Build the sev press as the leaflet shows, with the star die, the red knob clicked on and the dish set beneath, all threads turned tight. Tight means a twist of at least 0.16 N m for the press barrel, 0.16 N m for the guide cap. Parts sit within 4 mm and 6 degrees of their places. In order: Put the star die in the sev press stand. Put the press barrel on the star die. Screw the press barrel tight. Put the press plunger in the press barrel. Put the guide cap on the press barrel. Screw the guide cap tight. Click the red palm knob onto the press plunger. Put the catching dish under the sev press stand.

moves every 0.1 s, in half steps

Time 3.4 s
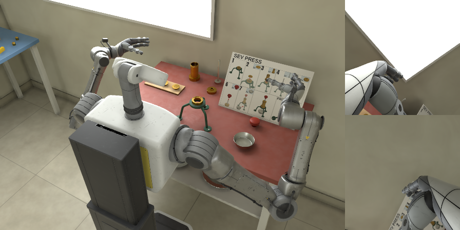C541 R600684510466497594592521534104t509490633i525612635m507613635r489613631e586758415 L452700614598502481481496402104t509510633i525388635m507387635r489387631e370765545

R499498498 L499498498
R499494498 L499494498
R499486498e501488502 L499486498e501488502
R499474498e498476501 L498474497e502474499
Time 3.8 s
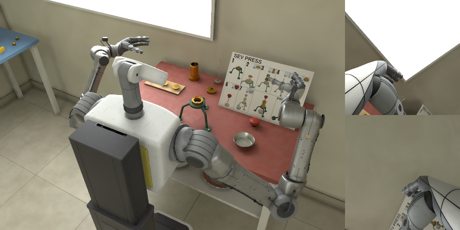C541 R600683510466497594592521534104t509490633i525612635m507613635r489613631e586757415 L452699614598502481481496402104t509510633i525388635m507387635r489387631e370764545

R498462497e498464501 L498462497e502462499
R498452497e502456503 L498454497e501456502
R498444497e508448504 L499446498e500452507
R499450498e507452503 L497448499e502454506
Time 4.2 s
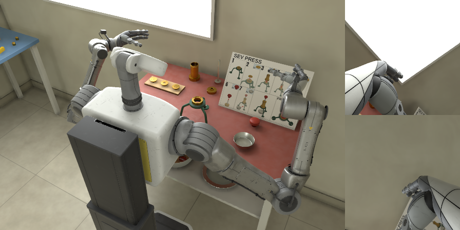C541 R600671510466496594592521534104t509490633i525612635m507613635r489613631e587747416 L452688614598503481481496402104t509510633i525388635m507387635r489387631e370754546

R499456498e501458502 L499456498e502458503
R499458498e498460501 L499458498e503460501
R499458498e498460501 L499458498e503458501
R497458499e498460501 L499456498e501458502
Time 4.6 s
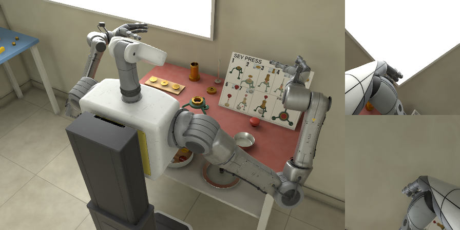C541 R600663510466497594592521534104t509490633i525612635m507613635r489613631e587738416 L452679614598503480481496402104t509510633i525388635m507387635r489387631e370745546

R496456498e501458502 L499456498e501458502
R498456497e501458502 L498456497e501458502
R499458498e498460501 L498458497e502460499
R499458498e498460501 L499458498e502458499
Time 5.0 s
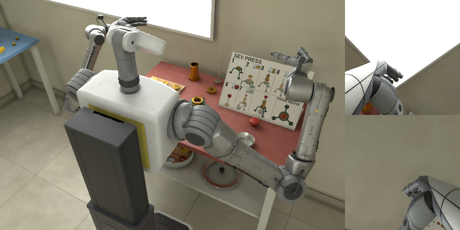C541 R600654510466497594592521534104t509490633i525612635m507613635r489613631e587729415 L452669614598502481481496402104t509510633i525388635m507387635r489387631e370736546

R498454497e501458502 L497456499e501456502
R498454497e501458502 L497456499e501458502
R499458498e499460503 L499458498e503458501
R499462498e496464501 L498462497e503462498
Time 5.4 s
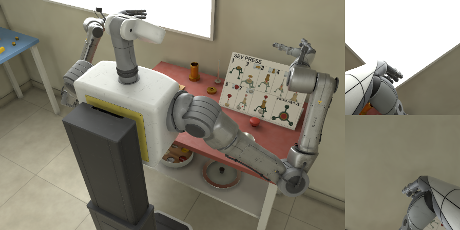C541 R600644510466497594592521534104t509490633i525612635m507613635r489613631e587719416 L452660614598503480481496402104t509510633i525388635m507387635r489387631e370727546

R499470498e490470500 L498470497e503466493
R498482497e493484500 L499482498e502480496
hold
hold
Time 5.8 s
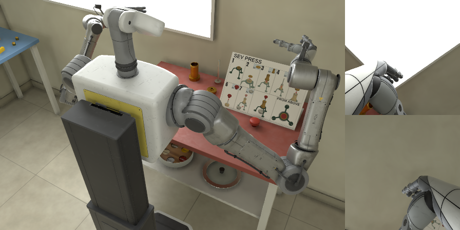C541 R600642510466497594592521534104t509490633i525612635m507613635r489613631e586715415 L452658614598502481481496402104t509510633i525388635m507387635r489387631e370722545

hold
hold
hold
B500501499
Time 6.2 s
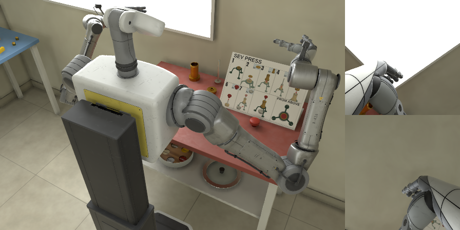C541 R600642510466497594592521534104t509490633i525612635m507613635r489613631e586715415 L452658614598502480481496402104t509510633i525388635m507387635r489387631e370722545

B498503494
R497498499 B495506486
B493509477
L494496495 B491512469
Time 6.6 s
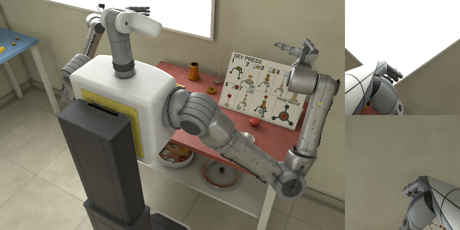C541 R600642504470497595593521530104t509490633i525612635m507613635r489613631e582715409 L456658614597503477477496403104t509510633i525388635m507387635r489387631e371722548

B488516462
B486519455
B484522449
B483525442
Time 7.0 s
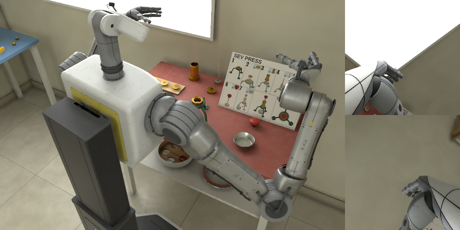C541 R596642479484497599596521516104t509490633i525612635m507613635r489613631e567715391 L471657610592503462462496408104t509510633i525388635m507387635r489387631e376722556

B481527436
B480530431
B479532427
B478533423
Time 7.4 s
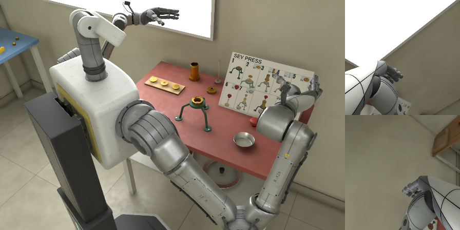C541 R585642447506496600598521495104t509490633i525612635m507613635r489613631e539715368 L490657601582503443443496418104t509510633i525388635m507387635r489387631e385722568

B477534420
B476535419
B476536417
B476536417
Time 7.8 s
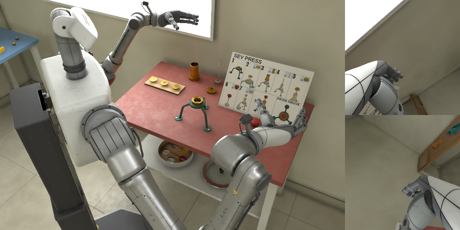C541 R563642413530496595593521471104t509490633i525612635m507613635r489613631e500715348 L509657586566503425425496434104t509510633i525388635m507387635r489387631e400722580

B476536417
B476535418
B477535419
B477534422
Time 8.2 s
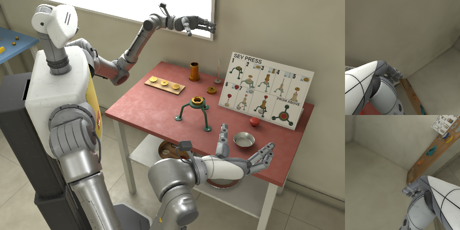C541 R538642389550497587585521452104t509490633i525612635m507613635r489613631e457715339 L523657569548503412412496452104t509510633i525388635m507387635r489387631e417722588

B478532426
B480530430
B481528435
B482525441
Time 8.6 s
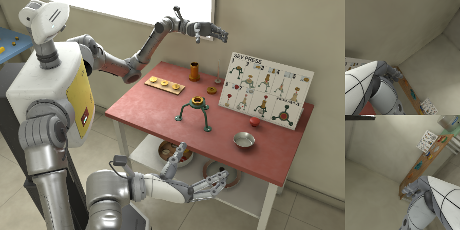C541 R509641371567497574573521435104t509490633i525612635m507613635r489613631e419715339 L532657550528502404404496471104t509510633i525388635m507387635r489387631e433722591

B484522447
B486520453
B488517460
B490514468
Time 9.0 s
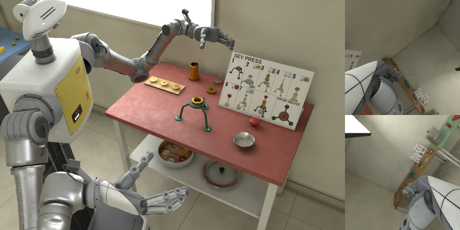C541 R486641362578497563562521424104t509490633i525612635m507613635r489613631e393715344 L536657536513502401401496487104t509510633i525388635m507387635r489387631e443722591

B493510475
B495507483
B497503492
hold
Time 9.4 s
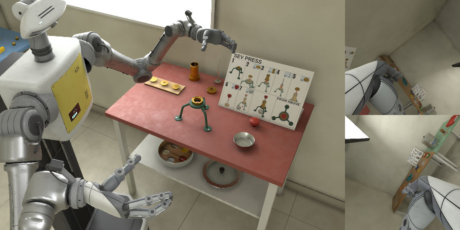C541 R479641361580497559559521422104t509490633i525612635m507613635r489613631e384715347 L537658531509502400400496491104t509510633i525388635m507387635r489387631e447722590

hold
hold
hold
L495500506
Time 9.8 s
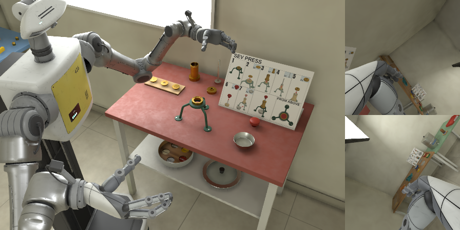C541 R479642360580497559559521422104t509490633i525612635m507613635r489613631e384715346 L537658531509502400400496491104t509510633i525388635m507387635r489387631e447722590

L485510520507500503500t501496501i500504501m500504500r500504500
L474524540514500510500t501493501i500507501m500507500r500507500
L461540563522498514500t502491500i500510500m500510500r500510500
L451552581528498517500t502490500i500510500m500511500r500510500
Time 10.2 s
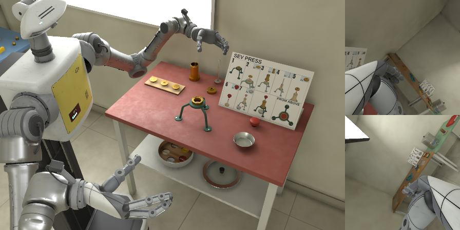C541 R479642360580497559559521422104t509490633i525612635m507613635r489613631e384715346 L531665541510515402401490489088t510501634i525398636m506396635r489396631e440720598

L446556588531498520500t502490500i500510500m500511500r500511500
L444558589531496520500t502490500i500510500m500511500r500511500
L446560588532494519500t500497500i500501500m500501500r500505500e430468550
L446560585532494519500t501483500i500507500m500504500r500505500e434470542
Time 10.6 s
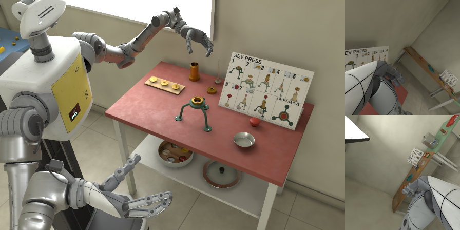C541 R479641360580497559559521422104t509490633i525612635m507613635r489613631e384715346 L519679561510538408404479481070t512492634i525406636m506406635r489407631e423713612

L446560585532494519500t500499500i500501500r500502500e435468539
L446562585534494518500t500499500i500503500m500505500r500503500e436468534
L446562585534492518500i500501500r500501500e436472527
L447562582534490518500m500501500
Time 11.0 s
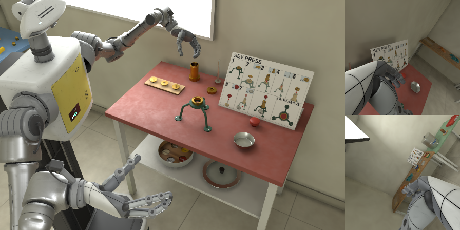C541 R479641360580497559559521422104t509490633i525612635m507613635r489613631e384715346 L508693580509560420409472469062t512488634i525410636m506410635r489409631e408708618

L447564582534490518500
L447566582533488516500
L447568582533486516500
L449570581535486515500
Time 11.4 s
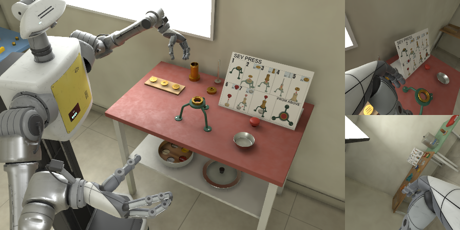C541 R479641360580497559559521422104t509490633i525612635m507613635r489613631e384715346 L497709598507578438417470454062t512488634i525410636m506410635r489409631e394704621

L450572580533486514500
L449572578532486512500
L448576577534484511500
L451578574534484511500
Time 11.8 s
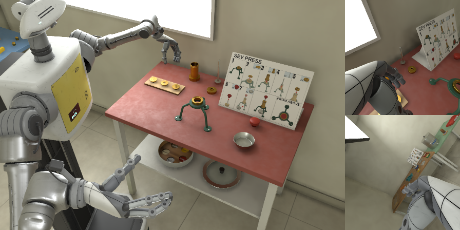C541 R479641360580497559559521422104t509490633i525612635m507613635r489613631e384715346 L488723613506590456424475440062t512488634i525410636m506410635r489409631e381703619

L452580571534484511500
L455586569533482509500
L457592565534482508500
L460594559535482505500
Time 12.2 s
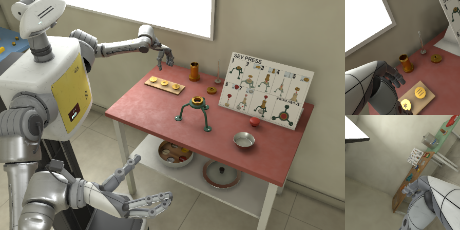C541 R479641360580497559559521422104t509490633i525612635m507613635r489613631e384715346 L477744631503598482435488425062t512488634i525410636m506410635r489409631e372707614

L467594544532484505500
L476590529527486504500
L487572516521490503500
L495552506514492500500
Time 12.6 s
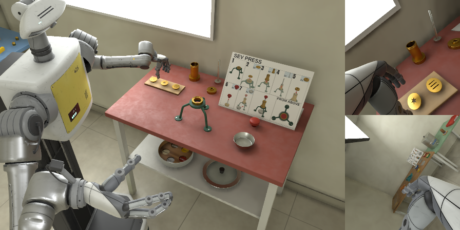C541 R479641360580497559559521422104t509490633i525612635m507613635r489613631e384715346 L473761638501600500442500418062t512488634i525410636m506410635r489409631e370716606

L497528499
hold
hold
hold
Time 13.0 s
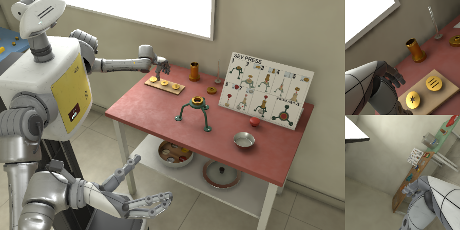C541 R479641360580497559559521422104t509490633i525612635m507613635r489613631e384715346 L473763638501600501443502418062t512488634i525410636m506410635r489409631e370719604

L502528506t500499500i500501500m500502500r500502500
L503554512t501496500i500504500m500504500r500504500
L504556509
L501546504503500501500t500491499i500505499e505512489
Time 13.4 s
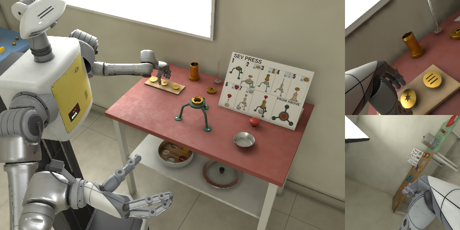C541 R479642360580497559559521422104t509490633i525612635m507613635r489613631e384715346 L474772639501600501443502418056t513485634i525414636m506413635r489413631e371722601

L498534501t500500499i500501500e504508492
L498520501t500501500
L498510501i500499500
L498502501
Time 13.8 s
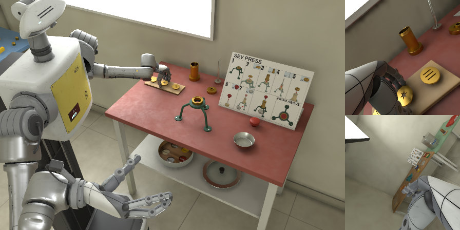C541 R479642360580497559559521422104t509490633i525612635m507613635r489613631e384715346 L474777640501600502443502418054t513484634i525415635m506414635r489413631e372723600

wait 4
L496498501
hold
L498498501
hold
hold
L500498500499500498500t500498500i500502500m500502500r500502500
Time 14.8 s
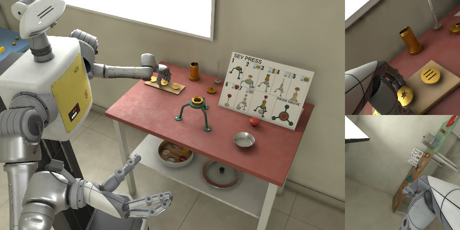C541 R479641360580497559559521422104t509490633i525612635m507613635r489613631e384715346 L474777640501600502443502418054t513484634i525415635m506414635r489413631e372723600

Lt501495500i500505500m500505500r500505500
Lt501495500m500505500r500505500
Lt501495500i500505500m500505500r500505500
Lt501496500i500505500m500505500r500505500
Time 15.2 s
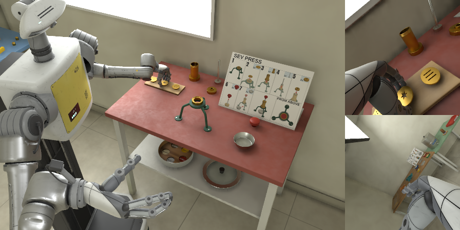C541 R479641360580497559559521422104t509490633i525612635m507613635r489613631e384715346 L474777640502600502443502418044t514479634i525420635m506419635r489419631e372723600

Lt501496500m500504500r500505500
Lt500497500i500501500m500500499r500505500
Lt500493499i500503499m500500499
Lt501490498i499505499m500501499
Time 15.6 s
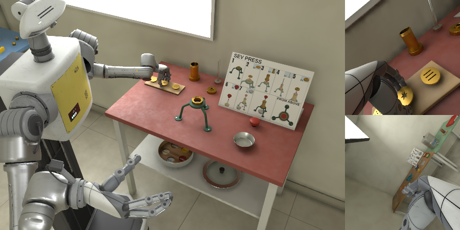C541 R479641360580497559559521422104t509490633i525612635m507613635r489613631e384715346 L474777640502600502443502418041t514479634i525421636m506421635r489425631e372723600

Lt500491498m500502500
Lt500490498i499507499m500504500r500502500
L498492501t500491499
L499482498t500491499
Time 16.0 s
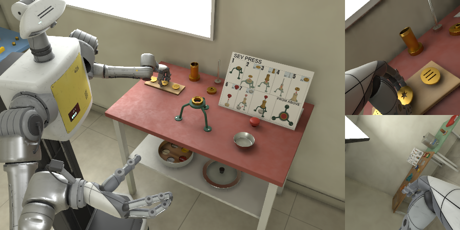C541 R479642360580497559559521422104t509490633i525612635m507613635r489613631e384715346 L474776640502600502443502418040t514477634i525421636m506421636r489427631e371723600

L499466498500502500500t500491499
L501452494500506500500t500490498
L509438482498510501500t500490498
L521430464498516501500t500490498
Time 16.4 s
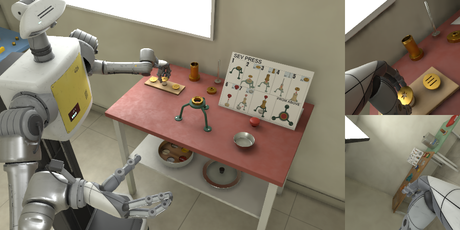C541 R479641360580497559559521422104t509490633i525612635m507613635r489613631e384715346 L475767638502600502440502420040t514478634i525421636m506422636r489427631e371719604

L535434442500520500500t500490498
L545442424500522500500t500490498e530484526
L550450413498524501500t500490498
L553456411498524501500t500490498
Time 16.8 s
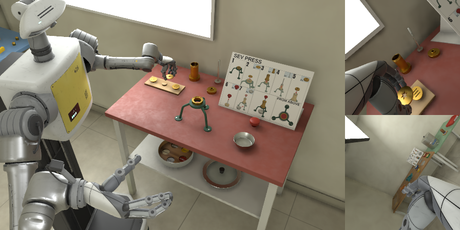C541 R479641360580497559559521422104t509490633i525612635m507613635r489613631e384715347 L484754623502600502428502431040t514478634i525421636m506422636r489427631e377716609

L553464408500524500500t500490499
L554468405500524500500t500490499
L555470407497524499500t500490499
L555474407497524499500t500490498
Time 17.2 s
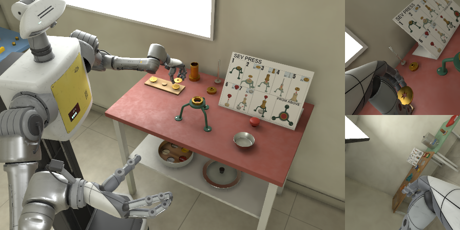C541 R479641360580497559559521422104t509490633i525612635m507613635r489613631e384715346 L495748605502600502418502443040t514478634i525421636m506422636r489427631e391718610

L554478405498524501500t500490498e580506501
L556480404498524501500t500490498e585506498
L557482406497524499500t500490498e586508488
L555486407499524498500t500490498e583510480
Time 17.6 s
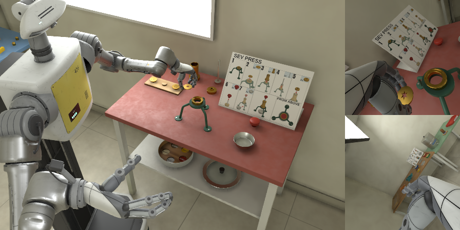C541 R479642360580497559559521422104t509490633i525612635m507613635r489613631e384715346 L507744584501600501409502458040t514478634i525421636m506422636r489427631e409720609

L549494416499522498500t500490498e574510477
L541502429497518499500t500490498e561512476
L526512453497512499500t500490498e535510481
L512518475499506498500t500490498
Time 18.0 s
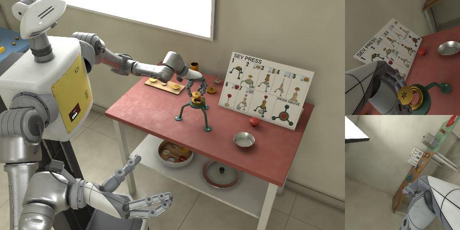C541 R479642360580497559559521422104t509490633i525612635m507613635r489613631e384715346 L518744566501600501404501472040t514477634i525421636m506422636r489427631e421722605

L502512492t500490498
L498504501t499490498
Lt499490499
Lt499490499
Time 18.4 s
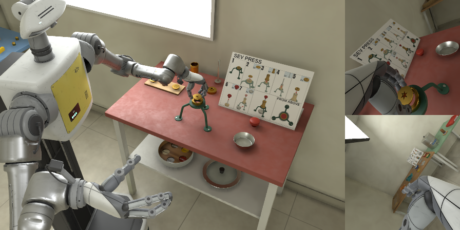C541 R479641360580497559559521422104t509490633i525612635m507613635r489613631e384715346 L519746565502600501404502473040t514478634i525421636m506422636r489427631e421722604

Lt499490498
L498504501500502500500t499490498
L499510503t499490498
L499512503t499490498
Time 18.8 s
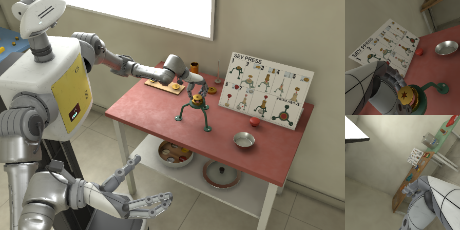C541 R479642360580497559559521422104t509490633i525612635m507613635r489613631e384715346 L519747566502600501403502474040t514478634i525421636m506422636r489427631e421723604

L500508500t499490498
L500504500t499490498
Lt499490498
Lt499490498
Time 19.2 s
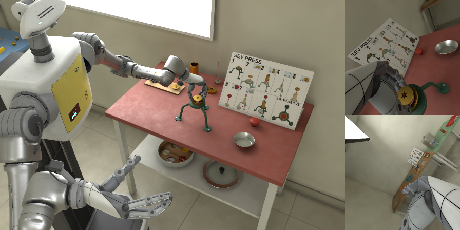C541 R479642360580497559559521422104t509490633i525612635m507613635r489613631e384715347 L519749566502600501403502474040t514478634i525422636m506422635r489427631e421723603

Lt499490498i500506499
Lt499492499i500505499m500502500
Lt500497500i500502500m500501500
Lt500501500i499500500m500499500
Li500499500r500499500
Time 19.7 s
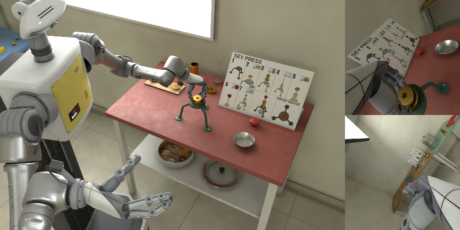C541 R479642360580497559559521422104t509490633i525612635m507613635r489613631e384715347 L519749566502600501403502474042t514480634i525421636m506422635r489427631e421723603

Li500499500m500498500r500498500
Lt500500499i500498500
Lt500503500i500496500m500495501r500496500
Lt499505500i500494500m500492501r500493500
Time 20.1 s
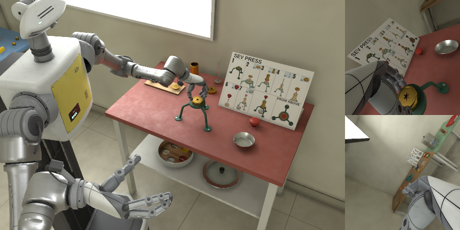C541 R479642360580497559559521422104t509490633i525612635m507613635r489613631e384715346 L519749565502600501403502474046t513481634i525418636m506420635r489423631e421723603

Lt499504500i500496500m500491501r500490500
Lt500502500m500492501r500492500
Lm500499500
Lm500502500
hold
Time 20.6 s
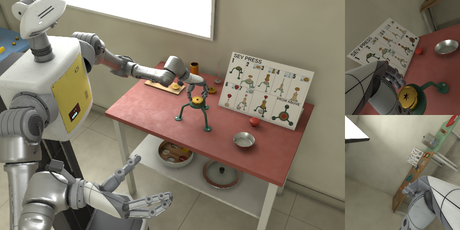C541 R479642360580497559559521422104t509490633i525612635m507613635r489613631e384715346 L519749566502600501403502474054t513484634i525415636m506413636r489414631e421723603

hold
L498480501t500503500i500496500m500497500r500496500
L498460501t499506500i500493500m500493500r500493500
L498444501t498509500i500490500m500490500r500490500
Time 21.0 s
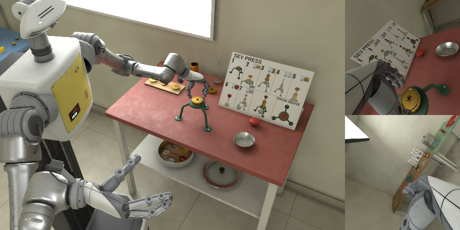C541 R479642360580497559559521422104t509490633i525612635m507613635r489613631e384715346 L519743566502600501403502474062t512488634i525410636m506410636r489409631e422722604

L498436501t498511500i500490500m500489500r500490500
L497446499t499509500i500491500m500491500r500491500
L498462501r500495500
L498480501
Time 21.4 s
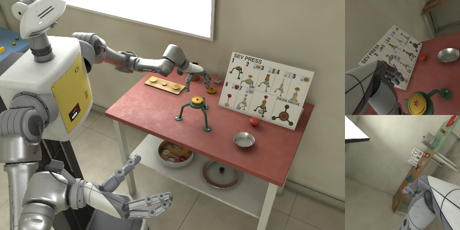C541 R479642360580497559559521422104t509490633i525612635m507613635r489613631e384715347 L519733566502600501403502474082t511498634i525399636m506399636r489399631e426719606

hold
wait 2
L499500503500498500500
L505502511499496498500e498492508
L515504529500492493500e494482519
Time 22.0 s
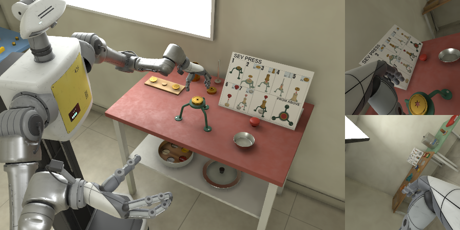C541 R479642360580497559559521422104t509490633i525612635m507613635r489613631e384715346 L519733566502600501404502473083t511499634i525399636m506399636r489399631e427718607

L525506551501486487500e486474529
L533508570500484483500e479464536
L539508589501482477500e473452545
L544504608502482472500e469440550
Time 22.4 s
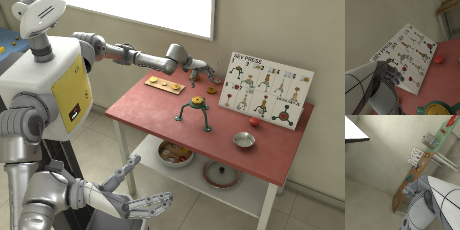C541 R479642360580497559559521422104t509490633i525612635m507613635r489613631e384715346 L527735581514599502409513462083t511499634i525399636m506399636r489399631e422710614

L544498622505484468500e467428554
L540490633506490467500e467414554
L532484633507498468500e469406550
L526476630507506471500e473398545
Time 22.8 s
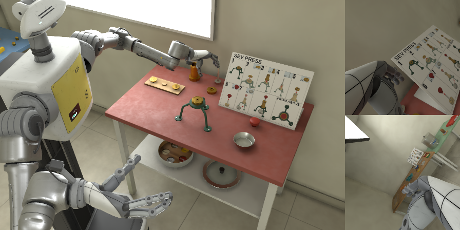C541 R479641360580497559559521422104t509490633i525612635m507613635r489613631e384715346 L538734608535593508417534457083t511499634i525399636m506399636r489399631e416691626

L514472624505512479500e480392538
L501472611505520489500e489388530
L490474599504524499500e495388521
L478478588501524512500e503394512
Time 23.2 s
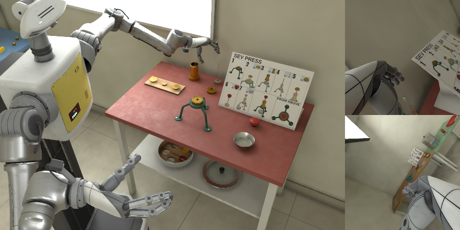C541 R479641361580497559559521422104t509490633i525612635m507613635r489613631e384715346 L539728632543590506415543469083t511499634i525399636m506399636r489399631e413667633

Re502500499 L468480577499522520500e512396504
L460482569499518527500
L452482561499514534500
L452480554498508536500e530420487
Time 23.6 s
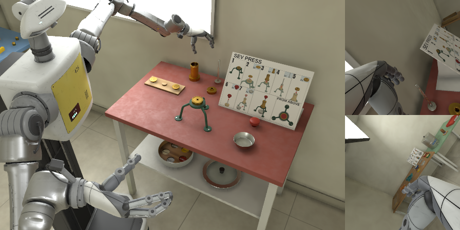C541 R479641361580497559559521422104t509490633i525612635m507613635r489613631e384715346 L531725648525597500405525482083t511499634i525399636m506399636r489399631e416646633

L454478546499504534500e529436485
L457482539501500530500e524448486
L466482528501500523500e523460487
L476484519501498516500e518472490
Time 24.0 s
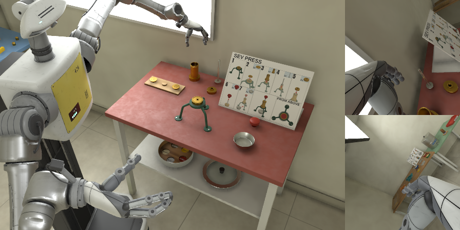C541 R479641361580497559559521422104t509490633i525612635m507613635r489613631e384715347 L523722656506600499402506483083t511499634i525399636m506399636r489399631e421635630

L486490507501498509500e510484493
Le505492497
hold
hold
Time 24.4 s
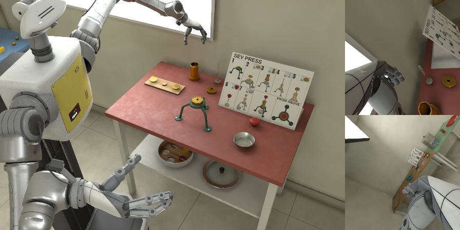C541 R479641361580497559559521422104t509490633i525612635m507613635r489613631e384715346 L520721657500600500402500483083t511499634i525399636m506399636r489399631e422633629

hold
hold
L494522499t500499500m500501500r500501500e497526507
L494552499t501496500i500504500m500504500r500504500e498550511
L496570498t501492500i500507500m500508500r500508500e499568513
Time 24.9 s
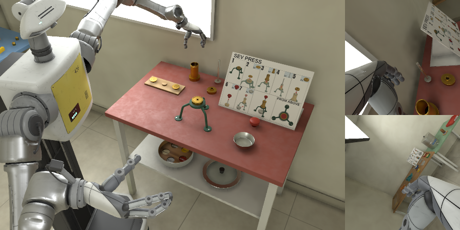C541 R479641361580497559559521422104t509490633i525612635m507613635r489613631e384715346 L520729657500600500402500483078t511496634i525401636m506402636r489402631e422638630

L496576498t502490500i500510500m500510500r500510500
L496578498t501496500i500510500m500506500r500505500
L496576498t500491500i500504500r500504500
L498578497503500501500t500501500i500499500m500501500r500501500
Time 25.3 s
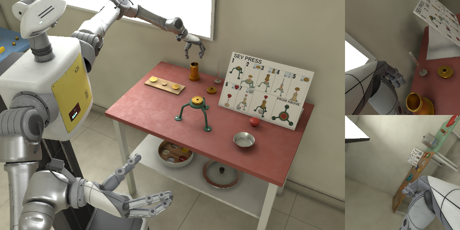C541 R479641361580497559559521422104t509490633i525612635m507613635r489613631e384715346 L520747657500600500401500483060t512487634i525411636m506409636r489409631e422654632

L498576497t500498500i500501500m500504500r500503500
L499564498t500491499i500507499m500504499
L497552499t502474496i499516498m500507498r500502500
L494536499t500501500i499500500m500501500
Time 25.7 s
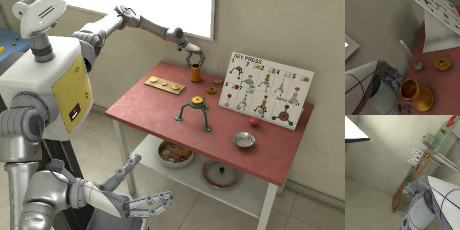C541 R479641361580497559559521422104t509490633i525612635m507613635r489613631e384715346 L520760657499600500401499483038t515472632i524420635m506415634r489412631e424666631

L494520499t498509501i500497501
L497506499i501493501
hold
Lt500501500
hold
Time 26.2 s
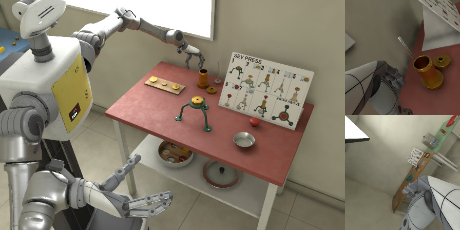C541 R479641361580497559559521422104t509490633i525612635m507613635r489613631e384715346 L520762657499600501402500483056t513485634i525413636m506413635r489412631e424669630

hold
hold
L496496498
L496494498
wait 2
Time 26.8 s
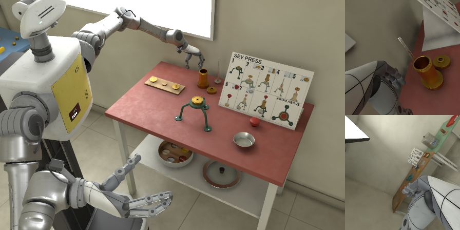C541 R479641361580497559559521422104t509490633i525612635m507613635r489613631e384715346 L520762657500600501402500483056t513485634i525413636m506413635r489412631e424669631

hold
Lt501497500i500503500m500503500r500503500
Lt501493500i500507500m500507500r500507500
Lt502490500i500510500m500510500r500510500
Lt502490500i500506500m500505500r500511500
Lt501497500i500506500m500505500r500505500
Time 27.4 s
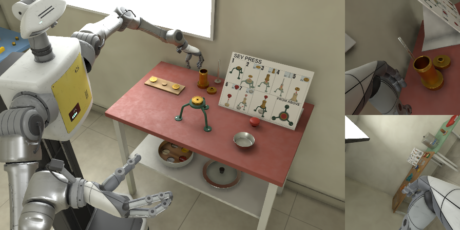C541 R479641361580497559559521422104t509490633i525612635m507613635r489613631e384715346 L520762657500600501402500483038t514476634i525422636m506422635r489422632e424669631

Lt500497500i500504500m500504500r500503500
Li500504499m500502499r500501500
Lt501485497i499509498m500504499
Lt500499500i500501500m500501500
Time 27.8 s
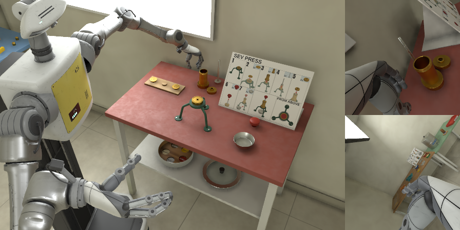C541 R479641361580497559559521422104t509490633i525612635m507613635r489613631e384715346 L520762657500600501402500483027t515471634i525428635m506426635r489425631e424669631

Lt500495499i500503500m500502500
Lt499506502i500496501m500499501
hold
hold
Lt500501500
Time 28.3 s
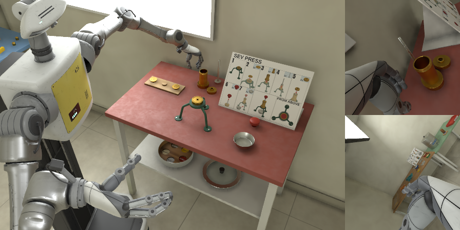C541 R479641361580497559559521422104t509490633i525612635m507613635r489613631e384715346 L520762657500600501402500483029t515472635i525427636m506426636r489425631e424669631

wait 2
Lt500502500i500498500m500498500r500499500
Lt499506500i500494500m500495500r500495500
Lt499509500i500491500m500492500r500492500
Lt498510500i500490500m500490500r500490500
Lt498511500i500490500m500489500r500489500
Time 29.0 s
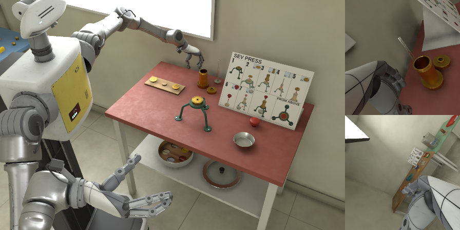C541 R479641361580497559559521422104t509490633i525612635m507613635r489613631e384715346 L520762657500600501402500483046t513480635i525418636m506418636r489417632e424669631

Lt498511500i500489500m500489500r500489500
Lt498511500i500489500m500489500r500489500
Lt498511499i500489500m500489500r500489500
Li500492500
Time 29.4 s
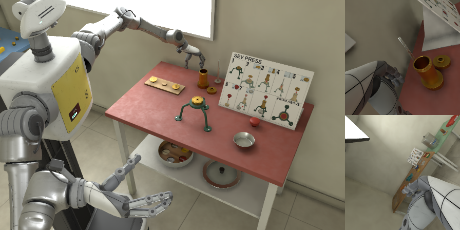C541 R479641361580497559559521422104t509490633i525612635m507613635r489613631e384715346 L520762657500600501402500483074t511494635i525404636m506404636r489403632e424669631

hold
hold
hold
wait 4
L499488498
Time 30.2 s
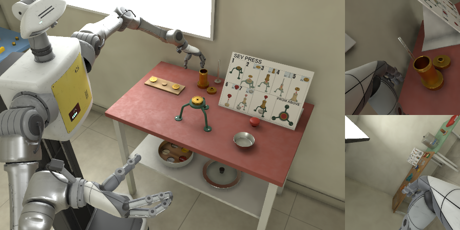C541 R479641361580497559559521422104t509490633i525612635m507613635r489613631e384715346 L520762657500600501402500483082t511498634i525399636m506400636r489399632e424669631

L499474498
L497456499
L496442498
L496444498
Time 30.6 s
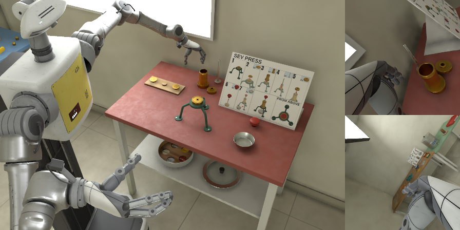C541 R479641361580497559559521422104t509490633i525612635m507613635r489613631e384715346 L520752657500600501402500483082t511498634i525399636m506400636r489399632e423661631

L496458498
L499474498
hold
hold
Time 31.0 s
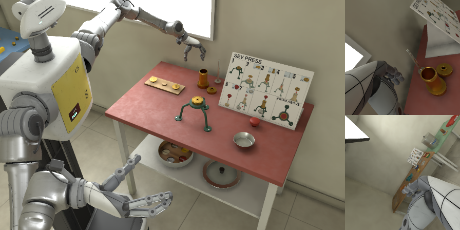C541 R479641361580497559559521422104t509490633i525612635m507613635r489613631e384715346 L520748657500600501402500483082t511498634i525399636m506400636r489399632e423656632

hold
hold
L505490482505504494500
L517484464509508489500
L528480445509510489500
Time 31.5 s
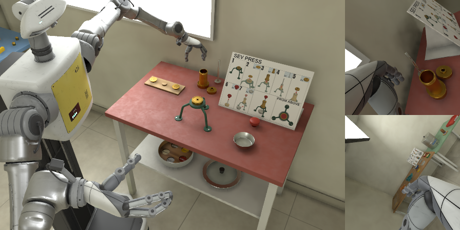C541 R479641361580497559559521422104t509490633i525612635m507613635r489613631e384715346 L522747654504600504401504486082t511498634i525399636m506400636r489399632e423654632

L538480431506512491500
L540488431498514501500
L537500441492512510500e538520491
L526514463490508510500e530538494
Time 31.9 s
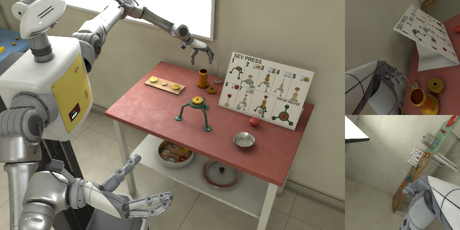C541 R479642360580497559559521422104t509490633i525612635m507613635r489613631e384715346 L530745640504600504400504495082t511498634i525399636m506400636r489399632e429653630

L510520486491504508500
L499514496
L496502498498502501500
hold
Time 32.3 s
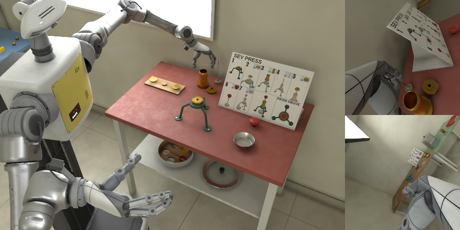C541 R479641361580497559559521422104t509490633i525612635m507613635r489613631e384715346 L532749638500600499400500497082t511498634i525399636m506400636r489399632e431658630

hold
L499524498t500498500m500501500r500501500
L500552500502498499500t501494500i500504499m500505499r500504500
L500556500t501491501i500507500m500508500r500508500
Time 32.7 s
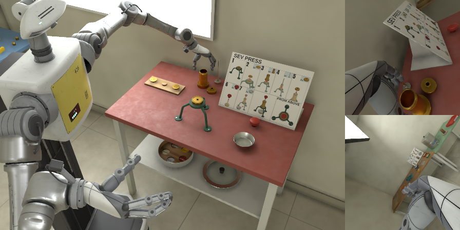C541 R479641360580497559559521422104t509490633i525612635m507613635r489613631e384715346 L532754638500600500400500496079t511496634i525400636m506402635r489401632e432663629

L497544499t502489500i500510500m500510500r500510500
L494532499t502489500i500510500m500511500r500511500
L496520498t501491500i500511500m500511500r500511500
Lt501491500i500511500m500511500r500511500
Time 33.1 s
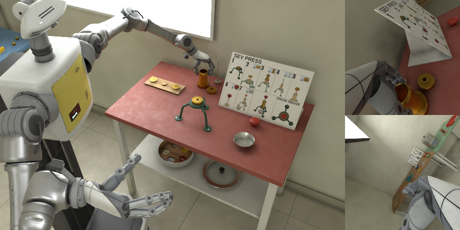C541 R479641361580497559559521422104t509490633i525612635m507613635r489613631e384715346 L532762638500600500400500496053t513483634i525413635m506415635r489414632e433669628

Lt501491500i500511500m500511500r500510500
Lt501495500i500503500m500501500r500505500
L497498499t500487497i499506498m500504498r500502500
Lt502471492i499514497m500508497
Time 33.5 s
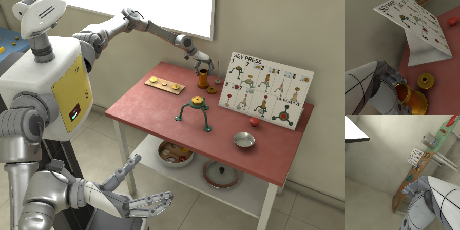C541 R479641361580497559559521422104t509490633i525612635m507613635r489613631e384715346 L532762638500600500400500496044t514480634i525419636m506419636r489423632e433669628

Lt504461486i498522494m500513496
Lt503462487
Lt504461485i498526493m500517495r500503500
Lt504461486r500504500
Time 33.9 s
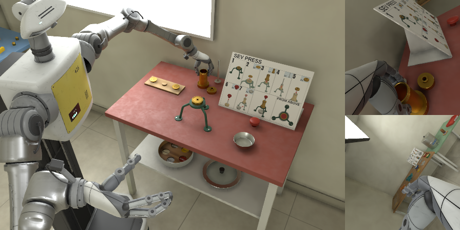C541 R479641361580497559559521422104t509490633i525612635m507613635r489613631e384715346 L532762638500600500400500496041t514476634i525420635m506419635r489424632e433670628

Lt504461485
Lt504460485i497525493
Lt504460485
Lt503467489i497520495m500514496
L499488498t502472492i498518496m500512497
L499478498t502472492
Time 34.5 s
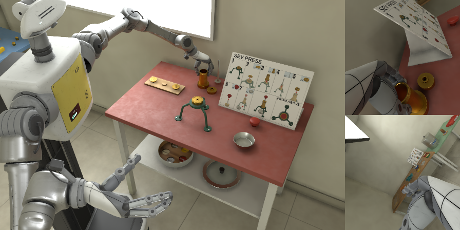C541 R479641361580497559559521422104t509490633i525612635m507613635r489613631e384715346 L532762638500600500400500496041t514477634i526420635m507420636r489427632e433669628

L499460498500502500500t502470491i498519496m500513497
L497444495500506500500t503466489i497522495m499515496
L492424481500512500500t504462486i497524493m499516495
L489416462500518500500t504460485i497525492m499517494
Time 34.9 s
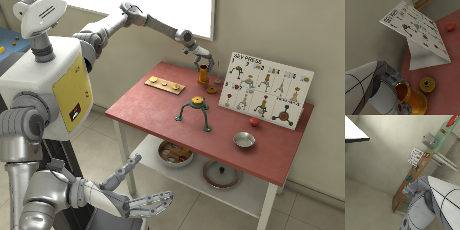C541 R479641361580497559559521422104t509490633i525612635m507613635r489613631e384715346 L532752636500600500400500501041t514477634i525420636m506420636r489427632e431661629

L486414437500524500500t504460486i497525493
L481424416500526500500t504460486
L480432403500526500500t504460485
L480442395498528501500t504461485m501515495
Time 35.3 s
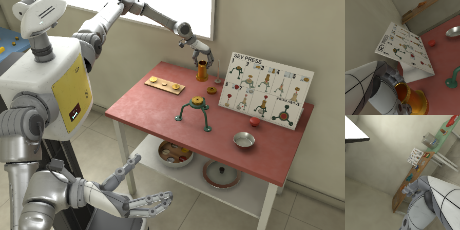C541 R479641361580497559559521422104t509490633i525612635m507613635r489613631e384715346 L529737620500600501402500519040t514477634i525420635m506420636r489427632e429645630

L479450391498528501500t504461486i498524493
L478456389498528501500t504462486
L478460389497528499500t504462486
L477464388497528499500t503462486i497523493
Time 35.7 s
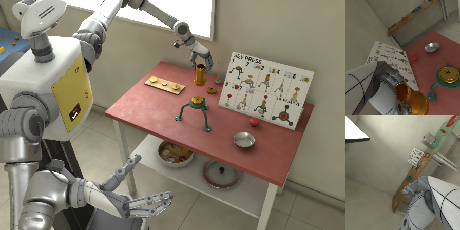C541 R479641361580497559559521422104t509490633i525612635m507613635r489613631e384715346 L524728597500600501408500538040t514477634i526421636m507420636r489427632e429637628

L476468386498526501500t503463487
L476474386498526501500t503463487i497523494
L480482395498524501500t504463487
L484490412498522501500t504463487
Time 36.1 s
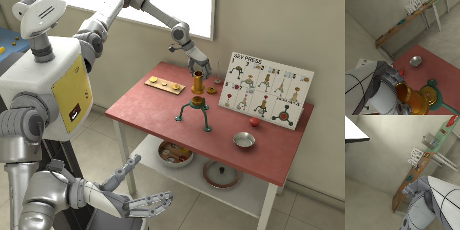C541 R479641361580497559559521422104t509490633i525612635m507613635r489613631e384715346 L520724574500600501417500555040t514477634i526420636m507420636r489427632e432638628

L488504440498516501500t504463487
L491514470497508499500t504463487
L495510489t504463487e506526501
Lt504464487
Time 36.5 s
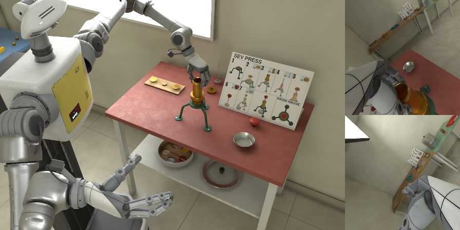C541 R479642360580497559559521422104t509490633i525612635m507613635r489613631e384715346 L519726565500600500421500561040t514477634i526420636m507420636r489427632e435644628

Lt504464488
Lt504464488
L496496498t504464488
L493502500497502495500t504464488
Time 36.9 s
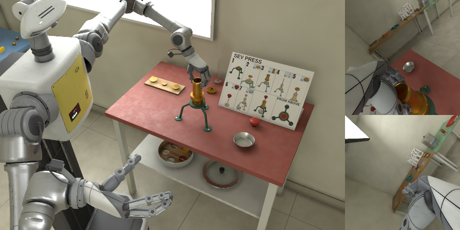C541 R479641361580497559559521422104t509490633i525612635m507613635r489613631e384715346 L519727565500600500421500561040t514477634i526420636m507420636r489427632e435644628

L487508506493502490500t504464488i497522494
L487510509492500491500t504464488
L488508508494498495500t504464488
L493506505t504464488i497523494
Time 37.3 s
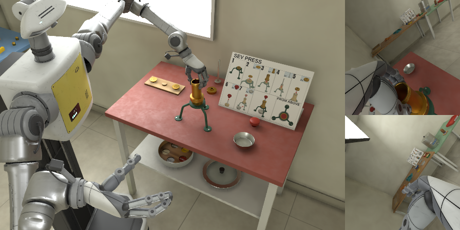C541 R479641361580497559559521422104t509490633i525612635m507613635r489613631e384715346 L517729566506600495421508561041t514477634i525420636m507420636r489427632e431644629

L497504499499500498500t504463487
L502500496t504463487
L505498494502500499500t504463487
L504498492504500502500t504463487
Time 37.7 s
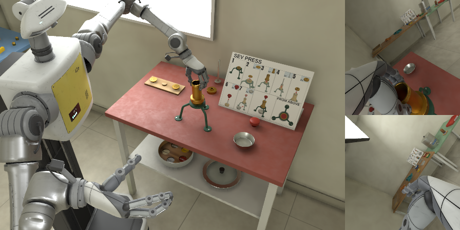C541 R479641361580497559559521422104t509490633i525612635m507613635r489613631e384715346 L518731566506600495421508561041t514477634i525420636m507420636r489427632e432646629

L503498493505500507500t504463487i498524493
L504498495505500507500t504463487
L502498496506500505500t504463487
Lt504463487
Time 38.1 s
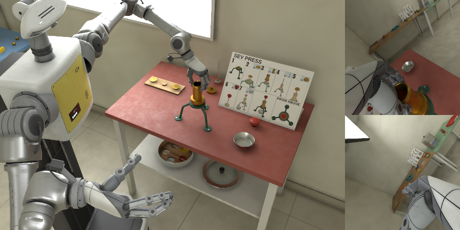C541 R479641361580497559559521422104t509490633i525612635m507613635r489613631e384715346 L519732565501600499421502561041t514477634i525420636m507420636r489427632e435647628

Lt504463487
Lt504463487
Lt504463487
Lt504463487
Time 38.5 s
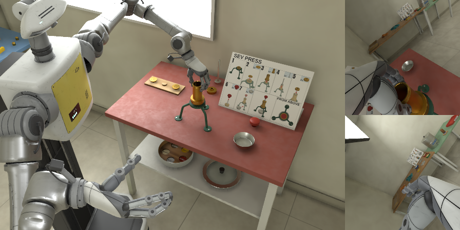C541 R479641361580497559559521422104t509490633i525612635m507613635r489613631e384715346 L519732565501600499421501561041t514477634i525420636m507420636r489427632e435647628

Lt504463487
L497496499t504463487
Lt504463487
Lt504463487
Lt504463487
Lt504463487
Lt504463487
L496498498t504463487
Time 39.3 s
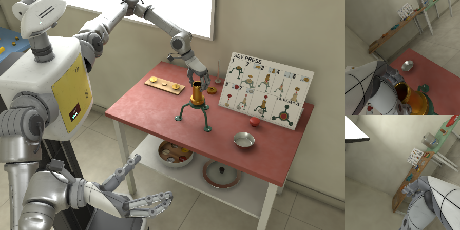C541 R479641361580497559559521422104t509490633i525612635m507613635r489613631e384715346 L519732565501600499421501561041t514477634i525420636m507420636r489427632e435647628

L496502498501500502500t504463487
L497502499502518503500t504463487
L494500499501548502500t504463487i498523494e501556502
L494500499500568500500t504462487
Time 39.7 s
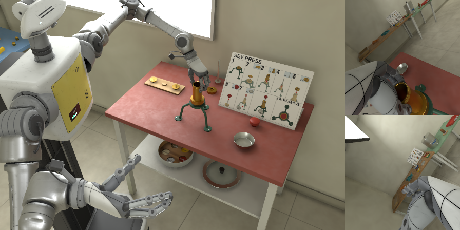C541 R479641360580497559559521422104t509490633i525612635m507613635r489613631e384715347 L519732566500600500437500578040t514477634i526421635m507420636r489427632e436652628

L494500499500584500500t504462487
L494500499500600500500t504462487
L494500499501608502500t504463487
L494500499501612502500t504463487
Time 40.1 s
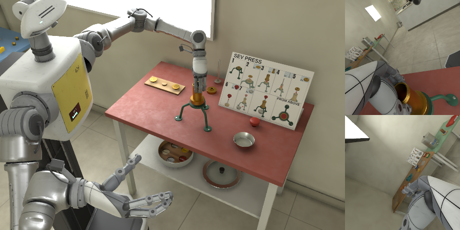C541 R480642361580497559559521422104t509490633i525612635m507613635r489613631e384715347 L519732566501600499506501600040t514477634i526421635m507420636r489427632e444668624

L494500499501612502500t504463487
L494500499503612501500t504463487
L494500499504610502500t504463487i497522494
L494500499506610501500t504463487e579498439
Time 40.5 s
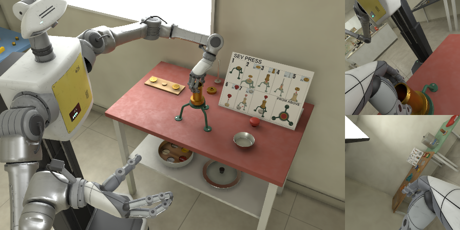C541 R479642361580497559559521422104t509490633i525612635m507613635r489613631e384715347 L519733566501600498578501563040t514478634i526422635m506421635r489427632e462674612

L494500499504612499500t504463488i497521494m500514496e575462447
L496498501504612499500t504463488m500513496e571432452
L497498499504612499500t505461487e561420454
L497498499503610501500t505460486e552418455
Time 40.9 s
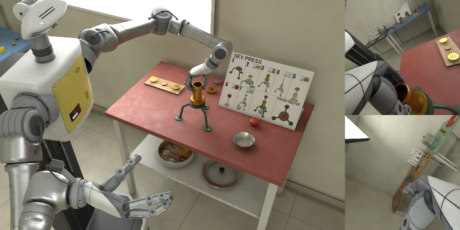C541 R479641361580497559559521422104t509490633i525612635m507613635r489613631e384715346 L519733566501600499600499494040t514479634i525422635m507422635r489427632e475661603

L496498501503610501500t505460486m500513496
L496498501503610501500t505460486
L496498501502612499500t505460486e505470494
L496498501502612499500t505460486
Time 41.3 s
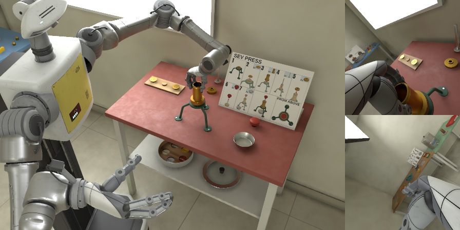C541 R480642360580497559559521422104t509490633i525612635m507613635r489613631e384715347 L519733566500600499563500423040t514478634i525422635m507421635r489427632e479651599

L496498501502610499500t505461487
L496498501501610497500t505461487
L496498501501612497500t505461487
L496500501501612497500t505461487
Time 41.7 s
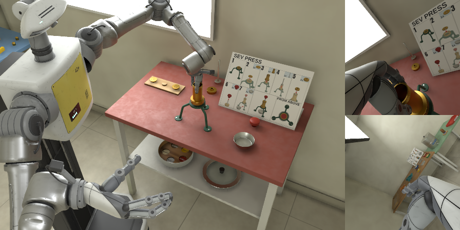C541 R479642360580497559559521422104t509490633i525612635m507613635r489613631e384715347 L519733565500600500475500403040t514478634i525421635m507421635r489427632e474644604

L496498501500610500500t505461487i497522494
L496498501500610500500t505461487
L496500501499612498500t505462487
L494500502497612499500t505462487
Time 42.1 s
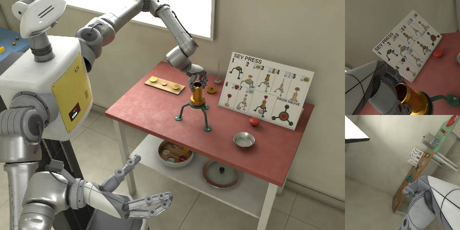C541 R479641360580496559559521422104t509490633i525612635m507613635r489613631e384715347 L519733565499600501412500453040t514477634i525421635m506421636r489427632e460637615

L494498502497584499500t505462487
L494498502498538497500t505462487m500515495
L496498501t505462487
L496498501497500499500t505462487
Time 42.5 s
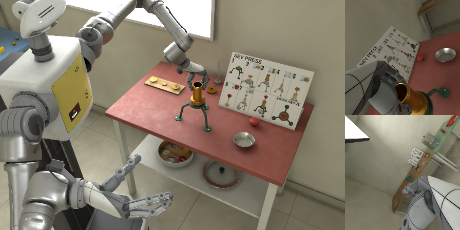C541 R479642360580497559559521422104t509490633i525612635m507613635r489613631e384715347 L519733565500600501402500478040t514477634i525421635m506421636r489427632e451634619

Lt505462487
L496498501t504464489i498522494m500514496
L496500501t502482496i499511498m500507498
L497500499t500501500i499500500m500501500
Li499499500m500499500r500499500
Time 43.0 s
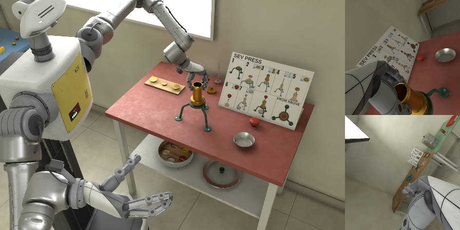C541 R479641360580497559559521422104t509490633i525612635m507613635r489613631e384715347 L519733565500600500402500478043t514479634i525419636m506419636r489427632e451634619

hold
Lt500500499i500499500m500499500r500498500
Lt500501500m500499500r500498500
L497500499498472501500t499505500i500496500m500495500r500494500
L498500501498430501500t499508500i500492499m500492499r500488500
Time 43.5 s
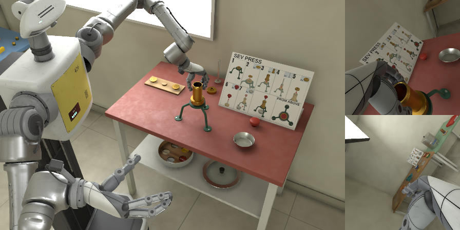C541 R479641361580497559559521422104t509490633i525612635m507613635r489613631e384715347 L519733565500600499407499463051t513482634i525416636m506415636r489422632e453635619

L500498500500402500500t499505500m500494499e576528455
L502498499503394501500i500498500m501499500
L501498497503394501500t500499500i500502500
L497498499501394502500m500502500
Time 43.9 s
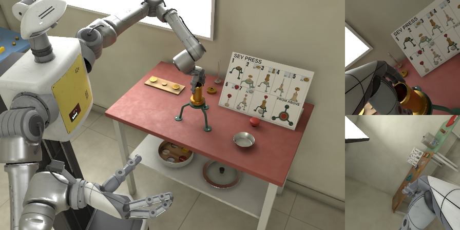C541 R480642360580497559559521422104t509490633i525612635m507613635r489613631e384715346 L519733565501600498460499409057t513486634i525412635m507412636r489413632e467641609

L497498502501392502500i500502500
L497498502501392502500e549532455
L498498501501394502500
L500498500501394502500e532526466
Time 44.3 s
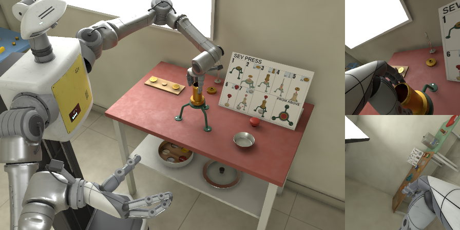C541 R479642360580497559559521422104t509490633i525612635m507613635r489613631e384715346 L519733566501600499528499404056t513485634i525414635m506413635r489413632e477648601

L498500501501394502500e524518471
L498498501501394502500
L497498502500394500500
L497498502500394500500
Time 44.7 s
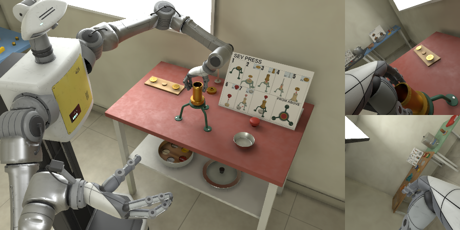C541 R479642360580497559559521422104t509490633i525612635m507613635r489613631e384715346 L519733565501600501592500462056t513485634i525414635m506413635r489413632e479653599

L497498502500392500500
L497498502497392499500
L497500502497394499500
L497500502499394498500
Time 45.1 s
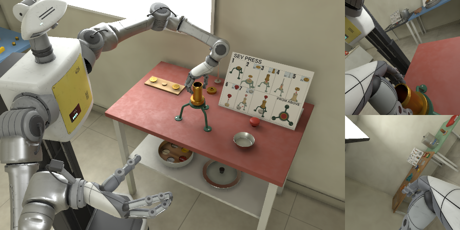C541 R479641360580497559559521422104t509490633i525612635m507613635r489613631e384715346 L518733565500600501592500539056t513485634i525414635m506413635r489413632e473657605

L497498499499394498500
L497496499499392498500
L497496499498392497500
L497496499496394498500
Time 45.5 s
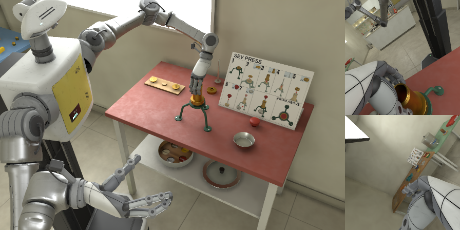C541 R479641361580497559559521422104t509490633i525612635m507613635r489613631e384715346 L518733565499600502536498593056t513485634i525414635m506413635r489413632e460655616

L497496499496394498500
L498498501498392497500
L497496499498420497500
L497496499498464497500
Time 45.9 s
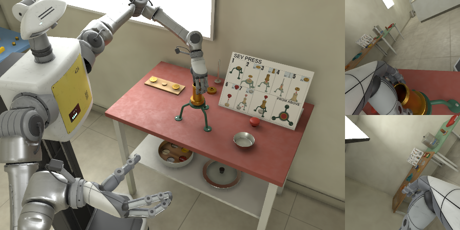C541 R479641361580496559559521422104t509490633i525612635m507613635r489613631e385715346 L518733565499600501472499596056t513485634i525414635m506413635r489413632e446647624

hold
hold
hold
hold
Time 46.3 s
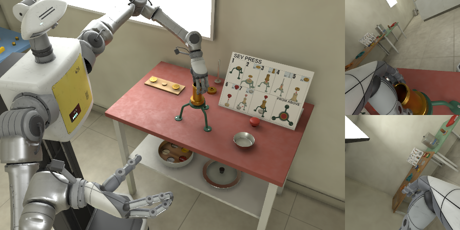C541 R479642360580497559559521422104t509490633i525612635m507613635r489613631e385715346 L518733565500600500471500596056t513485634i525414635m506413635r489413632e445646624

L496496501500500500500
hold
hold
L498500501r500501500
Lt501496500i500504500m500504500r500504500
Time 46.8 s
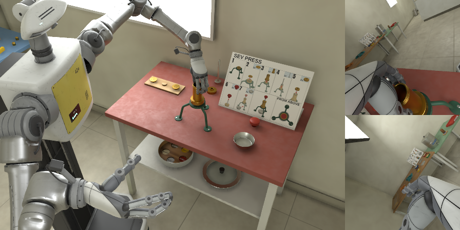C541 R479641360580497559559521422104t509490633i525612635m507613635r489613631e385715346 L518733565499600500471500596056t513485634i525414635m506413635r489413632e445646624

L499500503t501493500i500507500m500507500r500508500
Lt502490500i500510500m500510500r500510500
Lt501494500i500503500r500505500
Lt500491499i499504499m500501499
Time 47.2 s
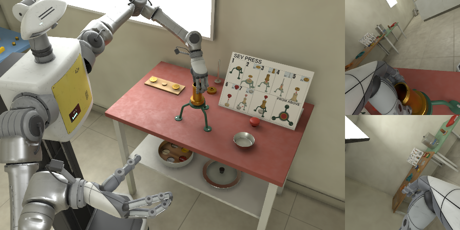C541 R479641360580497559559521422104t509490633i525612635m507613635r489613631e385715346 L518733566500600500471500596044t514479634i525419636m506419636r489423632e445646624

L498498501499506498500t502475494i498513497m500505498
L497498502499544498500t504461486i498521494m500510496
L497498499500584500500t504462486i498522494m500511496
L499498498501604502500t504461486i498526493m500515496r500501500e578544459
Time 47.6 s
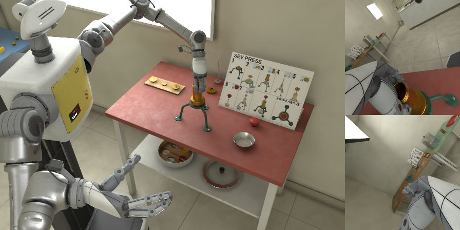C541 R479641361580497559559521422104t509490633i525612635m507613635r489613631e385715346 L518733566501600500503500600041t514476633i525419635m506418635r489422632e450651622

L498498497501608502500t504462486r500503500
L496498498503608501500t503462486
L496498498503608501500t504461486
L496498498501606502500t504461485
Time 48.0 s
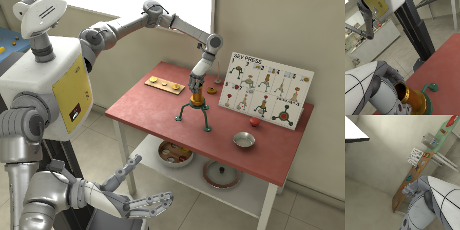C541 R480642360580497559559521422104t509490633i525612635m507613635r489613631e384715346 L519733566501600499574500568041t514477634i525420635m506419635r489425632e466657611

L496498498501606502500t504460485
L494498499503608501500t504460485
L494498499503608501500t504460485i498524494e548488453
L494498499503608501500t504459485i498523494
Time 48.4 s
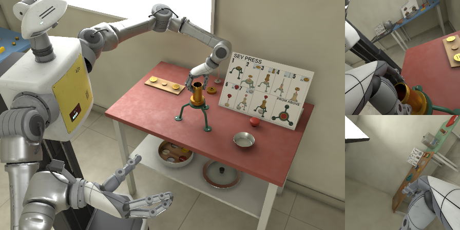C541 R479642360580497559559521422104t509490633i525612635m507613635r489613631e384715346 L519733566500600499600499495041t514478634i525421635m506420635r489425632e476657602

L496498501503608501500t504459485e529474471
L496498501503608501500t504459485e520460477
L496498501503608501500t504459485
L496498501502608499500t504459485
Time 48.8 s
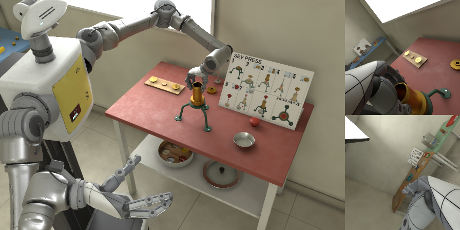C541 R479641360580497559559521422104t509490633i525612635m507613635r489613631e384715346 L520733566500600499566500425040t514478634i526421635m506420635r489425632e480649598

L494498502502608499500t503459484
L494498502502606499500t503459484e482466517
L495498503501606502500t503459484
L495498503500608500500t503459485
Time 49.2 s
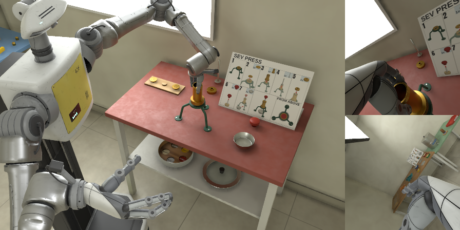C541 R479642360580496559559521422104t509490633i525612635m507613635r489613631e384715347 L519733565500600500492500400040t514477634i526421635m506420635r489425632e475642602

L495498503500608500500t503459485
L495498503500606500500t503459485
L495498503499606498500t503459485
L495498503499608498500t503459485
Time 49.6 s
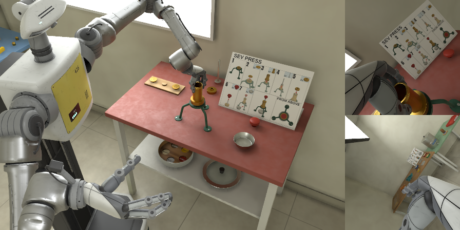C541 R479642360580496559559521422104t509490633i525612635m507613635r489613631e384715347 L519733565499600500423500436040t514477634i526421635m506420635r489425632e462636613

L496498505499600498500t503459485
L496498505499564498500t503459485
Lt503459485
Lt503460485
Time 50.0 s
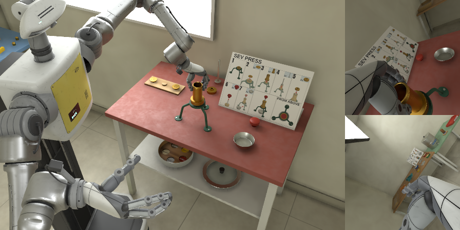C541 R479641360580496559559521422104t509490633i525612635m507613635r489613631e384715347 L519733565500600501402500479040t514477634i526421635m506420635r489425632e452633618

Lt503460485
Lt502469490i498518495m500510497
Lt500489498i499506499m500503499
L497498507497500499500t500501500i500499500m500499500
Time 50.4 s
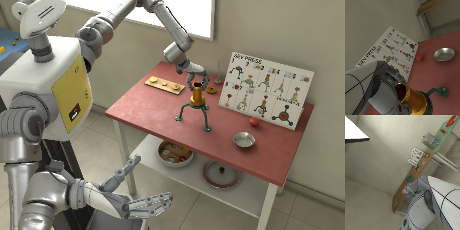C541 R479642360580497559559521422104t509490633i525612635m507613635r489613631e384715347 L519733565500600500402500479042t514478634i526420635m506419635r489425632e452633619

Lr500499500
Lm500499500r500498500
Lt500500499i499500500m500499500
L498498501500494500500t500502500i500498500m500497500r500496500
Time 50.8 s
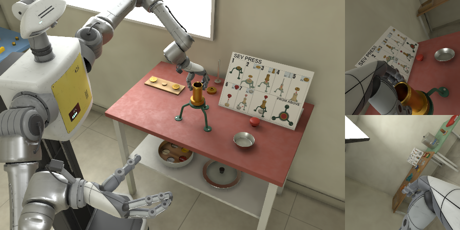C541 R479641360580497559559521422104t509490633i525612635m507613635r489613631e384715347 L519733566500600499402500479046t514480633i526418636m506418635r489423632e451633619

L500498500500456500500t499507500i499494500m500494500r500492500
L499498498500416500500t499508500i499492500m500493500r500490500
L499500498500398500500t499504500i499496500m500496500e579528453
L499500498501394502500i499500500m501500500
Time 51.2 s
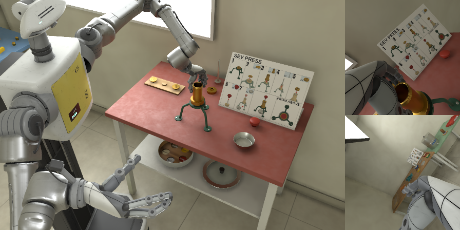C541 R479642360580497559559521422104t509490633i525612635m507613635r489613631e384715347 L519734566501600498432499427059t512487634i525412636m506411635r489413632e461637613

L500498500503394501500t500498500i500502500m500502500
L498498501503394501500m500502500
L497498499501394502500
L497498499501394502500e547534456
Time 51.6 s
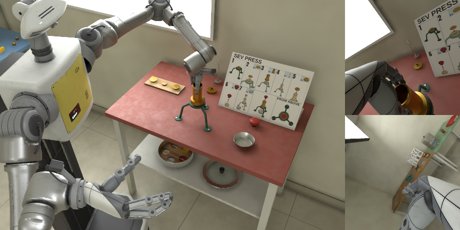C541 R479642360580497559559521422104t509490633i525612635m507613635r489613631e384715346 L519733566501600499504499400056t513485634i525413636m506413635r489413632e474644604

L498500501501394502500
L498500501501394502500
L497500502501394502500
L497498502500394500500
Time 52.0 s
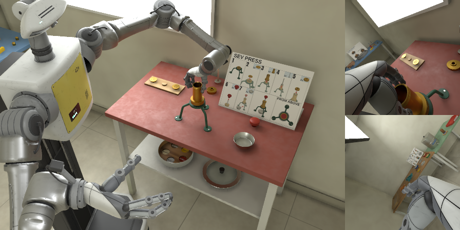C541 R479642360580497559559521422104t509490633i525612635m507613635r489613631e384715347 L519733566500600501574500433056t513485634i525413636m506413635r489413632e479651599

L497500502500394500500
L497498502498394501500e490520510
Re505500497 L497498502497394499500
L497500502499394498500
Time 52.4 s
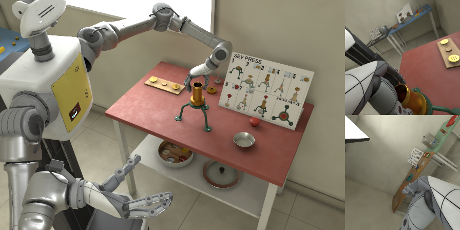C541 R479642360580497559559521422104t509490633i525612635m507613635r489613631e384715347 L519734566500600501600500506056t513485634i525413636m506413635r489413632e477656601

L497500502499394498500
L498496501499394498500e453500544
L496498501499394498500
L497498499497394499500
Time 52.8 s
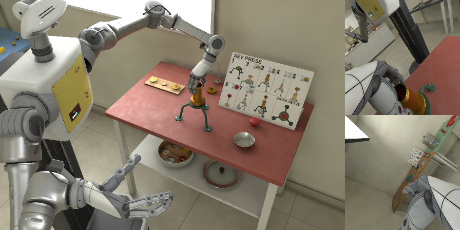C541 R479641360580497559559521422104t509490633i525612635m507613635r489613631e384715346 L518733566499600502566499575056t513485634i525413636m506413635r489413632e467657611

L497498499496392498500
L497498499498392497500
L497498499498394497500e427454542
L497496499498400497500
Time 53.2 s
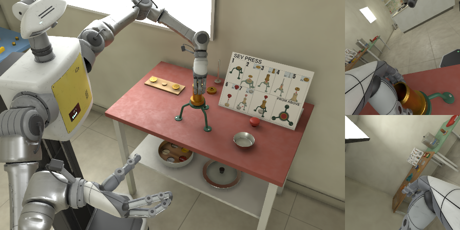C541 R479641361580497559559521422104t509490633i525612635m507613635r489613631e384715346 L518734566498600501493499600055t513485634i525413636m506413635r489413632e451650621

L497496499498438497500
L497496499498478497500
hold
hold
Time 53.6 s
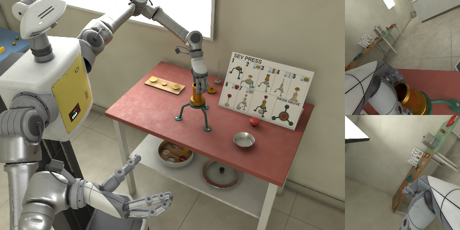C541 R479642360580497559559521422104t509490633i525612635m507613635r489613631e384715346 L519733566499600500474500597055t513485634i525413636m506413635r489413632e446646624

hold
L496498501500500500500
L496498498t501497501i500504500m500504500r500504500
L495500496t501493501i500507500m500507500r500507500
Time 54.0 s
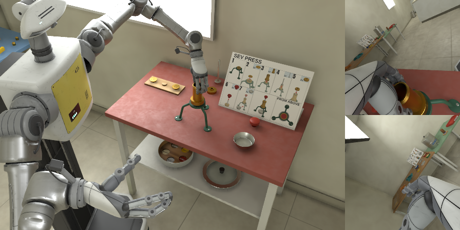C541 R479641361580497559559521422104t509490633i525612635m507613635r489613631e384715346 L518733566499600500474500597052t513484634i525416636m506415635r489415632e446646624

Lt502490500i500510500m500510500r500510500
Lt502490500i500506500m500501500r500506500
L497498499t500499499i500501499m500501499r500505500
Lt501484497i499509498m500505498
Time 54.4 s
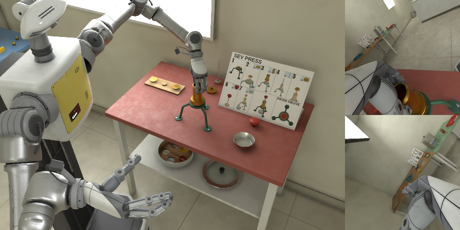C541 R479642360580497559559521422104t509490633i525612635m507613635r489613631e384715346 L518733566499600500474500597044t514479635i525420636m506418636r489423632e446646624

L498498501499524498500t503469491i498518496m500511497
L498498501499566498500t504459485i498524493m500514496
L500498500500596500500t504460485
L499498498501606502500t504460485i497525493m500516496r500502500
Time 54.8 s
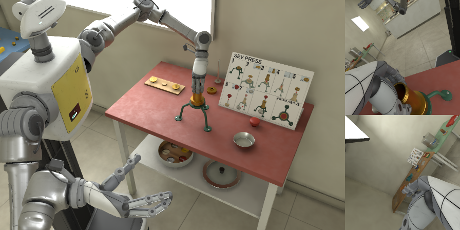C541 R479641361580497559559521422104t509490633i525612635m507613635r489613631e384715346 L518734566500600499525501597040t514476634i526421635m506418635r489425632e453652620

L498498497503608501500t504460485
L498498497502608499500t504460485
L498498497501608502500t504459485
L498498497503608501500t504459484i498523493
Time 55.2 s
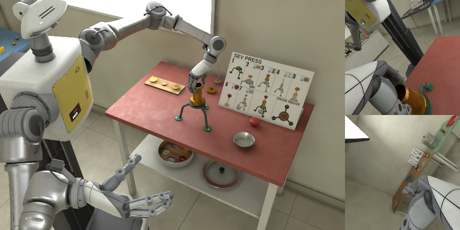C541 R479641361580497559559521422104t509490633i525612635m507613635r489613631e384715346 L519734566500600499587500549040t514477634i525423635m506420635r489426632e468658610

L497498495503608501500t504459485m500514496
L497498495503608501500t504460486i497521494e550486449
Re503500501 L495498496503608501500t504461486i497520494m500513496
L495498496503608501500t504462487i497520495
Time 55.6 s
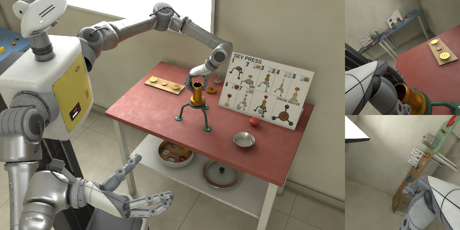C541 R479642361580497559559521422104t509490633i525612635m507613635r489613631e384715347 L519734566501600499596499472040t514478634i525423635m506420635r489427632e477655601

L494498495503608501500t504462487i498519495m500512497
L494498495503608501500t504461487
L492498496503608501500t504462487e504470495
L492498498501608502500t503462487e497464502
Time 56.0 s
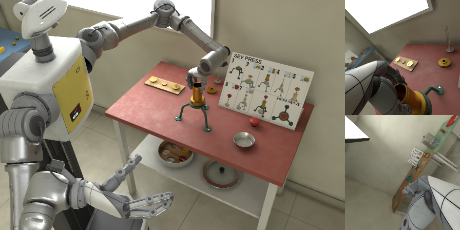C541 R479642360580497559559521422104t509490633i525612635m507613635r489613631e384715346 L520734566501600500547499412040t514478634i526423635m506420635r489427632e479650599

L492498498501608502500t503463488
L490498500503608501500t503463488
L490498500500608500500t503463488
L491498501500608500500t503464488
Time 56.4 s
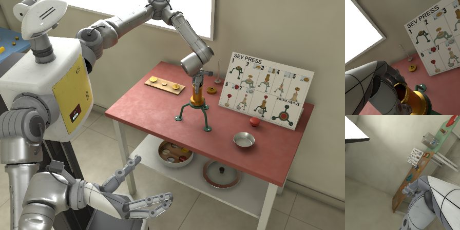C541 R479642360580497559559521422104t509490633i525612635m507613635r489613631e384715346 L520734565500600500478500402040t514478634i526423635m506420636r489427632e473643604

L489498502500608500500t503464488
L491498504500606500500t503464488
L491498504500606500500t503464488m500513496
L492498506500608500500t503464488e422464546
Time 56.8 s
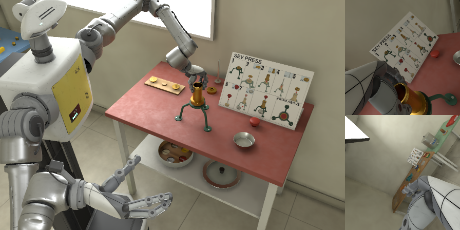C541 R479642360580496559559521422104t509490633i525612635m507613635r489613631e384715346 L519734564500600501410500456040t514477634i526422635m507419636r489427632e459637615

L492498506499584498500t503464488
L495498506499540498500t503464488i496521494
Lt504463487m500514496
Lt504463487i497522494
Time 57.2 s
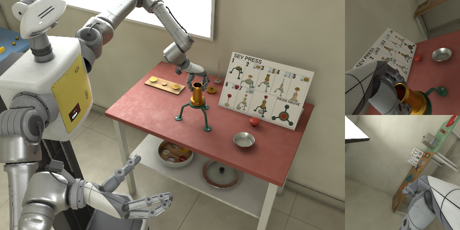C541 R479642360580497559559521422104t509490633i525612635m507613635r489613631e384715346 L519734564500600501401500483040t514477634i525422636m507419636r489427632e452633619

Lt504462486i497523493m500515495
L498498501500500500500t504462486
Lt504462486
Lt504462486
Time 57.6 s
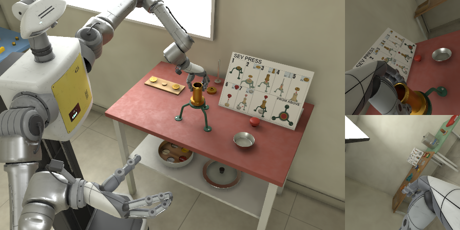C541 R479641360580497559559521422104t509490633i525612635m507613635r489613631e384715346 L519734564500600501401500483040t514477634i526422635m507419636r489427632e452633619

L497498502t504462486
L498498501t504462486
Lt504462486
Lt504462487
Lt504462487
Lt502472492i498516496m500511497
L498498504498500501500t501492498i499505499m500503499
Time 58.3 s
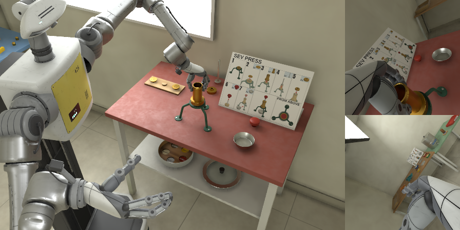C541 R479642360580497559559521422104t509490633i525612635m507613635r489613631e384715346 L519734564500600501401500483040t514477634i526422635m507419635r489427632e452633619

L497498507t500501500i500499500m500499500
Lr500499500
Li500499500m500499500r500498500
Lt500499500m500499500
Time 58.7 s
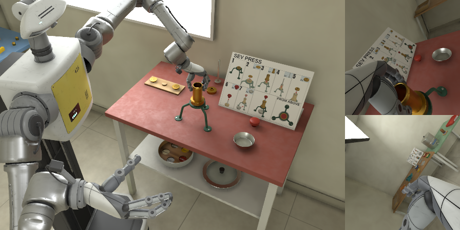C541 R479642360580497559559521422104t509490633i525612635m507613635r489613631e384715346 L519734565500600500401500483045t514480634i526419636m507417636r489425632e451633619

L497498502499490498500t500502500i499497500m500497500r500496500
L498498501500452500500t499507500i499494500m500494500r500491500
L500500500500416500500t499508500i499492500m500494500r500488500
L501500497500398500500t499504500i500496500m500497500
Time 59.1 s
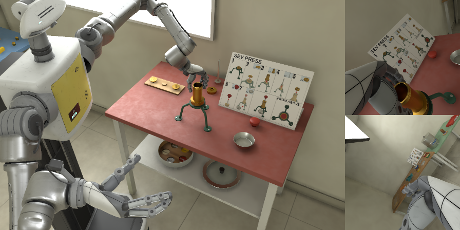C541 R479641361580497559559521422104t509490633i525612635m507613635r489613631e384715346 L519734566500600499417499444058t513486634i525412636m507411636r489415632e457636616

L499498498501394502500i500500499m499500500e583532444
L499498498503394501500t500499500i500502500m500502500r500499500
L498498501503394501500t500499500
L497500502501396502500
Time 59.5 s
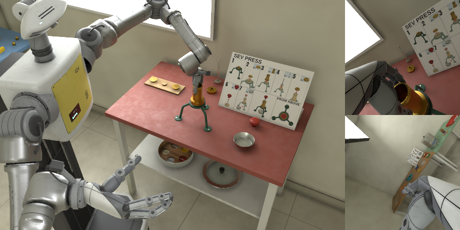C541 R479642360580497559559521422104t509490633i525612635m507613635r489613631e384715346 L519734566501600499482499402056t513486634i525413636m507413636r489412632e472643606

L498500501501396502500
L497500499501396502500
L497500499501394502500
L498498501501394502500e518530480
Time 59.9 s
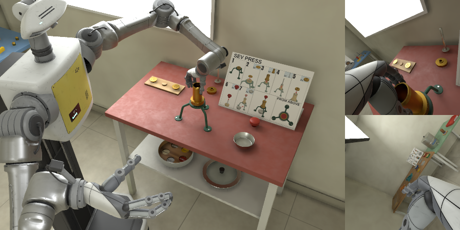C541 R479642360580497559559521422104t509490633i525612635m507613635r489613631e384715346 L519734566501600500557500418056t513485634i525413636m507413636r489412632e478650599

L497498502500396500500
L497500502500396500500
L497500502498394501500
L498498501497394499500
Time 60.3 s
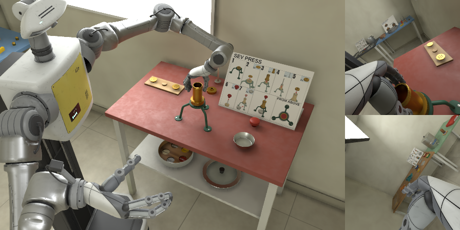C541 R479642360580497559559521422104t509490633i525612635m507613635r489613631e384715347 L519734566500600501598500483056t513485634i525413636m507413636r489412632e478656600

L497500502499396498500
L497500502499396498500
L496498501497396499500e454504543
L497498499497394499500
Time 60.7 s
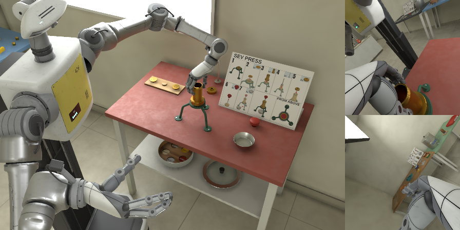C541 R479642360580497559559521422104t509490633i525612635m507613635r489613631e384715346 L518734566499600502582500557056t513485634i525413636m507413636r489412632e470658607

L497498499499394498500
L498498501499394498500
L497498499498394497500
L497496499498394497500
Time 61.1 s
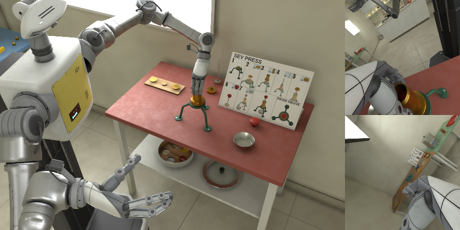C541 R479641361580497559559521422104t509490633i525612635m507613635r489613631e384715346 L518734566499600502517498598056t513485634i525413636m507413636r489412632e456654618

L497496499496406498500
L497496499496442498500
hold
hold
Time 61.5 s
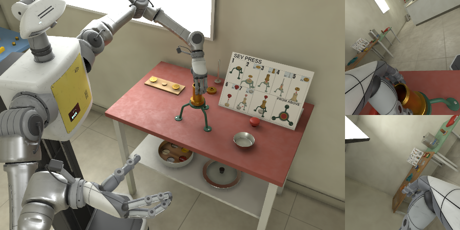C541 R479641360580497559559521422104t509490633i525612635m507613635r489613631e384715346 L518734565499600500482499598056t513485634i525413636m507413636r489412632e447649623

hold
hold
Li500501500m500501500
L496498501501500497500t501496500i500504500m500504500r500504500
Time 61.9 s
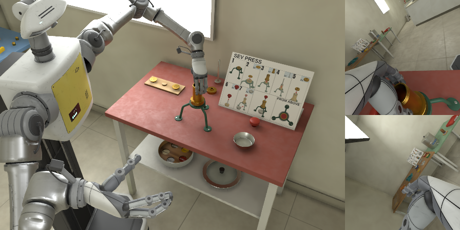C541 R479641361580497559559521422104t509490633i525612635m507613635r489613631e384715346 L518734566499600500482500598055t513485634i525414636m507413636r489412632e447649623

L498498501t501493500i500507500m500508500r500507500
L498498501501500497500t502490500i500510500m500510500r500510500
Lt502490500i500506500m500506500r500506500
Lt500500499i500502499m500502499r500506499
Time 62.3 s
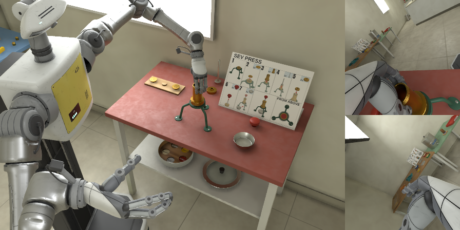C541 R479642360580497559559521422104t509490633i525612635m507613635r489613631e384715346 L518734565501600500482500598044t514479635i525420636m507419636r489422632e446649624

L498498501500506500500t501490498i499506498m499504498
L498500501500544500500t502479495i499513497m499508497r500503500e531518486
L497498502500584500500t502472492i498517496m500510497
L498498501500602500500t502473493
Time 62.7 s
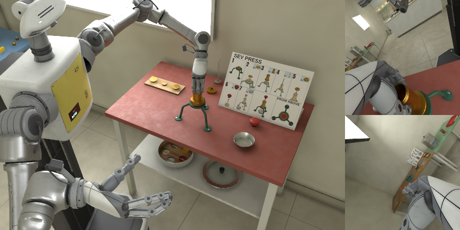C541 R479641361580497559559521422104t509490633i525612635m507613635r489613631e384715347 L518734566501600499523500597041t514477634i525421635m506419635r489425632e452652621

L500498500501606502500t502473493i498516496m500511497r500501500
L499498498501608502500t502473493
L499498498503606501500t502473493
L499498498503606501500t502473493
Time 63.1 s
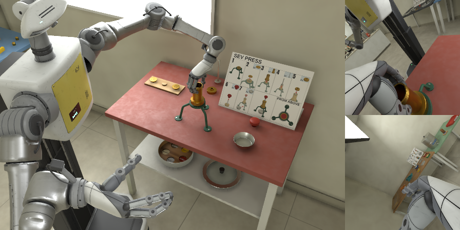C541 R479641361580497559559521422104t509490633i525612635m507613635r489613631e384715347 L519734566501600499585500552041t514478634i525422635m506420635r489426631e467659610

L498498497503606501500t502472493
L498498497503608501500t502472493e553492450
L496498498503608501500t502472493i498515497
L495498496503606501500t502471492
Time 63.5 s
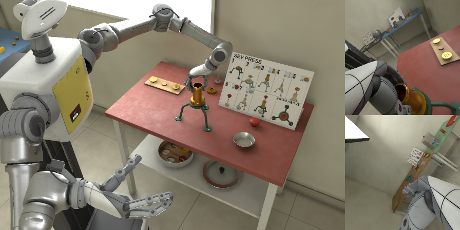C541 R479642360580497559559521422104t509490633i525612635m507613635r489613631e384716346 L519734566501600498597499475041t514479634i525423635m506420635r489426631e477657601

L497498495503606501500t502471492m501509498e529462471
L495498496503608501500t502471492
L493498497503606501500t501471492
L493498497501606502500t501471492
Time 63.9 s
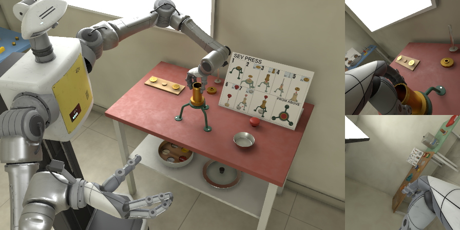C541 R479642360580497559559521422104t509490633i525612635m507613635r489613631e384715346 L520734566500600499551500414041t514479634i525422635m507420635r489426631e479649598

L493498497501606502500t501471492e490464510
L493498500500606500500t501471492
L493498500500606500500t501472492
L491498501502606499500t501472492
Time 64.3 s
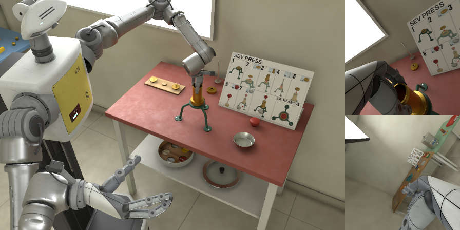C541 R479642360580496559559521422104t509490633i525612635m507613635r489613631e384715346 L520734565499600500474500403041t514478634i525422635m507420636r489426631e475642603

L491498501502604499500t501472492
L492498503500584500500t501472492
L493498505500564500500t501472492m500510497
L495498503500554500500t501473493i499517496
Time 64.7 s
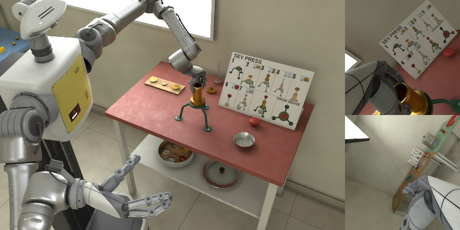C541 R479641360580497559559521422104t509490633i525612635m507613635r489613631e384715346 L519734565499600501426500433041t514477634i525420636m506421636r489426631e465637611

L497498502497552499500t501473493i499518496
L498498501497552499500t501473493
L499498498499552498500t501473493m501507498
L498498494499554498500t500473492
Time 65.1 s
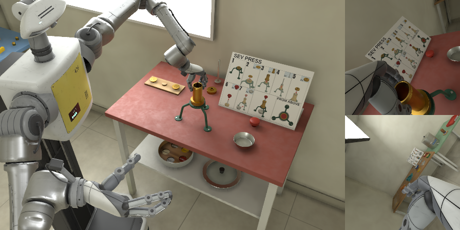C541 R479641361580497560559521422104t509490633i525612635m507613635r489613631e384715346 L518734567500600502407500463039t514477634i525419636m506424635r489426631e456635616

L500498493497550499500t500473492i499520495
L499496488497534499500t500474493m501504499
Lt500475493
Lt499474493
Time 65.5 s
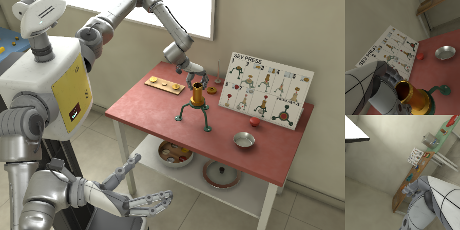C541 R479641361580497559559521422104t509490633i525612635m507613635r489613631e384715346 L518734567500600502402500480038t514476634i523419636m506424635r489426631e451633619

Lt499474493
L498498497500500500500t499474493
Lt499474493
Lt499474493
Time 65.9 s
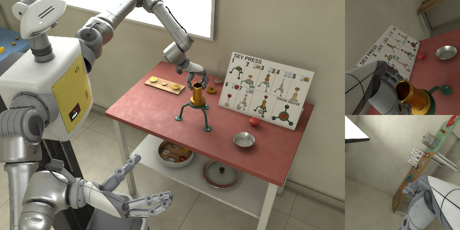C541 R479641360580497559559521422104t509490633i525612635m507613635r489613631e384715346 L518734567500600502402500479038t514476634i524419636m507424635r489426631e451633619

Lt499474493m500503499
L497498499500500500500t499474493
Lt498474493
Lt498475493
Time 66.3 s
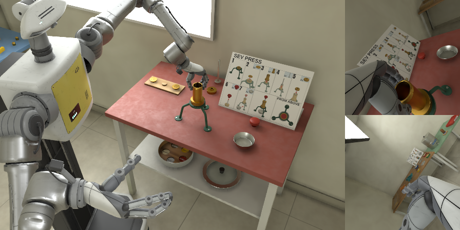C541 R479641360580497559559521422104t509490633i525612635m507613635r489613631e384715346 L518734567500600502403500478038t514476634i525419636m507424635r489426631e451633619

Lt498475493
L497498499500500500500t498475493
Lt498475493
Lt498475493
Lt498475493
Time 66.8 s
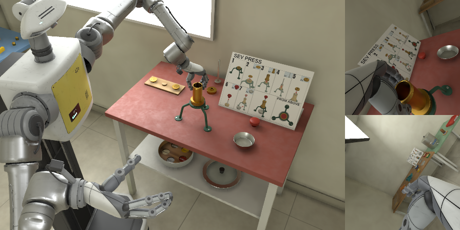C541 R479641360580497559559521422104t509490633i525612635m507613635r489613631e384715346 L518734568500600502403500477039t514477634i524419636m507424635r489426631e451633619

Lt498475493
Lt498486497i499511498m500502500
Lt500499500i500501500m500501500
Lt500501500i500499500m500499500r500499500
hold
Lt500501500i500499500m500499500r500498500
Lm500499500r500498500
Lt499504500i500496500m500495500r500495500
Lt499507500i500493500m500492500r500489500
Li500495499m500493500r500490500
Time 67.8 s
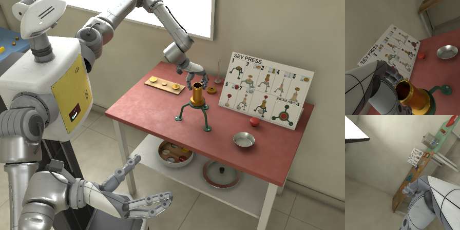C541 R479642360580497559559521422104t509490633i525612635m507613635r489613631e384715346 L518734567500600502403500478050t513482634i525413636m507418635r489419632e451633619

Li500499499
Li500502500m500498500
hold
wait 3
L497474502497508499500t500498500i500501500m500501500r500502500
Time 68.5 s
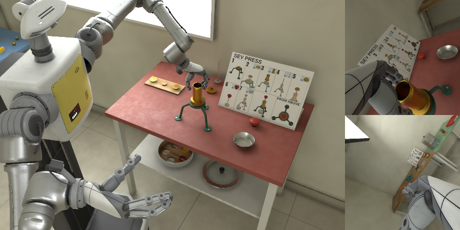C541 R479641360580497559559521422104t509490633i525612635m507613635r489613631e384715346 L518734567500600502403500478056t513485634i525413636m507413635r489413632e451633619

L497448507498508497500t501495500i500505500m500505500r500505500
L504438527503488486500r500505500
L512444550508466476500t501496500i500505500m500505500r500505500
L522466575509452467500t501496500i500505499m500504500
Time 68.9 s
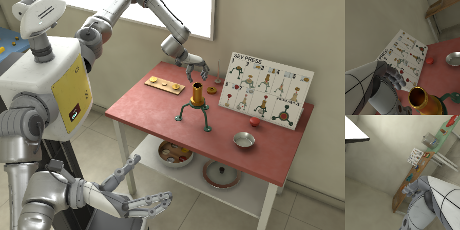C541 R479641360580496559559521422104t509490633i525612635m507613635r489613631e384715346 L520723573509600504405510470046t513481634i525418636m507418635r489418632e444629621

L529486592507446464500t500501500i500501500m499500500r500502500
L531500600503442462500t500491499i500506499m500502500
L532504604499442462500t500500501i500501500m500501500
L533508606492442464500t500496500i500502500
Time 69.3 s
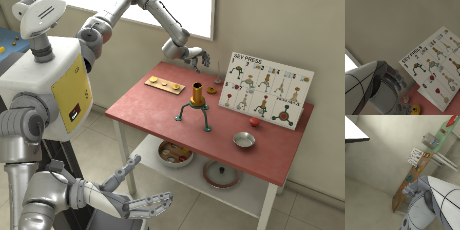C541 R479642360580497559559521422104t509490633i525612635m507613635r489613631e384715346 L528721594531594514431532435037t514475634i525423635m507421635r489420632e444632622

L533510608486442466500t500502500i500498500e523520494
L535516609480442467500i500499500e524520493
L537518611475444471500t500501500e522518493
L538522609471444476500
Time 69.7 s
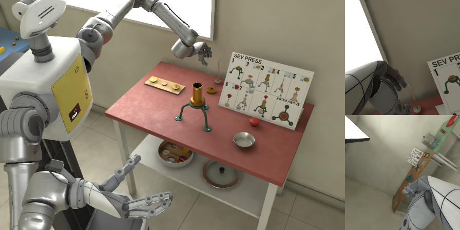C541 R479642360580497559559521422104t509490633i525612635m507613635r489613631e384715346 L536725618545588517472532409039t514477634i525422635m507421635r489420632e448635621

L539524607469446480500
L536530596467450484500
L534534581468456488500
L525532555476468492500
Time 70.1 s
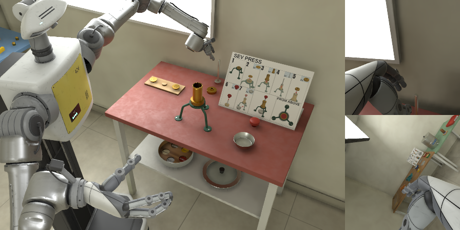C541 R479641361580497559559521422104t509490633i525612635m507613635r489613631e384715346 L545731638550586513510510401039t514477634i525422635m507421635r489420632e453641619

L517526529485482496500
L507514510492492498500
L501502502
hold
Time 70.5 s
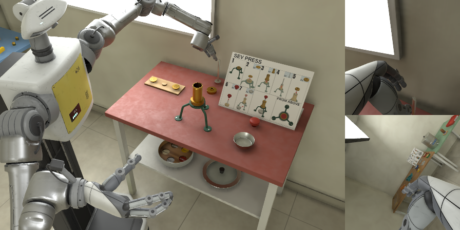C541 R479641361580497559559521422104t509490633i525612635m507613635r489613631e384715346 L548735642550586511519502402039t514477634i525422635m507421635r489420632e456644618

hold
hold
hold
L499498498
L499498498
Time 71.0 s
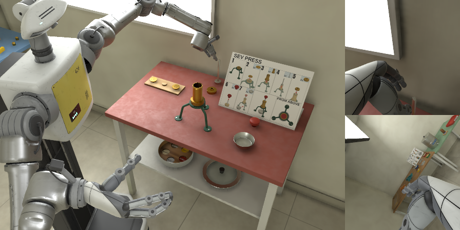C541 R479641361580497559559521422104t509490633i525612635m507613635r489613631e384715346 L548735642550586511519502402039t514477634i525422635m507421635r489420632e456644618

L499498498
hold
hold
L510518500498496501500t500499500i500501500m500501500r500502500
L523538501498494501500t501496500i500504500m500504500r500506500
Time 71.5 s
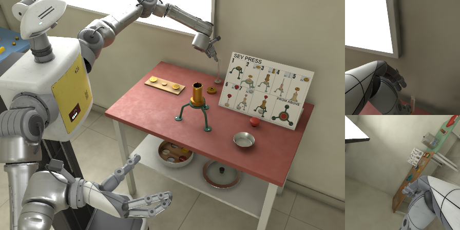C541 R479641361580497559559521422104t509490633i525612635m507613635r489613631e384715346 L549738642550586511520501402038t514476634i525422635m507422635r489422632e458646617

L526544502498494501500m500504500
L521534503498496501500t501496500i500504500m500504500r500506500
L512522504t500497500i500504500m500504500r500506500
L504512502t500497500i500504500m500504500r500506500
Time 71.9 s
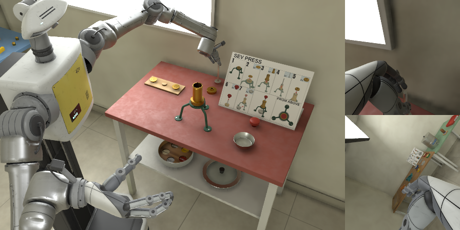C541 R480641361580497559559521422104t509490633i525612635m507613635r489613631e384715346 L554746643548587511523500403028t515472634i525428635m507427635r489430632e464653613

L500504500t500497500i500504500m500504500r500506500
Lt501497500i500504500m500504500r500506500
Lt501497500i500504500m500504500r500506500
Lt501497500i500504500m500504500r500506500
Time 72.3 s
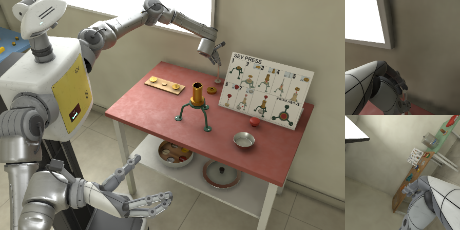C541 R479641361580497559559521422104t509490633i525612635m507613635r489613631e384715346 L554746643549587512523500403019t515468634i525433635m507432635r489437632e464654613

Lt501496500i500504500m500505500r500506500
Li500504500m500505500r500506500
Lt501496500i500504500m500505500
Lt501496500i500504500m500505500
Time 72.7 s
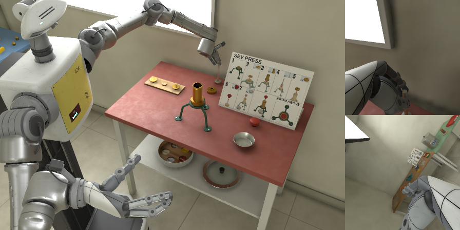C541 R479641361580497559559521422104t509490633i525612635m507613635r489613631e384715346 L554746643549587512523500403010t516464634i525437635m507438635r489444632e464654613

Li500504500m500505500
Lt501496500i500505500m500505500
Lt500497499i500502499m500500499
Lt501490497i499504498m500501499
Lt502484494i498507496m500503497
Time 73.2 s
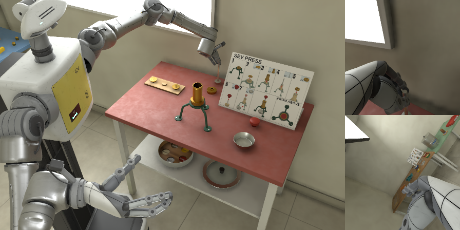C541 R479641361580497559559521422104t509490633i525612635m507613635r489613631e384715346 L554746643549587512523500403005t517461634i525439635m507440635r489444632e464654613

Lt501484495i498508497
L497496499t500491497i499506498m499504498
L497490499t500491497
L497480499t500492497
L497466499t500490497
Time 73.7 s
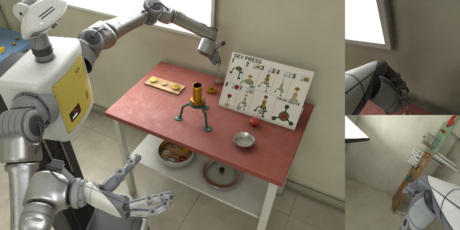C541 R479641361580497559559521422104t509490633i525612635m507613635r489613631e384715346 L554745643549587512523500403005t517461634i525439635m506440635r489444632e464653613

L496452498t500491497
L493432493t500489497
L489418483t500487496i499508497
L483412471500502500500t501486495m500504498
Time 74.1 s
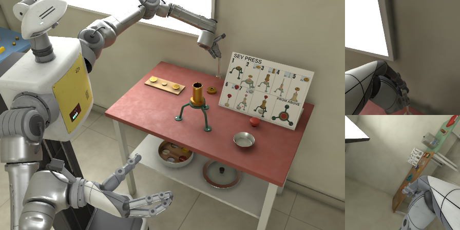C541 R479641361580497559559521422104t509490633i525612635m507613635r489613631e384715346 L553732642549587512523501403004t517461634i525439635m506440635r489444632e460645616

L478412457t500486495i498509497
L472416444t501485495i498510497m500506498r500501500
L466422436t500486495i498510496e474458508
L462430429498502501500t500486495e477462506
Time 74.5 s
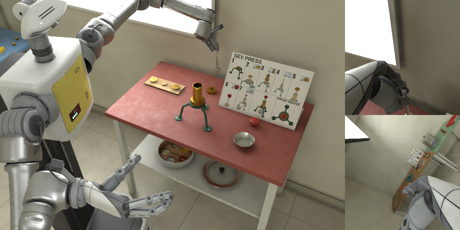C541 R479641361580497559559521422104t509490633i525612635m507613635r489613631e384715346 L548715631549586512522501402004t517460634i525440636m506441635r489445632e452635619

L461436425t500485495
L459442422500502500500t500485495
L458446417500502500500t500485495
L458450417t500485495
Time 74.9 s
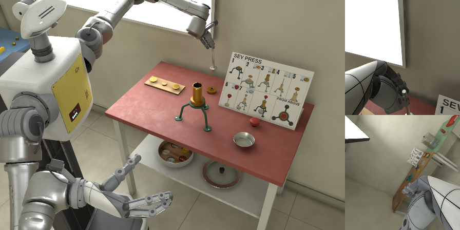C541 R479641361580497559559521422104t509490633i525612635m507613635r489613631e384715346 L539703614550586511520501402004t517460634i525440635m506441635r489445632e448630620

L457452416498502501500t500485495
L454456415t500485495
L454458415t500485495
L453462413498502501500t500485495
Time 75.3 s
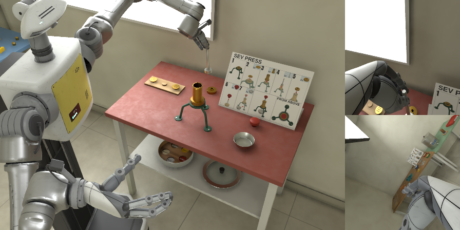C541 R479641361580497559559521422104t509490633i525612635m507613635r489613631e384715346 L531694599550586510519500402004t517460634i525440635m506441635r489445632e448627619

L455464412t500485495
L454468411t500485495e537492477
L454472411501502502500t499485495e544492472
L458480417t499485495e547496470
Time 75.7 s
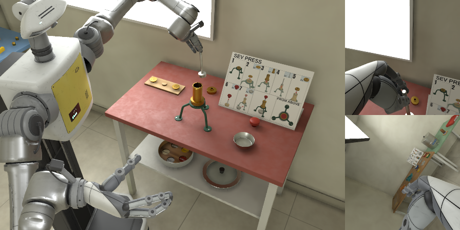C541 R479641361580497559559521422104t509490633i525612635m507613635r489613631e384715346 L522687580550586509518500402004t517460634i525440635m506441635r489445632e454626615

L464490430t499485495
L476502454t499485495
L487514477t499485495
L493512493t499485495
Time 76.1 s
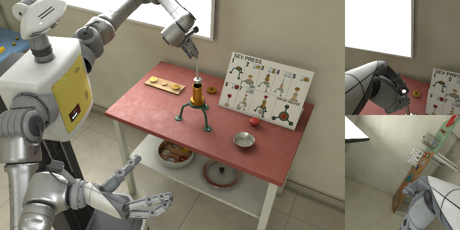C541 R479642360580497559559521422104t509490633i525612635m507613635r489613631e384715346 L516687567549586509518501402004t517460634i525440635m506441635r489445632e461626611

Lt499485494
Lt499485495
Lt499485495
L497498499499502498500t499485495
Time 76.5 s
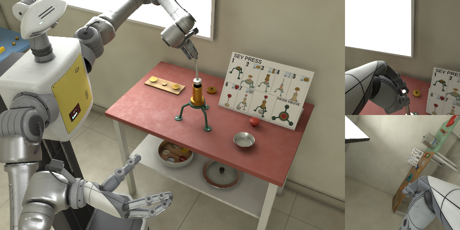C541 R479641360580497559559521422104t509490633i525612635m507613635r489613631e384715346 L515688567549587509518501402004t517460634i525440635m506441635r489445632e461627611

L498506497t499485495
L498514494499500498500t499485495i499509497
L499514496t498485495m500506497
L497510499t498485495
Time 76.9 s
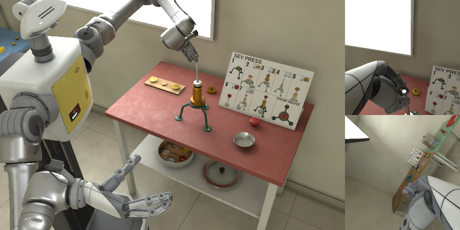C541 R479642360580497559559521422104t509490633i525612635m507613635r489613631e384715346 L516691566550586508517500401004t517460634i525440635m506441636r489445632e462628610

L492506503t498485495
L489502502t498485495
L488502503t498486495
L489504505t498486495
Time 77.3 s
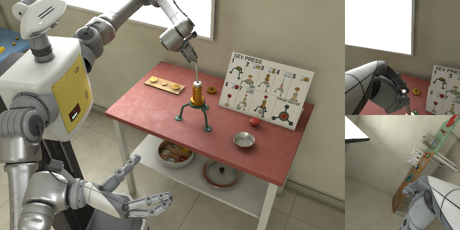C541 R479641360580497559559521422104t509490633i525612635m507613635r489613631e384715346 L514692566550586508517500401004t517460634i525440635m506441635r489445632e462628611

L491504504t498486495
L495504503t498486495
L498506501t498486495
L503508498t498486495
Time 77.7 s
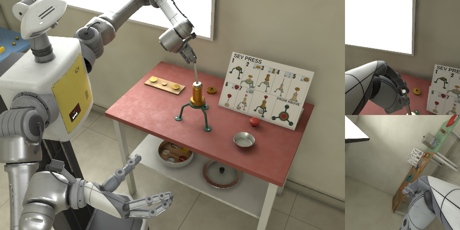C541 R479642360580497559559521422104t509490633i525612635m507613635r489613631e384715346 L514693567550586508517500401004t517460634i525440635m506441635r489445632e462629611

L502504496t498486495
Lt498486495
Lt498486495
Lt498486495
Lt498486495
Lt498486495
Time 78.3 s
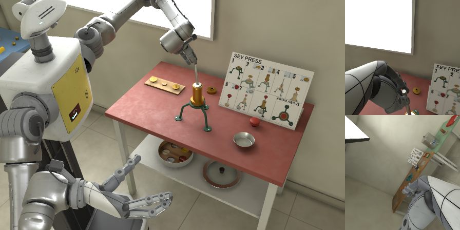C541 R479641360580497559559521422104t509490633i525612635m507613635r489613631e384715346 L514694567550586508517500401004t517460634i525440635m506441635r489445632e463629611

L502504499501500502500t498486495
L508514497502500506500t498486495
L514530495504500509500t498486495
L514546493505500511500t498486495e536518475
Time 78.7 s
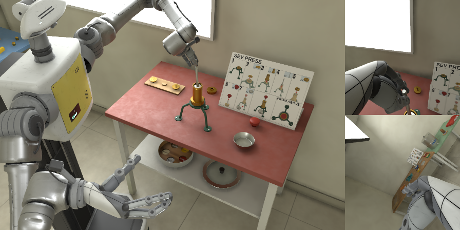C541 R479641360580497559559521422104t509490633i525612635m507613635r489613631e384715346 L516698566546588510517502402004t517460634i525440635m506441635r489445632e466631609

L513554494504500509500t498486495i498510496e536510471
L507554495502500506500t498486495e529512475
L499544498t498486495
L496532501t498486495
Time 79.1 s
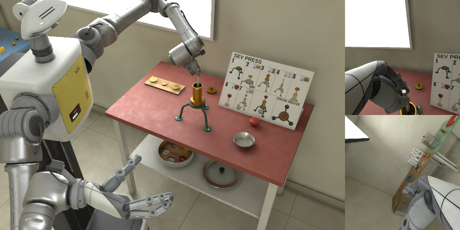C541 R479642360580497559559521422104t509490633i525612635m507613635r489613631e384715346 L518710565541590512517505402004t517460634i526440635m506441635r489445632e472634604

L497520502500500500500t498486495
L497510502t498486495
L497504499t498486495
L497500499t498486495
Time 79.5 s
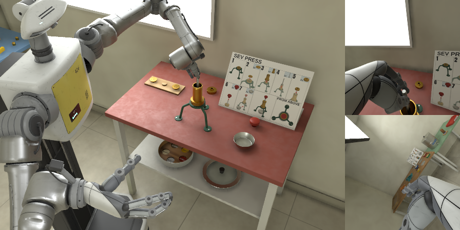C541 R479641360580497559559521422104t509490633i525612635m507613635r489613631e384715346 L518714565541590512517505402003t517460634i526440635m506441635r489445632e473636604

Lt498486494
Lt498486494
Lt498485495
L498500501t499492498i499504498m500503499
Lt500500501i500499500m500500501
Lm500499500r500499500
Lt500501500m500499500
Li500499500m500498499r500498500
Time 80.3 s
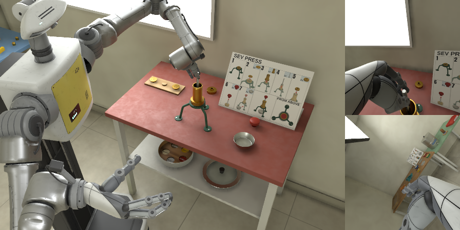C541 R479642360580497559559521422104t509490633i525612635m507613635r489613631e384715346 L518714565541590512517505402007t516463634i526439635m506440635r489444632e473636604

Lt500501499m500498500r500498500
Lt499505499i500495500m500495500r500494500
Lt499509500i499491500m500490501r500491499
Lt499507500m500491500r500491499
Lt500503501m500495500r500490500
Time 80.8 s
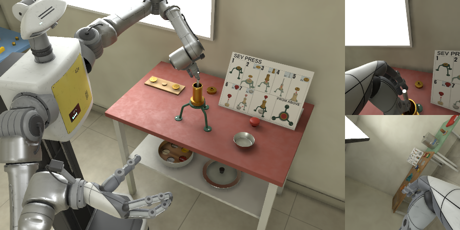C541 R479642360580497559559521422104t509490633i525612635m507613635r489613631e384715346 L518714565541590512517505402023t515470634i525430635m506431636r489435631e473636604

Li500499500
Lt500499500
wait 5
L497500502
hold
hold
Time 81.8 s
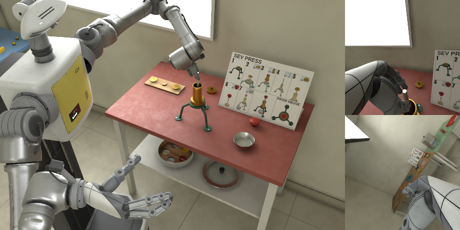C541 R479642360580497559559521422104t509490633i525612635m507613635r489613631e384715346 L518714565541590512517505402024t515469634i525429635m506430635r489429631e473636604

hold
L487476499t499504500i500496500m500496500r500496500
L477454499499496498500t499507500i500493500m500492500r500493500
L466450511492478496500t498510500i500490500m500490500r500490500
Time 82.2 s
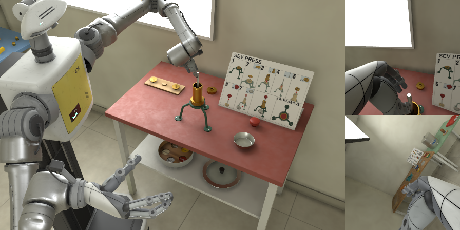C541 R479642360580497559559521422104t509490633i525612635m507613635r489613631e384715346 L515708565541590512520504402034t514474634i525424635m506424635r489423631e471634605

L461460529484456491500t498510500i500489500m500489500r500490500
L464480546478444489500t498511500i500489500m500489500r500489500
L469496557474438486500t498511500i500489500m500489500r500489500
L475506563474436486500t498511500i500489500m500489500r500489500
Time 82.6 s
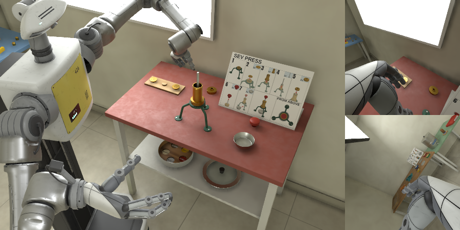C541 R479642360580497559559521422104t509490633i525612635m507613635r489613631e384715346 L508704575544588515558485420062t512488634i525410635m506410635r489409631e461632612

L480510562472436488500t498511500i500489500m500489500r500489500
L486514561472438488500t498511500i500490500m500489500r500489500
L491520562470438489500i500493500
L497524560470438489500
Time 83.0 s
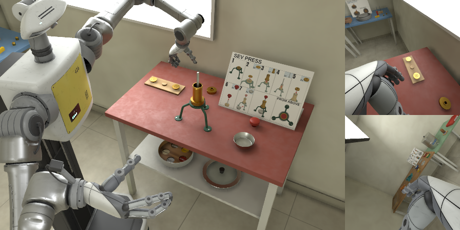C541 R479641360580497559559521422104t509490633i525612635m507613635r489613631e384715346 L506709589544588518585465461086t510500634i525398636m506398635r489397632e449631620

L503526558470438489500
L507530556469440490500
L512534553469440490500
L517538549470438491500
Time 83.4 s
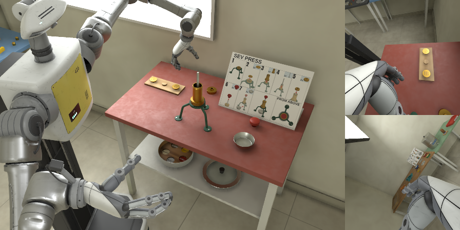C541 R479641360580497559559521422104t509490633i525612635m507613635r489613631e384715346 L508716600542589518589455511087t510501634i525397636m506397635r489397631e440630623

L520538547470438491500
L524540542470440491500
L526542538470440491500e506512501
L530544533471438493500
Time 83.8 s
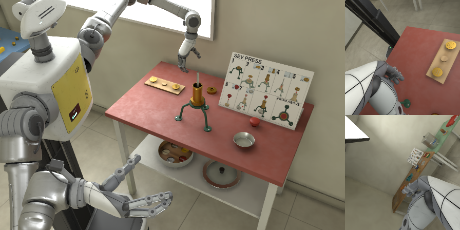C541 R479641361580497559559521422104t509490633i525612635m507613635r489613631e384715346 L514725609538591518569459560087t510501634i525397636m506397635r489397631e439633624

L533542531471438493500
L532544529471438496500
L534546525471438496500
L535546522473438496500
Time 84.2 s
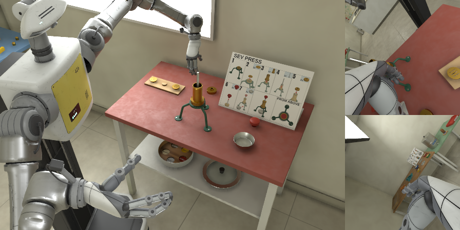C541 R479641361580497559559521422104t509490633i525612635m507613635r489613631e384715346 L521735616531594515531475592087t510501634i525397636m506397635r489397631e442639624

L535546520474436498500
L536546514476436500500
L538548513477436501500
L537548511478436503500
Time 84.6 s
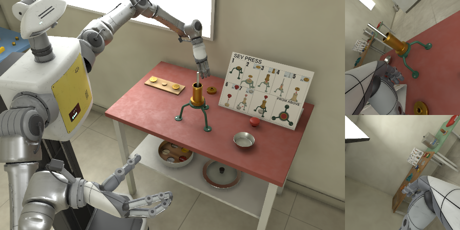C541 R479641361580497559559521422104t509490633i525612635m507613635r489613631e384715346 L530745620523597511484493598087t510501634i525397636m506397635r489397631e445649624

L536550510481436504500
L536550507482434505500
L535550505483434507500
L536550502484434508500
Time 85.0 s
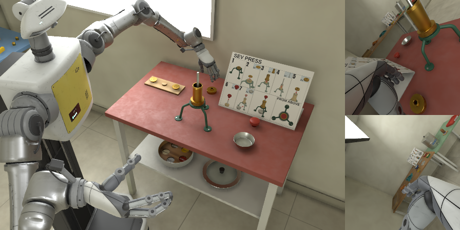C541 R479641361580497559559521422104t509490633i525612635m507613635r489613631e384715346 L536755622514599507444502582087t510501634i525397636m506397635r489397631e448659623

L532550500486434512500
L525550498489440512500
L519546496491448511500
L512536497493462507500
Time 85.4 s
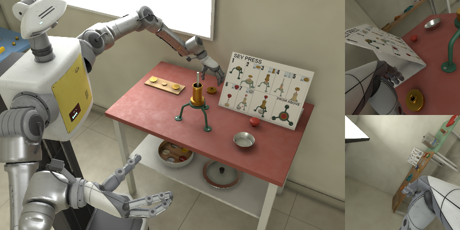C541 R479641361580497559559521422104t509490633i525612635m507613635r489613631e384715346 L542766624501600500411501546087t510501634i525397636m506397635r489397631e452666620

L505526494498476504500
L500514493
L499504491500498500500
hold
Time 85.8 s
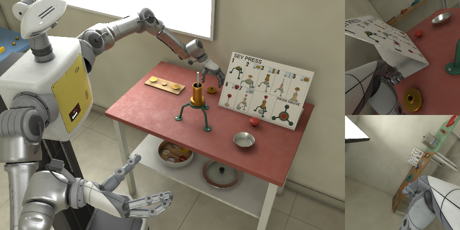C541 R479641361580497559559521422104t509490633i525612635m507613635r489613631e384715346 L543769623500600499408500539087t510501634i525397636m506397635r489397631e453668619

L498498497
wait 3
L498496497
hold
hold
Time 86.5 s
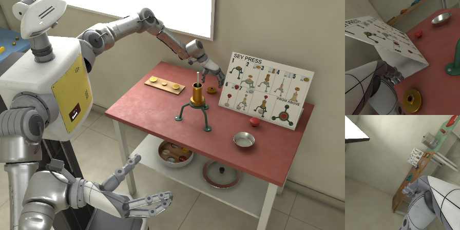C541 R479641361580497559559521422104t509490633i525612635m507613635r489613631e384715346 L543769622500600499408500539087t510501634i525397636m506397635r489397631e453668619

hold
L497520499t500499500i500503500m500503500r500503500
L498540501t501495500i500506500m500507500r500506500
L498546501t501492500i500509500m500510500r500509500
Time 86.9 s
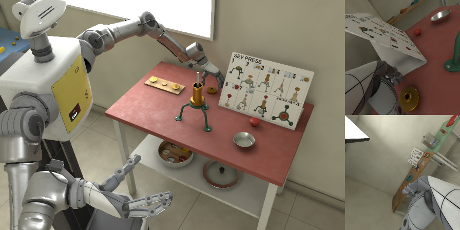C541 R479641361580497559559521422104t509490633i525612635m507613635r489613631e384715346 L543775623500600499408500539079t511498634i525402636m506402635r489401631e454672618

L497538499503500501500t502491500i500510500m500511500r500511500
L498524497t502491500i500511500m500511500r500511500
L497512499t502491500i500511500m500511500r500511500
L497506499t502491500i500510500m500505500r500505500
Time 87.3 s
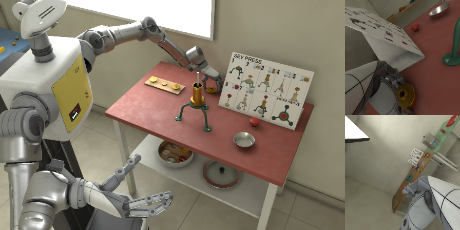C541 R479641361580497559559521422104t509490633i525612635m507613635r489613631e384715346 L543780623500600500408500539055t513486634i525415636m506415636r489415631e455677616

Lt502491500i500498500m500499500r500505500
Lt500497499i499502499m500501499r500504500
Lt500490499i499507499m500504499
Lt500483497i499514498m500508498
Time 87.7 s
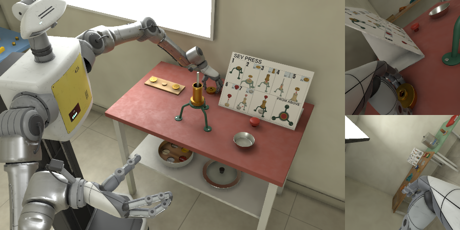C541 R479641361580497559559521422104t509490633i525612635m507613635r489613631e384715346 L543780623500600500408500539052t513484634i525416635m506416635r489419632e455678616

Lt500483498
Lt501479497i499515498m500509499r500502500
Lt501479497r500504500
Lt501479496
Lt501479496
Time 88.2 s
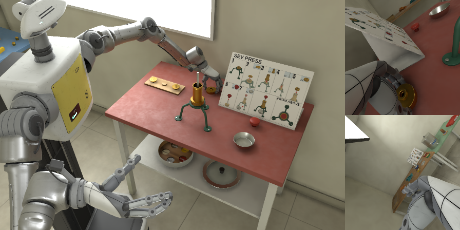C541 R479641361580497559559521422104t509490633i525612635m507613635r489613631e384715346 L543780623500600500408500539050t513484634i526417635m506417635r489423631e455678616

Lt501479496
Lt501479496
L497496499t501479496
L497490499t501479496
L499480498t501479496
L499460498500502500500t501479496
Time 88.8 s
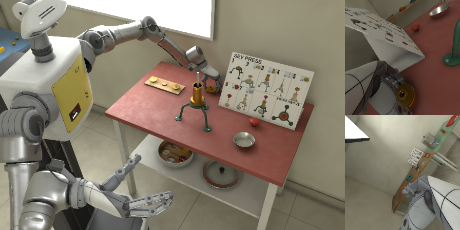C541 R479641361580497559559521422104t509490633i525612635m507613635r489613631e384715346 L543779623500600500408500539050t513484634i526417635m506417636r489423631e454676616

L496444498500506500500t501479496e502452511
L492422498500514500500t501479497e497438514
L485406496500522500500t501479497e490430517
L472394495498526501500t501479497e484420518
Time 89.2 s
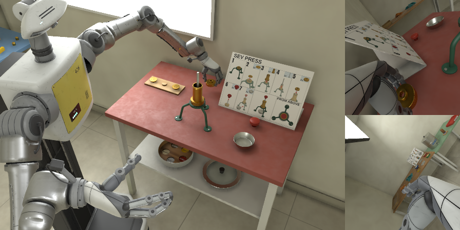C541 R479641361580497559559521422104t509490633i525612635m507613635r489613631e384715346 L542764622500600501412500548050t513484634i526417635m506418636r489423631e453663620

L460388491498530501500t501478496
L449388486498532501500t501478496
L442392482498532501500t501478496
L434396475498532501500t501478496
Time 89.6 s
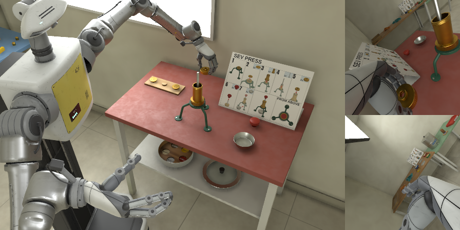C541 R479641361580497559559521422104t509490633i525612635m507613635r489613631e384715346 L532741620501600501425500566050t513484634i526417635m506418636r489423631e444644624

L430402465498532501500t501478496
L430408454497532502500t501478496
L432414442497532502500t501478496
L437420429497532502500t501478496
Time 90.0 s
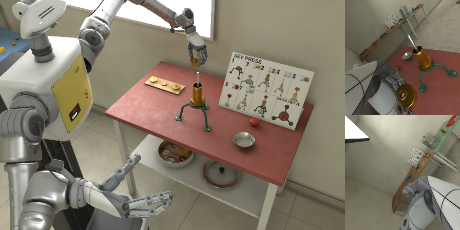C541 R479641361580497559559521422104t509490633i525612635m507613635r489613631e384715346 L518722611501600501442500582050t513484634i526417635m506418636r489423631e431630626

L448424417498532501500t501478496
L466434404499532503500t501478496
L482442396498532504500t501478496
L504452388497532502500t501478496
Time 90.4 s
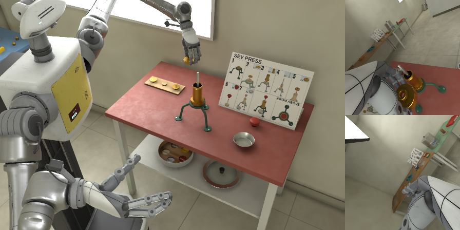C541 R479641361580497559559521422104t509490633i525612635m507613635r489613631e384715346 L510708591500600501463499593050t513484634i526417635m506418636r489423631e426625626

L521464389498532501500t501478496
L533476400498530501500t501478496
L535488416498524501500t501478496
L526502446498516501500t501478496e555518484
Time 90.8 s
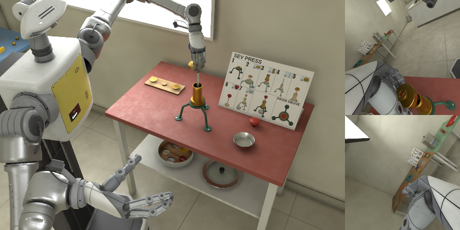C541 R480642360580497559559521422104t509490633i525612635m507613635r489613631e384715346 L517703570500600500483500599050t513484634i526417635m506418636r489423631e439631624

L512512472499510498500t501478496
L502508489499504498500t501478496
L498502497t501478496
Lt501478496
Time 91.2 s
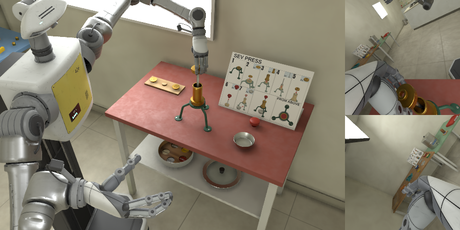C541 R479641361580497559559521422104t509490633i525612635m507613635r489613631e384715346 L519705566500600500487500599050t513484634i526417635m506418636r489423631e443632622

Lt501478496
L499500498t501478496
L501508497501500497500t500478496
L501514494t500478496
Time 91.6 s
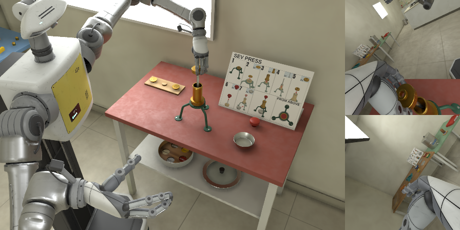C541 R479642360580497559559521422104t509490633i525612635m507613635r489613631e384715346 L519706566500600500487500599050t513484634i526417635m506418636r489423631e444632622

L499516496t500478496
L499514498502500499500t500478496
L497510499t500478496
L497508499t500478496
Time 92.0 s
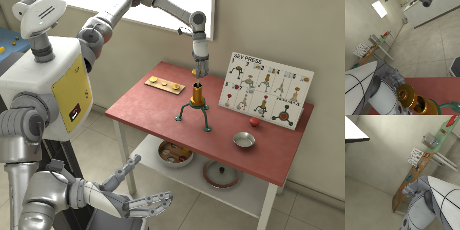C541 R479641361580497559559521422104t509490633i525612635m507613635r489613631e384715346 L520709565501600501487499599050t513484634i526417635m506418636r489423631e445633622

L497508499t500478496
L497506499t500478496
L497502499t500478496
Lt500478496
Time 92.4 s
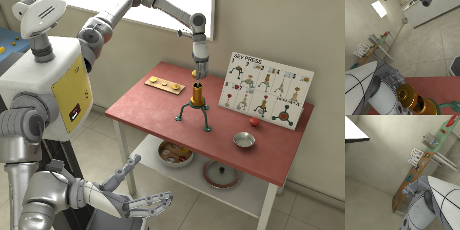C541 R479641361580497559559521422104t509490633i525612635m507613635r489613631e384715346 L520711565501600501487499599050t513484634i526417635m506418636r489423631e445634622

L497498499t500478496
Lt500478496
L497500499t500478496
L497512499499500498500t500478496
L496528501497500499500t500478496
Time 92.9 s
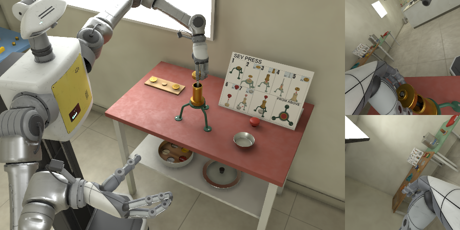C541 R479641360580497559559521422104t509490633i525612635m507613635r489613631e384715346 L519714565502600500487500599050t513484634i526417635m506418636r489423631e445635622

L494542502494500499500t500478496
L497548502494500499500t500478496
L497542502494500499500t500478496
L497530502493500497500t500478496
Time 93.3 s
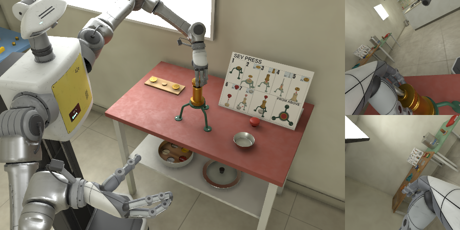C541 R479641361580497559559521422104t509490633i525612635m507613635r489613631e384715346 L519724565502600496487505599050t513484634i526417635m506418636r489423631e447639622

L495518503t500478496
L496508501t500478496
L498502497t500478496m501508498
L498500494t500478497
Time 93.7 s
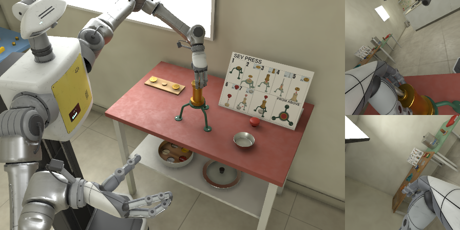C541 R479641361580497559559521422104t509490633i525612635m507613635r489613631e384715346 L519726565503600494487506599050t513484634i526417635m507418636r489423631e447640622

L498500494504500499500t500478496
L499500496508500502500t500478496
L499500498508500502500t500478496i498513498
L497502499506500501500t500478496
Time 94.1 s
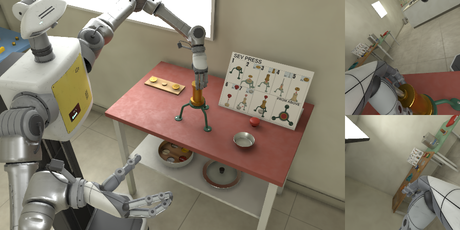C541 R479641361580497559559521422104t509490633i525612635m507613635r489613631e384715346 L519727565502600499487501599050t513484634i526418635m507418636r489423631e448640622

L497500499503500501500t500478496
L497498499t500478496
Lt501478496
Lt501478496
Lt501474495i498516497m499510497
L495498503501500502500t502465491i497521495m499512496
L495498506501508502500t503464490
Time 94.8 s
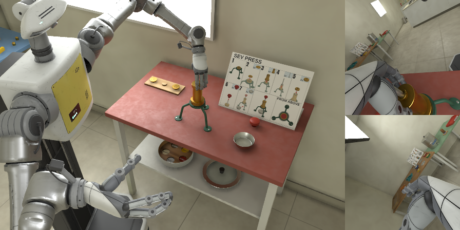C541 R479641361580497559559521422104t509490633i525612635m507613635r489613631e384715346 L519727565501600500487500599050t513483634i526417636m506418635r489423631e448640622

L497498507501546502500t503463490i497523495m500515496r500502500
L498498504501586502500t503464490
L499500503500604500500t502466491
L499500503500608500500t502468492i498523495m501515496e582530447
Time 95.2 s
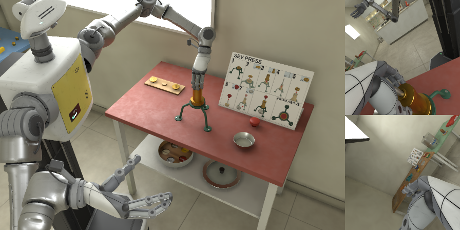C541 R479641360580497559559521422104t509490633i525612635m507613635r489613631e384715346 L519727566501600500530500595049t513482634i525416636m506417635r489425631e459646616

L498498501503610501500t501471493i498521495
L500498500504610499500t501473494i498521496m501514497
L500500500503610501500t501474495i498520496m500513497
L500498500503610501500t500475495i498519497e559494441
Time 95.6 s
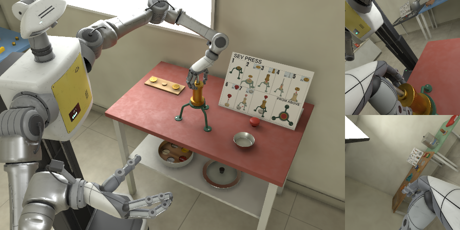C541 R479642360580497559559521422104t509490633i525612635m507613635r489613631e384715347 L519727565501600498594500534050t513483634i525417636m507417636r489425631e473649605

L500498500504610499500t500476495i498518497m500512497
L500498500504610499500t500476495
L501500497503610501500t500475495
L499500498502610499500t501472494i498519496m500513497
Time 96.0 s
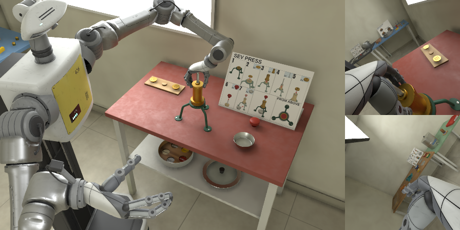C541 R479641360580497559559521422104t509490633i525612635m507613635r489613631e385715346 L519727565500600499589500455050t513483634i525417636m506417636r489425631e480645598

L499498498502610499500t501470494i498521496
L498498497502610499500t501470493
L498498497500610500500t501470493e488464508
L498498497500610500500t501471494
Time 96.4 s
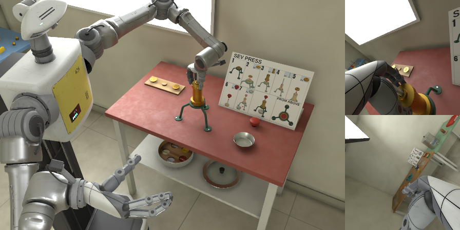C541 R479641360580497559559521422104t509490633i525612635m507613635r489613631e384715346 L519727565499600500528500404050t513483634i526417636m506417636r489425631e478639598

L496498498499610498500t501471494i498520496
L496498498499610498500t500472494
L493500497499610498500t500473494i498519496
L493498497500610500500t500474495
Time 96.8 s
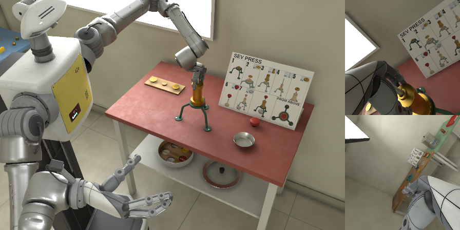C541 R479642360580497559559521422104t509490633i525612635m507613635r489613631e384715346 L519727565500600500458500409050t513483634i526417636m506417636r489425631e468633607

L493498497498610501500t500475495i498518496m500512497
L492498498497604499500t500475495
L492498498497566499500t500475495
Lt500473494i498519496m501513496
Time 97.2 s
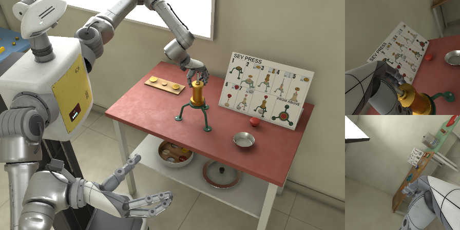C541 R479641361580497559559521422104t509490633i525612635m507613635r489613631e384715346 L519727566500600501406500465050t513483634i526416636m506417636r489425631e453630617

L493498497t500472494i497521496
Lt500471494
L497496499500500500500t500471494
Lt500471494
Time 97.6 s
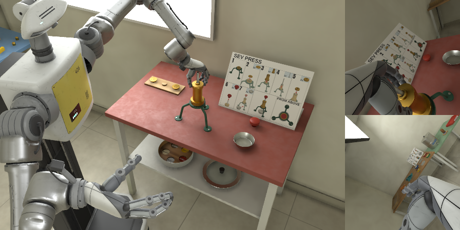C541 R479642360580497559559521422104t509490633i525612635m507613635r489613631e384715346 L519727566500600501406500466050t513483634i526417636m507417635r489425631e452629617

Lt500471493
Lt500471493
L497498499t500471493
Lt501471493
Lt501470493
Lt501470493
Lt500472494i498519496
Lt500486498i499509499m500506499
L494500499497500499500t500501500i499500500m500500501
L493500497i500499500m500499500r500499500
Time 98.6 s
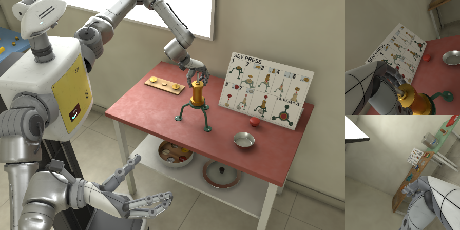C541 R479641360580497559559521422104t509490633i525612635m507613635r489613631e384715346 L519727566500600500406500466053t513484634i526415636m507416636r489425631e452630617

hold
L494500499t500501500i500501500m500500499r500498500
Lt500502500i499500500m500500499r500498500
L496500498499474498500t499505500i499496500m500496500r500494500
L496500498499432498500t499505500i499494500m500493500r500489500
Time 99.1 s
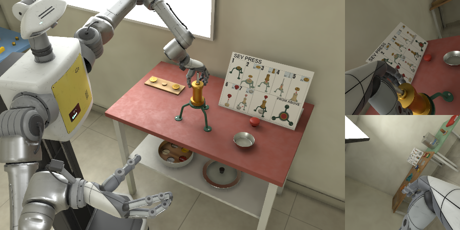C541 R479641361580497559559521422104t509490633i525612635m507613635r489613631e384715346 L518728565500600499409500459058t513486634i526412636m507413635r489422632e454630617

L499500498500404500500i499495499m500493500r500487500
L502498496501396502500t500501500i500498500m500498500e588524440
L502500496501396502500i500501500m500501500
L501498497503396501500m500502500
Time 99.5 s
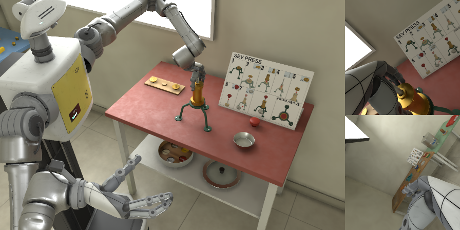C541 R480642360580497559559521422104t509490633i525612635m507613635r489613631e384715346 L519728565501600498460499408065t512490634i525408636m507408635r489409632e469635607

L498498501501394502500
L498498501501394502500
L500500500501396502500e537532465
L501500502501396502500
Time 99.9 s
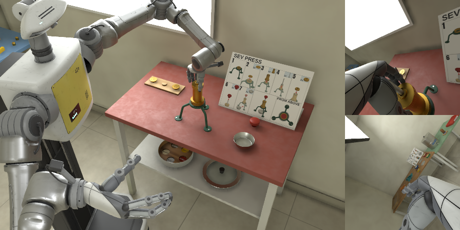C541 R479641360580497559559521422104t509490633i525612635m507613635r489613631e384715346 L519728565501600500536499407064t512490634i525409636m507409635r489409632e478642599

L501500502501396502500
L499500503498394501500
L498498504498394501500e498522504
L498498504500396500500
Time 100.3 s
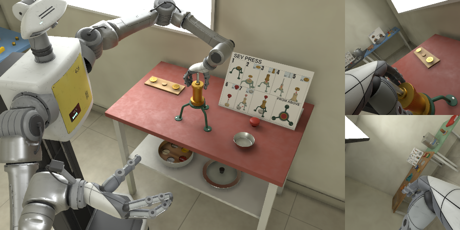C541 R479642360580497559559521422104t509490633i525612635m507613635r489613631e384715346 L519728565500600501592500460064t512490634i525409636m507409635r489409632e480647598

L499498503500396500500
L498500504499396498500
L497500507499396498500
L496500505497396499500
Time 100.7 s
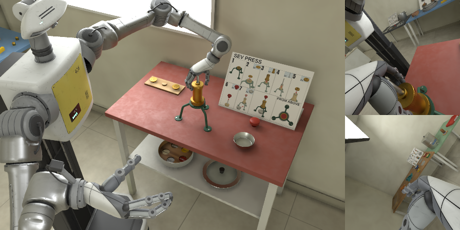C541 R479642360580497559559521422104t509490633i525612635m507613635r489613631e384715346 L520728566500600502593500535064t512490634i525409636m507409635r489409632e474651604

L495498503497396499500
L497498502499394498500
L497498502498394497500
L497496502498396497500e424468549
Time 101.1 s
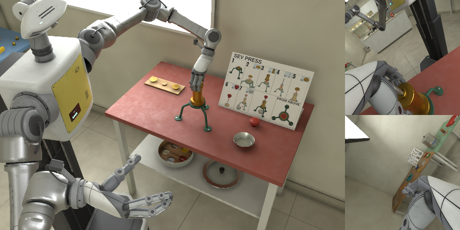C541 R479641361580497559559521422104t509490633i525612635m507613635r489613631e384715346 L519728566499600502541499591064t512489634i525409636m507409635r489409632e460649616

L495496503496396498500
L494498502496394498500
L496498501499394498500
L494496499499396498500
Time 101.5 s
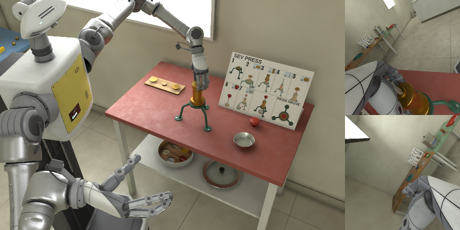C541 R479641361580497559559521422104t509490633i525612635m507613635r489613631e384715346 L519728566498600501474499597064t512489634i525409636m507409635r489409632e445640623

L496496498498422497500
L498496497497464495500
hold
hold
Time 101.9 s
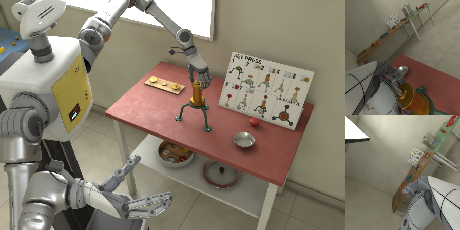C541 R479642360580497559559521422104t509490633i525612635m507613635r489613631e384715346 L519728566499600499434500576064t512489634i525409636m507409635r489409632e440636625

hold
hold
L496496501
L497498502
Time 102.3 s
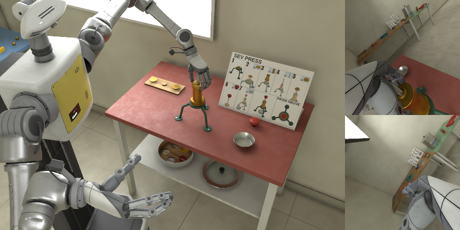C541 R479641361580497559559521422104t509490633i525612635m507613635r489613631e384715346 L519728566500600499435501576064t512489634i525409636m507409635r489409632e440635625

L497500502501500502500
hold
hold
L497496499501500497500t500498500i500502500m500502500r500502500
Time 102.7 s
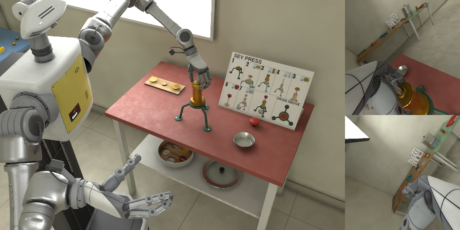C541 R479641360580497559559521422104t509490633i525612635m507613635r489613631e384715346 L518728566499600499435500576064t512489634i525409636m507409635r489409632e440635625

L499496498502500496500t501495500i500505500m500506500r500506500
Lt501492500i500508500m500509500r500509500
Lt502491500i500499500m500505500r500505500
Lt501496500i500498500m500499500r500505500
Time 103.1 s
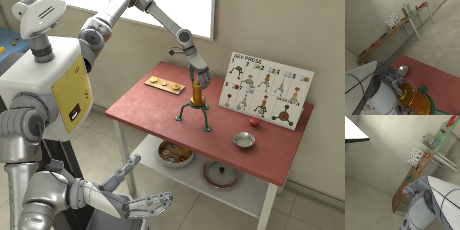C541 R479642360580497559559521422104t509490633i525612635m507613635r489613631e384715346 L519728566501600500435500576053t513483634i525413636m507414636r489417632e440635625

L496498501500508500500t500495499i499505499m500503499
L497500502500546500500t501479496i499516498m500509498
L498500501501586502500t503465490i498524496m500515497
L500500500500604500500t503461487i498526495m500516496
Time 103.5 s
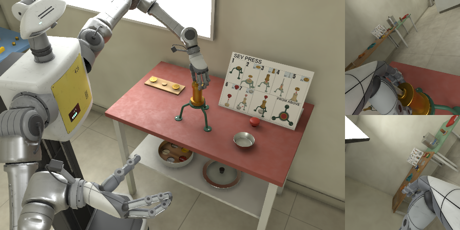C541 R479641360580497559559521422104t509490633i525612635m507613635r489613631e384715346 L519728566500600501463500593050t514480634i525414635m506414635r489419632e443639624

L500498500500608500500t504460487i498526495m500517496r500501500
L500498500500608500500t504460487r500502500
L500498500501608502500t503461487i498526494m500517496
L499498498503610501500t503463488i497525495
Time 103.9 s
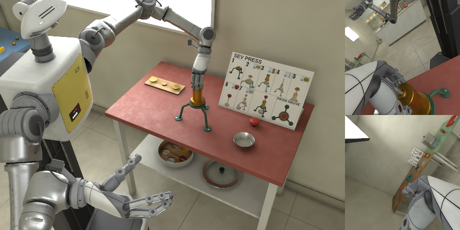C541 R479641361580497559559521422104t509490633i525612635m507613635r489613631e384715346 L519728566501600499532501595049t514479634i526414636m506414636r489421632e458649617

L499500498503610501500t502466489i497523495m500516496
L499500498503608501500t502468491i497521496m500515497e577508438
L499498498504608502500t502470492i498520497m500514497
L499498498504608499500t502470492i498519497m500513497
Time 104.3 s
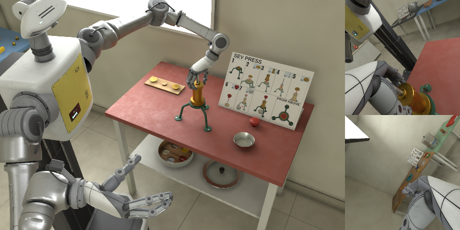C541 R479641360580497559559521422104t509490633i525612635m507613635r489613631e384715347 L520728566500600498595500532050t514480634i525415635m506415636r489421632e473652605

L498498497504608499500t501471493
L496498498504608499500t501472493i498518497m500512497
L496498498503610501500t501472493
L496498498502610499500t501472493i499517497e515470480
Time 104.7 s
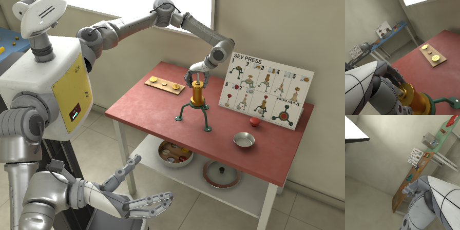C541 R479642360580497559559521422104t509490633i525612635m507613635r489613631e384715347 L519728565500600498593500462050t513481634i525415636m506415635r489421632e479649599

L496498498502608499500t501472493
L496498498502608499500t501469492i498518497
L496498501502608499500t501469492
L496498501501610497500t501469492i498519497m500512497
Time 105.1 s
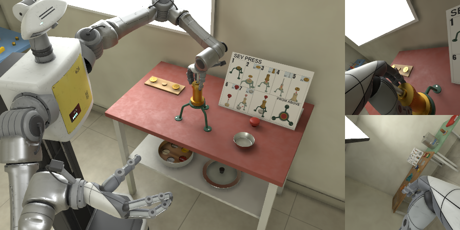C541 R479642360580497559559521422104t509490633i525612635m507613635r489613631e384715346 L519728565499600499536500407050t513481634i526415636m506415635r489421632e478642600

L496498501501610497500t501469492
L496498501499608498500t501469492
L496498501499608498500t501469492
L496498501499610498500t501469492
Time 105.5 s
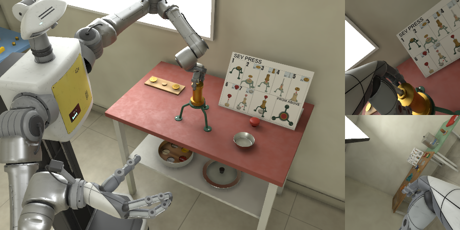C541 R479642360580496559559521422104t509490633i525612635m507613635r489613631e384715346 L519728565499600501448500414050t513481634i526415636m506415635r489421632e467636608

L496498501499610498500t501470492
L495498503497610499500t501470492
L495498503497608499500t501470492
L494500502496596498500t501470492
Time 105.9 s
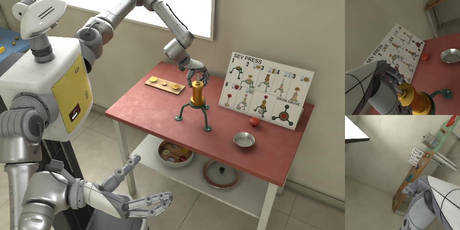C541 R479641360580497559559521422104t509490633i525612635m507613635r489613631e384715346 L518728565499600502402499479050t513481634i526415636m506415635r489421632e450631619

L494500502494582499500t501470492
L496498501496568501500t501470492i497519496
L498498501496540498500t501470492i497520496m501513497
L498498501496514498500t501469492
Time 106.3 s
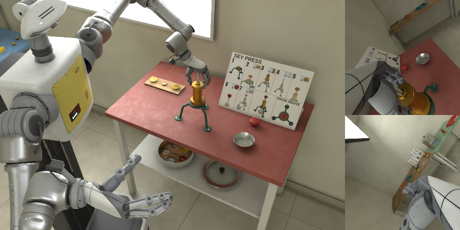C541 R479642360580497559559521422104t509490633i525612635m507613635r489613631e384715346 L519728566500600501404499527050t513481634i525415635m506415635r489421632e442630622

Lt501467491i498520496m500513497
Lt501467491i498521496
L496498501t500476495i498515498m500510498
Lt500493499i499504500m500503500
Lt500501500i499500500m501500500
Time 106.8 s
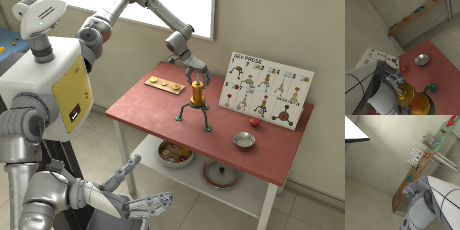C541 R479642360580497559559521422104t509490633i525612635m507613635r489613631e384715346 L518728566500600500404500528051t513481634i526414636m506414636r489421632e441630622

Li500499500m500499500r500499500
Lt500501500r500498500
Li500499500m500499500
L496500501500494500500t500503500i500498500m500497500r500496500
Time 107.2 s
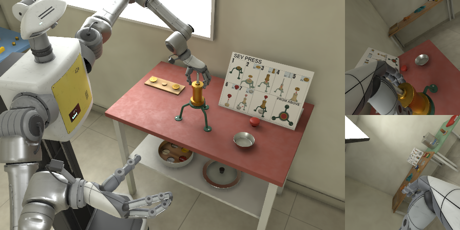C541 R479641360580497559559521422104t509490633i525612635m507613635r489613631e384715346 L518728566500600500404500527055t513483634i526411636m507411636r489420632e441630623

L496500501498468501500t499508500i499494500m500493500r500491500
L496500498500440500500t499507500i499494499m500494499r500490500
L501498497502424499500t499504500m500497499
L502496496502410499500i500501500m500501500
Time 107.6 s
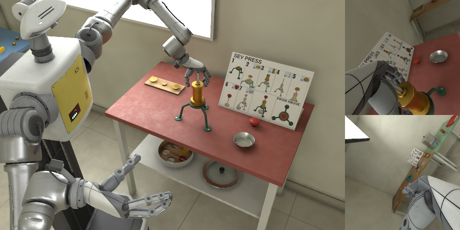C541 R479641360580497559559521422104t509490633i525612635m507613635r489613631e384715346 L518728566500600499402499482068t512490634i525405635m507406635r489409632e446631621

L501496494502398499500i500503500m500503500e586520459
L501496494502394499500i500504500m500503500
L502496496503394501500t500499500
L499500498504394502500m500501500
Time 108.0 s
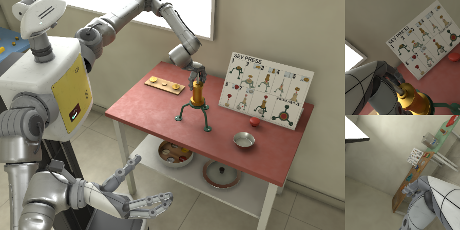C541 R479642360580497559559521422104t509490633i525612635m507613635r489613631e384715346 L519728565501600498444499417064t512489634i525409635m507409635r489409632e462636612

L499500498504394502500
L501498497503394501500e565532446
L501498497501394502500
L502498499501394502500
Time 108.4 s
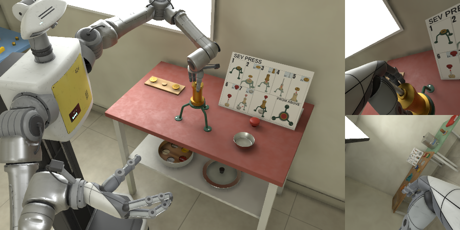C541 R479642360580497559559521422104t509490633i525612635m507613635r489613631e384715346 L519728565501600500519500402064t512489634i525409635m507409635r489409632e475643602

L500500500501394502500e534524465
L498500501501394502500e527508469
L501498502500394500500
L501498502498394501500
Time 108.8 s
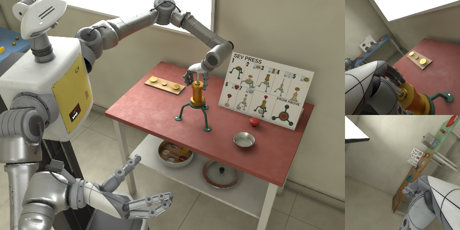C541 R479642360580497559559521422104t509490633i525612635m507613635r489613631e384715346 L519728565500600501584501445064t512489634i525409635m507409635r489409632e480646597

Re503502501 L499500503497394499500e494522509
L499498503499394498500
L498498504499394498500
L498498504497392499500
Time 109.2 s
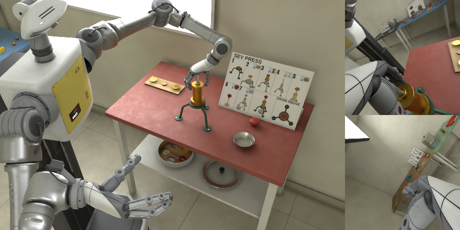C541 R479642360580497559559521422104t509490633i525612635m507613635r489613631e384715346 L519728566500600502599500511064t512489634i525409635m507409635r489409632e476650602

L498498504497394499500
L498498504497394499500
L497498502496394498500
L497498502498392497500
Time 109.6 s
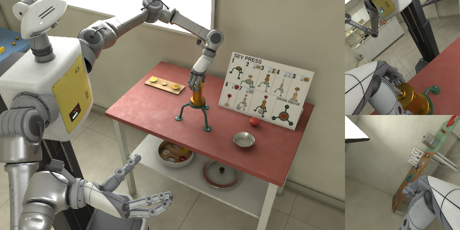C541 R479641361580497559559521422104t509490633i525612635m507613635r489613631e384715346 L519728566499600501553500585064t512489634i525409635m507409635r489409632e464650613

L497496502499406498500
L496494501497446499500
L499496498496482498500
hold
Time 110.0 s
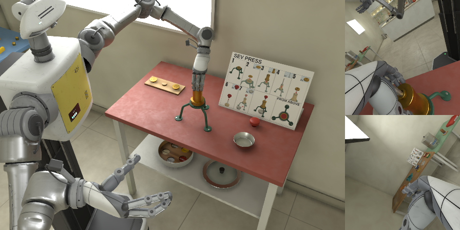C541 R479641360580497559559521422104t509490633i525612635m507613635r489613631e384715346 L519728566499600500522500598064t512489634i525409635m507409635r489409632e455647619

L500500500
hold
Li500501500r500501500
Lt501496500i500505500m500504500r500504500
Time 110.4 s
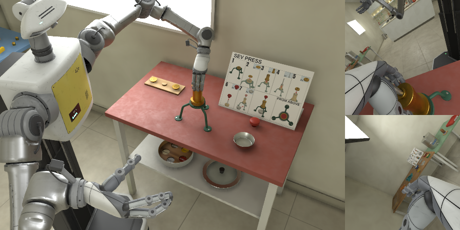C541 R479641361580497559559521422104t509490633i525612635m507613635r489613631e384715346 L519728566499600500522501598063t512489634i525410635m507409635r489410632e455647619

L497498499501500497500t501493500i500508500m500508500r500508500
L498498501t502490500i500505500m500510500r500505500
Lt501496500i500499500m500499500r500505500
Lt500499500i499501500m500501500r500503500
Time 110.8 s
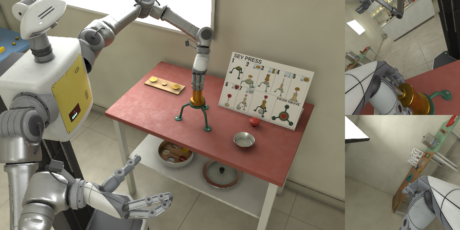C541 R479642360580497559559521422104t509490633i525612635m507613635r489613631e384715346 L519728566500600500522500598054t513482634i525412635m507412636r489417632e455647619

Lt501484497i499511499m500506498
L498498501500532500500t503468492i498521497m500513497
L500498500500576500500t504461488i498526495m500516497
L501500497500600500500t503462488m500515497
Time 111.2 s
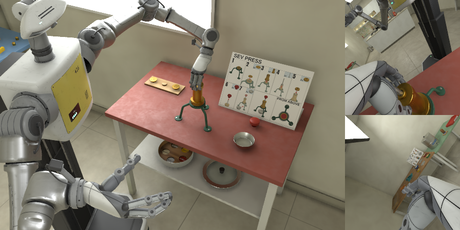C541 R479641360580497559559521422104t509490633i525612635m507613635r489613631e384715346 L519728566501600499555501583049t514479634i525414635m506413635r489418632e460650616

L501498497503606501500t503461487i498527494m500517496r500503500
L498498497503606501500t503461487
L498498497503606501500t503461487i498526494e562498446
L496498498503608501500t503462488i498524495m500515497
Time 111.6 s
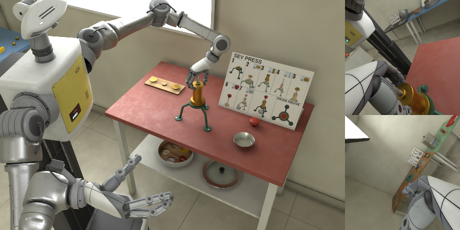C541 R479642360580497559559521422104t509490633i525612635m507613635r489613631e384715346 L520728566501600499598500519049t514480634i526415635m506414635r489421632e473652605

L496498498503608501500t503465490i497522496m500514497
L496498498503608501500t502468491i497519496m500512497
L495498496503608501500t502471492i498517497m500511497
L493498497503608501500t501474494i498516498m500510498
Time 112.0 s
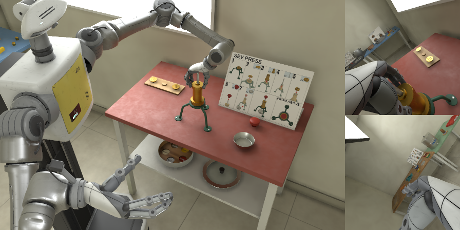C541 R479642360580497559559521422104t509490633i525612635m507613635r489613631e384715346 L520728565500600499582500443050t513481634i526416635m507415635r489421632e479649599

L493498497502608499500t501475494i498515498
L493498497500606500500t501473494
L493498500500606500500t502472493i498516497e488466508
L493500500500608500500t502469492i498518497m500511498
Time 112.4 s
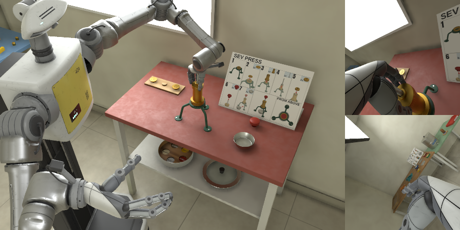C541 R479642360580497559559521422104t509490633i525612635m507613635r489613631e384715346 L519728565500600499516499401050t513481634i525416635m507415635r489421632e477642600

L491498501500608500500t502466490i498520496m500512497
L491498501500608500500t503465490i498521496
L492500503500606500500t502465490
L491498504500608500500t502465490
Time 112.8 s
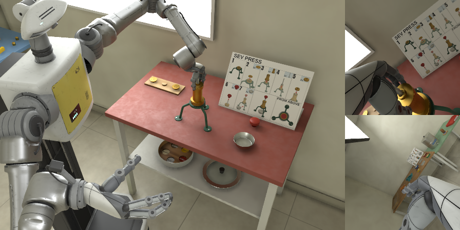C541 R479642360580496559559521422104t509490633i525612635m507613635r489613631e384715346 L519728565499600500441500420049t513481634i526416635m507415635r489421632e467636608

L491498504499608498500t502466491i497520496
L492500506499608498500t502468491i497519496
L492498506497606499500t502469492e417472542
L492498506498596501500t502469492m500512497
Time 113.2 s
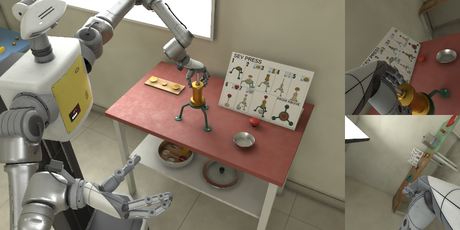C541 R479641360580496559559521422104t509490633i525612635m507613635r489613631e384715346 L518728565499600501401499486050t514480634i526414635m507414635r489421632e450631619

L495500506497582499500t502469492
L493500505497572499500t502469491i498521496m500513497
L496498505497550499500t502468491
L496498505497522499500t502469491i498522496m500514497
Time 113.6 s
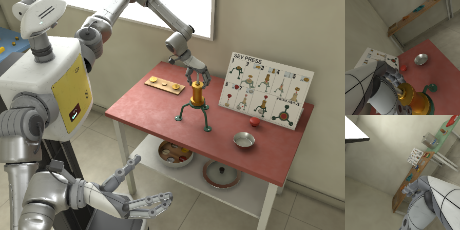C541 R479642360580497559559521422104t509490633i525612635m507613635r489613631e384715346 L518728566500600501405499530049t514479634i526414635m507413635r489421632e442629622

Lt502467491i497523496
Lt502468491
Lt502469492i497521496
L498498504t500485497i499510499m500507499
L497500507499500498500t500501500i501500500m500501500
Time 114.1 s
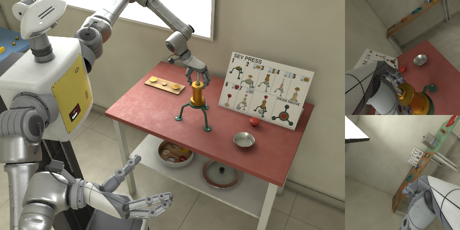C541 R479642360580497559559521422104t509490633i525612635m507613635r489613631e384715346 L518728566500600500405500531050t514480634i526414636m507413636r489421632e442629622

Lm500499500r500499500
L496500505500498500500i500499500
L498500504t500501500i499500500m500499500r500498500
Li499500500m500499500r500497500
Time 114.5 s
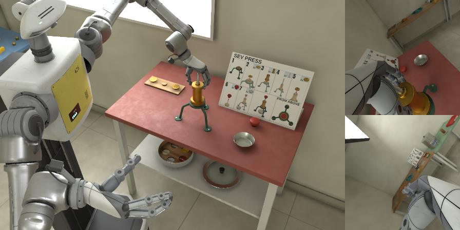C541 R479642360580497559559521422104t509490633i525612635m507613635r489613631e384715346 L518728566500600500405500530054t513481634i527411636m507411636r489420632e441629622

L496500501498484501500t499506500i499496500m500495500r500494500
L494500499498456501500t499508500i498494500m500495500r500490500
L498498497500438500500i497495500m500497500r500491500
L499496496502424499500i499499500m500500499
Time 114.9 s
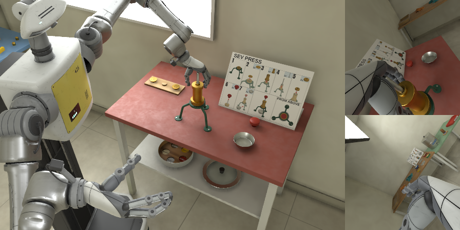C541 R479641361580497559559521422104t509490633i525612635m507613635r489613631e384715346 L518729566499600499400500503066t512488634i525405636m507407636r489410632e444629622

L501496494502408499500t500501500i500502500m500502500
L502496496502398499500i500503500m500502500
L502498496503396501500i500503500e593526449
L499498496504394502500
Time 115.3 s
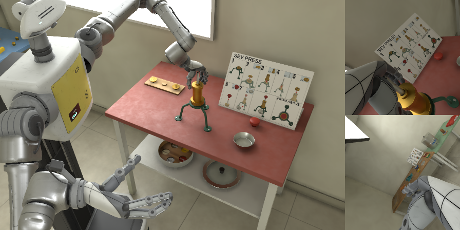C541 R479641360580497559559521422104t509490633i525612635m507613635r489613631e384715346 L518729566501600498423499436065t512489634i525408636m507409635r489408632e459634615

L499498496504394502500
L498500497503396501500i500501500
L499500498501396502500
L500498500501394502500e552532452
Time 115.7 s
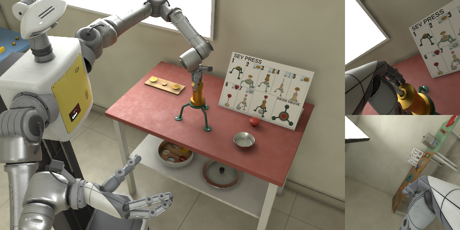C541 R479642360580497559559521422104t509490633i525612635m507613635r489613631e384715346 L519728566501600500491500400064t512489634i525409636m507409635r489408632e473641604

L500498500501396502500
L500500500501396502500
L500500500499396503500e521528478
L500500500498396501500
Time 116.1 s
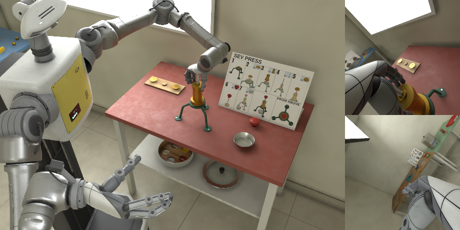C541 R479642360580497559559521422104t509490633i525612635m507613635r489613631e384715346 L519728566500600501556500417064t512489634i525409636m507409635r489408632e479647598

L498500501498394501500
L498500504498396501500e493522507
L498498504499396498500
L498498504499396498500
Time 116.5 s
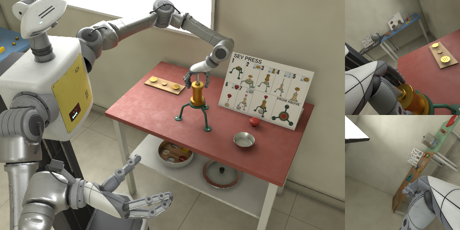C541 R479642360580497559559521422104t509490633i525612635m507613635r489613631e384715347 L519728566500600501600500491064t512489634i525409636m507409635r489408632e478651600

L497498502497396499500
L498498504497394499500
L498498504497394499500
L497498502498396497500
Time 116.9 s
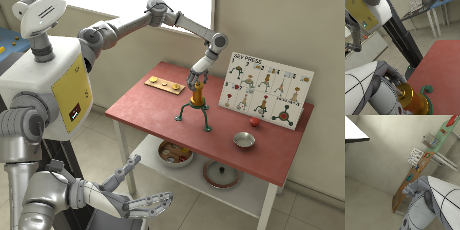C541 R479641360580497559559521422104t509490633i525612635m507613635r489613631e384715347 L519729566499600501577500564064t512489634i525409636m507409635r489408632e468653610

L497498502498396497500
L496496501496418498500e442474539
L497496499496458498500
hold
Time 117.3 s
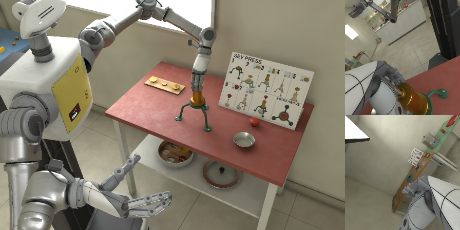C541 R479641361580496559559521422104t509490633i525612635m507613635r489613631e384715346 L519728567499600500530500595064t512489634i525409636m507409635r489408632e457648618

hold
hold
hold
Lt500498500i500501500m500502500r500501500
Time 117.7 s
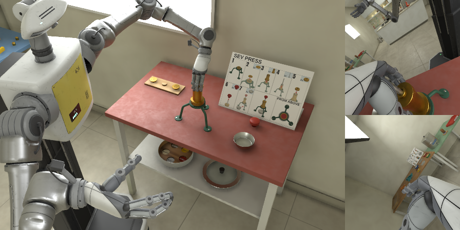C541 R479642360580497559559521422104t509490633i525612635m507613635r489613631e384715346 L519729567500600500530500595064t512489634i525409636m507409635r489408632e456648618

L494498499t501494500i500505500m500505500r500505500
L496498498502500499500t501491500i500508500m500509500r500508500
Lt500499500i500506500m500501500
Lt500497500i500502500m500501500r500503500
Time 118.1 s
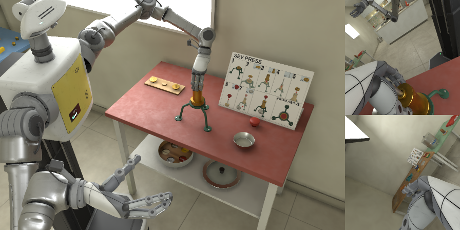C541 R479642360580497559559521422104t509490633i525612635m507613635r489613631e384715346 L519728566500600500530500595054t513483634i525414636m507412636r489415632e456648618

L498498501500508500500t500489499i499505499m500503499
L498500501500544500500t501479496i499511498m499506498
L500500500500584500500t501480496i499512498m500507498
L501498497500602500500t501477495i499515498m500511498r500501500
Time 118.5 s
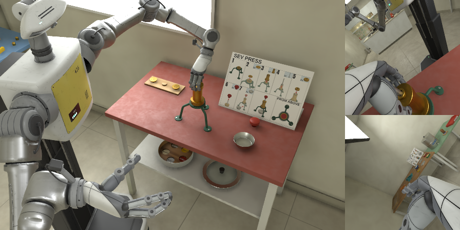C541 R479641361580497559559521422104t509490633i525612635m507613635r489613631e384715346 L519729566501600500558500581051t514480634i525414635m506412635r489416632e463651614

L501498497500606500500t501478495i499515498r500504500
L498498497503606501500t501478496
L498498497503606501500t501477495
L498498497503606501500t501477495e545488452
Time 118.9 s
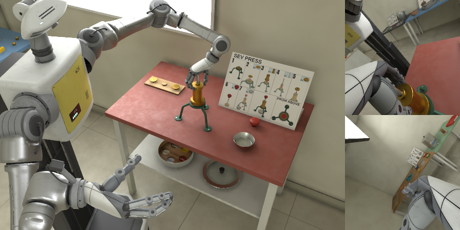C541 R479642360580497559559521422104t509490633i525612635m507613635r489613631e384715346 L519729566501600499597500526050t513481634i525416635m506414635r489419632e474653604

L497498495503606501500t501476495m500509499
L495498496503606501500t501476495
L495498496503606501500t501476495
L495498496502606499500t501476495m500508498
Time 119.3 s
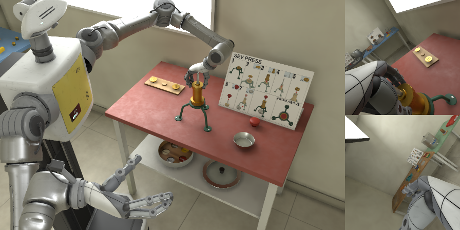C541 R479642360580497559559521422104t509490633i525612635m507613635r489613631e384715346 L520729566500600499581499441050t513481634i526416635m506414636r489420632e479648599

L493498497500606500500t501476495
L492498498501606502500t501476495
L492498498503606501500t501476495e485468513
L490498500502606499500t501475495
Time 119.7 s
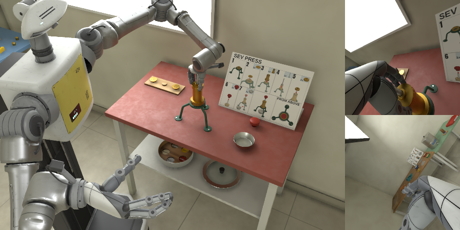C541 R479642360580497559559521422104t509490633i525612635m507613635r489613631e384715346 L520729565500600500515500401050t513481634i526416635m507414635r489420632e477642601

L490498500500606500500t501476495
L489498502500606500500t501476495
L491498504500606500500t501476495
L491498504500608500500t501476495
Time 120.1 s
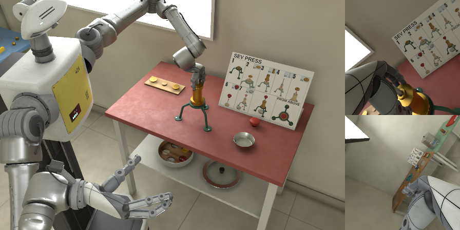C541 R479642360580496559559521422104t509490633i525612635m507613635r489613631e384715346 L519729565499600500440500420050t513481634i526416635m507414635r489420632e466636610

L491498504500604500500t501476495
L492498506499582498500t501476495
L493498507497562499500t501477495e449480525
L495498503497554499500t501477495i498516498
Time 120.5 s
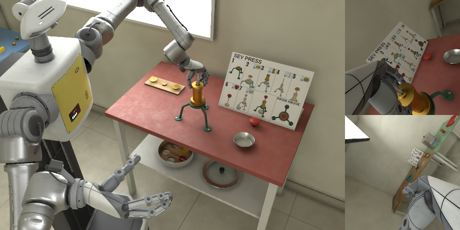C541 R479641360580496559559521422104t509490633i525612635m507613635r489613631e384715346 L518729565499600501407500464050t514480634i525414635m506414635r489420632e452631618

L496498501497552499500t500477495
L496498498497552499500t500478495m501507499
L495500496497554499500t500478495i500518497
L495498493497554499500t499479495i501519497m501505499
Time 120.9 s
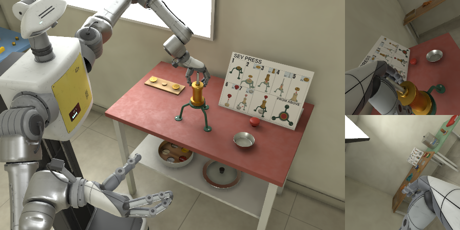C541 R479641361580497560559521422104t509490633i525612635m507613635r489613631e384715346 L518729567500600501400500506048t514478634i522412636m506417635r489420632e444629621

L493498490497550499500t499480495
L494498487497534499500t499480495i502520497
Lt498481496i501521497
L493496486t498481495
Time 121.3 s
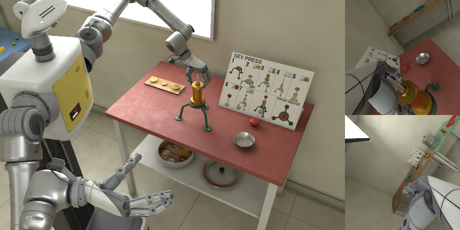C541 R480641361580497559559521422104t509490633i525612635m507613635r489613631e384715346 L519729568500600501404500528047t514478633i523412635m505417635r489420632e442629622

Lt498480495
L496496498500500500500t497480495
Lt497480495i501519497
L495496493t497480495
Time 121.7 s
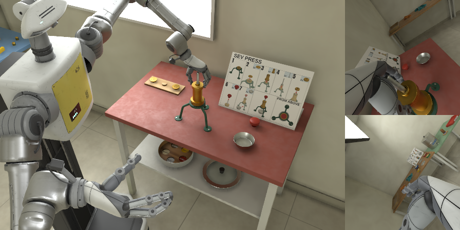C541 R479641361580497559559521422104t509490633i525612635m507613635r489613631e384715346 L519729568500600502404500527046t514478633i524413636m506418635r489420632e442629622

Lt497480495
L497498499500500500500t496480495
Lt496480495
Lt496480495
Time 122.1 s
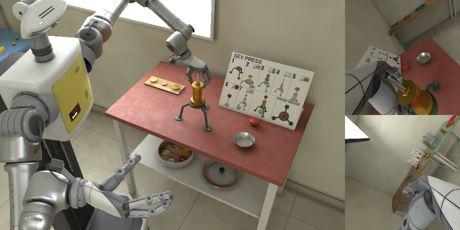C541 R479641361580497559559521422104t509490633i525612635m507613635r489613631e384715346 L519729568500600502404500526046t514478633i525413635m506418635r489420632e442629622

Lt496480495m501502500
L497498499500500500500t496480495
Lt496481495
Lt496481495
Lt496481495
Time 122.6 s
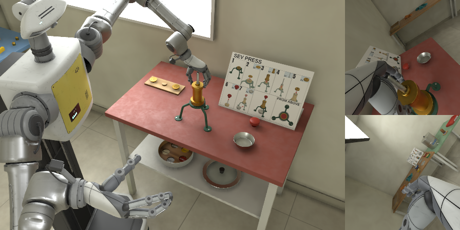C541 R479641360580497559559521422104t509490633i525612635m507613635r489613631e384715346 L519729568500600502403500526048t514479633i526412635m507418635r489420632e442629622

Lt496481495
Lt497489498i499510499m500501500
Lt500499500i500501500m500501500
Lt500501500i500499500m500499500r500499500
hold
Lt500501500i500499500m500498500r500498500
Lr500498500
Lt499504500i500496500m500495500r500495500
Lt499508500i500493500m500493500r500491500
Lt499508500i499495500r500492500
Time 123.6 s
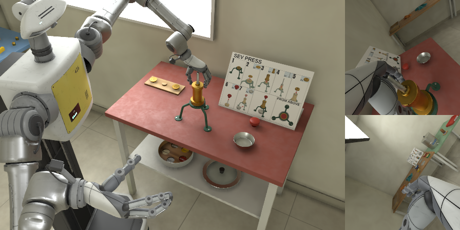C541 R479641360580497559559521422104t509490633i525612635m507613635r489613631e384715346 L519729568500600502404500526058t513483633i526407636m507412635r489414632e442629622

Li499499500
Li499503500m499499500
hold
Li500503500
Li500502500
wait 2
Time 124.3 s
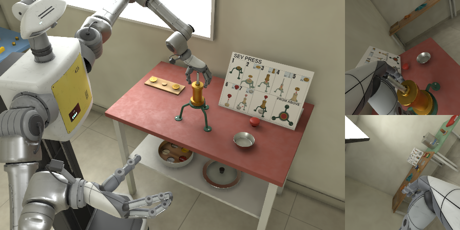C541 R479641360580497559559521422104t509490633i525612635m507613635r489613631e384715346 L519729568500600502404500526063t512489633i525409636m506409635r489409632e442629622

L496472501497506499500t499503500i500498500m500497500r500497500
L496442501t499507500i500494500m500494500r500493500
L497408502t499509500i500492500m500492500r500492500
L498394494499498498500
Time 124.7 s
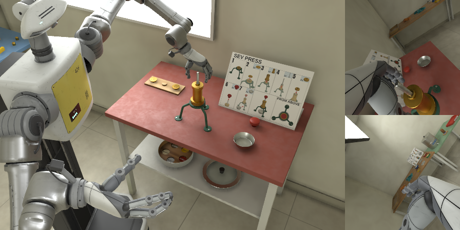C541 R479641361580497559559521422104t509490633i525612635m507613635r489613631e384715346 L519718569501600501404500529075t511495633i525403636m506404635r489403632e435626624

L506426467499484491500
L517470440501470480500
L533504424501460473500
L547526417497452468500
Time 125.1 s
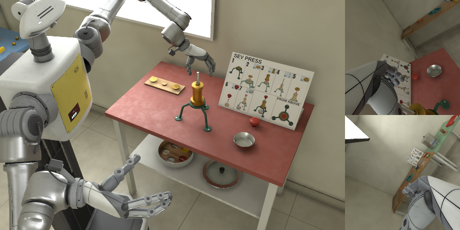C541 R479641360580497559559521422104t509490633i525612635m507613635r489613631e384715346 L523709558512599502401512510081t511498633i525401636m506401635r489400632e442626621

L561542415494446466500
L571552420488444465500
L578562433485444467500
L582570449481446472500
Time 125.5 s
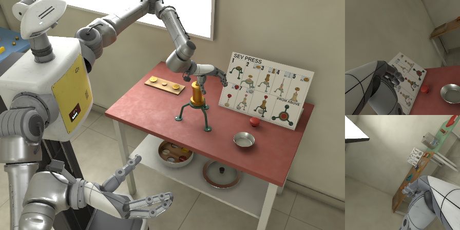C541 R479642360580497559559521422104t509490633i525612635m507613635r489613631e384715346 L539720542534594503411533469081t511498633i525401636m506401635r489400632e472640605

L586572466479448476500
L590574482477448480500
L592576500474448484500
L592576515469448487500
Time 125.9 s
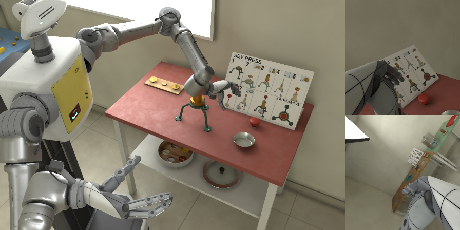C541 R479642360580497559559521422104t509490633i525612635m507613635r489613631e384715346 L559736538545589503435535432081t511498633i525401636m506401635r489400632e486659589

L590578526467450491500
L587578535468450495500
L579576538468452500500
L566574537470456501500
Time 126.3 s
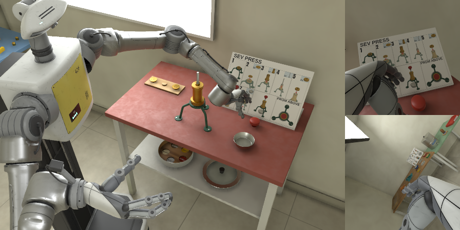C541 R479642360580497559559521422104t509490633i525612635m507613635r489613631e384715346 L578752544547588499466516407081t511498633i525401636m506401635r489400632e491674576

L547566531473464504500
L528554520482476502500
L514536510491486501500
L502516503496494501500
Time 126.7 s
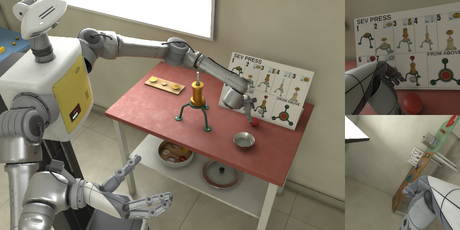C541 R479642360580497559559521422104t509490633i525612635m507613635r489613631e384715346 L586764548545589495485502401081t511498633i525401636m506401635r489400632e493682566

hold
L497500502
hold
L503508501t501495500i500502500m500503500r500502500
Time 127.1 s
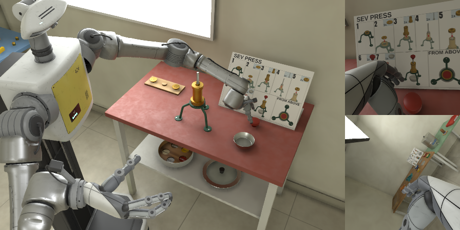C541 R479642360580497559559521422104t509490633i525612635m507613635r489613631e384715346 L586765548545589495486501401081t511498633i525401636m506401635r489400632e492683566

L513526498500498500500t501491501i500506500m500507500r500505500
L519540496498496501500t502489501i500509500m500510500r500509500
L518540498498496501500t502489500i500511500m500511500r500510500e511520427
L513530501t502490500i500511500m500511500r500511500e511512434
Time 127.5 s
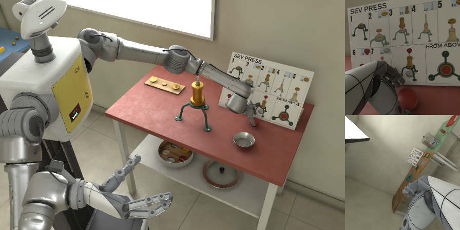C541 R479642360580497559559521422104t509490633i525612635m507613635r489613631e384715346 L590773548544590495488500401060t512487634i525410636m506411635r489409632e494687555

L508516502t501491500i500511500m500511500r500511500e506512452
L501508502t501491500i500510500m500510500r500511500
Lt500503500i500505500m500499500r500505499
Lt500496499i500503499m500502499r500505499
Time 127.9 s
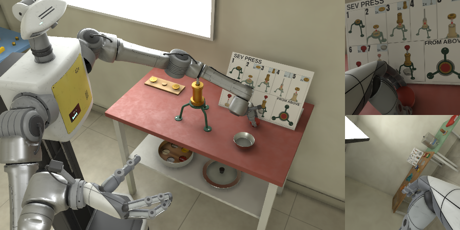C541 R479641360580496559559521422104t509490633i525612635m507613635r489613631e384715346 L591775548544590495488500401046t513481634i525420636m506419636r489422632e494688550

L498502501t502479495i499511497m500506498
Lt504462489i498518495m500511497
Lt504458486i498522494m500513497
Lt504459486i498524493m500515496
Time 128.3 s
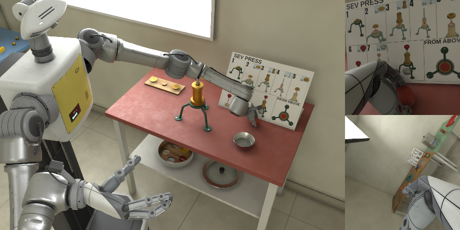C541 R479642360580496559559521422104t509490633i525612635m507613635r489613631e384715346 L592775548544590495488500401042t514478634i525421635m506419635r489425631e494688550

Lt504460486r500502500
Lt504460486
Lt504460486
Lt504461486
Lt504462487i497523494
Lt504463488m500514496
L497494502t503463488i498522494
L497488502t503464488
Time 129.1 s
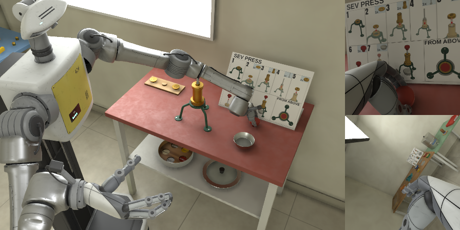C541 R479642360580497559559521422104t509490633i525612635m507613635r489613631e384715346 L591775548544590495488500401042t514478634i526421635m507419635r489426631e494688550

L498474501t503465489
L497458499500498500500t503466490i497521495m499514497
L494440502500494500500t503466490m499513497
L489422502500490500500t503467490i497520495
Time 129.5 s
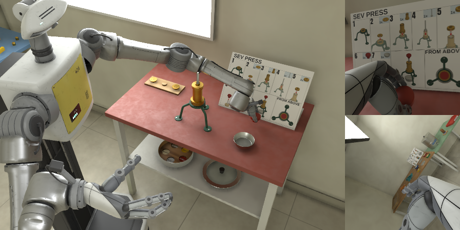C541 R479642360580496559559521422104t509490633i525612635m507613635r489613631e384715346 L591765548545589497491501400042t514478634i525421636m506419636r489426631e495683556

L482406505498488501500t503468491
L468396507498486501500t503469491i498520495
L458394509498484501500t503469491i498519495
L446398513499482503500t503469491
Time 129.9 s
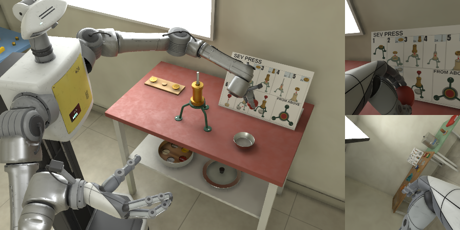C541 R479642360580496559559521422104t509490633i525612635m507613635r489613631e384715346 L584743550545589501502500400042t514478634i525421635m506419636r489426631e495670568

L435402515499482503500t503469491
L428408518501482502500t503468491i498520495
L421416520499482503500t503468491e478460553
L417422520499482503500t503468491
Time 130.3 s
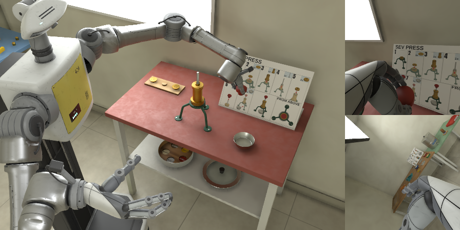C541 R479642360580496559559521422104t509490633i525612635m507613635r489613631e384715346 L568725553544590507515500401043t514479634i525421635m506419635r489426631e491659581

L413426521499482503500t503468491
Re503500501 L411428522499482503500t503468491e477436537
L406434523499482503500t503468491e479414529
L404436522501482502500t503468491e475404524
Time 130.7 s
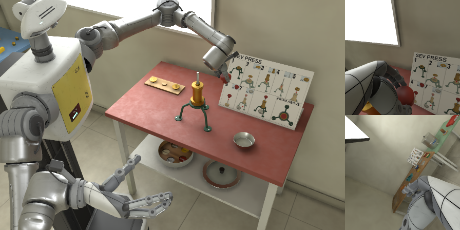C541 R479641360580496559559521422104t509490633i525612635m507613635r489613631e384715346 L548710558543589512527500404043t514479634i525421635m506419635r489426631e485645591

L402440523499482503500t503468491e470404520
L399444525499482503500t503468491e465410519
L402452526499482503500t503468491e464422518
L409462523501484504500t502468491e467436513
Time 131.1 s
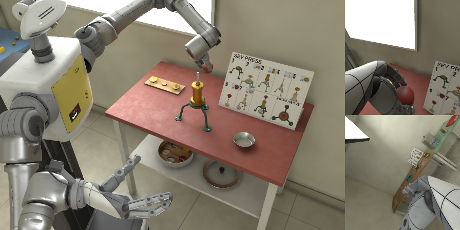C541 R479641360580496559559521422104t509490633i525612635m507613635r489613631e384715346 L528699563542589517538500408043t514479634i525421635m506419635r489426631e477626596

L428480518499486506500t502469491e477456506
L455500512499490503500t502469491e491480501
L479510505t502469491i498519495e502494496
L494508502499498503500t502468491
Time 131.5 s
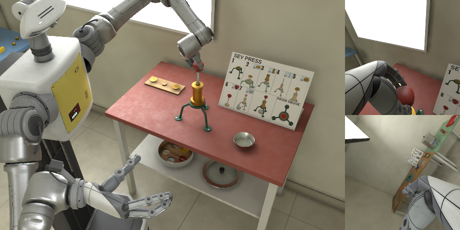C541 R479642360580497559559521422104t509490633i525612635m507613635r489613631e384715347 L519699565540590519543500410043t514479634i525421635m506419635r489426631e473620598

Lt502468491
Lt502468491i498520495
Lt502468491
L496500501501500502500t502468491
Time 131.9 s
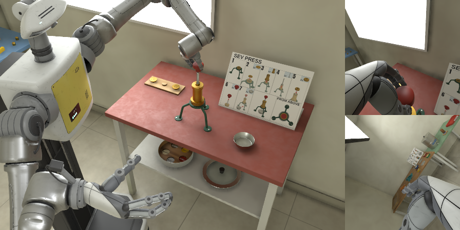C541 R479642360580497559559521422104t509490633i525612635m507613635r489613631e384715347 L519699565539590519544500410043t514479634i525421635m506419635r489426631e473620597

L496508501502500503500t502468491
L496514501502500503500t502468491
L497512499t502468491
L497510499t502468491
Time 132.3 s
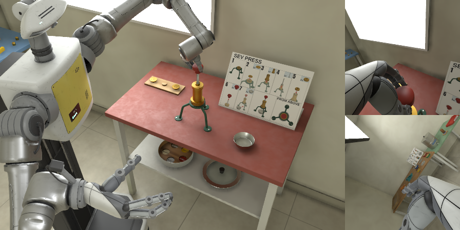C541 R479642360580497559559521422104t509490633i525612635m507613635r489613631e384715346 L519702565537591520544502410043t514479634i525421635m506419635r489426631e475621596

L497510502t502468491
L497508502t502468491
Lt502468491
Lt502469491
Lt502469491
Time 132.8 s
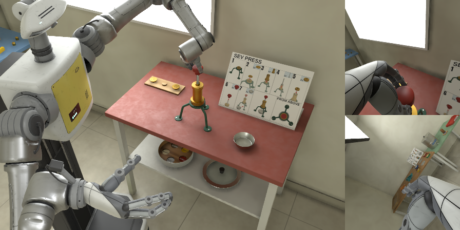C541 R479642360580497559559521422104t509490633i525612635m507613635r489613631e384715346 L519704565537591520544502410043t514479634i525421635m506419635r489426631e475622596

Lt502468491
L497502502t502468491
L497508502t502468491
L498512501t502468491
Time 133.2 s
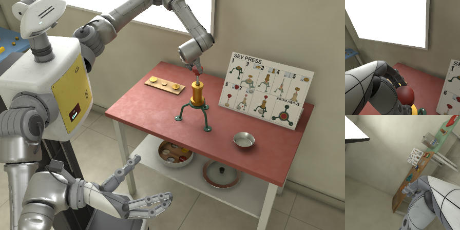C541 R479642360580497559559521422104t509490633i525612635m507613635r489613631e384715346 L519705565537590520544502410043t514479634i525421635m506419635r489426631e476622596

L498512501t502468491
L498512501t502468491
L497514502t502468491
L497516502t502467491m500514496
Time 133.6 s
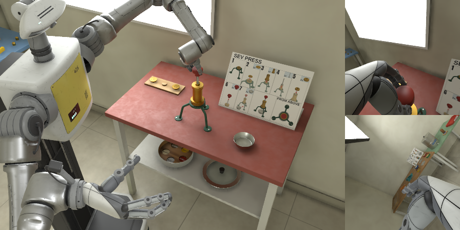C541 R479641360580496559559521422104t509490633i525612635m507613635r489613631e384715347 L518706565538590521544502410042t514478634i525421635m506419635r489426631e476623596

L499520503t502466490i498522495
Lt503464488i498522494m500513496
L499518503499500503500t504464488
L499514506t504462487i497523493m499514496
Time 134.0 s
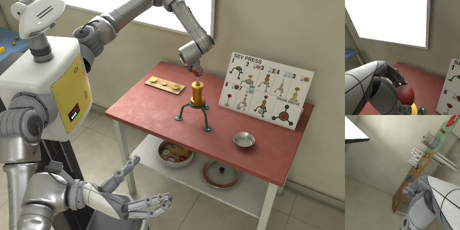C541 R479642360580496559559521422104t509490633i525612635m507613635r489613631e384715347 L518706565538590521544502410042t514478633i526420635m507418635r489426631e477624595

L499506506t504461486i497525493m499515496
L499502506t504460486
L498502504t504460486
Lt504461486i497524493
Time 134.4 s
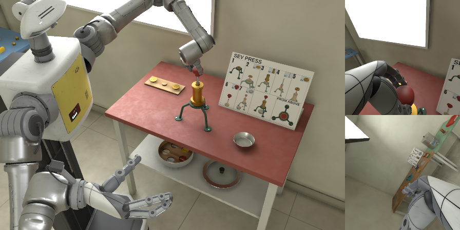C541 R479642360580497559559521422104t509490633i525612635m507613635r489613631e384715346 L519706565537591520544502410042t514478634i526421635m506418635r489426631e476623596

L497502502t504462487
Lt504463488i497523494m500514497
L498498501500500500500t503464488
Lt503463488
Lt503463488
L497500502t503463488
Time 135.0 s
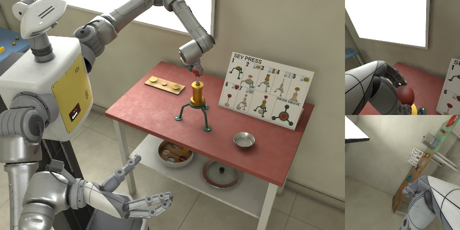C541 R479641360580497559559521422104t509490633i525612635m507613635r489613631e384715346 L519706565537591520544502410042t514478634i525420635m507418636r489426631e476623596

Lt503465489i498522494
Lt501483496i499511498m500507498
Lt500501500i499500500m500500501
Li500499500m500499500r500499500
Li500499500
Lt500499500i500499500m500499500r500498500
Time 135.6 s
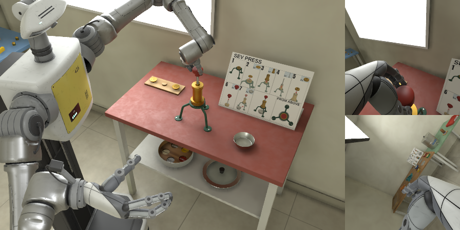C541 R479642360580497559559521422104t509490633i525612635m507613635r489613631e384715346 L519706565537591520544502410047t514481634i526418636m507416636r489425631e476623596

Lt500501500i500499500m500498500r500498500
Lt499504500i500495500m500495500r500494500
Lt499509500i499492500m500492500r500487500
Lt499507500m500495499r500488500
Lt499503500i499498500m500499499
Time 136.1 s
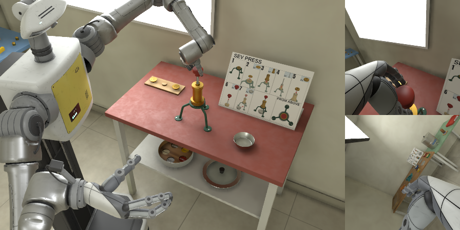C541 R479641360580497559559521422104t509490633i525612635m507613635r489613631e384715346 L519706565537591520544502410061t512488634i525411636m507409636r489413631e476623596

Lm500502499
Lt500499500i500501500
Lm500501500
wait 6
L491478497t500498500i500502500m500502500r500502500
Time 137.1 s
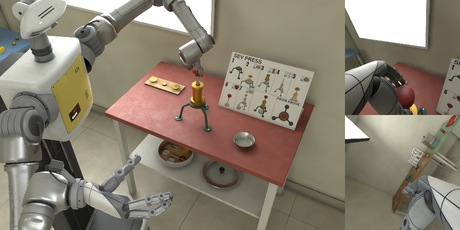C541 R479642360580497559559521422104t509490633i525612635m507613635r489613631e384715346 L519706565537591520544502410060t512487634i525411636m507411635r489411631e476623596

L482454488503504501500t501494500i500505499m500505500r500505500e494470492
L485434464510518500500t501491500i500508499m500508500r500509500e504440463
L499430438517534500500t502490500i500506500m500510500r500506500e519420429
L524462418522542500500t500491499i500505500m500502500r500505500e542438399
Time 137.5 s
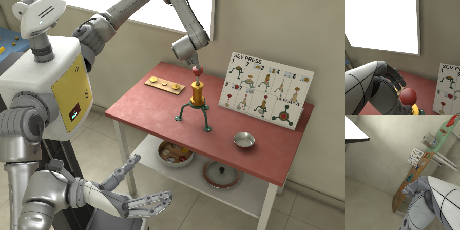C541 R479641361580497559559521422104t509490633i525612635m507613635r489613631e384715346 L518693556541589521527510404041t514478634i525419635m507421635r489419631e477612589

L548504407523542501500t500502500i500500501m500500501r500501500e561478383
L560540413524540500500t500501500i500502500m500502500r500503500
L561560422524542500500t500499500m500501500
L555572431523542501500t501480496i499511498m500506498
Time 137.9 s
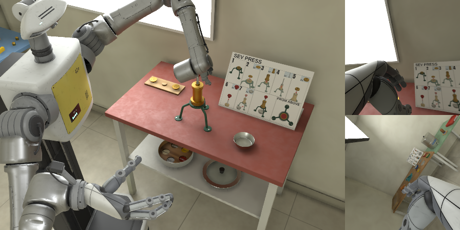C541 R480642360580497559559522422104t509490633i525612635m507613635r489613631e384715346 L531702537546585524497529404038t514476633i525422635m507421635r489422631e490612565

L548578436523542501500t500501501i500501500m500502500
L546584440524540500500t499501501i501500500m500501500
L547590444526540499500t499508502i501497501m500499501
L546596447527540501500
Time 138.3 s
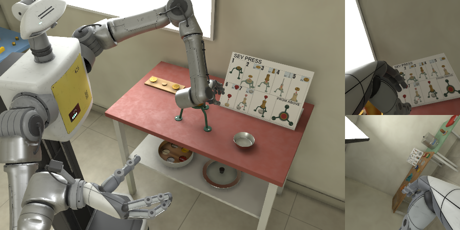C541 R479642360580497559559521422104t509490633i525612635m507613635r489613631e384715346 L542720524553581526470546417035t514474634i525424635m507423635r489422631e499625544

L542598452526540502500
L540600459526540502500e514590435
L536602461528540502500e508596437
L534606465530538501500
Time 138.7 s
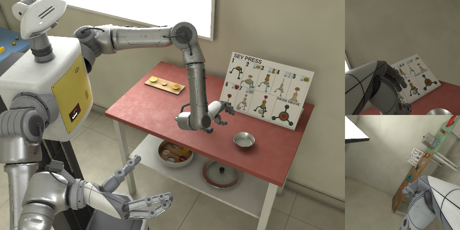C541 R479641360580497559559521422104t509490633i525612635m507613635r489613631e384715346 L552742514558577527448561440035t514475634i525424635m507423635r489422631e502643528

L532608469528538502500
L526602475527536501500
L519590485524530500500
L511570495517522500500
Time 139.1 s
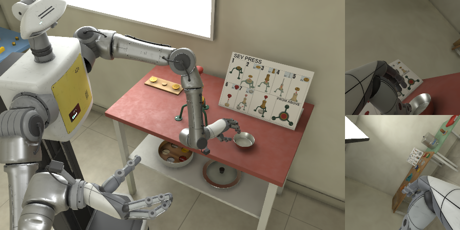C541 R479642360580497559559521422104t509490633i525612635m507613635r489613631e384715347 L557763508563572528436569468035t514475634i525424635m507423635r489422631e500663517

L507548503510514500500
L502524506
L499508506
hold
hold
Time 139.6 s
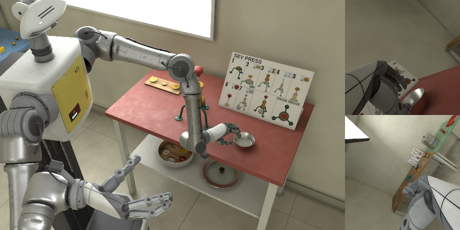C541 R479642360580497559559521422104t509490633i525612635m507613635r489613631e384715347 L558767509564571527434570472035t514475634i525424635m507423635r489422631e499670516

hold
hold
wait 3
L507520507501500502500t501496500i500503500m500504500r500503500
L516538509t501494500i500505500m500505500r500504500
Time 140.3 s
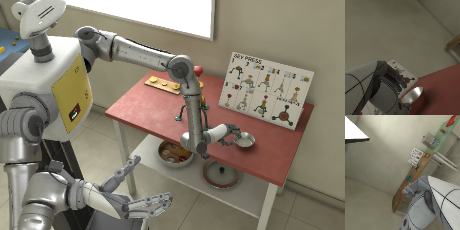C541 R479642360580496559559521422104t509490633i525612635m507613635r489613631e384715347 L559769509564572528434570472034t514474634i525424635m507424635r489423631e498671516

L516542509i500505500m500505500r500504500
L512534507498500501500t501496500i500505500m500505500r500504500
L506524505t501496500i500505500m500505500r500504500
L503512505i500505500m500505500r500504500
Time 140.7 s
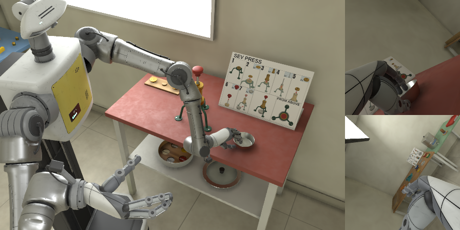C541 R479642360580497559559521422104t509490633i525612635m507613635r489613631e384715347 L562777510563572528433569472019t516467634i525432635m507432635r489429631e496679516

L501506504t501496500i500505500m500505500r500504500
Lt501496500i500505500m500505500r500504500
Lt501496500i500505500m500505500r500504500
Lt501496500i500506500m500506500r500504500
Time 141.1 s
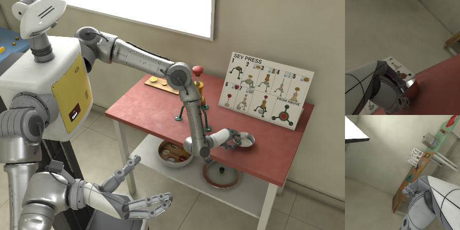C541 R479642360580497559559521422104t509490633i525612635m507613635r489613631e384715347 L563778511563572528433569472008t516462634i525438636m507438636r489434631e496680516

Lt501496500i500506500m500506500r500504500
Lt501496500i500506500m500506500r500505500
Lt500498499i499503499m500500499r499500500
Lt501493498i498504498m500500499r500501500
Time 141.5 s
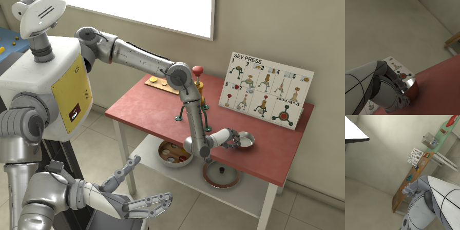C541 R479642360580496559559521422104t509490633i525612635m507613635r489613631e384715347 L563778511563572528433569472003t516462635i526441636m507443636r489437632e496680516

Lt501491497m500500499
Lt501491497i499505498m500502499r500502499
Lt500492498
Lt500493498r500502499
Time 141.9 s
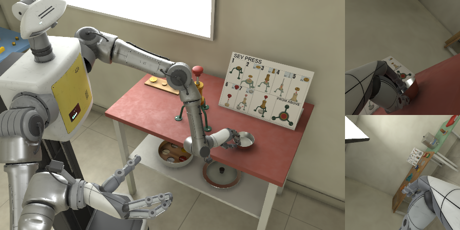C541 R479642360580496559559521422104t509490633i525612635m507613635r489613631e384715347 L563778511563572528433569472002t517460634i524441636m507443635r489437631e496680516

Lt500493498r500501500
Lt500493498
Lt500493498
Lt500493498r500502499
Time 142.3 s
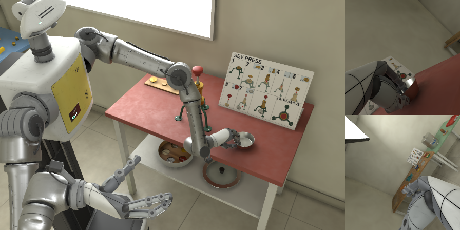C541 R479642360580497559559521422104t509490633i525612635m507613635r489613631e384715347 L563778511563572528433569472002t517460634i525441636m507443635r489436632e496680516

L498494501t500493498
L498486501t500493498
L497474502t500493498
L495462503500498500500t500493498r500501500
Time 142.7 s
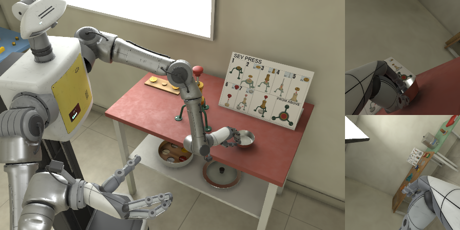C541 R479642360580496559559521422104t509490633i525612635m507613635r489613631e384715347 L562774511563572528433569472002t517460634i525441636m507443635r489437631e497677516

L477460506500492500500t500492498
L447468507500484500500t500493498
L419480509500478500500t500493498r500502499
L404490512502474499500t499493498
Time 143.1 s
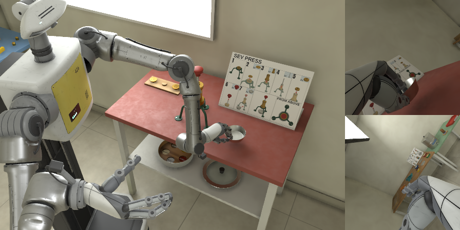C541 R479642360580496559559521422104t509490633i525612635m507613635r489613631e384715347 L550768512560572535437569464002t517460634i525441636m507443635r489437631e498670516

L396496515502472499500t499493498
L394500514500470500500t499493498m500501500
L395504516500470500500t499492498r500501500
L395506516502470499500t499492498
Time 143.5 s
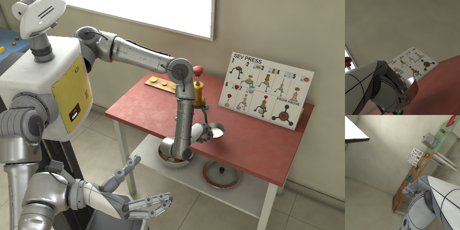C541 R479642360580496559559521422104t509490633i525612635m507613635r489613631e384715347 L527768515552572546446569452002t517460634i525441636m507443635r489437631e498673515

L396506518502472499500t499492498
L394508519500472500500t499493497r500502499e486526473
L398510524500470500500t499493497e486522469
L399510530503470501500t499493497e487530487
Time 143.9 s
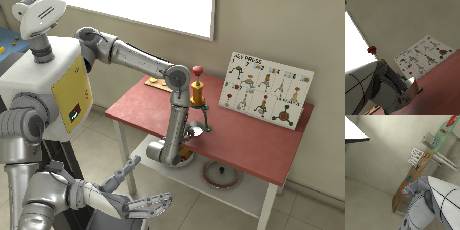C541 R479642360580496559559521422104t509490633i525612635m507613635r489613631e384715346 L508770519543572554456569443002t517460634i525441636m507443635r489437631e495679511

L431512547503476501500t499493498e495526513
L486518572500484500500t499493498i500504499r500501500
L526520584t499492498
L540516579t499492498
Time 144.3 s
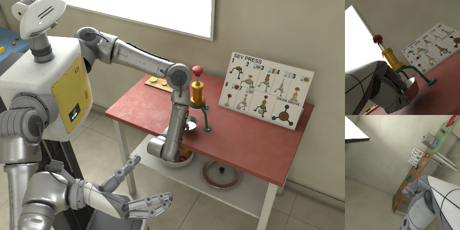C541 R479642360580497559559521422104t509490633i525612635m507613635r489613631e384715346 L502773533536572559463570438002t517460634i525441636m507443635r489437631e496682518

L533510562t499493498r500502499
L521506541t499493497
L511502524t499493497
L505500511t499493498
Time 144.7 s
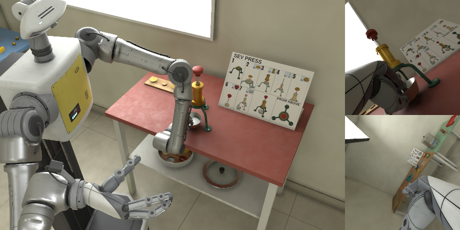C541 R479642360580496559559521422104t509490633i525612635m507613635r489613631e384715346 L508775543536572560463570438002t517461634i525441636m507443635r489437631e497681524

Lt498492498r500501500
Lt498492498
Lt498492498
L501500509t498493498r500502499
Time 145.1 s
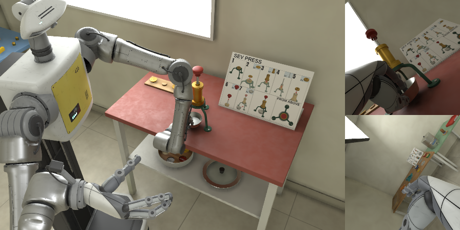C541 R479642360580497559559521422104t509490633i525612635m507613635r489613631e384715346 L508775543536572560463570438002t517460634i525441636m507443635r489437632e497681524

L510500522t498493498
L519502538t498493497
L524506546t498493497
L522506546501500502500t498493498
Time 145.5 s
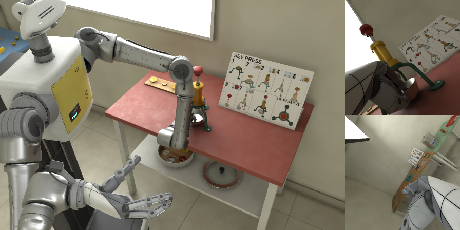C541 R479642360580497559559521422104t509490633i525612635m507613635r489613631e384715346 L512776551536572560463570438002t517461634i525441636m507443635r489437631e498680528

L516504535t498493498r500501500
L510504522t498492498
L503506512t498492498
Lt498493498r500502499
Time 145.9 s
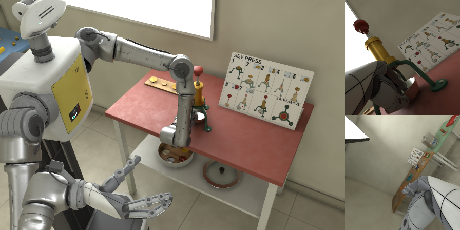C541 R479642360580496559559521422104t509490633i525612635m507613635r489613631e384715346 L514778555535572560463570439002t517460634i525441636m507443635r489437632e498680531

L499500503t498493498
Lt498493498
Lt498493498
Lt498493498
Lt498493497
Lt498493497
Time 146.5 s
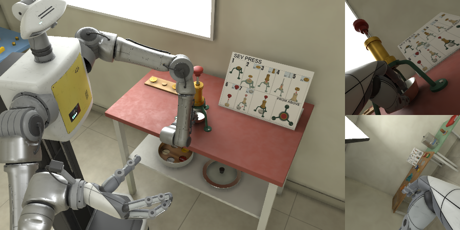C541 R479642360580496559559521422104t509490633i525612635m507613635r489613631e384715346 L515778555535572560463570439002t517461634i525441636m507443635r489437631e498681531

L498500501t498493498
Lt498493498
Lt498493498r500501500
L498498501t498493498
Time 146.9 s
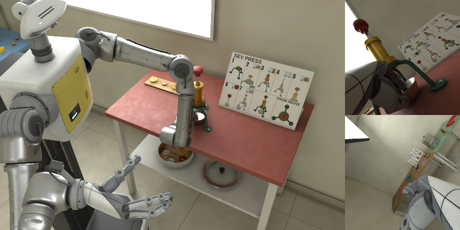C541 R479642360580496559559521422104t509490633i525612635m507613635r489613631e384715346 L515778555535572560463570439002t517461634i525442636m507443635r489437631e498681531

Lt498493498
Lt498494499i499503499
Lt499498500i500501500r500501500
Lt500501500i500499500m500499500r500499500
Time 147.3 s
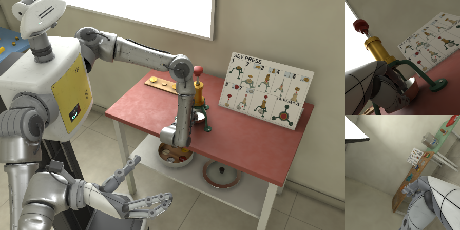C541 R479642360580496559559521422104t509490633i525612635m507613635r489613631e384715346 L515778554535572560463570439003t517461634i525441636m507443635r489437632e498681531

hold
Lt500501499m500498500r500499500
Li500499500r500499500
Lt500503500i500497500m500497500r500497500
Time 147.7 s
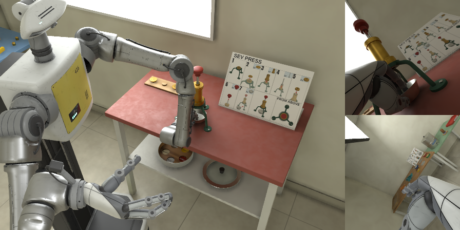C541 R479642360580496559559521422104t509490633i525612635m507613635r489613631e384715346 L515778555535572560463570439006t516463634i525439636m507441635r489435632e498681531

Lt499505500i500493499m500493500r500495500
Lr500497500
Lt500502500r500500499
Lt500499500i500499500r500502500
Lt500498500m500499500
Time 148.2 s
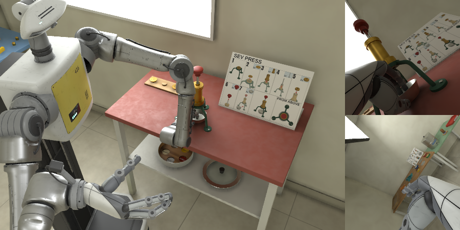C541 R479642360580496559559521422104t509490633i525612635m507613635r489613631e384715346 L515778554535572560463570439016t516466634i525433635m507434635r489433632e498681531

hold
hold
L494492495
L488482486
L484470477
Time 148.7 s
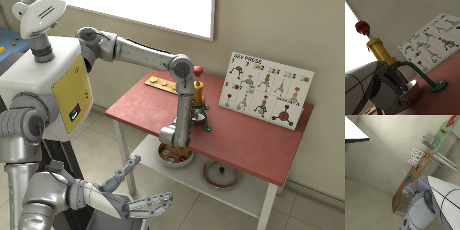C541 R479642360580497559559521422104t509490633i525612635m507613635r489613631e384715346 L513776553535572560463570439016t516465634i525433635m507434635r489433632e498679530

L481460472
L480446470496498501500
L479438469491498504500
L475436464490500507500
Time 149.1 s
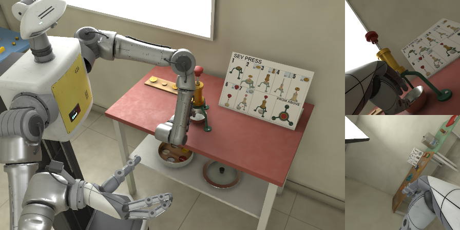C541 R479642360580496559559521422104t509490633i525612635m507613635r489613631e384715347 L509765546534574557462567436016t516465634i525433635m507434635r489433632e500670528

L472442459488500508500
L471454454487500506500
L472468456489500505500
L476480465493500505500
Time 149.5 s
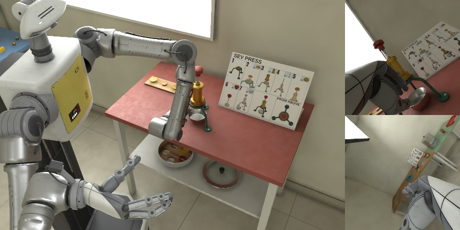C541 R479642360580496559559521422104t509490633i525612635m507613635r489613631e384715347 L503755535531581550459559431016t516465634i525433635m507434635r489433632e502660527

L484488477495498503500
L492494488
hold
hold
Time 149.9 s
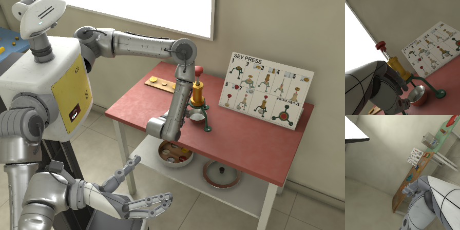C541 R479642360580496559559521422104t509490633i525612635m507613635r489613631e384715346 L501754532529582549458557429016t516465634i525433635m507434635r489433632e502658525

hold
hold
hold
hold
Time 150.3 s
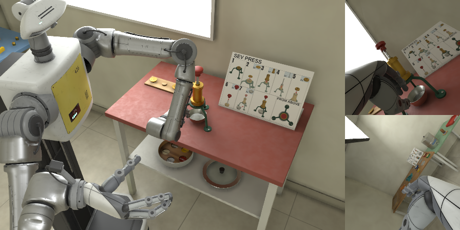C541 R479642360580496559559521422104t509490633i525612635m507613635r489613631e384715346 L501754532529582549458557429016t516465634i525433635m507434635r489433632e502658525

hold
hold
hold
hold
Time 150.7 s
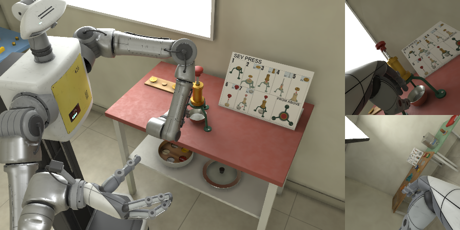C541 R479642360580496559559521422104t509490633i525612635m507613635r489613631e384715346 L501754532529582549458557429016t516465634i525433635m507434635r489433632e502658525

done
